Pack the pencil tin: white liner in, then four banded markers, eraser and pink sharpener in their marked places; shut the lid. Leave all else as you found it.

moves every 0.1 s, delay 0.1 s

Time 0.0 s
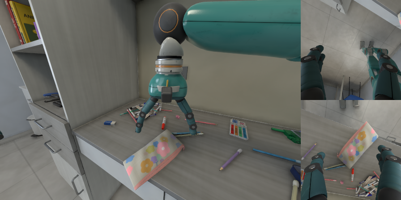C520 R510540309500600501401500513126t500425646i512574647m488574647e577490277 L416526285499600500599501487126t500575645i512426647m488426647e361458236 E508520

hold
E491501
E467504
E433508
E400513
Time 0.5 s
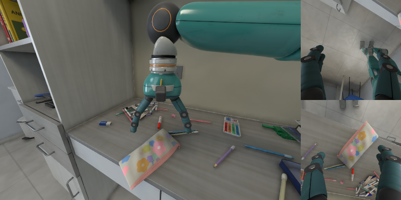C520 R510541309500600501400500509126t500425646i512574647m488574647e578491281 L417527282499600500600501491126t500575645i512426647m488426647e363459231 E504520

E378516
E370517
E377515
E400512
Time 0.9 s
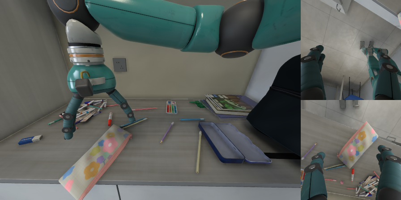C523 R467540309500600501407500464126t500425646i512574647m488574647e541490313 L396526243500600499593501536126t500575645i512426647m488426647e371458174 E475524

E435508
hold
hold
hold
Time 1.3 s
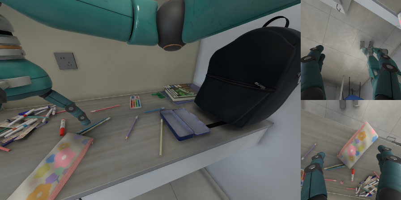C526 R448538291499600500425500434126t500425646i512574647m488574647e516488321 L405524205500600499575501566126t500575645i512426647m488426647e404456131 E458526

hold
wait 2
Rt500502500i500498500m500498500 L498498495500498500500e505493496
Rt500511500i500489500m500489500 L497496491e510485492
Rt500512500i500488500m500488500 L497495490500498500500e507501490
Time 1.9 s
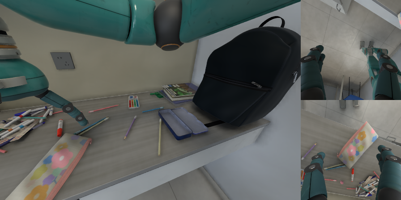C526 R447538291499600500426500433126t500426646i512573647m488573647e515488321 L405524203500600499573500568126t500575645i512426647m488426647e407455129 E458526

Rt500510499i500489499m500489499 L497495490500497500500e503526488
Rt500507499i500490499m500490499e500500500 L493492480500494500500e508546478
Rt500506500i500489500m500489500e500501500 L489490467500491500500e516551472
Rt500506500i500488500m500488500 L489490463500490500500e521538472
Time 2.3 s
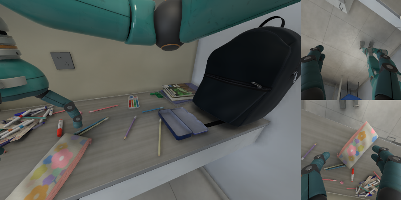C526 R447539291499600500426500433102t500439645i512558647m488558647e515488321 L403521197500600500570500572126t500575645i512426647m488426647e409464123 E458526

Rt500506500i500487500m500487500e500500500 L490493466500490500500e521520477
Rt500507500i500488500m500488500 L492496474499492500500e518506483
Rt500508500i500488500m500488500 L495501482499495500500e512503489
Rt500509500i500488500m500488500 L497497492500498501500
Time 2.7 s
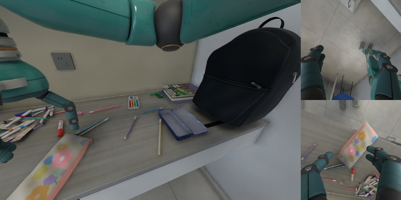C526 R448540290500600500426500433081t500446646i512544647m488544647e515489322 L399519183501600500559500581126t500575645i512426647m488426647e418476113 E458526

Rt500509500i500488500m500488500 L499500497
Rt500509500i500488500m500488500
Rt500509500i500488500m500488500
Rt500512500i500495500m500495500
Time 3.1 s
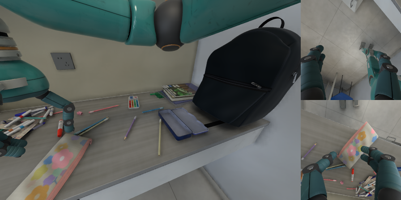C526 R447539291499600500426500433056t500457646i512530647m488530647e515488321 L398518181500600500557500582126t500575645i512426647m488426647e420476111 E458526

Rt500512500i500495500m500495500
Rt500512500i500497500m500497500
Rt500504500
Rt500514496i500487497m500487497
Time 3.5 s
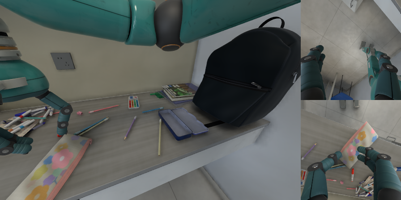C526 R447539291499600500426500433038t500468646i512524647m488524647e515488321 L398518181500600500557500582126t500575645i512426647m488426647e420475111 E458526

Rt500505500i500499500m500499500 B502501499
Rt500515496i500490497m500490497 B507505497
Rt500499501i500505501m500505501 B514512495
Rt500497501i500505501m500505501 B522519492
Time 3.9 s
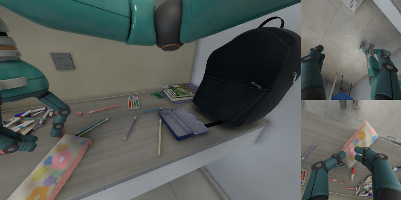C526 R447539291499600500426500433021t500479644i512517646m488517646e514488322 L398518181500600500557500582126t500575645i512426647m488426647e419475112 E458526

B530525489
B536529487
B540532485
B542533484
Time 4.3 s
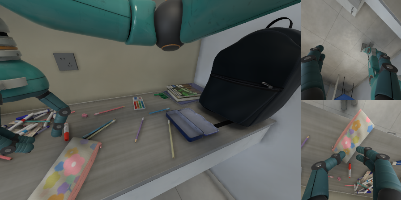C526 R443538287499600500427500431025t500478645i512521646m488521646e508488320 L395518177500600500556500583126t500575645i512426647m488426647e415475108 E458526

B542534484
B541533484
B539531485
B535528487
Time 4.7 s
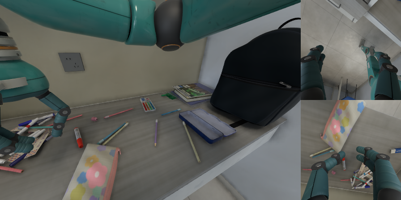C527 R447541290499600500426500433027t500477645i512521646m488521646e515490321 L397521181500600500558500582126t500575645i512426647m488426647e419478111 E458526

B529524489
B521518492
B514511495
B506505498
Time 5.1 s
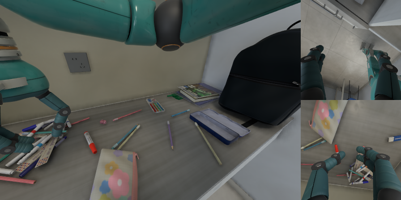C526 R448537286500600500426500433027t500477645i512521646m488521646e517487317 L399517177500600500557500582126t500575645i512426647m488426647e421474107 E458526

hold
hold
hold
hold
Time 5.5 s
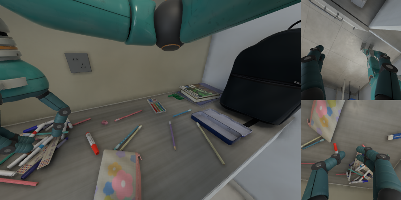C527 R442538288499600500426500433027t500477645i512521646m488521646e510488318 L392518179500600500558500581126t500575645i512426647m488426647e413475109 E458526

hold
hold
hold
R508500511500501500500
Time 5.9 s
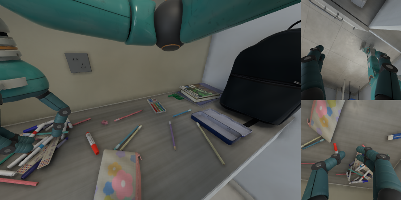C527 R442538288499600500426500433027t500477645i512521646m488521646e510488318 L392518179500600500558500581126t500575645i512426647m488426647e413475109 E458526

R517500525500503500500
R526500539500505500500
R532501548499506500500
R536503553499507500500
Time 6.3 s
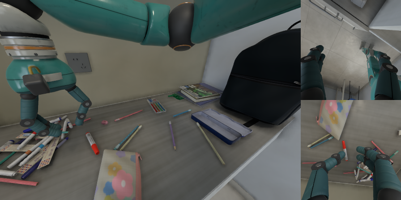C527 R450538300499600500422500437027t500477645i512521646m488521646e518488323 L392518179500600500558500581126t500575645i512426647m488426647e413475109 E458526

R537504554500507500500
R536506554500506500500
R536508554500506500500
R537510554500507500500
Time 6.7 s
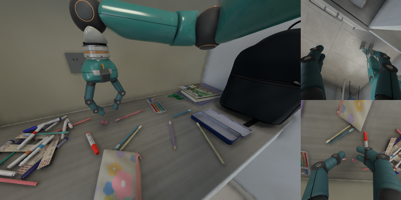C527 R466540323499600500417499445027t500477645i512521646m488521646e538487330 L392518179500600500558500581126t500575645i512426647m488426647e413475109 E458526

R536511554500507500500
R536512554500507500500e531494503
R536512554500507500500
R536514553500506500500
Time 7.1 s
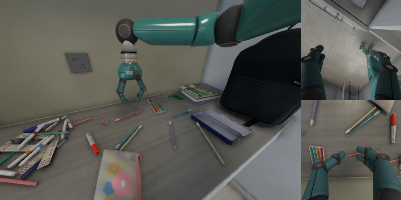C527 R482545346499600499411498454027t500477645i512521646m488521646e554485332 L392518179500600500558500581126t500575645i512426647m488426647e413475109 E458526

R535515553500506500500
R535517552500506500500
R534518550501506500500
R530517543501506500500
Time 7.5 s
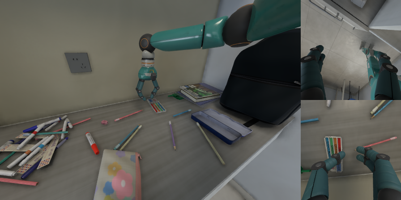C527 R497551369498600499407498462027t500477645i512521646m488521646e561485332 L392517179500600500558500581126t500575645i512426647m488426647e413475109 E458526

R524515536501505500500
R517511525500503500500
R511507516500502500500
R505503508
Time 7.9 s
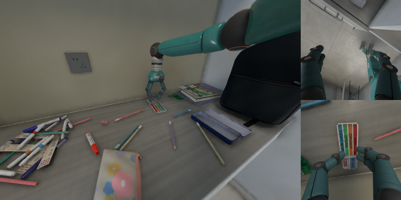C527 R507557383498600498405498468027t500477645i512521646m488521646e560487332 L392517179500600500558500581126t500575645i512426647m488426647e413475109 E458526

hold
hold
hold
hold
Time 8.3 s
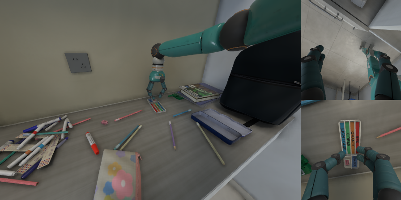C527 R507558384498600499405498469027t500477645i512521646m488521646e560488332 L392518179500600500558500581126t500575645i512426647m488426647e413475109 E458526

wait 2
R500510501
R499520502501500500500
R499522501
R500516501
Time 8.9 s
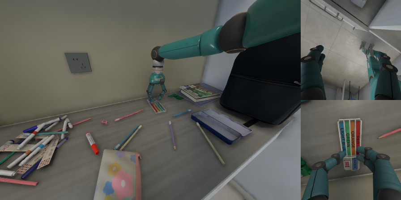C527 R507562384498600499405498469027t500477645i512521646m488521646e558490331 L392518179500600500558500581126t500575645i512426647m488426647e413475109 E458526

R500513500
R500511500
hold
R500502500
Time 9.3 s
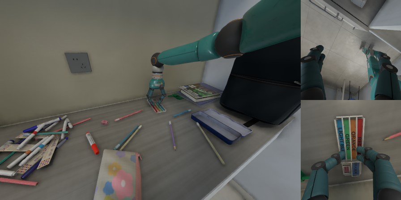C527 R507568385498600500405498469027t500477645i512521646m488521646e557493330 L392517179500600500558500581126t500575645i512426647m488426647e413475109 E458526

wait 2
Rt500504500i500495500m500495500
hold
Rt500504500
Rt500504500i500495500m500495500
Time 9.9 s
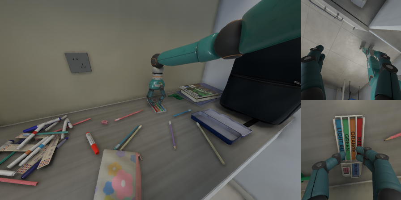C527 R507568385498600500405498469022t500480645i512519647m488519647e556493330 L392517179500600500558500581126t500575645i512426647m488426647e413475109 E458526

Rt500501500i500499500m500499500
Rt500504499i500496499m500496499
Rt500506498i500495498m500495498
Rt500508498i500493498m500493498
R500496500
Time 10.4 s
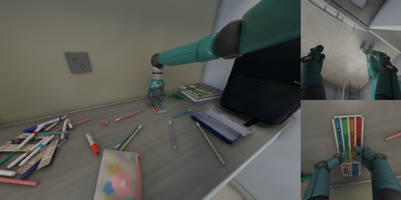C527 R507568385498600500405498469015t500483645i512516646m488516646e557493330 L392518179500600500558500581126t500575645i512426647m488426647e413475109 E458526

R500488500t500508497
R500479500500502500500e507486503
R502472498500506500500
R507473492500515500500
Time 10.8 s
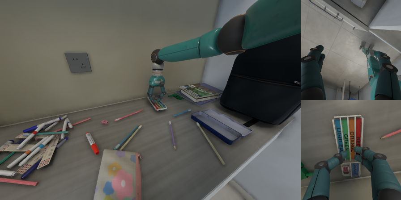C527 R507562384498600500404498471015t500483645i512515647m488515647e558490331 L392517179500600500558500581126t500575645i512426647m488426647e413475109 E458526

R514482485500528500500
R519491480500538499500
R521494478499542499500
R520495477499543500500
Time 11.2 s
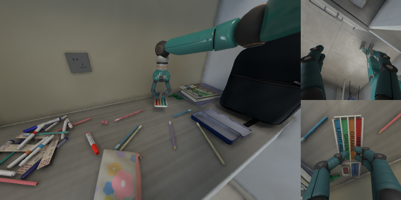C527 R513555377499600501401499514015t500483645i512516647m488516647e569485331 L392518179500600500558500581126t500575645i512426647m488426647e413475109 E458526

R520496477500543500500e530489493
R521498478500543500500e528487493
R521499478499544500500
R521500477499544500500
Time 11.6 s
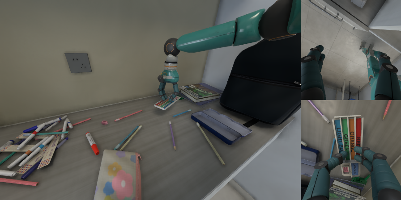C527 R521554369499600502423498564015t500483645i512516647m488516647e583481328 L392518179500600500558500581126t500575645i512426647m488426647e413475109 E458526

R520498478500543500500
R521499478499543500500
R521500478499543500500
R520501478499543499500
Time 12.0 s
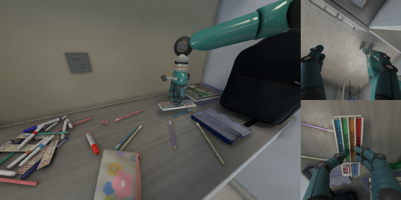C527 R531554358500600501484499599015t500483645i512516647m488516647e593476324 L392518179500600500558500581126t500575645i512426647m488426647e413475109 E458526

R520502478499543499500
R521502477500544500500
R521503477500544500500
R520504478500543500500
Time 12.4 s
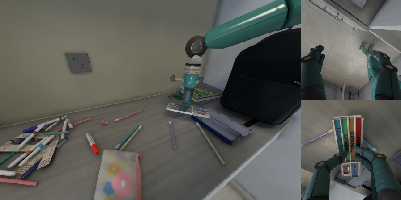C527 R540554348500600501546499589015t500483645i512516647m488516647e601469319 L392518179500600500558500581126t500575645i512426647m488426647e413475109 E458526

R520505478499542500500
R518504481499537500500
R513503486500528500500
R508502491500517500500
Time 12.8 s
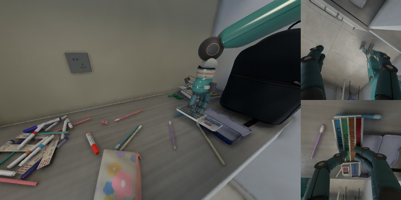C527 R548556339500600500586500550015t500483645i512516647m488516647e606460314 L392518179500600500558500581126t500575645i512426647m488426647e413475109 E458526

hold
hold
hold
R500500500500500500500
hold
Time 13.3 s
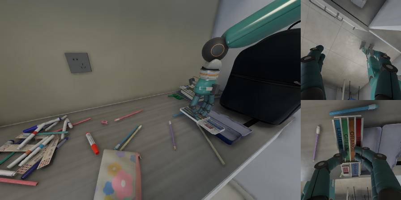C527 R549557338500600500591500541015t500483645i512516647m488516647e607458313 L392518179500600500558500581126t500575645i512426647m488426647e413475109 E458526

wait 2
R513503501499500501500
R526506501498499503500
R533508501498499505500
R534508501498499505500
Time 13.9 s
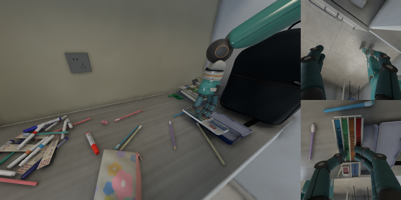C527 R554558338498600498591503542015t500483645i512516647m488516647e608454312 L392518179500600500558500581126t500575645i512426647m488426647e413475109 E458526

R526509501
R515510501499499502500
R507510501500499500500
R503509501501500497500
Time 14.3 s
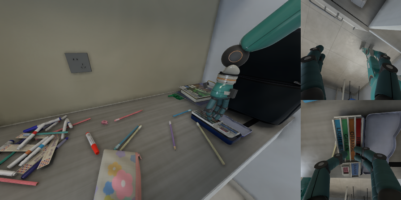C527 R564561338493600496590508543015t500483645i512516647m488516647e608449309 L392518179500600500558500581126t500575645i512426647m488426647e413475109 E458526

R499509499502500494500
R497509499504500493500
R498510500503500495500
R499509500
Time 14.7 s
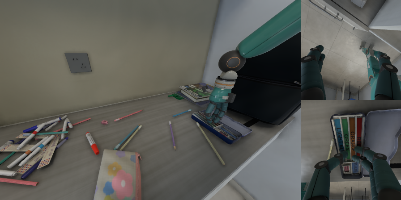C527 R565566338500600499590501543011t500485645i512517647m488510645e609454311 L392518179500600500558500581126t500575645i512426647m488426647e413475109 E458526

R500506500501500499500
hold
hold
R500502500
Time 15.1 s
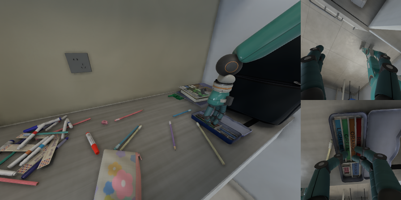C527 R565568339502600501590497543011t500484645i512517647m488509645e609457311 L392518179500600500558500581126t500575645i512426647m488426647e413475109 E458526

Rt500506498 L501501499
Rt500504499i500495498m500502501 L502507491e510499491
R500501500t500499500i500499499m500507501 L504514481e519504484
R500495500t500496501i500502500m500509502 L506520471e528508479
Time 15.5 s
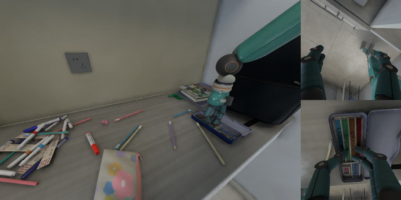C527 R565568338502600501590497543012t500484645i512517647m488510645e609457311 L392520176500600500558500581126t500575645i512426647m488426647e415475108 E458526

R501487500t500495501i500503500m500508502 L507524466e535509476
R500477499m500505501 L507526463e539512476
R500469500t500498500 L507526463
R499467501 L506524465
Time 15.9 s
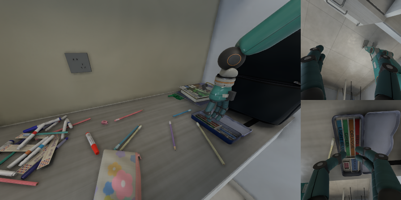C526 R572560337502600501590498544022t500480646i512519647m488519647e616451310 L403529159500600500557500582126t500575645i512426647m488426647e438478096 E458526

R500471501 L506522470
R500478500499500500500 L505516478
R500485500 L503510486
R500493500 L501505493
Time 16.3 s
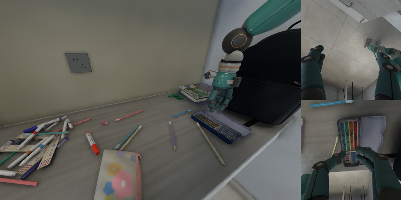C527 R565550338502600501590498543023t500480645i512520647m488519647e607440307 L397538150500600500558500581126t500575645i512426647m488426647e443485092 E458526

hold
hold
hold
B501501501
B503506503
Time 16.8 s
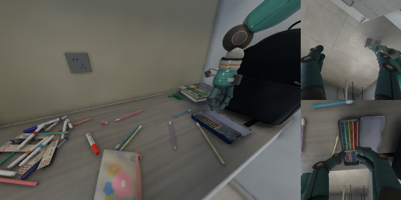C527 R565549338502600500590498543023t500480645i512520647m488519647e606438306 L398539149500600500558500581126t500575645i512426647m488426647e445485091 E458526

B507512506
B511519508
B514525511
B517530513
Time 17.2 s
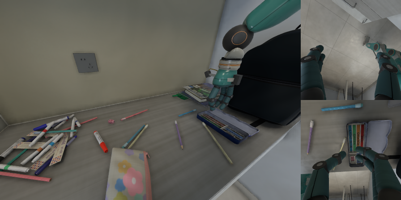C527 R569548343502600500590498543023t500480645i512520647m488519647e609437311 L400537155500600500559500581126t500575645i512426647m488426647e447483097 E458526

B519533515
B520535516
B520535516
B519535516
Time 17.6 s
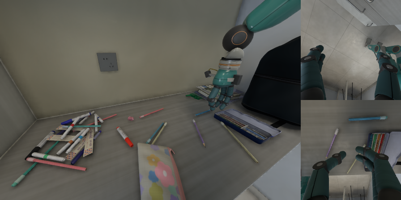C526 R566552339502600500590498543023t500480645i512520647m488519647e610442307 L398542150500600500558500581126t500575645i512426647m488426647e447488093 E458526

B518533515
B517529514
B515525511
B511520509
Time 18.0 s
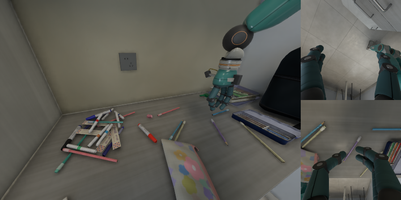C526 R565550339502600501590498545023t500480645i512520647m488519647e609440307 L400541147500600500557500582126t500575645i512426647m488426647e450486091 E458526

B507513506
B504506503
hold
hold
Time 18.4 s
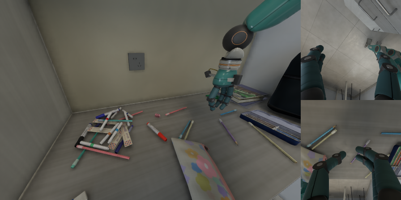C526 R569551340502600501590498543023t500480645i512520647m488519647e610440308 L401541151500600500558500581126t500575645i512426647m488426647e449487093 E458526

hold
hold
hold
hold
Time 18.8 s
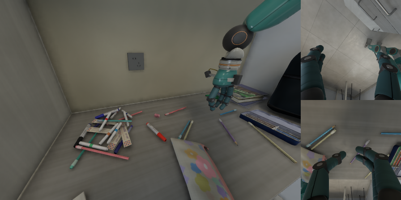C526 R568551340502600500590498543023t500480645i512520647m488519647e610440308 L401541151500600500558500581126t500575645i512426647m488426647e448487093 E458526

hold
R488499502499493500500t500501500i500499500m500499500
R473498503499484499500
R457498505498475499500
R447497507498468498500
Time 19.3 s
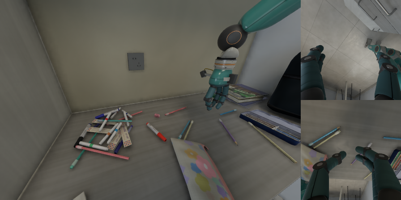C526 R563550341502600500585498553022t500480645i512519647m488519647e610445310 L401541151500600500558500581126t500575645i512426647m488426647e448487093 E458526

R441498508498464498500
R438499508498463498500
R438500507498463497500
R438501506499463497500
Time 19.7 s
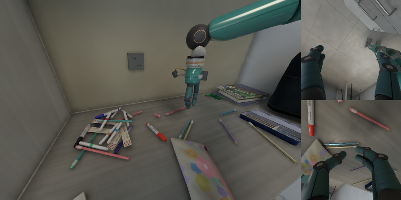C526 R539549344506600499549498587021t500480645i512519647m488519647e604472321 L401541151500600500558500581126t500575645i512426647m488426647e448487093 E458526

R438502506499463497500e441532522
R439503506500463497500
R439504507500463497500
R439505506501463497500
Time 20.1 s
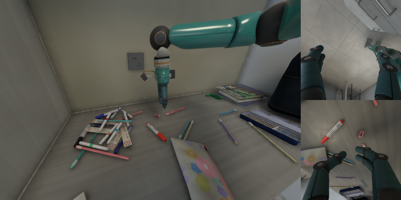C526 R513550347511599502496499600021t500480645i512519647m488518647e580488331 L401541151500600500558500581126t500575645i512426647m488426647e448487093 E458526

R439505506501463497500
R440505507502463498500
R440506507502463498500
R440507506502463498500
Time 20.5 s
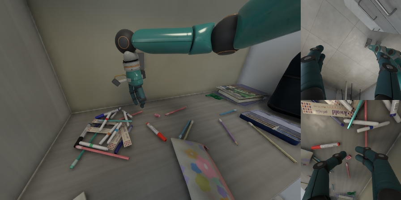C526 R487552351512599509444499583021t500480645i512519647m488518647e553492333 L401541151500600500558500581126t500575645i512426647m488426647e448487093 E458526

R441509506502463498500
R444509506503465499500
R451509506503470500500
R461508505502475500500
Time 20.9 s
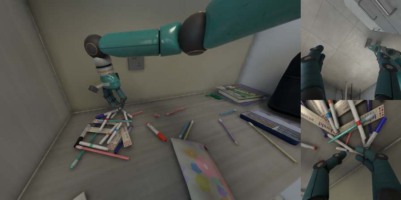C526 R462556354509598518410500543021t500480645i512519647m488518647e529492327 L401541151500600500558500581126t500575645i512426647m488426647e448487093 E458526

R473506504501482500500
R482504503501488500500
R492502501
R498501500
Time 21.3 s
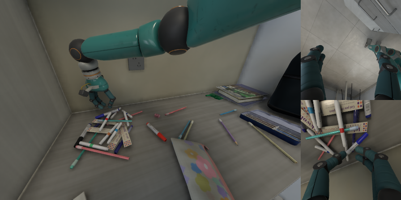C526 R449558355504598521401501516021t500480645i512519647m488518647e517492322 L401541151500600500558500581126t500575645i512426647m488426647e448487093 E458526

R500500500
hold
hold
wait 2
R507506491499497500500
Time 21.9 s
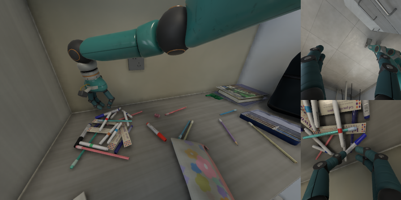C526 R448558355504598522401500515021t500480645i512519647m488518647e517492321 L401541151500600500558500581126t500575645i512426647m488426647e448487093 E458526

R513511483498494501500e521506510
R513514484497494501500e519506508
R508513490498496500500e511506504
R504514495e504508500
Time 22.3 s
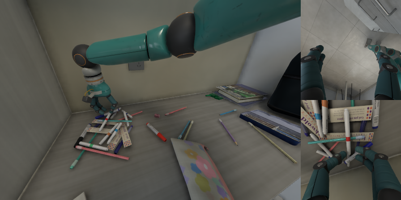C526 R452563350501598520400500508021t500480645i512519647m488518647e523494324 L401541151500600500558500581126t500575645i512426647m488426647e448487093 E458526

R501511499e501506499
R500505501e500502498
hold
hold
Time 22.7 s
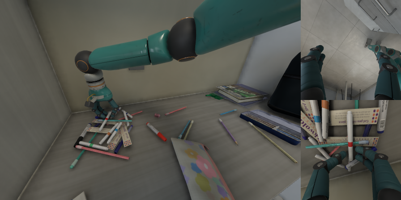C526 R453566349502598519400500508021t500480645i512519647m488518647e524496324 L401541151500600500558500581126t500575645i512426647m488426647e448487093 E458526

hold
Rt500504500i500495500m500495500
Rt500505500i500494500
Rt500505500i500494500m500494500
Rt500505500i500494500m500494500
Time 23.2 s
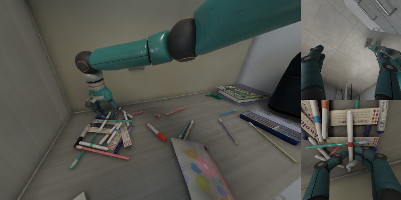C526 R453567349502598519400500507015t500483645i512516647m488516647e524496324 L401541151500600500558500581126t500575645i512426647m488426647e448487093 E458526

Rt500505500i500494500m500494500
Rt500502500i500494500m500494500
Rt500502499i500497499m500498499
Rt500506497i500496497m500496497
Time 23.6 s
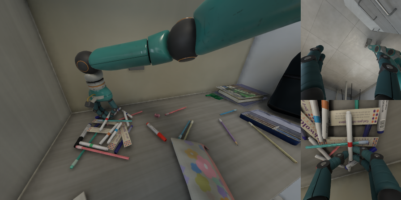C526 R453567349502598519400500507008t500486646i512511648m488511648e524496324 L401541151500600500558500581126t500575645i512426647m488426647e448487093 E458526

Rt500510495i500494496m500494496
hold
R500499500
R500494499t500508497i500493498m500493498
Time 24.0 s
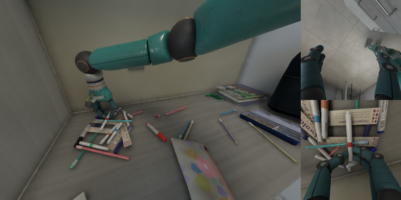C526 R453567349502598519400500507006t500487645i512511647m488511646e524496324 L401541151500600500558500581126t500575645i512426647m488426647e448487093 E458526

R499487499
R499481500
R500479501
R501482501
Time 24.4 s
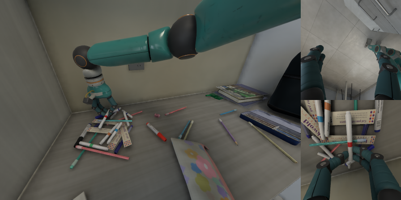C526 R453562349502598519400500507006t500487645i512511647m488511647e524494325 L401541151500600500558500581126t500575645i512426647m488426647e448487093 E458526

R501488501
R500494500
hold
hold
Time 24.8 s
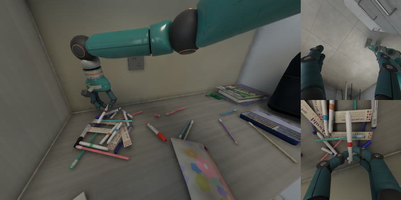C526 R453556349502598519400500507006t500487645i512511647m488511647e525491326 L401541151500600500558500581126t500575645i512426647m488426647e448487093 E458526

hold
R514499501500506500500
R530498501501513500500
R547497502501521500500
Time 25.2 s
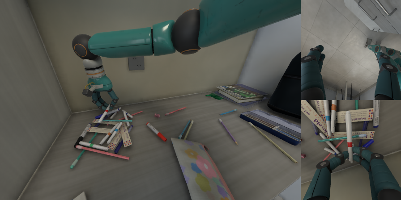C526 R457556349503598519401500514006t500487645i512511647m488511647e527492327 L401541151500600500558500581126t500575645i512426647m488426647e448487093 E458526

R558495502501526499500
R564495502501529499500e551496512
R565496501501530499500e552494509
R565497501501530498500e551494505
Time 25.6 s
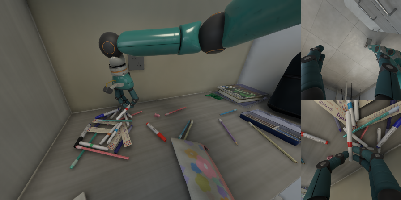C526 R482554350511598519413500550006t500487645i512511647m488511647e546491332 L401541151500600500558500581126t500575645i512426647m488426647e448487093 E458526

R565498502501530498500
R565499502501530498500
R566500502501530498500
R566500502501530498500
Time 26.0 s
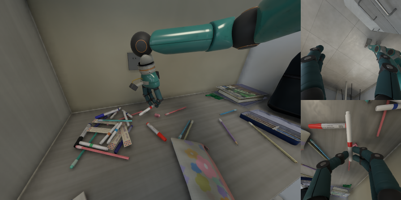C526 R510553350520597514443500582006t500487645i512511647m488511647e569488333 L401541151500600500558500581126t500575645i512426647m488426647e448487093 E458526

R566499502500530498500
R565499502500530498500
R565500503500530498500
R566501503500529498500
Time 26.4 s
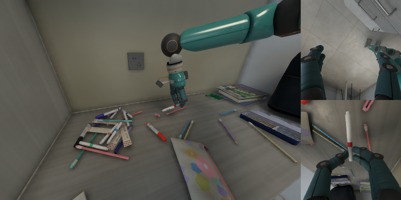C526 R538553351526596504484500599006t500487645i512511647m488511647e590481328 L401541151500600500558500581126t500575645i512426647m488426647e448487093 E458526

R567501503500529497500
R566501502499530497500
R566502502499530498500
R567502503500529498500
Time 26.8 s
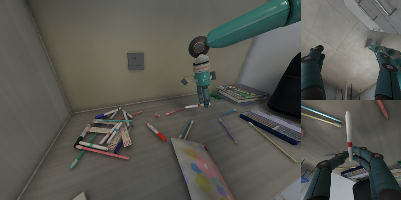C526 R563553351529596493522501597006t500487645i512511647m488511647e605468320 L401541151500600500558500581126t500575645i512426647m488426647e448487093 E458526

R567502503500529498500
R567502502499530498500
R567503502499529498500
R567504502499529498500
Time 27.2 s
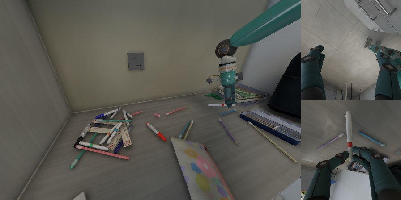C526 R595554352524595478566500575006t500487645i512511647m488511647e611456313 L401541151500600500558500581126t500575645i512426647m488426647e448487093 E458526

R565505502499528498500
R557505501499525499500
R547505501499521499500
R534503501499515499500
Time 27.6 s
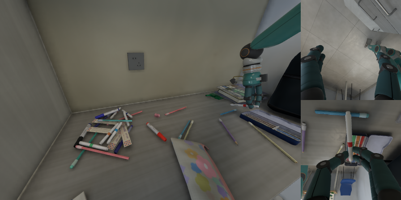C526 R621556352515594469590500544006t500487645i512511647m488511647e613455312 L401541151500600500558500581126t500575645i512426647m488426647e448487093 E458526

R522502500500509499500
R510501500500504499500
hold
R499500500500500500500
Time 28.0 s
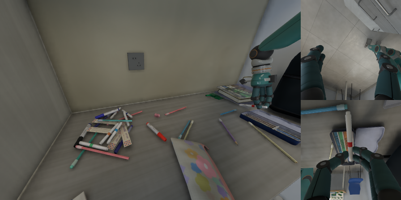C526 R629557353512594467595500532006t500487645i512511647m488511647e614459312 L401541151500600500558500581126t500575645i512426647m488426647e448487093 E458526

hold
hold
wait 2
R504501490499500500500
R508503480
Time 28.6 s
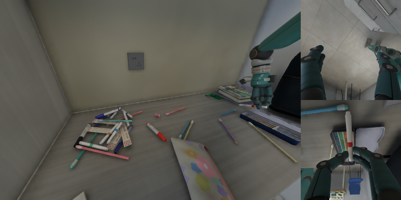C526 R629557353512594467595500532006t500487645i512511647m488511647e614459312 L401541151500600500558500581126t500575645i512426647m488426647e448487093 E458526

R510506475499500500500
R510509476499500500500
R507511483
R503512491
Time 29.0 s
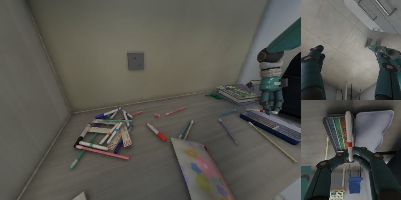C526 R632559344512593465595500532006t500487645i512511647m488511647e614455310 L401541151500600500558500581126t500575645i512426647m488426647e448487093 E458526

R501512497
R500509501
R498505505
R498502506
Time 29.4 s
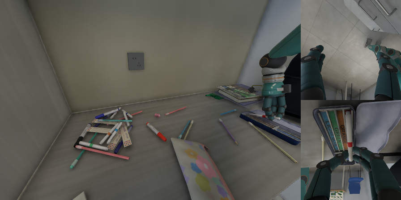C526 R634564341512593465595500532006t500487645i512511647m488511647e615457310 L401541151500600500558500581126t500575645i512426647m488426647e448487093 E458526

hold
R499500502
hold
hold
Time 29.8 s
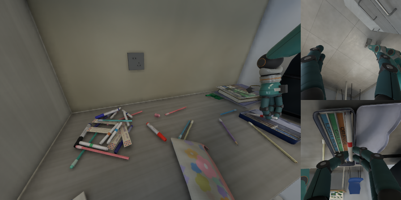C526 R633565343512593465595500532006t500487645i512511647m488511647e615459311 L401541151500600500558500581126t500575645i512426647m488426647e448487093 E458526

R500500500
Rt500506498i500494498m500495498
Rt500502499i500498499m500498499
Rt500499500i500501500m500501500
Rt500498500i500502500m500502500
Rt500497500i500504500m500503500
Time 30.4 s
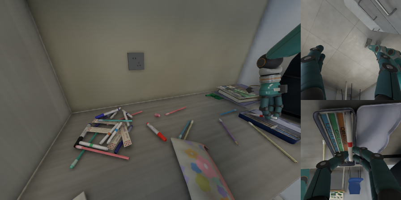C526 R633565343512593465595500532008t500486645i512511647m488511647e615459311 L401541151500600500558500581126t500575645i512426647m488426647e448487093 E458526

Rt500496500i500504500m500504500
Rt500496500i500505500m500505500
Rt500498500
hold
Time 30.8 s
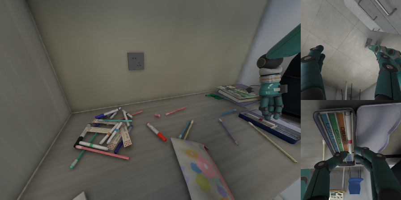C526 R633565343512593465595500532015t500483645i512515647m488515647e615459311 L401541151500600500558500581126t500575645i512426647m488426647e448487093 E458526

hold
R500499500
R500493500
R500487500
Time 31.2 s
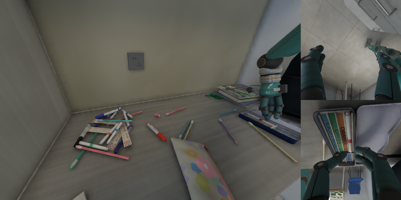C526 R633564343512593465595500532019t500481645i512518647m488518647e615459311 L401541151500600500558500581126t500575645i512426647m488426647e448487093 E458526

R500481500
R500478500
R500481500
R500487500
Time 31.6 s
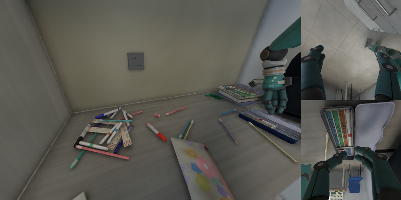C526 R633556343512593465595500532019t500481645i512518647m488518647e614452310 L401541151500600500558500581126t500575645i512426647m488426647e448487093 E458526

R500494500
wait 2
R500500500
Rt500492503i500508502m500508502
Rt500474506i500526505m500526505
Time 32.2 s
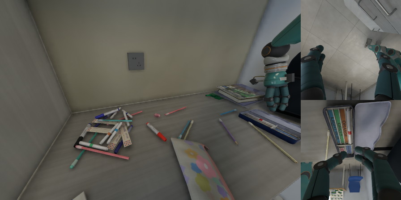C526 R633554343512593465595500532019t500481645i512518647m488518647e613450309 L401541151500600500558500581126t500575645i512426647m488426647e448487093 E458526

Rt500459503i500541502m500540502
Rt500455498i500547497m500547497
Ri500534495m500535495
Rt500481495
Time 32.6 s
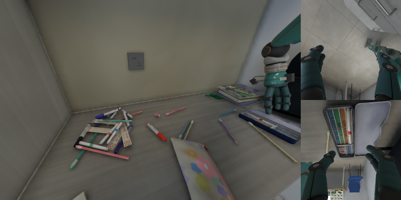C526 R633554343512593465595500532093t500444650i512555651m488554651e613450309 L401541151500600500558500581126t500575645i512426647m488426647e448487093 E458526

hold
Rm500502499
hold
R498500500500499500500t500504500i500497500m500496500
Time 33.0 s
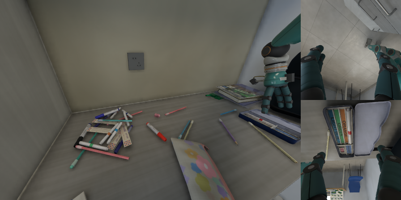C526 R633554343512593465595500532126t500426646i512573647m488574647e613450309 L401541151500600500558500581126t500575645i512426647m488426647e448487093 E458526

R486499498500494501500t500513500i500489500m500488500
R471498497500489502500m500488500
R454497495500482503500t500510499i500490499m500489499
R442497493500477503500t500507499i500490499m500489499e497486496
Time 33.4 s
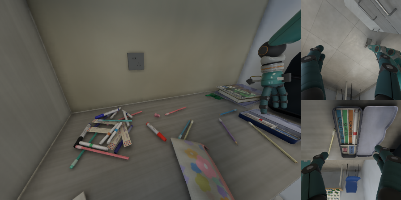C526 R627553342513593466592502540110t500436646i512564647m488563647e612447309 L401541151500600500558500581126t500575645i512426647m488426647e448487093 E458526

R436497492501475504500t500505500i500490500m500489500
R435497492500475505500t500505500i500489500m500488500
R435500491499475505500t500506500i500488499m500487496
R434501492498474505500t500507500i500489496m500488493
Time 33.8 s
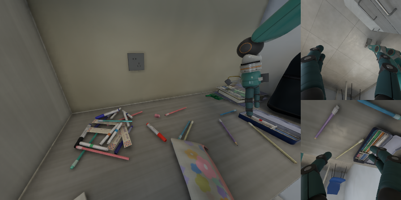C526 R601553339520594473571505570091t500443645i512553647m488551647e611444308 L401541151500600500558500581126t500575645i512426647m488426647e448487093 E458526

R434501492498474504500t500508500i500488490m500487486
R434501492498474504500t500509499i500487485m500488488e497540517
R434502492498475505500t500509495i500488488m500489491
R434503492497475505500t500509492i500489493m500490497
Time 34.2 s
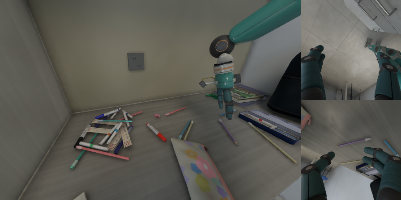C526 R573553335524595479539511591065t500452645i512536638m488533634e611456314 L401541151500600500558500581126t500575645i512426647m488426647e448487093 E458526

R435503491497474504500t500510489i500490498m500491499
R434503492497474503500t500512488i500488499m500488499
R434503492497474503500t500510492i500489500m500495500
R434504491496474502500t500507496i500495500m500495500
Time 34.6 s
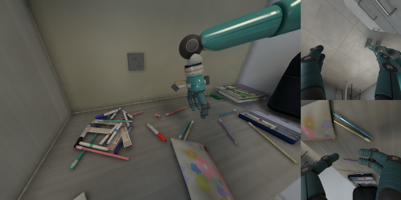C526 R545554332525596485501516599039t500466634i512523631m488522631e600478323 L401541151500600500558500581126t500575645i512426647m488426647e448487093 E458526

R435505491496474502500t500505499i500496500m500496500
R435505491496474502500t500505500e437524513
R435505491496475502500t500508500e435510511
R435505491496475502500e434506506
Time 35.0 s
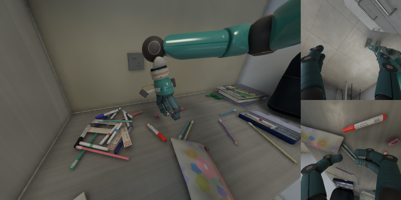C526 R517556329527596489463521591025t500474630i512516631m488516631e575493330 L401541151500600500558500581126t500575645i512426647m488426647e448487093 E458526

R435505492496474502500t500506500e433500501
R436507492496474501500t500505500e432499495
R436508492497475500500t500501499i500498500m500498500e432500488
R438509491496475500500t500505497i500494498m500495498
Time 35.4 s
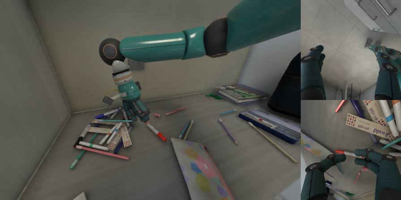C526 R489558326529595494432525569016t500481630i512515631m488515630e546494331 L401541151500600500558500581126t500575645i512426647m488426647e448487093 E458526

R445508492496478500500t500502498i500498499m500499499
R454507494498482500500t500501500i500501500m500502500
R467505496499487501500t500499502i500503501m500503501
R479503498499491501500
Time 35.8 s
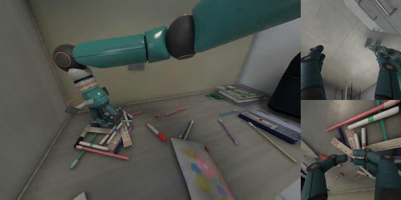C526 R465561323532595499414529543011t500484628i512513630m488513630e520495323 L401541151500600500558500581126t500575645i512426647m488426647e448487093 E458526

R491502500t500500501
hold
hold
hold
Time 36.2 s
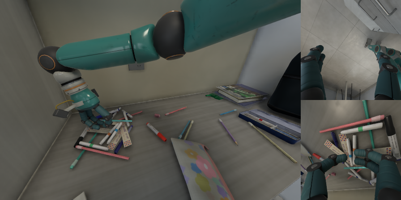C526 R460562322531595500411529535014t500484630i512515630m488515630e515495319 L401541151500600500558500581126t500575645i512426647m488426647e448487093 E458526

hold
hold
hold
R497508496
R494517492501501499500
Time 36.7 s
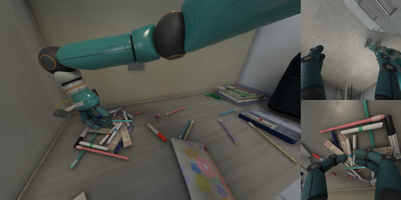C526 R460562322531595500411529535013t500484630i512515630m488515630e515495319 L401541151500600500558500581126t500575645i512426647m488426647e448487093 E458526

R494521491
R494519493501501500500
R497516495501501500500
R501513498
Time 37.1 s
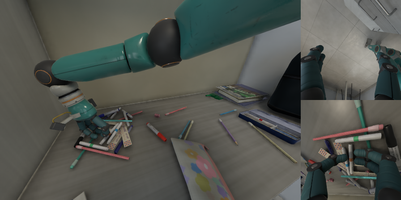C526 R457571319532595501412530537013t500484630i512515630m488515630e511498315 L401541151500600500558500581126t500575645i512426647m488426647e448487093 E458526

R503510500
R503508500
R503508500
Ri500503502
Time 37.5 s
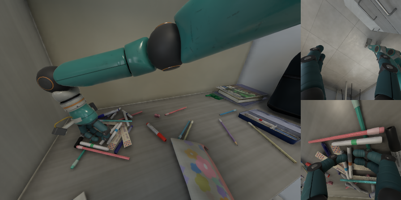C526 R457573319531595502412528538012t500484630i512513629m488515630e511500314 L401541151500600500558500581126t500575645i512426647m488426647e448487093 E458526

Ri500505503
Ri500507504
Rt500505500i500501504m500496500
Rt500506500i500499503
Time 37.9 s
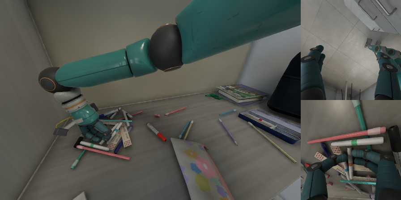C526 R458574319531595501412528538011t500484630i512510628m488515630e512501315 L401541151500600500558500581126t500575645i512426647m488426647e448487093 E458526

R500504499i500499503m500495501
Rt500500499i500503502m500495500
Rt500500499i500503502m500495500
Rm500495500
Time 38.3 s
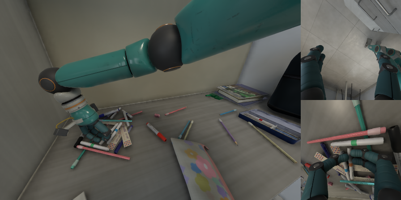C526 R458574319531595501412528538004t500487630i512507629m488510631e512501314 L401541151500600500558500581126t500575645i512426647m488426647e448487093 E458526

Rt500502499i500502502m500500499
Rt500504498i500500501m500499498
R500501499t500505497m500498497
R498496499t500505498m500498499
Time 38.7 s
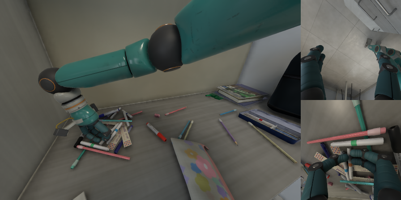C526 R458574319531595501412529538003t500487630i512507629m488508630e511501314 L401541151500600500558500581126t500575645i512426647m488426647e448487093 E458526

R497489499
R498482500i500499500
R501479501t500502499i500498500m500498500
R502482500t500502499i500497499
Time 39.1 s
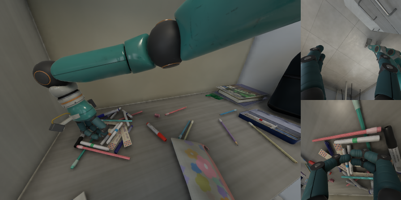C526 R457569319532595501412529538000t500491628i512507629m488506629e511499315 L401541151500600500558500581126t500575645i512426647m488426647e448487093 E458526

R502487500t500503499m500497499e502491506
R501494500t500503499i500497499
Rm500498499
Rt500502499m500498499
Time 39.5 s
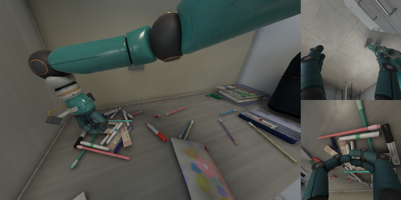C526 R458564319532595501412529538000t500494627i512504629m488504629e512495317 L401541151500600500558500581126t500575645i512426647m488426647e448487093 E458526

Rt500499501i500501501m500500501
hold
R500502500499500500500
R500512502495499502500t500497501i500503501m500503501
R500521503491498503500t500494501i500507501m500507501
R502521502492498503500t500492502i500509501m500509501
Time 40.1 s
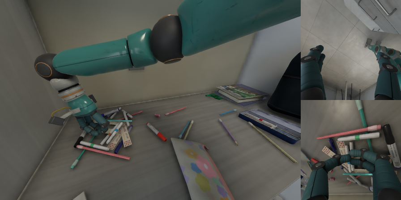C526 R458568319530595497411530535000t500492628i512506630m488505630e513497317 L401541151500600500558500581126t500575645i512426647m488426647e448487093 E458526

R502516501495498502500t500494501m500508500
R503513500498499501500
R502511499m500502500
hold
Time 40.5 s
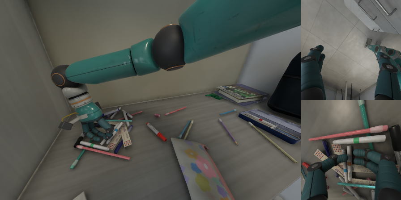C526 R459574319528596491410530532011t500485630i512513630m488514630e514501316 L401541151500600500558500581126t500575645i512426647m488426647e448487093 E458526

hold
hold
Ri500502501
Ri500503501
Rt500501500i500499501m500498500
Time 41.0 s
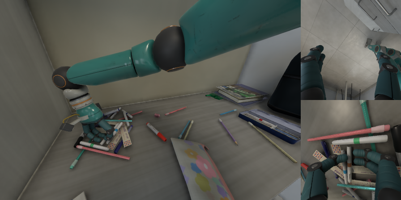C526 R459575319528596492410529532011t500485629i512513630m488514630e514501316 L401541151500600500558500581126t500575645i512426647m488426647e448487093 E458526

R501502500i500496500m500495500
R501503500
Ri500495500m500495500
Ri500496500m500495500
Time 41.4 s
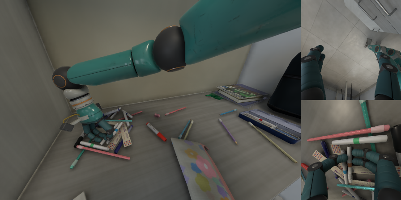C526 R459575320528596492410529532007t500485629i512510630m488510630e514501316 L401541151500600500558500581126t500575645i512426647m488426647e448487093 E458526

Ri500496500m500495500
Rt500501500i500500499m500500499
Rt500503499i500499499m500500499
Rt500506497i500498498m500498498
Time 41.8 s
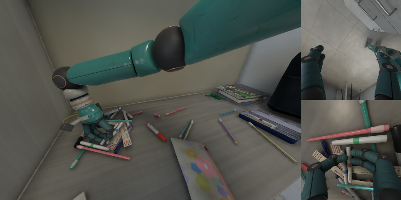C526 R459575320528596492410529532005t500485629i512508630m488507630e514501316 L401541151500600500558500581126t500575645i512426647m488426647e448487093 E458526

hold
Rt500506497i500496498m500496498
hold
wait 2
R499497500
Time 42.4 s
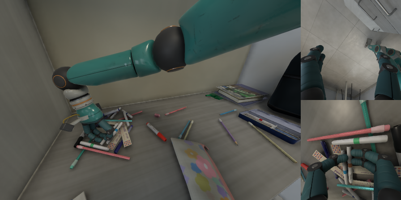C526 R459575319528596492410529532005t500486629i512508630m488508630e514501316 L401541151500600500558500581126t500575645i512426647m488426647e448487093 E458526

R498491500
R498483500
R501479500
R502481500
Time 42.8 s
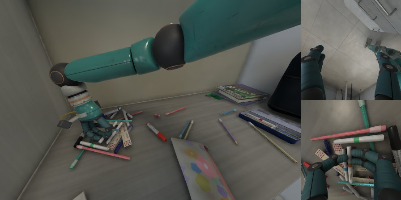C526 R458571319528596492410529531005t500486629i512508630m488508630e514500317 L401541151500600500558500581126t500575645i512426647m488426647e448487093 E458526

R502486500
R501493499
R500497500
hold
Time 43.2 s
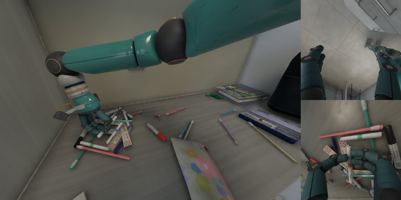C526 R459565319528596492410529532005t500486629i512508630m488508630e516497319 L401541151500600500558500581126t500575645i512426647m488426647e448487093 E458526

hold
R514498502499499501500
R529495504499497502500
R545491507499495502500e549495526
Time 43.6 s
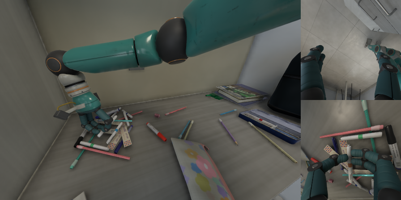C526 R461565319528596491409529531005t500486629i512508630m488508630e518497320 L401541151500600500558500581126t500575645i512426647m488426647e448487093 E458526

R556488508498494503500e560491526
R562488509497493504500
R563488509497493504500
R564491509497493503500
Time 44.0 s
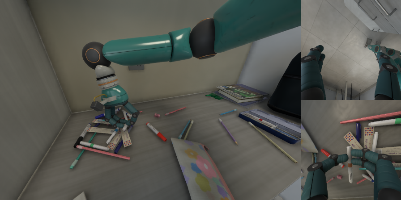C526 R483560323523597492406525522005t500486629i512508630m488508630e543494331 L401541151500600500558500581126t500575645i512426647m488426647e448487093 E458526

R564493510497493503500
R565495510496493503500
R565496510496493503500
R564496509497493503500
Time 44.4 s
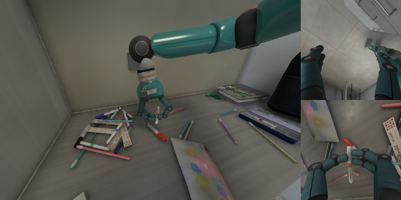C526 R511557327519598490403520511005t500486629i512508630m488508630e573487332 L401541151500600500558500581126t500575645i512426647m488426647e448487093 E458526

R564497509497493503500
R565498510497493503500
R565498511497493503500
R565499510496493503500
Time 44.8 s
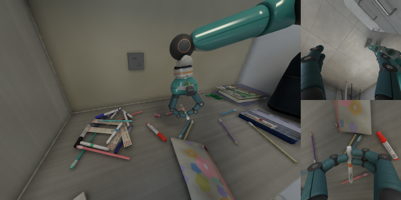C526 R538556330515598488401516500005t500486629i512508630m488508630e598473325 L401541151500600500558500581126t500575645i512426647m488426647e448487093 E458526

R565501510496493503500
R565502510497493503500
R565502510497492503500
R565502510496492503500
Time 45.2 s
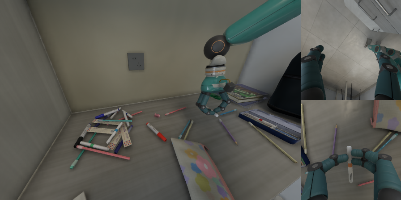C526 R566556334512598485401511489005t500486629i512508630m488508630e610454314 L401541151500600500558500581126t500575645i512426647m488426647e448487093 E458526

R565503510496492502500
R564505509497492502500
R564507509497492502500
R564509509496493502500
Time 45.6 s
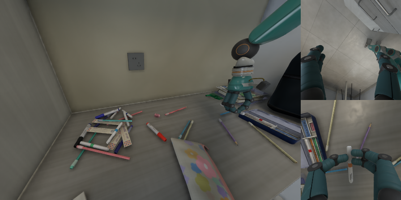C526 R594557338510598481403506477005t500486629i512508630m488508630e612444308 L401541151500600500558500581126t500575645i512426647m488426647e448487093 E458526

R562510509496493502500
R554511507497493502500
R544509506497494502500
R531506504498495501500
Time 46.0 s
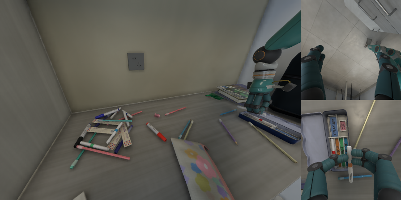C526 R619561342509597477405501468005t500486629i512508630m488508630e613447308 L401541151500600500558500581126t500575645i512426647m488426647e448487093 E458526

R519504503499497500500
R509502501
R503501500
hold
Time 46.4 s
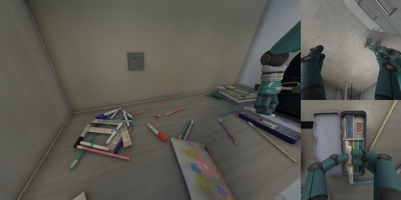C526 R629563343509596475407499464005t500486629i512508630m488508630e614451310 L401541151500600500558500581126t500575645i512426647m488426647e448487093 E458526

R500500500
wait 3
R500506494
R501512488501501500500
R501515488501502500500
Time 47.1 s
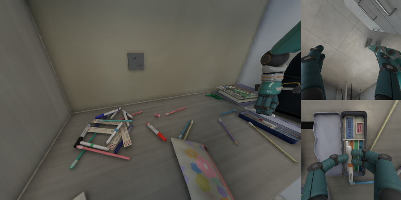C526 R629564342509596475407500464005t500486629i512508630m488508630e614451309 L401541151500600500558500581126t500575645i512426647m488426647e448487093 E458526

R501513493i500496499m500497499
R500511497
R499509501
R498505504
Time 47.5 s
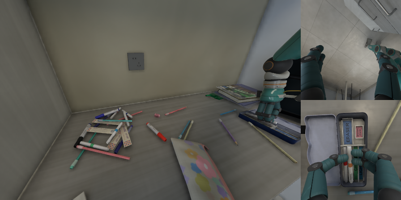C526 R629570339509597476406500466005t500486629i512508631m488508631e614454310 L401541151500600500558500581126t500575645i512426647m488426647e448487093 E458526

R498502506
hold
hold
hold
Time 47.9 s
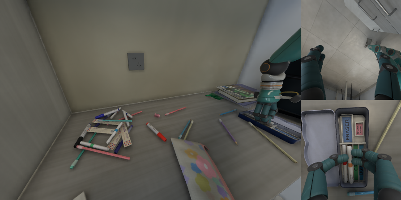C526 R629571341509597476406500466005t500486629i512508631m488508631e614456311 L401541151500600500558500581126t500575645i512426647m488426647e448487093 E458526

Rt500503498i500498498m500498499
Rt500500499i500499500m500499500
Rt500498500i500502500m500502500
Rt500497500i500503500m500503500
Rt500496500i500505500m500505500
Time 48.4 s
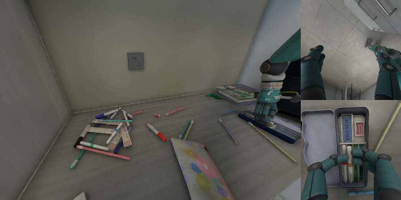C526 R629571341509597476406500466006t500485629i512508631m488508631e614456311 L401541151500600500558500581126t500575645i512426647m488426647e448487093 E458526

Rt500495500i500509500m500508500
Rt500498500i500507500
hold
hold
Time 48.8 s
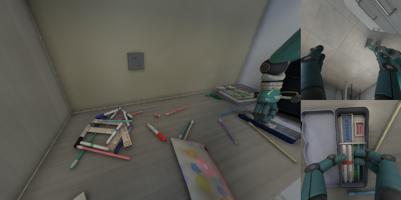C526 R629571341509597476406500466018t500481629i512516631m488515631e614456311 L401541151500600500558500581126t500575645i512426647m488426647e448487093 E458526

hold
R500496500
R500487500
R496478500
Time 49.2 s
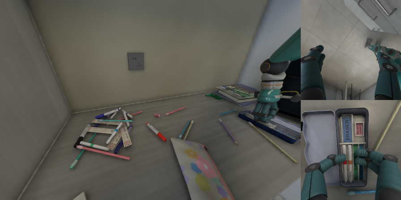C526 R629570341509597476406500466019t500481629i512518631m488517631e614455310 L401541151500600500558500581126t500575645i512426647m488426647e448487093 E458526

R488471499501501500500
R473474497502503500500
R454482495502505500500
R441490494503507500500
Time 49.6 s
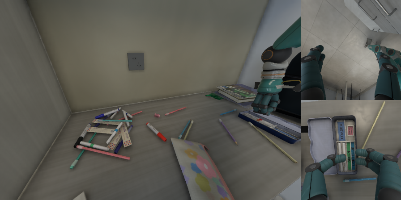C526 R621559340508597477405501468019t500481629i512518631m488517631e613445307 L401541151500600500558500581126t500575645i512426647m488426647e448487093 E458526

R437493493504507499500e500493496
R437495493503507499500
R437496493503507500500
R437498492503508499500
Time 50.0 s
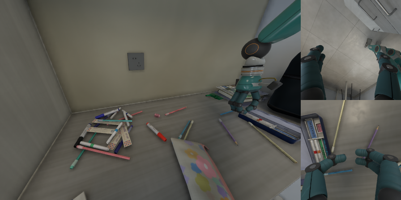C526 R594556337508598482403503478019t500481629i512518631m488517631e613442306 L401541151500600500558500581126t500575645i512426647m488426647e448487093 E458526

R436499493504508499500
R436499493504508499500
R437499493503507499500
R437500492503507499500
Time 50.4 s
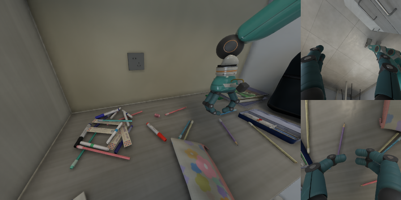C526 R567556334508599486401506488019t500481629i512518631m488517631e611449311 L401541151500600500558500581126t500575645i512426647m488426647e448487093 E458526

R437501492503507499500
R437502493504508499500
R436502493504508498500
R436503492503507498500
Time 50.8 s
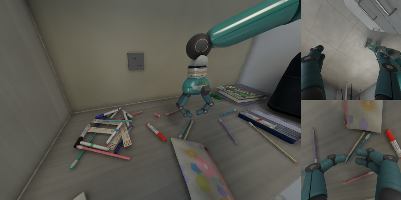C526 R540556331508599491400508499019t500481629i512518631m488517631e604467321 L401541151500600500558500581126t500575645i512426647m488426647e448487093 E458526

R437503492503507498500
R437504492504507498500
R437504492504507498500e440529514
R437505492503506498500e437523509
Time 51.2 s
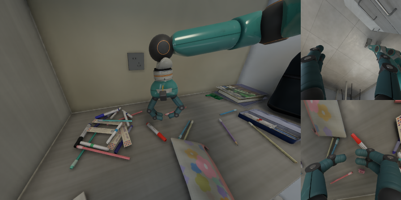C526 R512557328511599495401511510019t500481629i512518631m488517631e583485330 L401541151500600500558500581126t500575645i512426647m488426647e448487093 E458526

R437506492503506498500
R438507493504507498500
R439510492503507498500
R443509493503506498500
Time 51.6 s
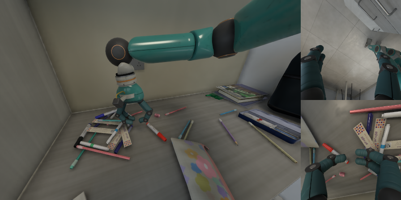C526 R486560325514599498403514521019t500481629i512518631m488517631e555494332 L401541151500600500558500581126t500575645i512426647m488426647e448487093 E458526

R452508494503505499500
R464506495502504499500
R476504497
R486502499501501500500
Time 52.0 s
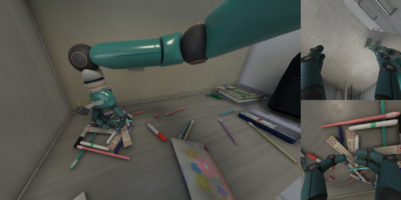C526 R467563323517599499405517528019t500481629i512518631m488517631e533498327 L401541151500600500558500581126t500575645i512426647m488426647e448487093 E458526

R494501499
hold
hold
hold
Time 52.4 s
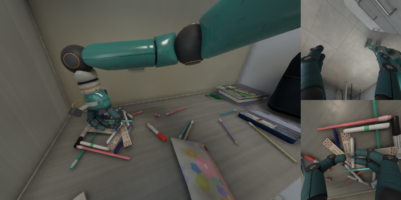C526 R464564323517599500406516529019t500481629i512518631m488517631e529498325 L401541151500600500558500581126t500575645i512426647m488426647e448487093 E458526

hold
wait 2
R499509497t500502499i500498499m500499499
R497517494501500500500t500504498i500496498m500497498
R497520492501499500500t500502499i500498499m500498499
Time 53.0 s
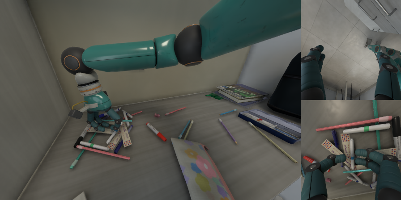C526 R464566322517599500406516529018t500482629i512517631m488517630e528499325 L401541151500600500558500581126t500575645i512426647m488426647e448487093 E458526

R497517493t500503499i500497499m500497499
R499515496t500499502i500501501m500501501
R500512498m500501501
R501510499
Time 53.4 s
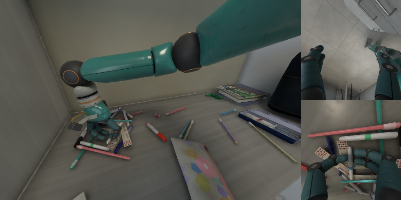C526 R463573320517599501405516528014t500484629i512515630m488515630e527503322 L401541151500600500558500581126t500575645i512426647m488426647e448487093 E458526

R501508500t500499500
R501504500
R501501500
hold
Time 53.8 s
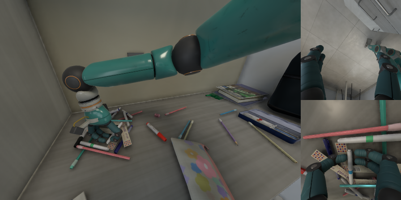C526 R464576319516599501405516528016t500483629i512516630m488516630e527505322 L401541151500600500558500581126t500575645i512426647m488426647e448487093 E458526

hold
Rt500505500i500496500m500495500
hold
Rt500505500i500496500
Rt500504500i500496500m500495500
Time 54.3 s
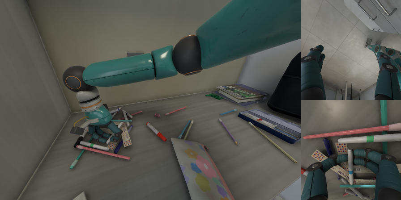C526 R464576319516599501405516528010t500486629i512513630m488513630e527505322 L401541151500600500558500581126t500575645i512426647m488426647e448487093 E458526

Rt500499500i500500501m500499500
Rt500500499i500499500m500499499
Rt500502497i500498498m500498498
Rt500504497i500497498m500497498
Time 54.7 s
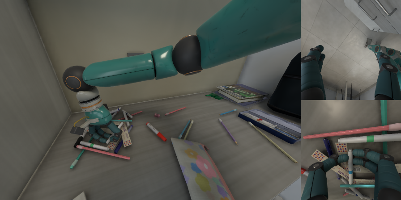C526 R464576319516599501405516528008t500486630i512512631m488511631e527505322 L401541151500600500558500581126t500575645i512426647m488426647e448487093 E458526

R499497500
R498490500t500504498i500497499m500496498
R498484500
R500480500
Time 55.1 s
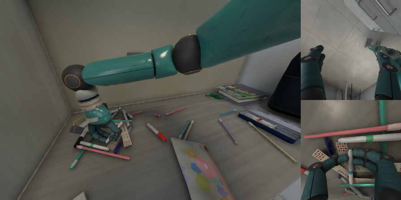C526 R463574319517599501405516528006t500488628i512511630m488510630e527504322 L401541151500600500558500581126t500575645i512426647m488426647e448487093 E458526

R501481500i500497499e502488506
R501484500
R500490500
hold
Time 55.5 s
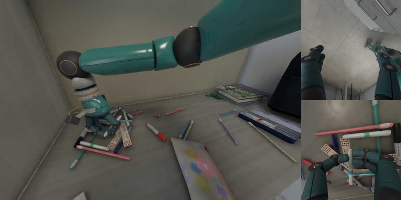C526 R464566319516599501405515528005t500488628i512511630m488510630e528500324 L401541151500600500558500581126t500575645i512426647m488426647e448487093 E458526

hold
hold
R514497502500498500500
R529494504499497501500
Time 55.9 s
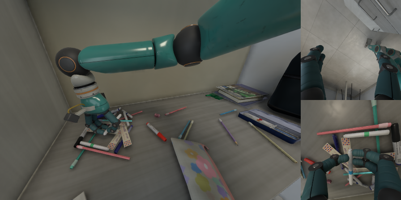C526 R464565319516599501405516528005t500488628i512511630m488510630e528499324 L401541151500600500558500581126t500575645i512426647m488426647e448487093 E458526

R546491507497496502500
R557489508496494503500
R563488509495493503500
R564489509495493502500
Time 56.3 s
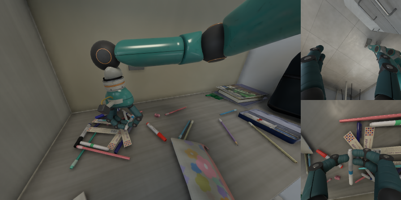C526 R485561322513599499403513520005t500488628i512511630m488510630e547497330 L401541151500600500558500581126t500575645i512426647m488426647e448487093 E458526

R565492509495493502500
R565494509495493502500
R565495509495493502500e563468491
R565495510495493502500e559462486
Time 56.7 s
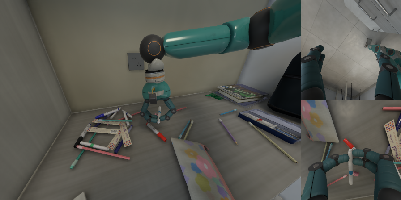C526 R513558326510599493401510508005t500488628i512511630m488510630e577489331 L401541151500600500558500581126t500575645i512426647m488426647e448487093 E458526

R565496510495493501500e554459481
R565497510496493501500
R565498509495493502500
R566499509495493501500
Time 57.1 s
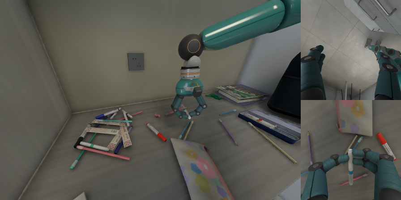C526 R540556329508599488400508497005t500488628i512511630m488510630e600472323 L401541151500600500558500581126t500575645i512426647m488426647e448487093 E458526

R566499510495493501500t500504499i500496498m500496499
R565501510495493501500
R565501510495493501500
R565501509495492501500
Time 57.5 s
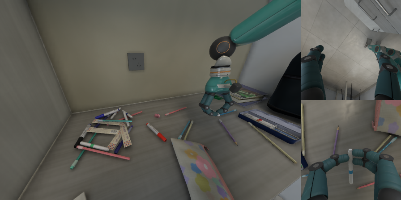C526 R568556333508598481401505487005t500488629i512510630m488510631e611453313 L401541151500600500558500581126t500575645i512426647m488426647e448487093 E458526

R565503509496492501500
R565505509496492501500
R565507509495493500500
R563509508495493500500
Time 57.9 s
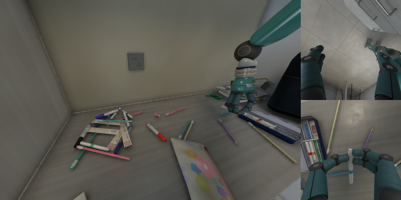C526 R596558337508597475403502476005t500488629i512510630m488510631e612445308 L401541151500600500558500581126t500575645i512426647m488426647e448487093 E458526

R554509507496493500500
R545507506497494500500
R532505504498496500500
R521504502498497500500
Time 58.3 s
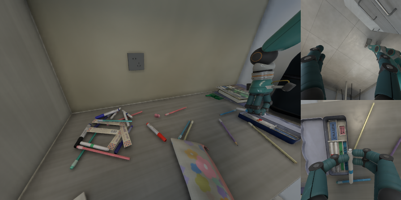C526 R618561340510595471405500468005t500488629i512510630m488510631e613448309 L401541151500600500558500581126t500575645i512426647m488426647e448487093 E458526

R510502502
hold
hold
hold
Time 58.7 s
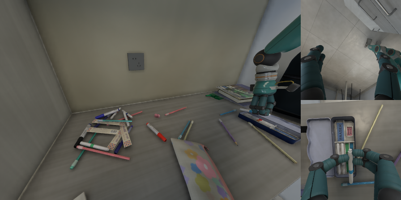C526 R622562340511595470406500466005t500488629i512510630m488510631e614450309 L401541151500600500558500581126t500575645i512426647m488426647e448487093 E458526

hold
Rm500495497
hold
hold
R501506494
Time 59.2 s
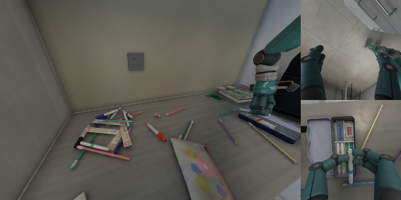C526 R622562340511595470406500466005t500488629i512510630m488510630e614450309 L401541151500600500558500581126t500575645i512426647m488426647e448487093 E458526

R502512488500499501500
R502514489
R501513494
R500510499
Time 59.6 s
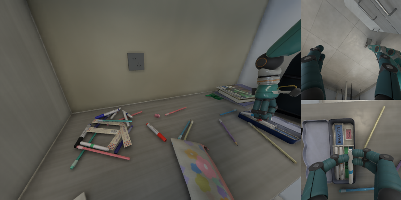C526 R623566337510595470406499465005t500488629i512510630m488510630e614451309 L401541151500600500558500581126t500575645i512426647m488426647e448487093 E458526

R500508502
R498505504
R498502505501499500500
hold
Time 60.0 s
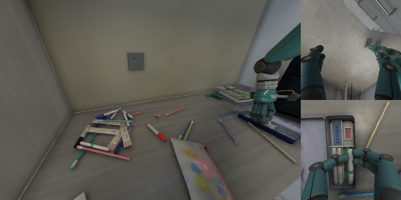C526 R622569337510595470406499465005t500488629i512510630m488510630e614455310 L401541151500600500558500581126t500575645i512426647m488426647e448487093 E458526

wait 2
Rt500502499i500498499m500498499
Rt500500499i500499500m500499500
Rt500498500i500502500m500502500
Rt500497500i500503500m500503500
Rt500496500i500504500m500504500
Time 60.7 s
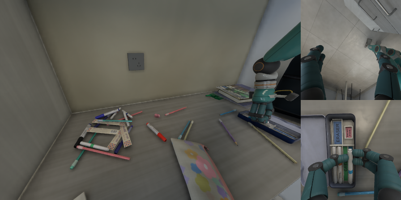C526 R622570338511595471407499464006t500487629i512511630m488510631e614455310 L401541151500600500558500581126t500575645i512426647m488426647e448487093 E458526

Rt500496500i500505500m500506500
hold
hold
Rm500502500
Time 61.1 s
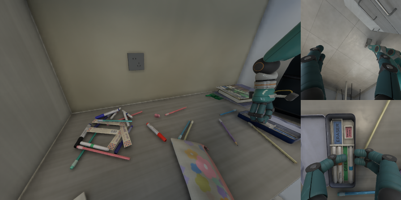C526 R622569338511595471407499464016t500482629i512516630m488516631e614455310 L401541151500600500558500581126t500575645i512426647m488426647e448487093 E458526

Ri500501501
R500495500
R500486500
R495478500500502500500
R485472498500506499500
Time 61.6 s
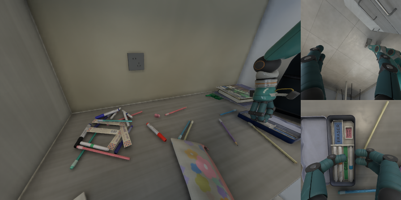C526 R622567338511595471407499464019t500481629i512517631m488518631e614452310 L401541151500600500558500581126t500575645i512426647m488426647e448487093 E458526

R469475495501512498500
R451485491502519498500
R439493488503523497500
R435496488503525497500
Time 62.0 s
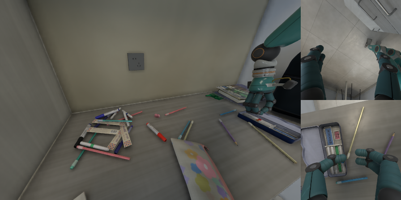C526 R609557336508595471402502481019t500481629i512517631m488518631e612444307 L401541151500600500558500581126t500575645i512426647m488426647e448487093 E458526

R435497488502525497500
R435499488502525496500
R435500488501526496500
R434500488501526496500
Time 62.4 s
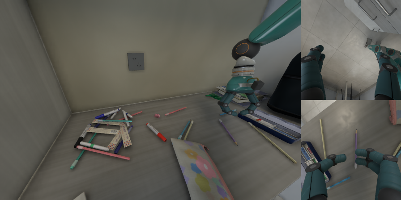C526 R582556331503596473402508516019t500481629i512517631m488518631e612444308 L401541151500600500558500581126t500575645i512426647m488426647e448487093 E458526

R435500488501526495500
R435501488501526495500e490536520
R435502488501525496500
R435502488500525496500
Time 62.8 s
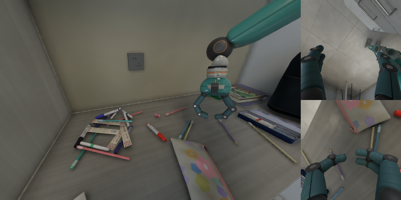C526 R554556326499597474415513551019t500481629i512517631m488518631e610458315 L401541151500600500558500581126t500575645i512426647m488426647e448487093 E458526

R436502488499526496500
R435503489499526496500
R435503488499525495500
R435504487498525495500
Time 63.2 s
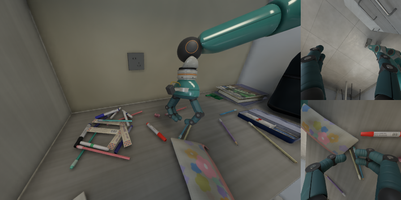C526 R526557321496597475440518578019t500481629i512517631m488518631e598476325 L401541151500600500558500581126t500575645i512426647m488426647e448487093 E458526

R435504488498525496500
R436505488498525496500
R436506488498525497500
R437508488498525497500
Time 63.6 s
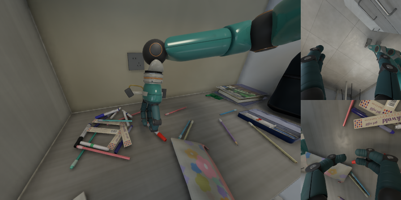C526 R498559316493596473473524593019t500481629i512517631m488518631e576492331 L401541151500600500558500581126t500575645i512426647m488426647e448487093 E458526

R442508489498523497500e449516498
R449507490498520498500
R461505493498515499500
R474504494498511499500
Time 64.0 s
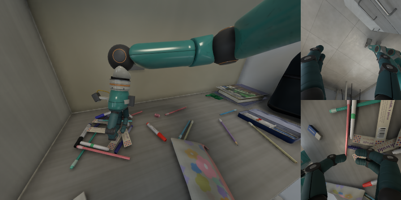C526 R472562311488596473506528596019t500481629i512517631m488518631e554499330 L401541151500600500558500581126t500575645i512426647m488426647e448487093 E458526

R485502497500506500500
hold
hold
hold
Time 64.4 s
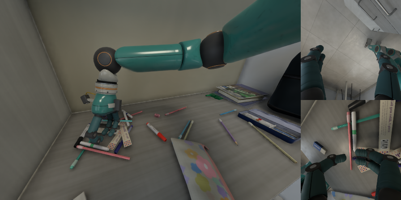C526 R465563310486595473517529594019t500481629i512517631m488518631e547502329 L401541151500600500558500581126t500575645i512426647m488426647e448487093 E458526

hold
hold
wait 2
R497508503t500502499i500498499m500498499
R494517505499500501500t500507496i500494497m500494497
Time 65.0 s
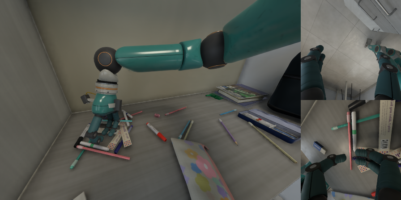C526 R465563310486595473516529594019t500481629i512517631m488518631e547502329 L401541151500600500558500581126t500575645i512426647m488426647e448487093 E458526

R493520504t500503499i500497499m500498499
R494518504t500508496i500494497m500494497
R495514502t500499501i500500501m500500501
R497512500t500504499i500496499m500496499
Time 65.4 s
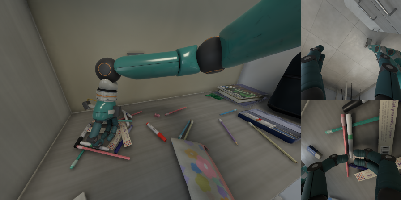C526 R462570312485595472516530594010t500487627i512513629m488514629e545505327 L401541151500600500558500581126t500575645i512426647m488426647e448487093 E458526

R498510498t500496503i500503502m500502502
R499508497500499500500m500502502
hold
R500503500m500502501
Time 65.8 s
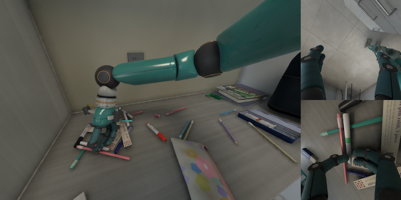C526 R461574311485595472515530594009t500486628i512513630m488513629e543507326 L401541151500600500558500581126t500575645i512426647m488426647e448487093 E458526

Rt500498501m500502501
Rt500499501
Rt500499501m500503501
Rm500503502
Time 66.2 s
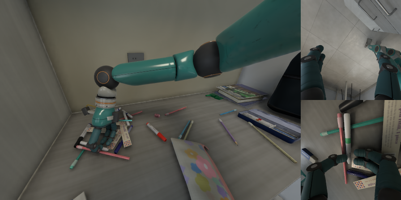C526 R461575311485595473515529594013t500484629i512515630m488513630e543507325 L401541151500600500558500581126t500575645i512426647m488426647e448487093 E458526

Rt500501500
Rm500504502
Rt500506499i500495500m500497501
Rt500505500m500496501
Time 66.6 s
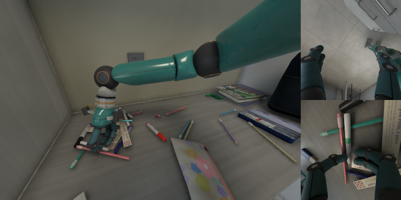C526 R461574311485595473515529594013t500484630i512514630m488514630e543507326 L401541151500600500558500581126t500575645i512426647m488426647e448487093 E458526

Rt500505500
R501502499t500499500i500501500m500495500
Ri500501500m500495500
Rm500495500
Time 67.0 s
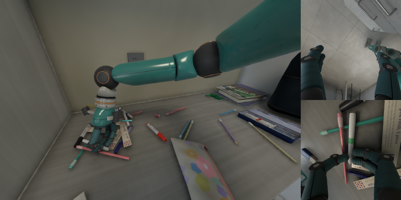C526 R461575311485595473515529594006t500487630i512512631m488509631e543507326 L401541151500600500558500581126t500575645i512426647m488426647e448487093 E458526

Rt500502499i500498500m500500499
Rt500505498i500497499m500500499
Rt500507496i500495498m500499498
Rm500498498
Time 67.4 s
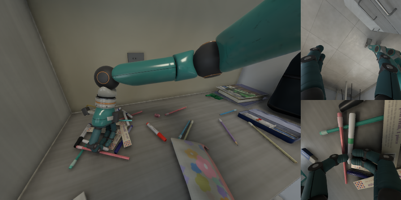C526 R461575311485595473515530594006t500486630i512511631m488508630e543507325 L401541151500600500558500581126t500575645i512426647m488426647e448487093 E458526

R501499501t500506496m500496498
R502494502t500506497
R502487503
R500481501i500498499
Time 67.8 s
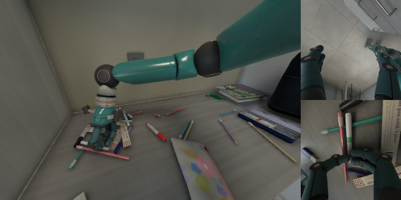C526 R461573311485595473515530594000t500491627i512508629m488506629e543507326 L401541151500600500558500581126t500575645i512426647m488426647e448487093 E458526

R499479499t500502500m500498500
R499483498t500502503i500497502m500499502
R499489499
R500495500t500499501i500501501m500500501
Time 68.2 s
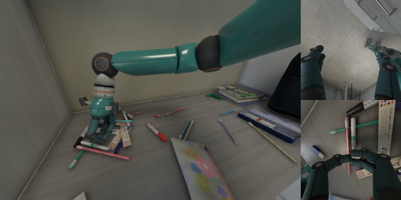C526 R461566311485595473515530594000t500493628i512506629m488504629e544504327 L401541151500600500558500581126t500575645i512426647m488426647e448487093 E458526

R500498500t500502499i500498499m500497499
Rt500505497i500496498m500495498
Ri500496498
hold
R498502500499500498500t500500499i500501500m500500499
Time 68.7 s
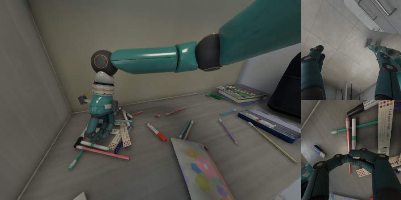C526 R461564311485595472515530594000t500495628i512504630m488503630e544503328 L401541151500600500558500581126t500575645i512426647m488426647e448487093 E458526

R496505501497501496500t500494500i500506500m500507500
R495507501496501495500t500489501i500511501m500512500
R496507501496501495500
R497510502497501496500
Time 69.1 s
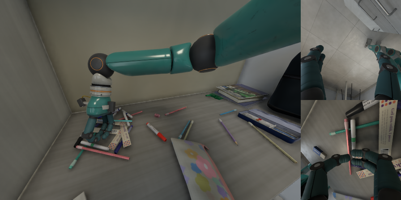C526 R460566311490594468518533593005t500488629i512511630m488510630e540504327 L401541151500600500558500581126t500575645i512426647m488426647e448487093 E458526

R498514503498500497500
R498515502t500499500
R499513500
R500512498
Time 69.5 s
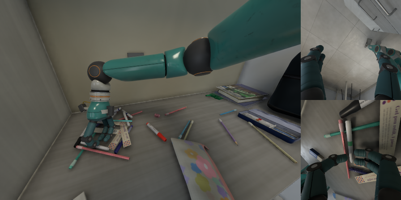C526 R459572312493594466519535592013t500484629i512515631m488515630e536506324 L401541151500600500558500581126t500575645i512426647m488426647e448487093 E458526

R500510497
R499506498
hold
R500503499
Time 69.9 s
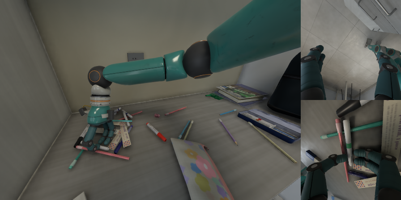C526 R458575312493594466519534592013t500484629i512514630m488515630e535507324 L401541151500600500558500581126t500575645i512426647m488426647e448487093 E458526

Ri500501501m500501501
R500503499500500500500
R500503499502500499500i500502501
R500503499505500499500
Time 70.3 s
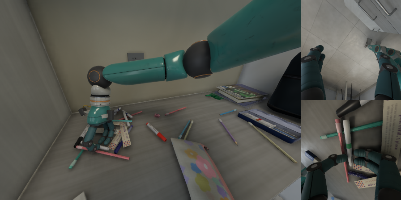C526 R458575312493594467520533592013t500484629i512514630m488515630e535507324 L401541151500600500558500581126t500575645i512426647m488426647e448487093 E458526

R500503499506500499500m500501501
R500502499506500499500m500501501
R500502500504500499500t500499501
Rm500500499
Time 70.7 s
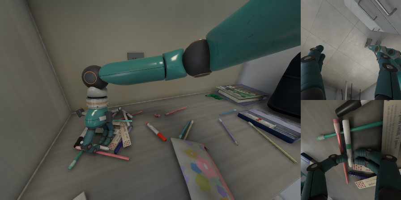C526 R459575311495597476520525595014t500485628i512516631m488516631e535506324 L401541151500600500558500581126t500575645i512426647m488426647e448487093 E458526

Ri500499500
Rt500499501
hold
hold
hold
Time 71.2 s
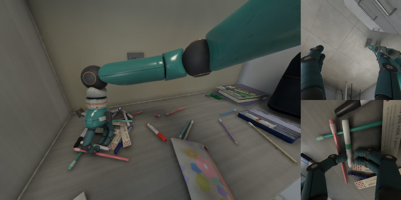C526 R458575312495597477520524595015t500483630i512515631m488515630e535506324 L401541151500600500558500581126t500575645i512426647m488426647e448487093 E458526

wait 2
Rt500505500i500496500m500496501
Ri500495500
Rt500505499i500495500m500495500
Rt500501500i500495500m500494500
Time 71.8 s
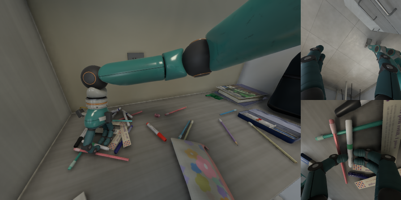C526 R459575312495597477520524595009t500486630i512513631m488513631e535506324 L401541151500600500558500581126t500575645i512426647m488426647e448487093 E458526

Rt500499500i500500499m500494500
Rt500500499i500499499m500499499
Rt500503497i500498498m500500498
Rt500506496i500496498m500499497
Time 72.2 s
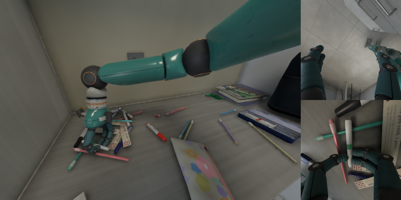C526 R459575312495597477520524595007t500486630i512511631m488509631e535506324 L401541151500600500558500581126t500575645i512426647m488426647e448487093 E458526

R500499500
R500494501m500497499
R500488502
R500482501
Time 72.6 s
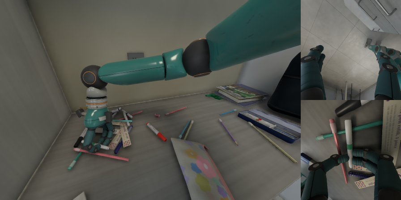C526 R459574312495597476520524595005t500488629i512510630m488510630e535506324 L401541151500600500558500581126t500575645i512426647m488426647e448487093 E458526

R500479499t500504498i500496498m500496498
R500482499
R500488499
R500494499
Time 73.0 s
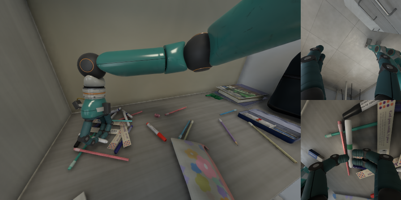C526 R459567312495597477520524595005t500488629i512510630m488510630e536503326 L401541151500600500558500581126t500575645i512426647m488426647e448487093 E458526

hold
hold
R512497503501502499500
R527494507501505498500e524492510
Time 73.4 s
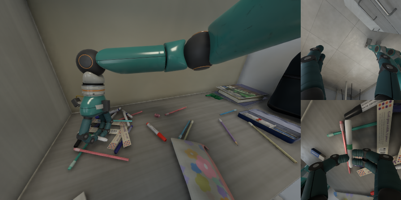C526 R459565311495597477520524595005t500488629i512510630m488510630e536502326 L401541151500600500558500581126t500575645i512426647m488426647e448487093 E458526

R543491511501507497500
R554489513501509496500
R559487515501511496500
R561488515500511495500
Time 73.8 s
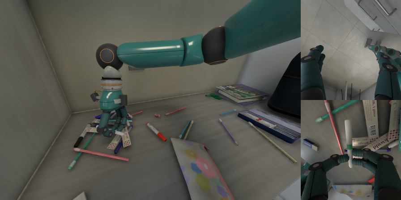C526 R475561315497598479531521593005t500488629i512510630m488510630e551498331 L401541151500600500558500581126t500575645i512426647m488426647e448487093 E458526

R561491515500511495500
R561493516500511495500
R562495516500511495500
R562496516500511495500
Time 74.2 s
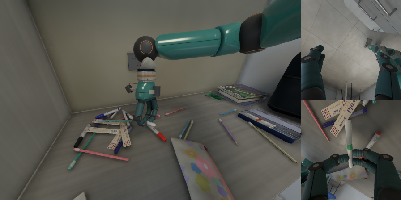C526 R502557322500598480547518587005t500488629i512510630m488510630e576490331 L401541151500600500558500581126t500575645i512426647m488426647e448487093 E458526

R562497515500510495500e547467487
R561497515500510495500e542463485
R561498516500511495500
R562499516499511495500
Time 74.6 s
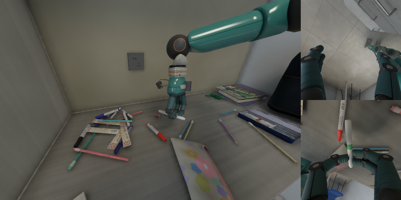C526 R528555328503598480561514578005t500488629i512510630m488510630e596476326 L401541151500600500558500581126t500575645i512426647m488426647e448487093 E458526

R562499516499511495500
R562500516499511495500
R562502516499511495500
R562502515499511495500
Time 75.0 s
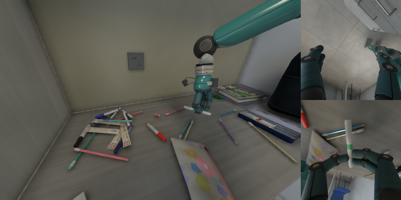C526 R555555335507597478574510567005t500488629i512510630m488510630e608461317 L401541151500600500558500581126t500575645i512426647m488426647e448487093 E458526

R562503515499511495500
R562503516499511495500
R562505516499511495500
R562507515499511495500
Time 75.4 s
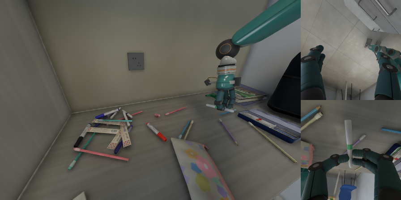C526 R582556341509596475584506553005t500488629i512510630m488510630e611451312 L401541151500600500558500581126t500575645i512426647m488426647e448487093 E458526

R561510515498510496500
R559511515498510496500
R551510512498509496500
R542508510499507497500
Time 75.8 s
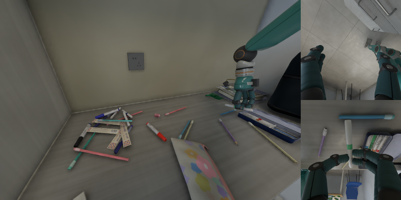C526 R608560348511595471592502539005t500488629i512510630m488510630e612454312 L401541151500600500558500581126t500575645i512426647m488426647e448487093 E458526

R530506507500505498500
R519505504500503498500
R509502502
hold
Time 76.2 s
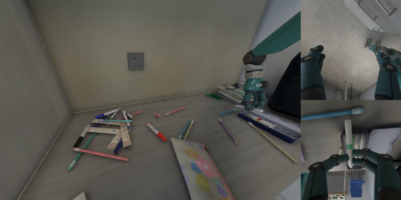C526 R622563351511594469595499531005t500488629i512510630m488510630e613460313 L401541151500600500558500581126t500575645i512426647m488426647e448487093 E458526

hold
hold
R500500501
Rt500504499i500495497
hold
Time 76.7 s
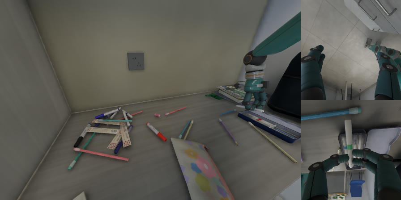C526 R622563351512594469595499531005t500488629i512510630m488510630e613460313 L401541151500600500558500581126t500575645i512426647m488426647e448487093 E458526

R500500500500501500500
hold
hold
R504502487500499501500
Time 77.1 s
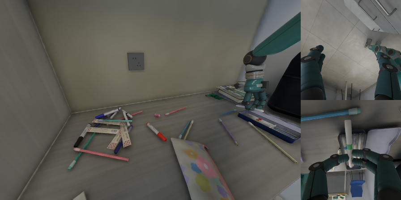C526 R622563351511594469595499530005t500488630i512510630m488510630e613460313 L401541151500600500558500581126t500575645i512426647m488426647e448487093 E458526

R508505476
R508510475
R506515482
R503516491499500501500
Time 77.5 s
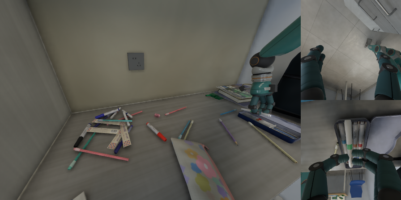C526 R625565344511594469595499531005t500488630i512510630m488510630e614456311 L401541151500600500558500581126t500575645i512426647m488426647e448487093 E458526

R501513498
R499508503500500500500
R497503506
R498501505
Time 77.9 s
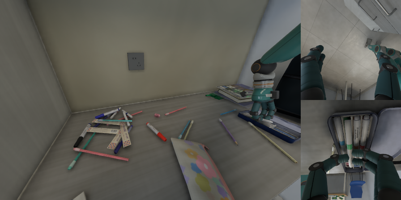C526 R625570342510594468595501531005t500488630i512510630m488510630e614460311 L401541151500600500558500581126t500575645i512426647m488426647e448487093 E458526

hold
hold
hold
Rt500502499i500498499m500498499
Rt500499500i500499500m500499500
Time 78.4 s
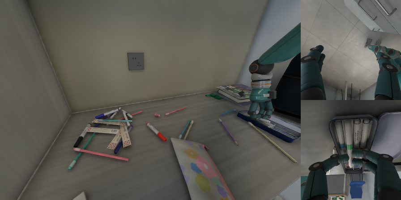C526 R625571343510594468595500531005t500488630i512510630m488510630e614461312 L401541151500600500558500581126t500575645i512426647m488426647e448487093 E458526

Rt500498500i500502500m500502500
Rt500497500i500503500m500503500
Rt500496500i500504500m500505500
Rt500496500i500505500m500506500
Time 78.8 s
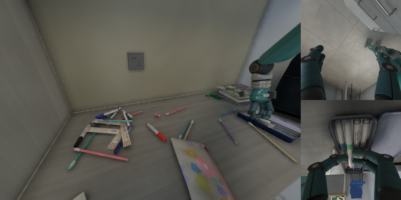C526 R625571343510594468595500531009t500485630i512511630m488511630e614461312 L401541151500600500558500581126t500575645i512426647m488426647e448487093 E458526

Ri500505500
hold
hold
Ri500501501
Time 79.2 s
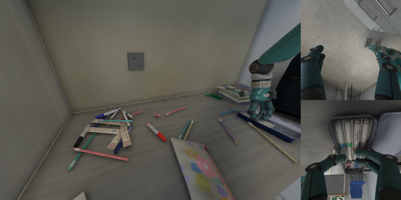C526 R625571343510594468595500531018t500482630i512517630m488516630e614461312 L401541151500600500558500581126t500575645i512426647m488426647e448487093 E458526

R500495500
R500487500
R496477499500497500500m500501500
R490470498501492501500
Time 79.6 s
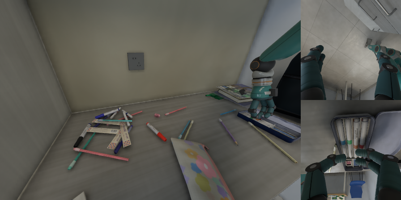C526 R625567343510594468595500532019t500481630i512518631m488517630e614459311 L401541151500600500558500581126t500575645i512426647m488426647e448487093 E458526

R479469496502482502500
R465475492504469503500
R454482490504461504500
R451486490504459505500e496477490
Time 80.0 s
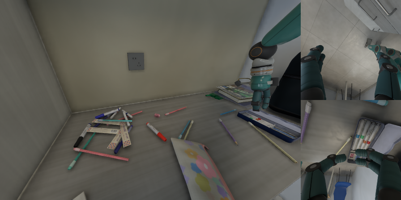C526 R613556341517596478579500562019t500481630i512518631m488518630e612444308 L401541151500600500558500581126t500575645i512426647m488426647e448487093 E458526

R451489490503459506500
R452490490502459506500
R452491490501458506500
R452492490501458507500
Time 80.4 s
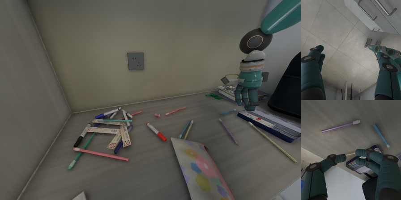C526 R593551337519598494528501596019t500481630i512518631m488518630e610435305 L401541151500600500558500581126t500575645i512426647m488426647e448486093 E458526

R452493490500459507500
R453494490499459506500
R453496490498459506500
R453497491497459506500
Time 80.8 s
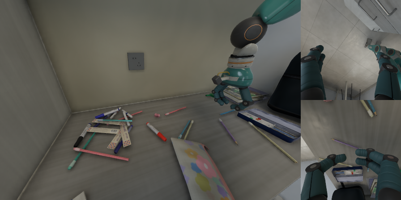C526 R575548334512599502474501597019t500481630i512518631m488518630e610435305 L401541151500600500558500581126t500575645i512426647m488426647e448486093 E458526

R455498492496460506500
R457500492496463505500
R465501493496469504500
R475501495497478503500
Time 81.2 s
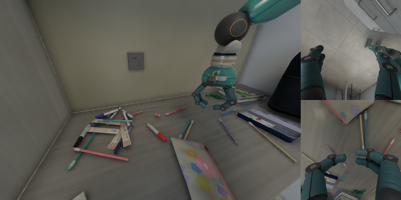C526 R553547329502600502421501561019t500481630i512518631m488518630e610444310 L401541151500600500558500581126t500575645i512426647m488426647e448486093 E458526

R486501497499488502500
R494501499500495501500
hold
hold
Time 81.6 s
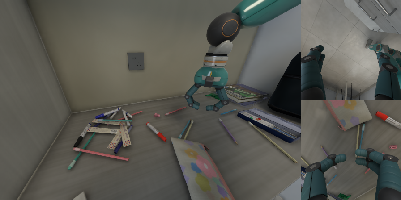C526 R548547328500600500412500547019t500481630i512518631m488518630e610451313 L401541151500600500558500581126t500575645i512426647m488426647e448486093 E458526

hold
R501500500 B498498499
B494493495
B487485489
B480477483
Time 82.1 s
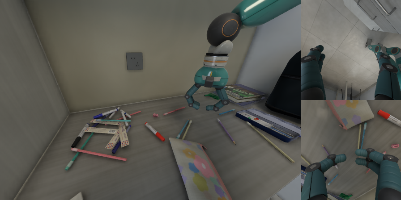C526 R550547328500600500412500548019t500481630i512518631m488518630e611450313 L402541152500600500558500581126t500575645i512426647m488426647e449486093 E458526

B475472479
B472469477
B472469477
B474471479
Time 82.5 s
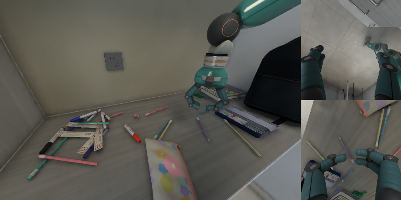C526 R552547327500600500412500548019t500481630i512518631m488518630e610450311 L402540151500600500559500581126t500575645i512426647m488426647e448486092 E458526

B478475482
B484482486
B491489491
hold
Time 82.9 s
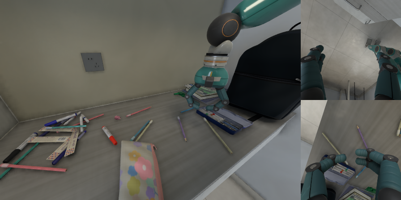C526 R547544327499600500412499547019t500481630i512518631m488518630e607446312 L400536150500600500558500581126t500575645i512426647m488426647e446482092 E458526

hold
hold
hold
hold
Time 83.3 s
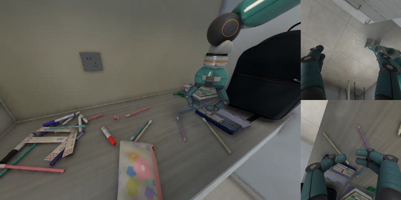C526 R546543327500600500412500547019t500481630i512518631m488518630e608446312 L399537149500600500558500582126t500575645i512426647m488426647e447482092 E458526

hold
hold
hold
Rt500496504i500504504m500504504
Rt500481514i500519513m500519514
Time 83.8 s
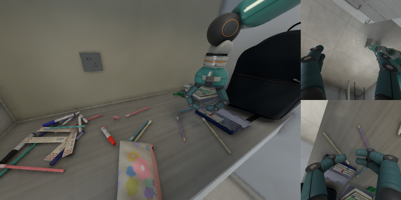C526 R546543327500600500412500547019t500481630i512518631m488518630e608446312 L399537149500600500558500582126t500575645i512426647m488426647e447482092 E458526

Rt500461518i500540517m500540518
Rt500452511i500545512m500545512
Rt500463503i500537503m500537503
Rt500478497i500521498m500521498
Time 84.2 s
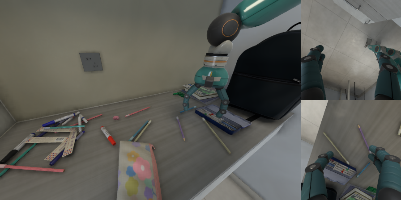C526 R546543327500600500412500547103t500439648i512559649m488559649e608447312 L399537149500600500558500582126t500575645i512426647m488426647e447482092 E458526

hold
hold
R488499494t500502500i500498500m500499500
R473499486500501500500t500511500i500489500m500490500
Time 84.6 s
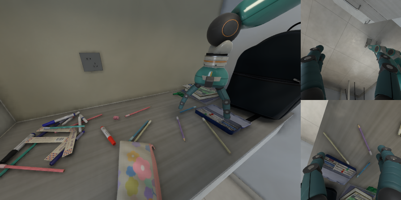C526 R546543327500600500412500547126t500425645i512573647m488573647e608447312 L399537149500600500558500582126t500575645i512426647m488426647e447482092 E458526

R458499478500502500500t500512500i500489500m500489500
R448499474500502500500t500511499i500490499m500490499
R443499471500502500500t500508499i500490499m500491499
R441500470500503500500t500506500i500489500m500490500
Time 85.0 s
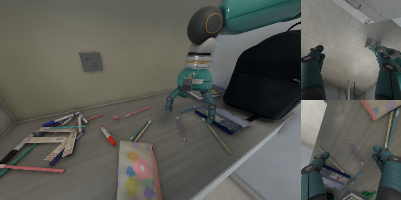C526 R527543318500600500413500549105t500439645i512560647m488561647e602465320 L399537149500600500558500582126t500575645i512426647m488426647e447482092 E458526

R441502469500503500500t500505500i500488500m500489500
R441503469500502500500t500506500i500488500m500489500
R442504469500502500500t500507500i500489500m500489500
R442505469500502500500t500508500i500488500m500489500e427527502
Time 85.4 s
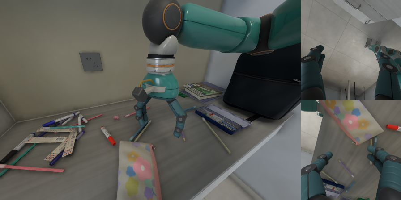C526 R502544305500600500415500553084t500446645i512546647m488548647e576488329 L399537149500600500558500582126t500575645i512426647m488426647e447482092 E458526

R442506469500502500500t500508500i500488500m500488500
R442506469500502500500t500509500i500488500m500488500
R442506469500503500500t500509500i500488500m500488500e434509485
R442507470500503501500t500509500i500495500m500488500e437497484
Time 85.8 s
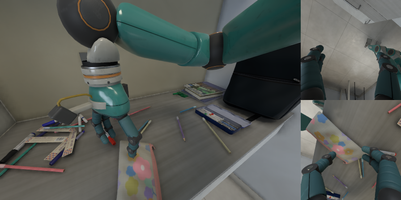C526 R477546292501600500417501556061t500455646i512533647m488535647e545498328 L399536149500600500558500582126t500575645i512426647m488426647e447482092 E458526

R442508470500502501500t500511500i500495500m500494500e440496480
R443509470500502501500t500512500i500496500m500495500
R443510470500502501500t500512500
R443510470500502501500t500509498i500491498m500490498
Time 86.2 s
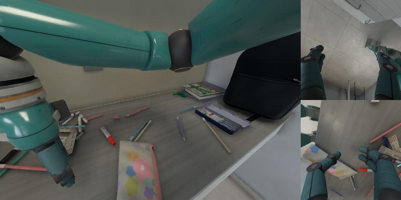C526 R452550279501600500419501559041t500468646i512526647m488526647e518498318 L399537149500600500558500582126t500575645i512426647m488426647e447482092 E458526

R444512470500503501500t500503500i500499500m500499500
R446512471t500501500m500501500
R452512475501502501500t500500501
R460510480501502501500
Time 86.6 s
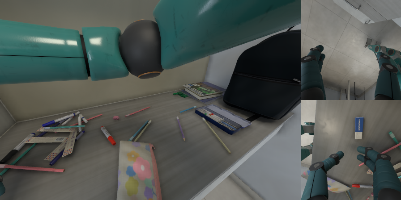C526 R428555266501600500421501562032t500474645i512524647m488523647e497498301 L399537149500600500558500582126t500575645i512426647m488426647e447482092 E458526

R471508486
R481505491
R491502496
hold
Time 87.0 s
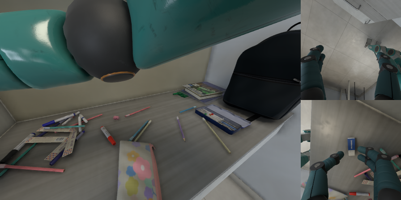C526 R417558261501600501422500563033t500474646i512524647m488524647e487496287 L399537149500600500558500582126t500575645i512426647m488426647e447482092 E458526

hold
hold
hold
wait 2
R497510497499501500500
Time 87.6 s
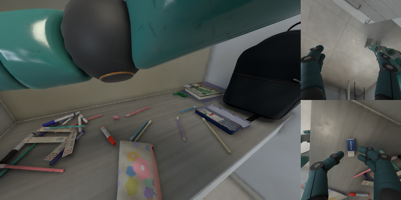C526 R417558261500600501422500563033t500474646i512524647m488524647e487495286 L399537149500600500558500582126t500575645i512426647m488426647e447482092 E458526

R494519493
R494521493
R496516496
R498513499
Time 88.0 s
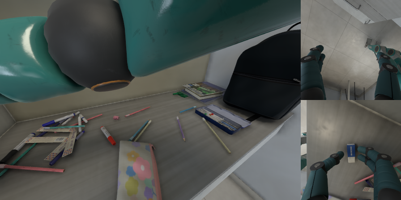C526 R415564259500600499423501564033t500474646i512524647m488524647e485497281 L399537149500600500558500582126t500575645i512426647m488426647e447482092 E458526

R499511499
R500507500
hold
hold
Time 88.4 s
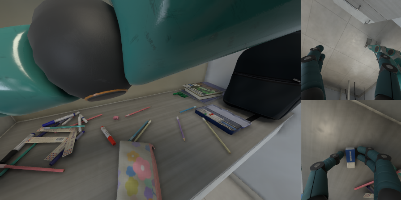C526 R414568258500600500423500564033t500474646i512524646m488524646e485499279 L399536149500600500558500582126t500575645i512426647m488426647e447482092 E458526

Rt500505500i500495500m500495500
hold
Rt500505500
Rt500505500i500495500m500495500
Rt500501500i500500501m500500501
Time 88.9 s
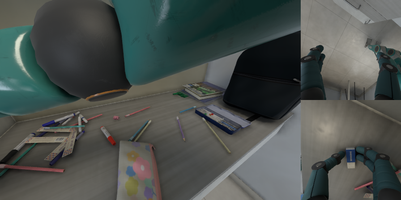C526 R414568258500600500423500564026t500477646i512520646m488520646e485499279 L399537149500600500558500582126t500575645i512426647m488426647e447482092 E458526

Rt500506498i500497499m500497499
Rt500510497i500494498m500494498
Rt500512496i500492497m500492497
R501498500t500509497
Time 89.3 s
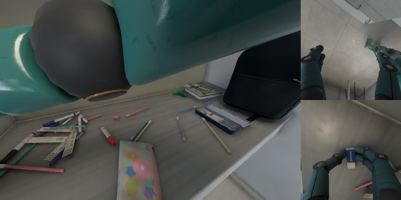C526 R414568258500600500423500564019t500481645i512518646m488518646e485499279 L399537149500600500558500582126t500575645i512426647m488426647e447482092 E458526

R501492500i500492498m500492498
R500484500e498490506
R500479500
R500480500
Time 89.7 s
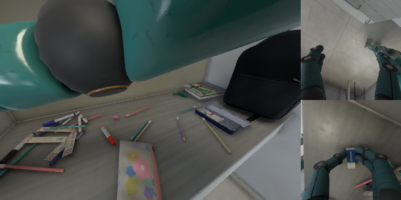C526 R415565258500600500423500564017t500482645i512517646m488517646e485497281 L399536149500600500558500582126t500575645i512426647m488426647e447482092 E458526

R500486500
R499491501
R500495500
hold
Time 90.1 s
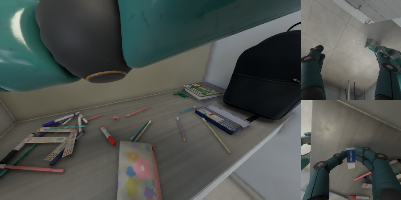C526 R414559258500600500423500564017t500482645i512517646m488517646e485494283 L399537149500600500558500582126t500575645i512426647m488426647e447483092 E458526

R500500500
hold
R507500503500499500500
R518498508499496499500
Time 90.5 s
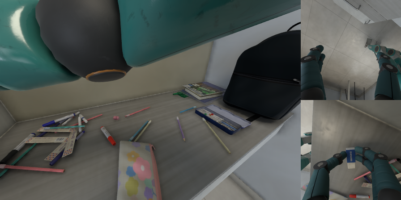C526 R415558258500600500423500564017t500482645i512517646m488517646e485494283 L399537149500600500558500582126t500575645i512426647m488426647e447483092 E458526

R533496515498493499500
R547493522497491500500
R556492526496489500500e545510553
R559492527496488499500e548506549
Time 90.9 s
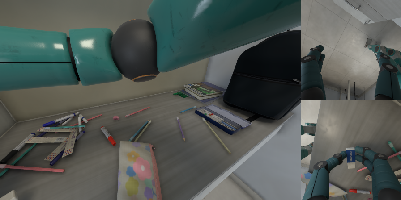C526 R431556266500600497416502555017t500482645i512517646m488517646e495499297 L399537149500600500558500582126t500575645i512426647m488426647e447483092 E458526

R560494526496488498500e550504543
R560495526496489498500
R559496527496488498500
R559497528496488498500
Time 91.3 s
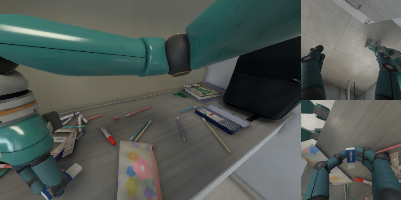C526 R456553277502600492408505540017t500482645i512517646m488517646e517500316 L399537149500600500558500582126t500575645i512426647m488426647e447482092 E458526

R560497527496488498500
R560497527496488498500
R559498527496488497500
R559499527497489497500
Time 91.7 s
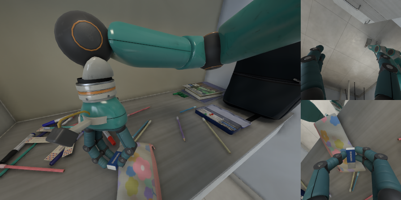C526 R482552288506599487403508522017t500482645i512517646m488517646e542498327 L399537149500600500558500582126t500575645i512426647m488426647e447482092 E458526

R558499527497489498500
R559499527497488498500
R559499527497488497500
R559500527497488497500
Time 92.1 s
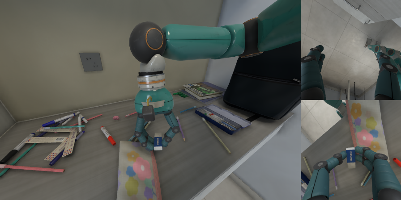C526 R508551300511598485401512504017t500482645i512517646m488517646e569490330 L399537149500600500558500582126t500575645i512426647m488426647e447482092 E458526

R559501527497488497500
R559501526497488497500
R559501526497488498500
R559501527497488498500
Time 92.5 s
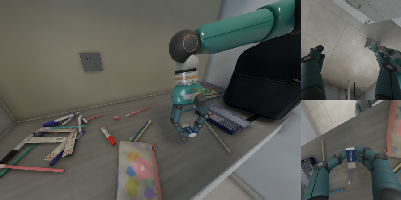C526 R533551311518597483402516486017t500482645i512517646m488517646e591476326 L399537149500600500558500582126t500575645i512426647m488426647e447482092 E458526

R559502527498488497500
R559503527498488497500
R559505526498488497500
R558506526498488497500
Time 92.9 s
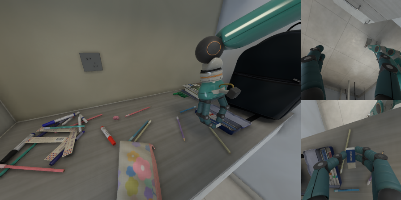C526 R559552322524596483407518469017t500482645i512517646m488517646e605459318 L399537149500600500558500582126t500575645i512426647m488426647e447482092 E458526

R553506524498489497500
R547505520499491497500
R536503515500493498500
R524502511500495498500
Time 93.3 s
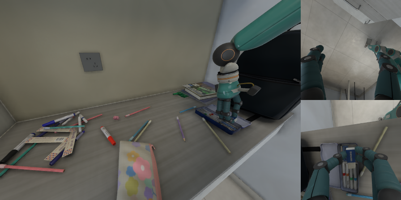C526 R578555331530594485412521457017t500482645i512517646m488517646e609450312 L399537149500600500558500582126t500575645i512426647m488426647e447482092 E458526

R513501506500497499500
R505501502
hold
hold
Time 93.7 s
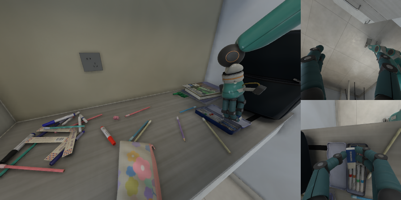C526 R585555334532594486415522452017t500482645i512517646m488517646e609448311 L399537149500600500558500582126t500575645i512426647m488426647e447482092 E458526

hold
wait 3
R502508499
R503515499500501501500
R503516499
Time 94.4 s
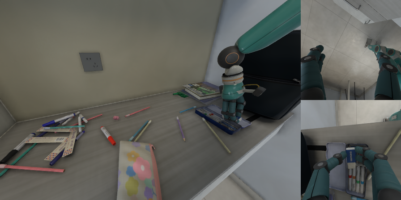C526 R586557334532594486415522452017t500482645i512517646m488517646e609449312 L399537149500600500558500582126t500575645i512426647m488426647e447482092 E458526

R502513499500501501500
R501511499
R500509500
R498506501
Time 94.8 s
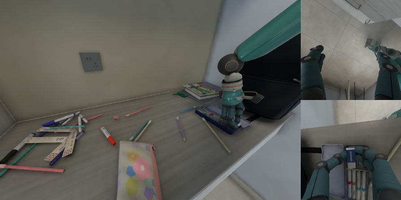C526 R586562333530594485414521454017t500482645i512517646m488517646e609453313 L399537149500600500558500582126t500575645i512426647m488426647e447482092 E458526

R497503501
R497501501
hold
hold
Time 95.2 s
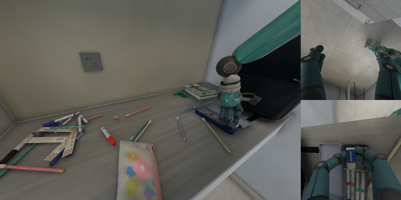C526 R585564334530594486414521454017t500482645i512517646m488517646e609454313 L399537149500600500558500582126t500575645i512426647m488426647e447482092 E458526

hold
hold
hold
hold
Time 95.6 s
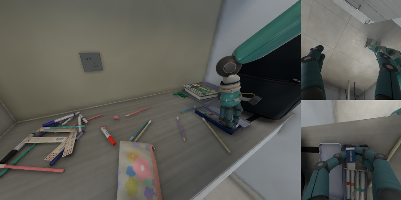C526 R585564334530594486414521454017t500482645i512517646m488517646e609454313 L399537149500600500558500582126t500575645i512426647m488426647e447482092 E458526

Rt500504499i500496499m500497499
Rt500499500i500501500m500501500
Rt500498500i500502500m500502500
Rt500498500i500503500m500503500
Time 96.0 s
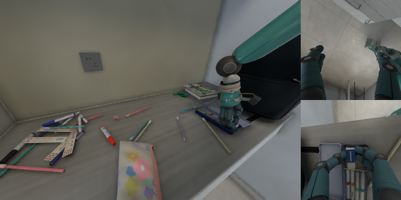C526 R585564334530594486414521454019t500481645i512518646m488517646e609454313 L399537149500600500558500582126t500575645i512426647m488426647e447482092 E458526

Rt500497500i500503500m500503500
Rm500503500
Rt500497500m500504500
hold
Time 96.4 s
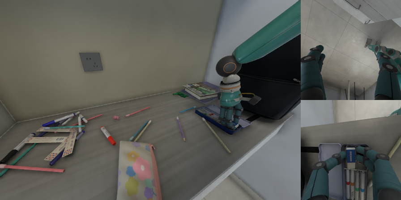C526 R585564334530594485414520454022t500480645i512521646m488518646e609454313 L399537149500600500558500582126t500575645i512426647m488426647e447482092 E458526

R500499500t500497501m500505501
R500498500t500496501
R500496500m500504501
R500495501
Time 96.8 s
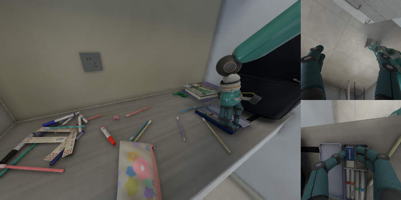C526 R585563334530594485414520454027t500477645i512521647m488522646e609454313 L399537149500600500558500582126t500575645i512426647m488426647e447482092 E458526

R500495501t500500501i500501500m500500501
Rt500501500m500499500
Rt500501500m500499500
Ri500501500
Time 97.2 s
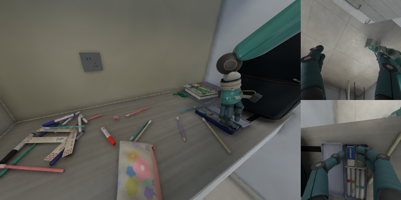C526 R585562334530594486414521454028t500477645i512522647m488522647e609453313 L399537149500600500558500582126t500575645i512426647m488426647e447482092 E458526

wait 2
R498487500t500496500i500503500m500503500
R493476501501501501500
R475475504504505504500t500497500m500503500
R455482507506510507500
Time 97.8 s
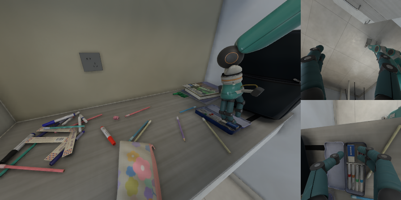C526 R583555334529595486413520455034t500474646i512525647m488524647e609449311 L399537149500600500558500582126t500575645i512426647m488426647e447482092 E458526

R442488509508513509500i500501500
R436494510510514509500
R434497510511514509500e488525517
R434498510511514508500e482528519
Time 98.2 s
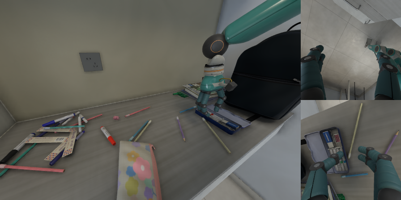C526 R558551338515599495404513475035t500473646i512525647m488525647e607452314 L399537149500600500558500582126t500575645i512426647m488426647e447482092 E458526

R434499510512515508500
R434501509512515507500
R434502509512514507500
R434502510513514506500
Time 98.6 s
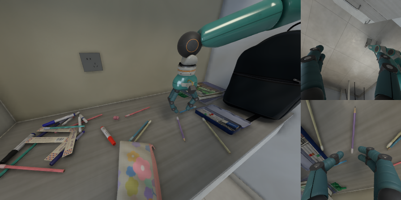C526 R529551343505599510400505497035t500473646i512526647m488525647e598467323 L399537149500600500558500582126t500575645i512426647m488426647e447483092 E458526

R433503509513514505500
R433504509514514505500
R434505509514515504500
R434505509514515504500
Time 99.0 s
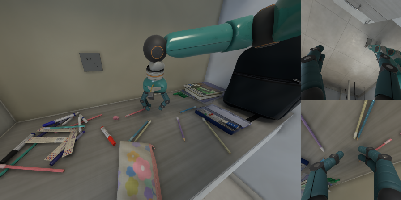C526 R500552348501596528402496518035t500473646i512526647m488525647e577483330 L399537149500600500558500582126t500575645i512426647m488426647e447482092 E458526

R433506508514514503500
R435507508514513502500
R442508508513512501500
R452508507511510501500
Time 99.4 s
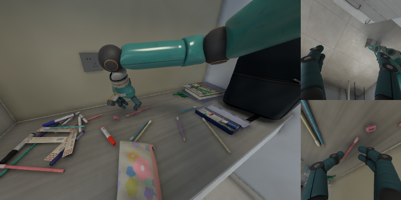C526 R473554352506589546408487537035t500473646i512526647m488525647e547495329 L399537149500600500558500582126t500575645i512426647m488426647e447482092 E458526

R466506505508507500500e459502488
R480504503505504500500
R491502502
hold
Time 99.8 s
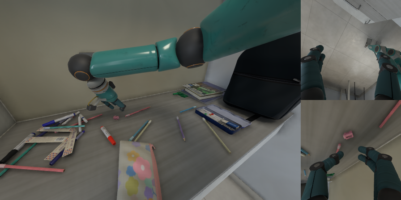C526 R460556354510584554412483544035t500473646i512526647m488525647e528496324 L399536149500600500558500582126t500575645i512426647m488426647e447482092 E458526

hold
hold
hold
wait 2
R497510493
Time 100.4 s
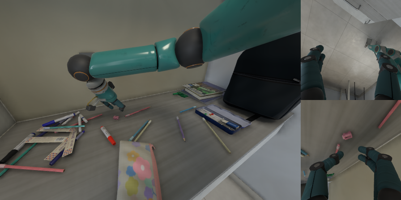C526 R459556354510584554412482544035t500473646i512526647m488525647e527497324 L399536149500600500558500582126t500575645i512426647m488426647e447482092 E458526

R495519487
R496522489
R498517496
R500514501
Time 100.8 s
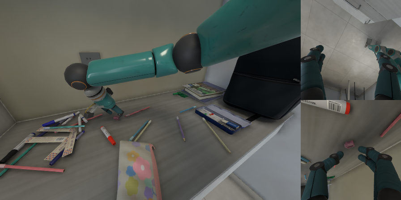C526 R458562350510584554412483544035t500473646i512526647m488525647e525500321 L399536149500600500558500582126t500575645i512426647m488426647e447482092 E458526

R501510504
R501505503
R500502501
hold
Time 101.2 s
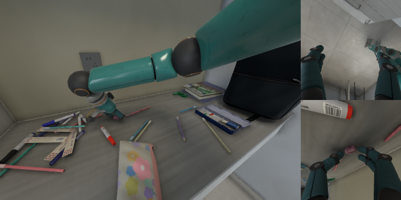C526 R458566351510584554412483544035t500474645i512526647m488525647e525502320 L399536149500600500558500582126t500575645i512426647m488426647e447482092 E458526

hold
Rt500504500i500495500m500495500
hold
Rt500504500i500495500m500495500
Rt500504500i500495500m500495500
Rt500504500
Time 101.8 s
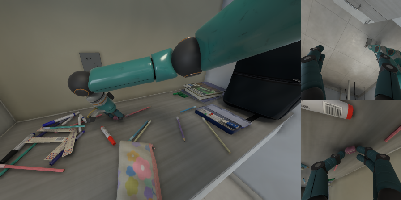C526 R458567351510584554412483544026t500477645i512521647m488521647e525502320 L399536149500600500558500582126t500575645i512426647m488426647e447482092 E458526

Rt500502500i500498500m500498500
Rt500505499i500496499m500496499
Rt500505498i500495498m500496498
Rt500506498i500494498m500495498
R500500500t500503500i500495499m500498500
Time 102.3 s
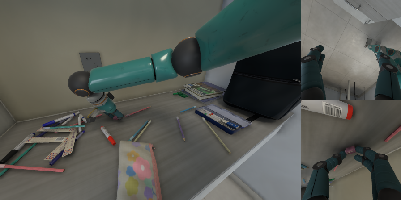C526 R458567351510584554412483544019t500481645i512519647m488515645e525502320 L399536149500600500558500582126t500575645i512426647m488426647e447482092 E458526

R500499500t500501500i500496499m500501501
hold
R499496499
R499491496t500503499
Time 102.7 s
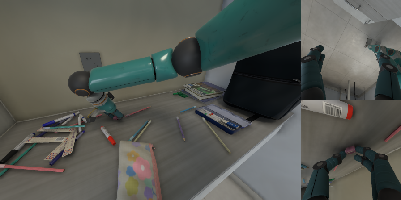C526 R458567351510584554412483544019t500480645i512519647m488515646e525502320 L399536149500600500558500582126t500575645i512426647m488426647e447482092 E458526

R499485496
R500480500
R500480504
R501485504
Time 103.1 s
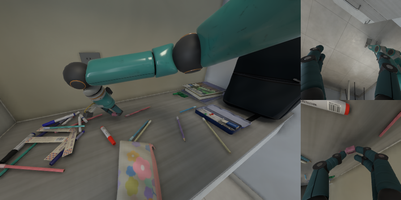C526 R458559351510584554412482544019t500480645i512519647m488515646e525500321 L399536149500600500558500582126t500575645i512426647m488426647e447482092 E458526

R501492502
hold
hold
hold
R512498498499503500500
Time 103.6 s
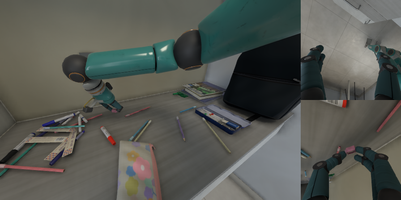C526 R458556351510584554412483544019t500480645i512519647m488515646e526498323 L399536149500600500558500582126t500575645i512426647m488426647e447482092 E458526

R526495496499506500500
R541492495498509501500e534497512
R552491493497511501500
R558491492497512501500
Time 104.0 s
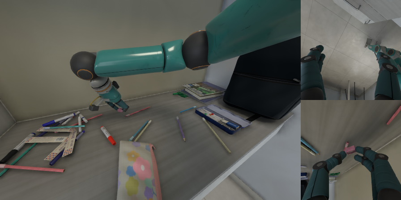C526 R468554350513585552415483551019t500480645i512519647m488515646e534497326 L399536149500600500558500582126t500575645i512426647m488426647e447482092 E458526

R560493492497513501500i500495499m500499500
R561494493497513501500t500504499e550491507
R561496492497513501500i500494499m500498500e550482506
R561498492497514501500t500505498i500494498m500498499e550481502
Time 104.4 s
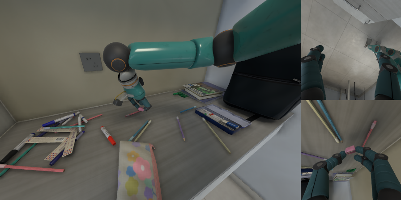C526 R494551346520587545426483565019t500481645i512519647m488515646e556496329 L399537149500600500558500582126t500575645i512426647m488426647e447482092 E458526

R561499492497514501500i500493498m500498499e552483497
R561500492497513501500t500503499i500495498m500500499
R561501492497513501500t500501500m500502501
R561502492497513502500m500502501
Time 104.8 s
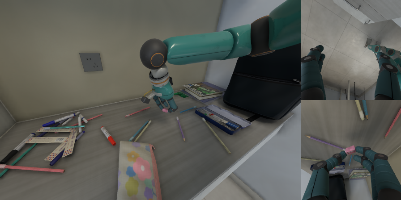C526 R520551342526589537441484579017t500481645i512519647m488513645e578488329 L399537149500600500558500582126t500575645i512426647m488426647e447483092 E458526

R562503492498513502500i500496499
R561504492498513502500t500503499
R561505492498513502500
R560507492498513502500
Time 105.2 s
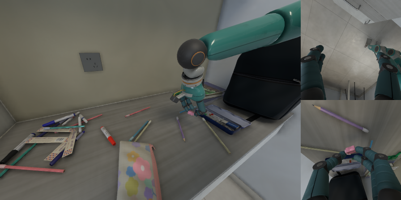C526 R546552339530591529457485589019t500480645i512518647m488515646e599474321 L399537149500600500558500582126t500575645i512426647m488426647e447483092 E458526

R557509492498512502500
R550509493498511502500
R541508495499509502500
R529506497500506501500
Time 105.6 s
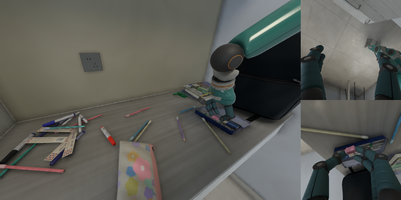C526 R570556335531593521474487596019t500480645i512519647m488515646e609455313 L399537149500600500558500582126t500575645i512426647m488426647e447483092 E458526

R519504498499504501500
R509502499
hold
hold
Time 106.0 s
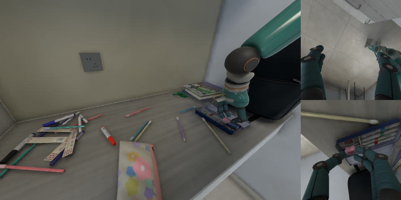C526 R579558334531593518481487597019t500480645i512519647m488515646e610448311 L399537149500600500558500582126t500575645i512426647m488426647e447483092 E458526

hold
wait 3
R499506500502498500500
R499513500503496500500
R499514499502496500500
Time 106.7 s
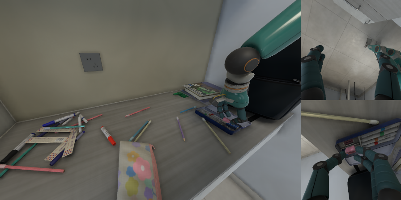C526 R579559334531593519480486597019t500480645i512519647m488515646e610449311 L399537149500600500558500582126t500575645i512426647m488426647e447483092 E458526

R499511499
R500509500500499500500
R501508500
R501505501
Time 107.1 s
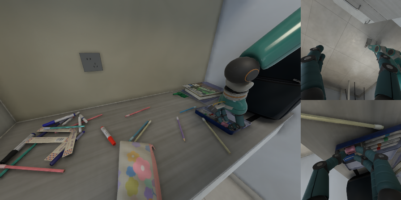C526 R579564334530593522476485596019t500480645i512519647m488515646e611454312 L399537149500600500558500582126t500575645i512426647m488426647e447483092 E458526

R502502501
hold
hold
hold
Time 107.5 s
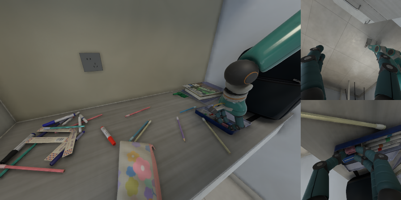C526 R580565334530593522476485596019t500480645i512519647m488515646e611455312 L399537149500600500558500582126t500575645i512426647m488426647e447483092 E458526

Rt500501500i500498500
Rt500499500i500499500
Rt500498500i500501500m500502500
Rt500497500i500503500m500503500
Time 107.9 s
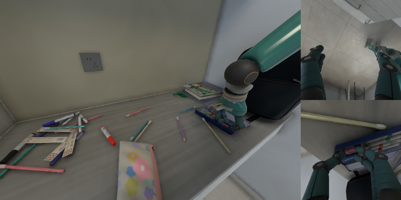C526 R580565334530593522476485596019t500480645i512519647m488515646e611455312 L399537149500600500558500582126t500575645i512426647m488426647e447483092 E458526

hold
Rt500499500m500504500
R500499500m500504500
R500497500i500500499
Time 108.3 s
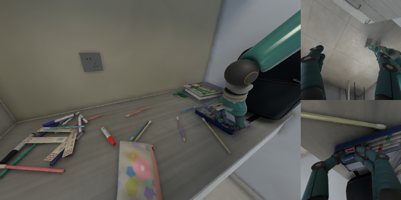C526 R580565334530593522476485596025t500477645i512522647m488518646e611455312 L399537149500600500558500582126t500575645i512426647m488426647e447483092 E458526

R500496500
R500495500
R500495500
hold
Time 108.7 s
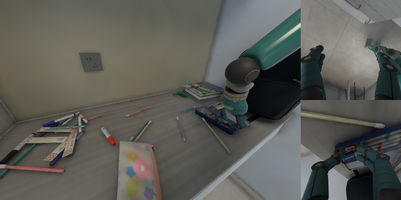C526 R580563334530593522476485596026t500477645i512521646m488521646e611454311 L399537149500600500558500582126t500575645i512426647m488426647e447483092 E458526

hold
hold
R507497502
R514493502
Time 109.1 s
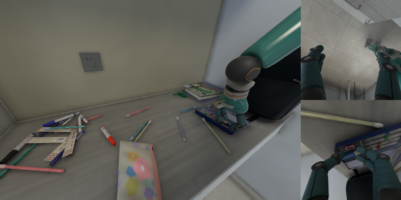C526 R580563334530593522476485596027t500477645i512522646m488521646e611453311 L399537149500600500558500582126t500575645i512426647m488426647e447483092 E458526

R518495502500500499500
R516500501
R510504502
R503506502
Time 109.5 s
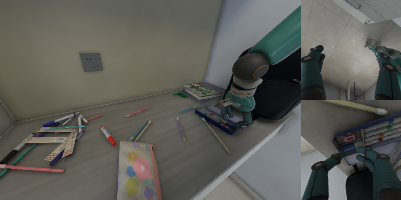C526 R586561335531593522476485596027t500477645i512522646m488521646e610447310 L399537149500600500558500582126t500575645i512426647m488426647e447483092 E458526

R499505502
R498502504
R497497504
R497493503
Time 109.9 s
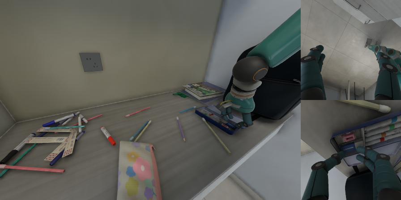C526 R587563336531593522476485596026t500478645i512522646m488521646e611449310 L399537149500600500558500582126t500575645i512426647m488426647e447483092 E458526

R496490502
R496489501
R497492500
R499497500
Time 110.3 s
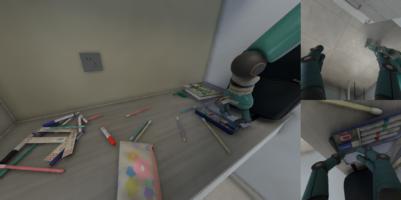C526 R585560337531593522476485596026t500478645i512522646m488521646e610446310 L399537149500600500558500582126t500575645i512426647m488426647e447483092 E458526

hold
hold
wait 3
R501498504498487502500
R502496507496474504500
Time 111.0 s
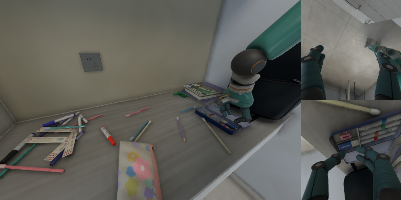C526 R585558337531593522476485596026t500478645i512522646m488521646e610445310 L399537149500600500558500582126t500575645i512426647m488426647e447483092 E458526

R503495509495466505500
R503496510494463505500
R503496510494464505500
R503497509494466504500
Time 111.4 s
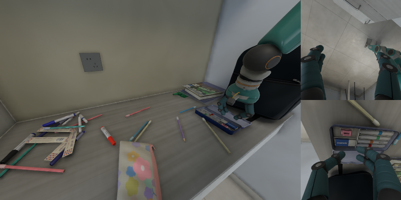C526 R585557341514596525436489576026t500478645i512522646m488521646e608436307 L399537149500600500558500582126t500575645i512426647m488426647e447483092 E458526

R502497508494470502500
R501498507495476501500e489493504
R501499507496479501500e491496504
R502499506497480501500e500501500
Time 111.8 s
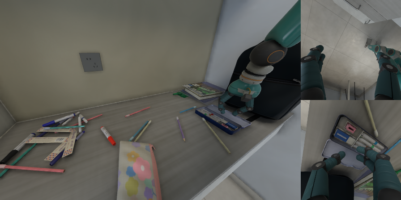C526 R585556344500598520410491544026t500478645i512522646m488521646e604431307 L399537149500600500558500582126t500575645i512426647m488426647e447483092 E458526

R501498506496479500500e508505497
R500499506495477500500
R500499507495475500500
R500500507494473499500
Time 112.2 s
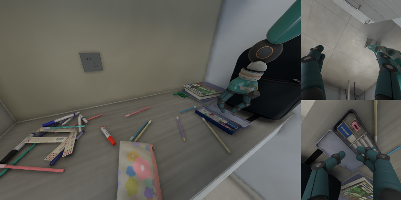C526 R586555347494599513401492515026t500478645i512522646m488521646e606432306 L399537149500600500558500582126t500575645i512426647m488426647e447482092 E458526

R500499509494468498500
R500500509494466498500
R500500507495472498500
R500500505496482498500
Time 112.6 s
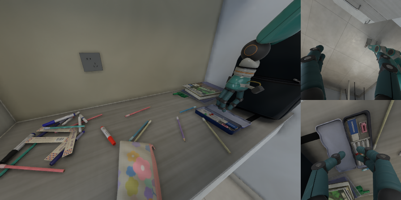C526 R586555350493600502404494472026t500478645i512522646m488521646e609438307 L399537149500600500558500582126t500575645i512426647m488426647e447482092 E458526

R500500503498491499500
hold
hold
Rm500501500
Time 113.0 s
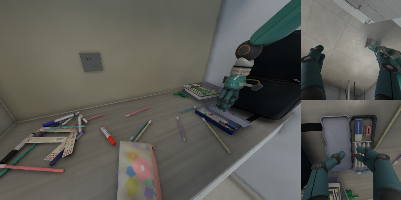C526 R586555351495600497410494456026t500478645i512522646m488521646e609441308 L399537149500600500558500582126t500575645i512426647m488426647e447482092 E458526

Rt500493502i500507502m500508502
Rt500469503i500530503m500531503
Rt500441495i500556497m500559496
Rt500433481i500566485m500565486
Rt500449478i500553479m500553479
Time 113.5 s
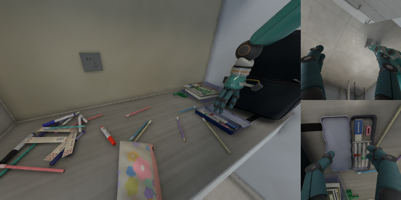C526 R586555351495600497410494456106t500437647i512560649m488561649e609441308 L399537149500600500558500582126t500575645i512426647m488426647e447482092 E458526

Rt500475484i500531482m500530482
Rt500490492m500514490
Rt500494494
Rt500494494
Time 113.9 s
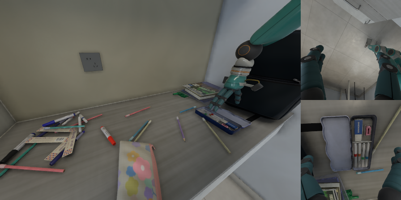C526 R586555351495600497410494456126t500402630i512601630m488602629e609441308 L399537149500600500558500582126t500575645i512426647m488426647e447482092 E458526

Rt500499499i500499501m500498501
R503505495t500509508i500489507m500488507
R507513487t500504504i500497503m500497503
R509519482i500500499m500499500
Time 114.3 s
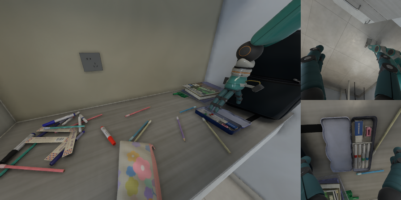C526 R587556350495600497410494456126t500402630i512597633m488596633e609441308 L399537149500600500558500582126t500575645i512426647m488426647e447482092 E458526

R510522480t500506505i500497501m500496502
R508520484t500506505i500497501m500493503
R505516491i500495503m500496502
R502512496i500495503m500496502
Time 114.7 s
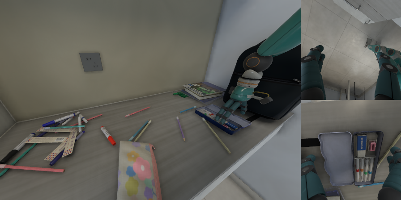C526 R590564343495600497410494456126t500407634i512595633m488593634e610443308 L399537149500600500558500582126t500575645i512426647m488426647e447482092 E458526

R501511499t500512506i500491505m500492504
R500507500t500501500i500497502m500498502
hold
Rt500494497
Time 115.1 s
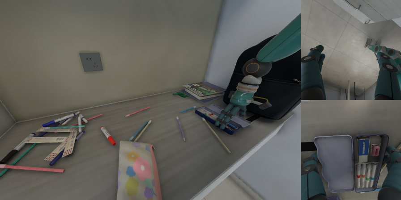C526 R591569342494600497410494456126t500414638i512588637m488588637e611447309 L399537149500600500558500582126t500575645i512426647m488426647e447482092 E458526

R500500500
Rt500500501i500498501m500497502
Rt500510507i500490507m500488508
Rt500515509i500488508m500486508
Rt500515508i500489508m500490506
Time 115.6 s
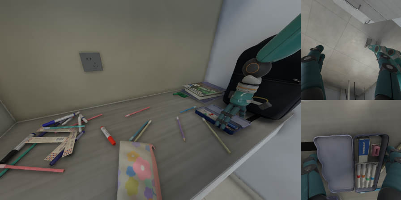C526 R591569342495600497410494456126t500414639i512585640m488585641e611447309 L399537149500600500558500582126t500575645i512426647m488426647e447482092 E458526

Rt500504502i500499500m500496502
Rt500508503i500495501m500493503
Rt500513505i500491503m500488505
Rt500515506i500490504m500486505
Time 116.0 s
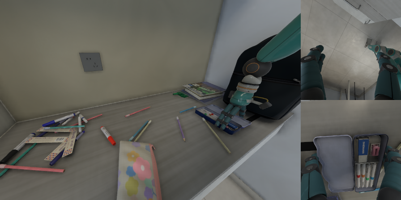C526 R591569342495600497410494456126t500415640i512584641m488584641e611447309 L399537149500600500558500582126t500575645i512426647m488426647e447482092 E458526

hold
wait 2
R499498500502500496500
R499495499504500492500
R498493499505500489500
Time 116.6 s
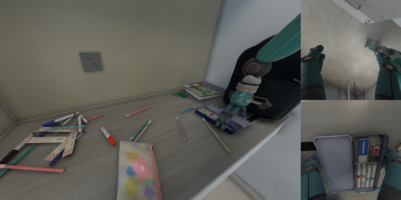C526 R591568342497600498410497456126t500416640i512584641m488583641e611446309 L399537149500600500558500582126t500575645i512426647m488426647e447482092 E458526

R498492499506500488500
R497492499506500488500
R496493499506500489500
R496494498505500489500
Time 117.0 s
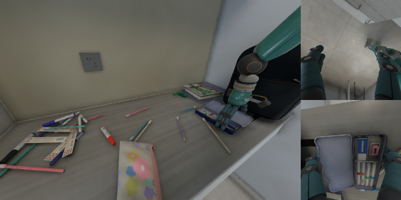C526 R591565342513599506411515457126t500418641i512582641m488582641e610444309 L399537149500600500558500582126t500575645i512426647m488426647e447482092 E458526

R495494498505500490500
R495495498505500491500
R495496498504500492500t500511505m500491504
R495496498503500492500
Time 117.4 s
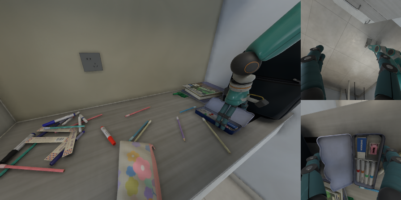C526 R589562341528595514414531459126t500420642i512579643m488579643e610446310 L399537149500600500558500582126t500575645i512426647m488426647e447482092 E458526

R495497498503500493500
R496497498503499493500t500510504i500496502m500492504
R496498498503499494500t500513505i500493504m500489505
R495498498503500494500t500516506i500489505m500485506
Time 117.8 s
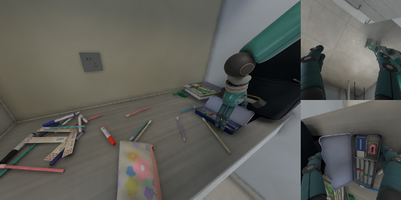C526 R588559341538591519419542460126t500423644i512577644m488577644e610450311 L399537149500600500558500582126t500575645i512426647m488426647e447482092 E458526

R496499498502500494500
R497500499501500496500
Rt500515505
Rt500512504i500495502m500491503
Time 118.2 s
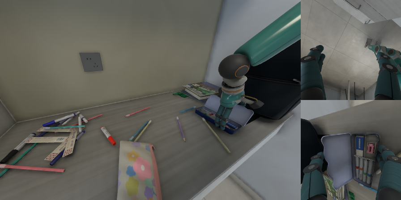C526 R586558340545587522422550462126t500426645i512572647m488572647e610454312 L399537149500600500558500582126t500575645i512426647m488426647e447482092 E458526

Rt500508503i500498501m500493502
Rt500505502i500500501m500495502
R498498499497500506500m500496502
R492490496493500513500
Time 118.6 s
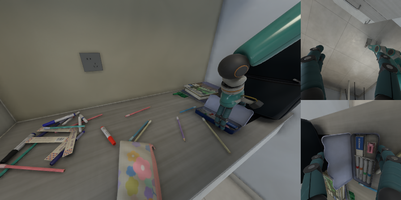C526 R586558340545586522422550462126t500426646i512573647m488573647e610455313 L399537149500600500558500582126t500575645i512426647m488426647e447482092 E458526

R488484494490500518500t500508503i500496501m500495502
R486483493489500521500t500500499i500500499m500503498
R486483494490500521500m500504498
R486484494491500520500t500496498
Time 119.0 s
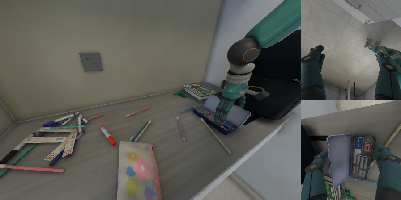C526 R581553337523597511413526458122t500430647i512570648m488568648e608438308 L399537149500600500558500582126t500575645i512426647m488426647e447482092 E458526

R482489493492500518500
R477494490493500515500
R473500490494500512500
R482502495496500507500
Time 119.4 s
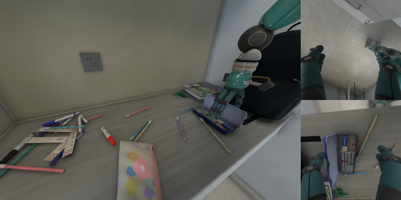C526 R574548334500600501410500456126t500426645i512572646m488572647e607430303 L399537149500600500558500582126t500575645i512426647m488426647e447482092 E458526

hold
hold
R500500500
hold
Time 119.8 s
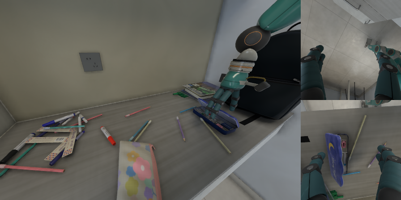C526 R568548332491600496411491456126t500426645i512573646m488572647e608432304 L399537149500600500558500582126t500575645i512426647m488426647e447482092 E458526

hold
R490502499498500504500
R480504499496500508500
R472505506496500509500
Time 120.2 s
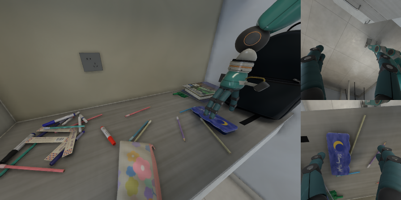C526 R568548332491599496411490456126t500426645i512573646m488572647e608432304 L399537149500600500558500582126t500575645i512426647m488426647e447482092 E458526

R469504513496500508500
R473502514497500506500
R481501510
R491501505500500502500
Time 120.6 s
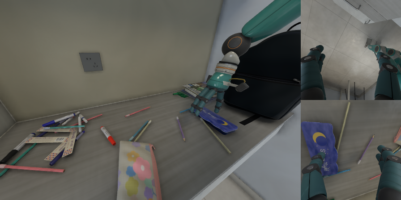C526 R554550336478597489413476457126t500426645i512573646m488572647e609442309 L399537149500600500558500582126t500575645i512426647m488426647e447482092 E458526

R497500502500500501500
hold
hold
hold
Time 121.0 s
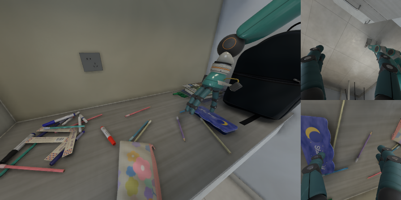C526 R552550337477597489413474458126t500426645i512573646m488572647e609444310 L399537149500600500558500582126t500575645i512426647m488426647e447482092 E458526

R496509505499505501500
R492516510499509503500
R492517510499508503500
R496514506
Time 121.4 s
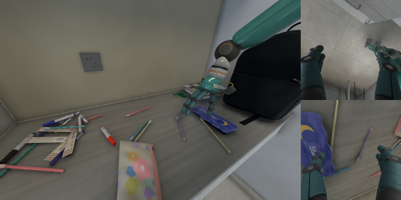C526 R549554340473596490411471465126t500426645i512573646m488572647e609448311 L399537149500600500558500582126t500575645i512426647m488426647e447482092 E458526

R498513502
R500513500500501500500
R500517500
R501519500
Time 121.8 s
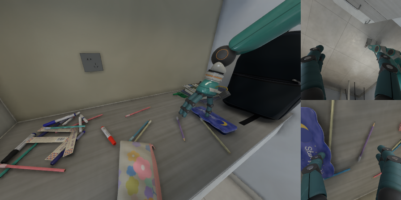C526 R549557342474596492409473468126t500426645i512573646m488572647e609452313 L399537149500600500558500582126t500575645i512426647m488426647e447483092 E458526

R502518499t500500501
hold
R501516498497498506500
hold
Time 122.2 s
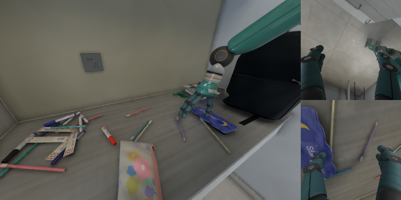C526 R549558342478597494408478468126t500429646i512573646m488572647e609454314 L399537149500600500558500582126t500575645i512426647m488426647e447483093 E458526

Rt500497499
R500514499t500496499
R500504499t500495499
R500490499
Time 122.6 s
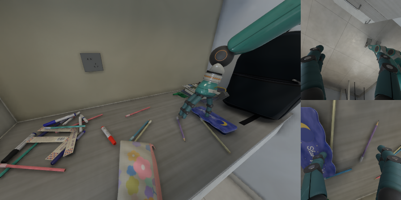C526 R549558342479598494408478468126t500429647i512573646m488572647e609453314 L399537150500600500558500582126t500575645i512426647m488426647e447483092 E458526

R499472499t500496498
R498456499t500500499
R499452498t500501500
R499455499t500502500
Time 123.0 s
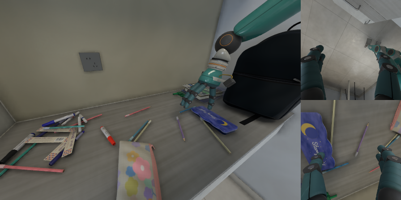C526 R549545341474596491410472467126t500425645i512573646m488572647e608444310 L399536149500600500558500582126t500575645i512426647m488426647e447482092 E458526

R499466501
R500479500
R500491499
R500497500
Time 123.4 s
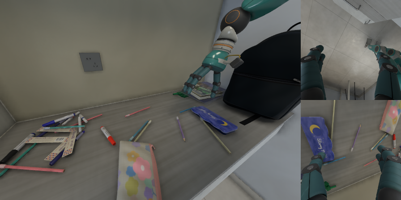C526 R549533341473596491410471467126t500427645i512573646m488572647e608433305 L399537149500600500558500582126t500575645i512426647m488426647e447482092 E458526

hold
hold
hold
hold
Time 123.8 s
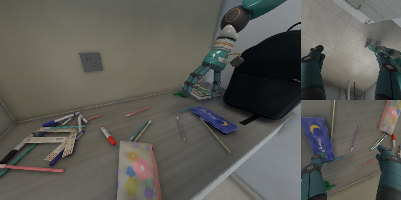C526 R549532341473596490410471467126t500427645i512573646m488572647e608433304 L399537149500600500558500582126t500575645i512426647m488426647e447482092 E458526

hold
hold
hold
hold
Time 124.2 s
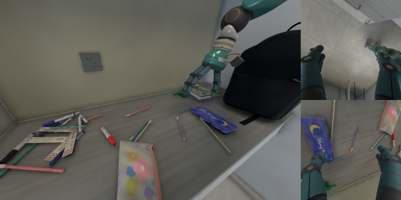C526 R549532341473596490410471467126t500427645i512573646m488572647e608433304 L399537149500600500558500582126t500575645i512426647m488426647e447482092 E458526

hold
hold
hold
hold
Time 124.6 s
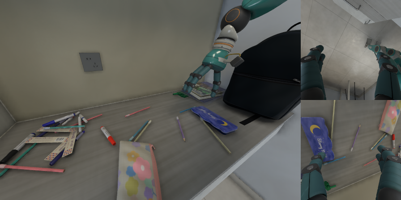C526 R549532341473596490410471467126t500427645i512573646m488572647e608433304 L399537149500600500558500582126t500575645i512426647m488426647e447482092 E458526

done
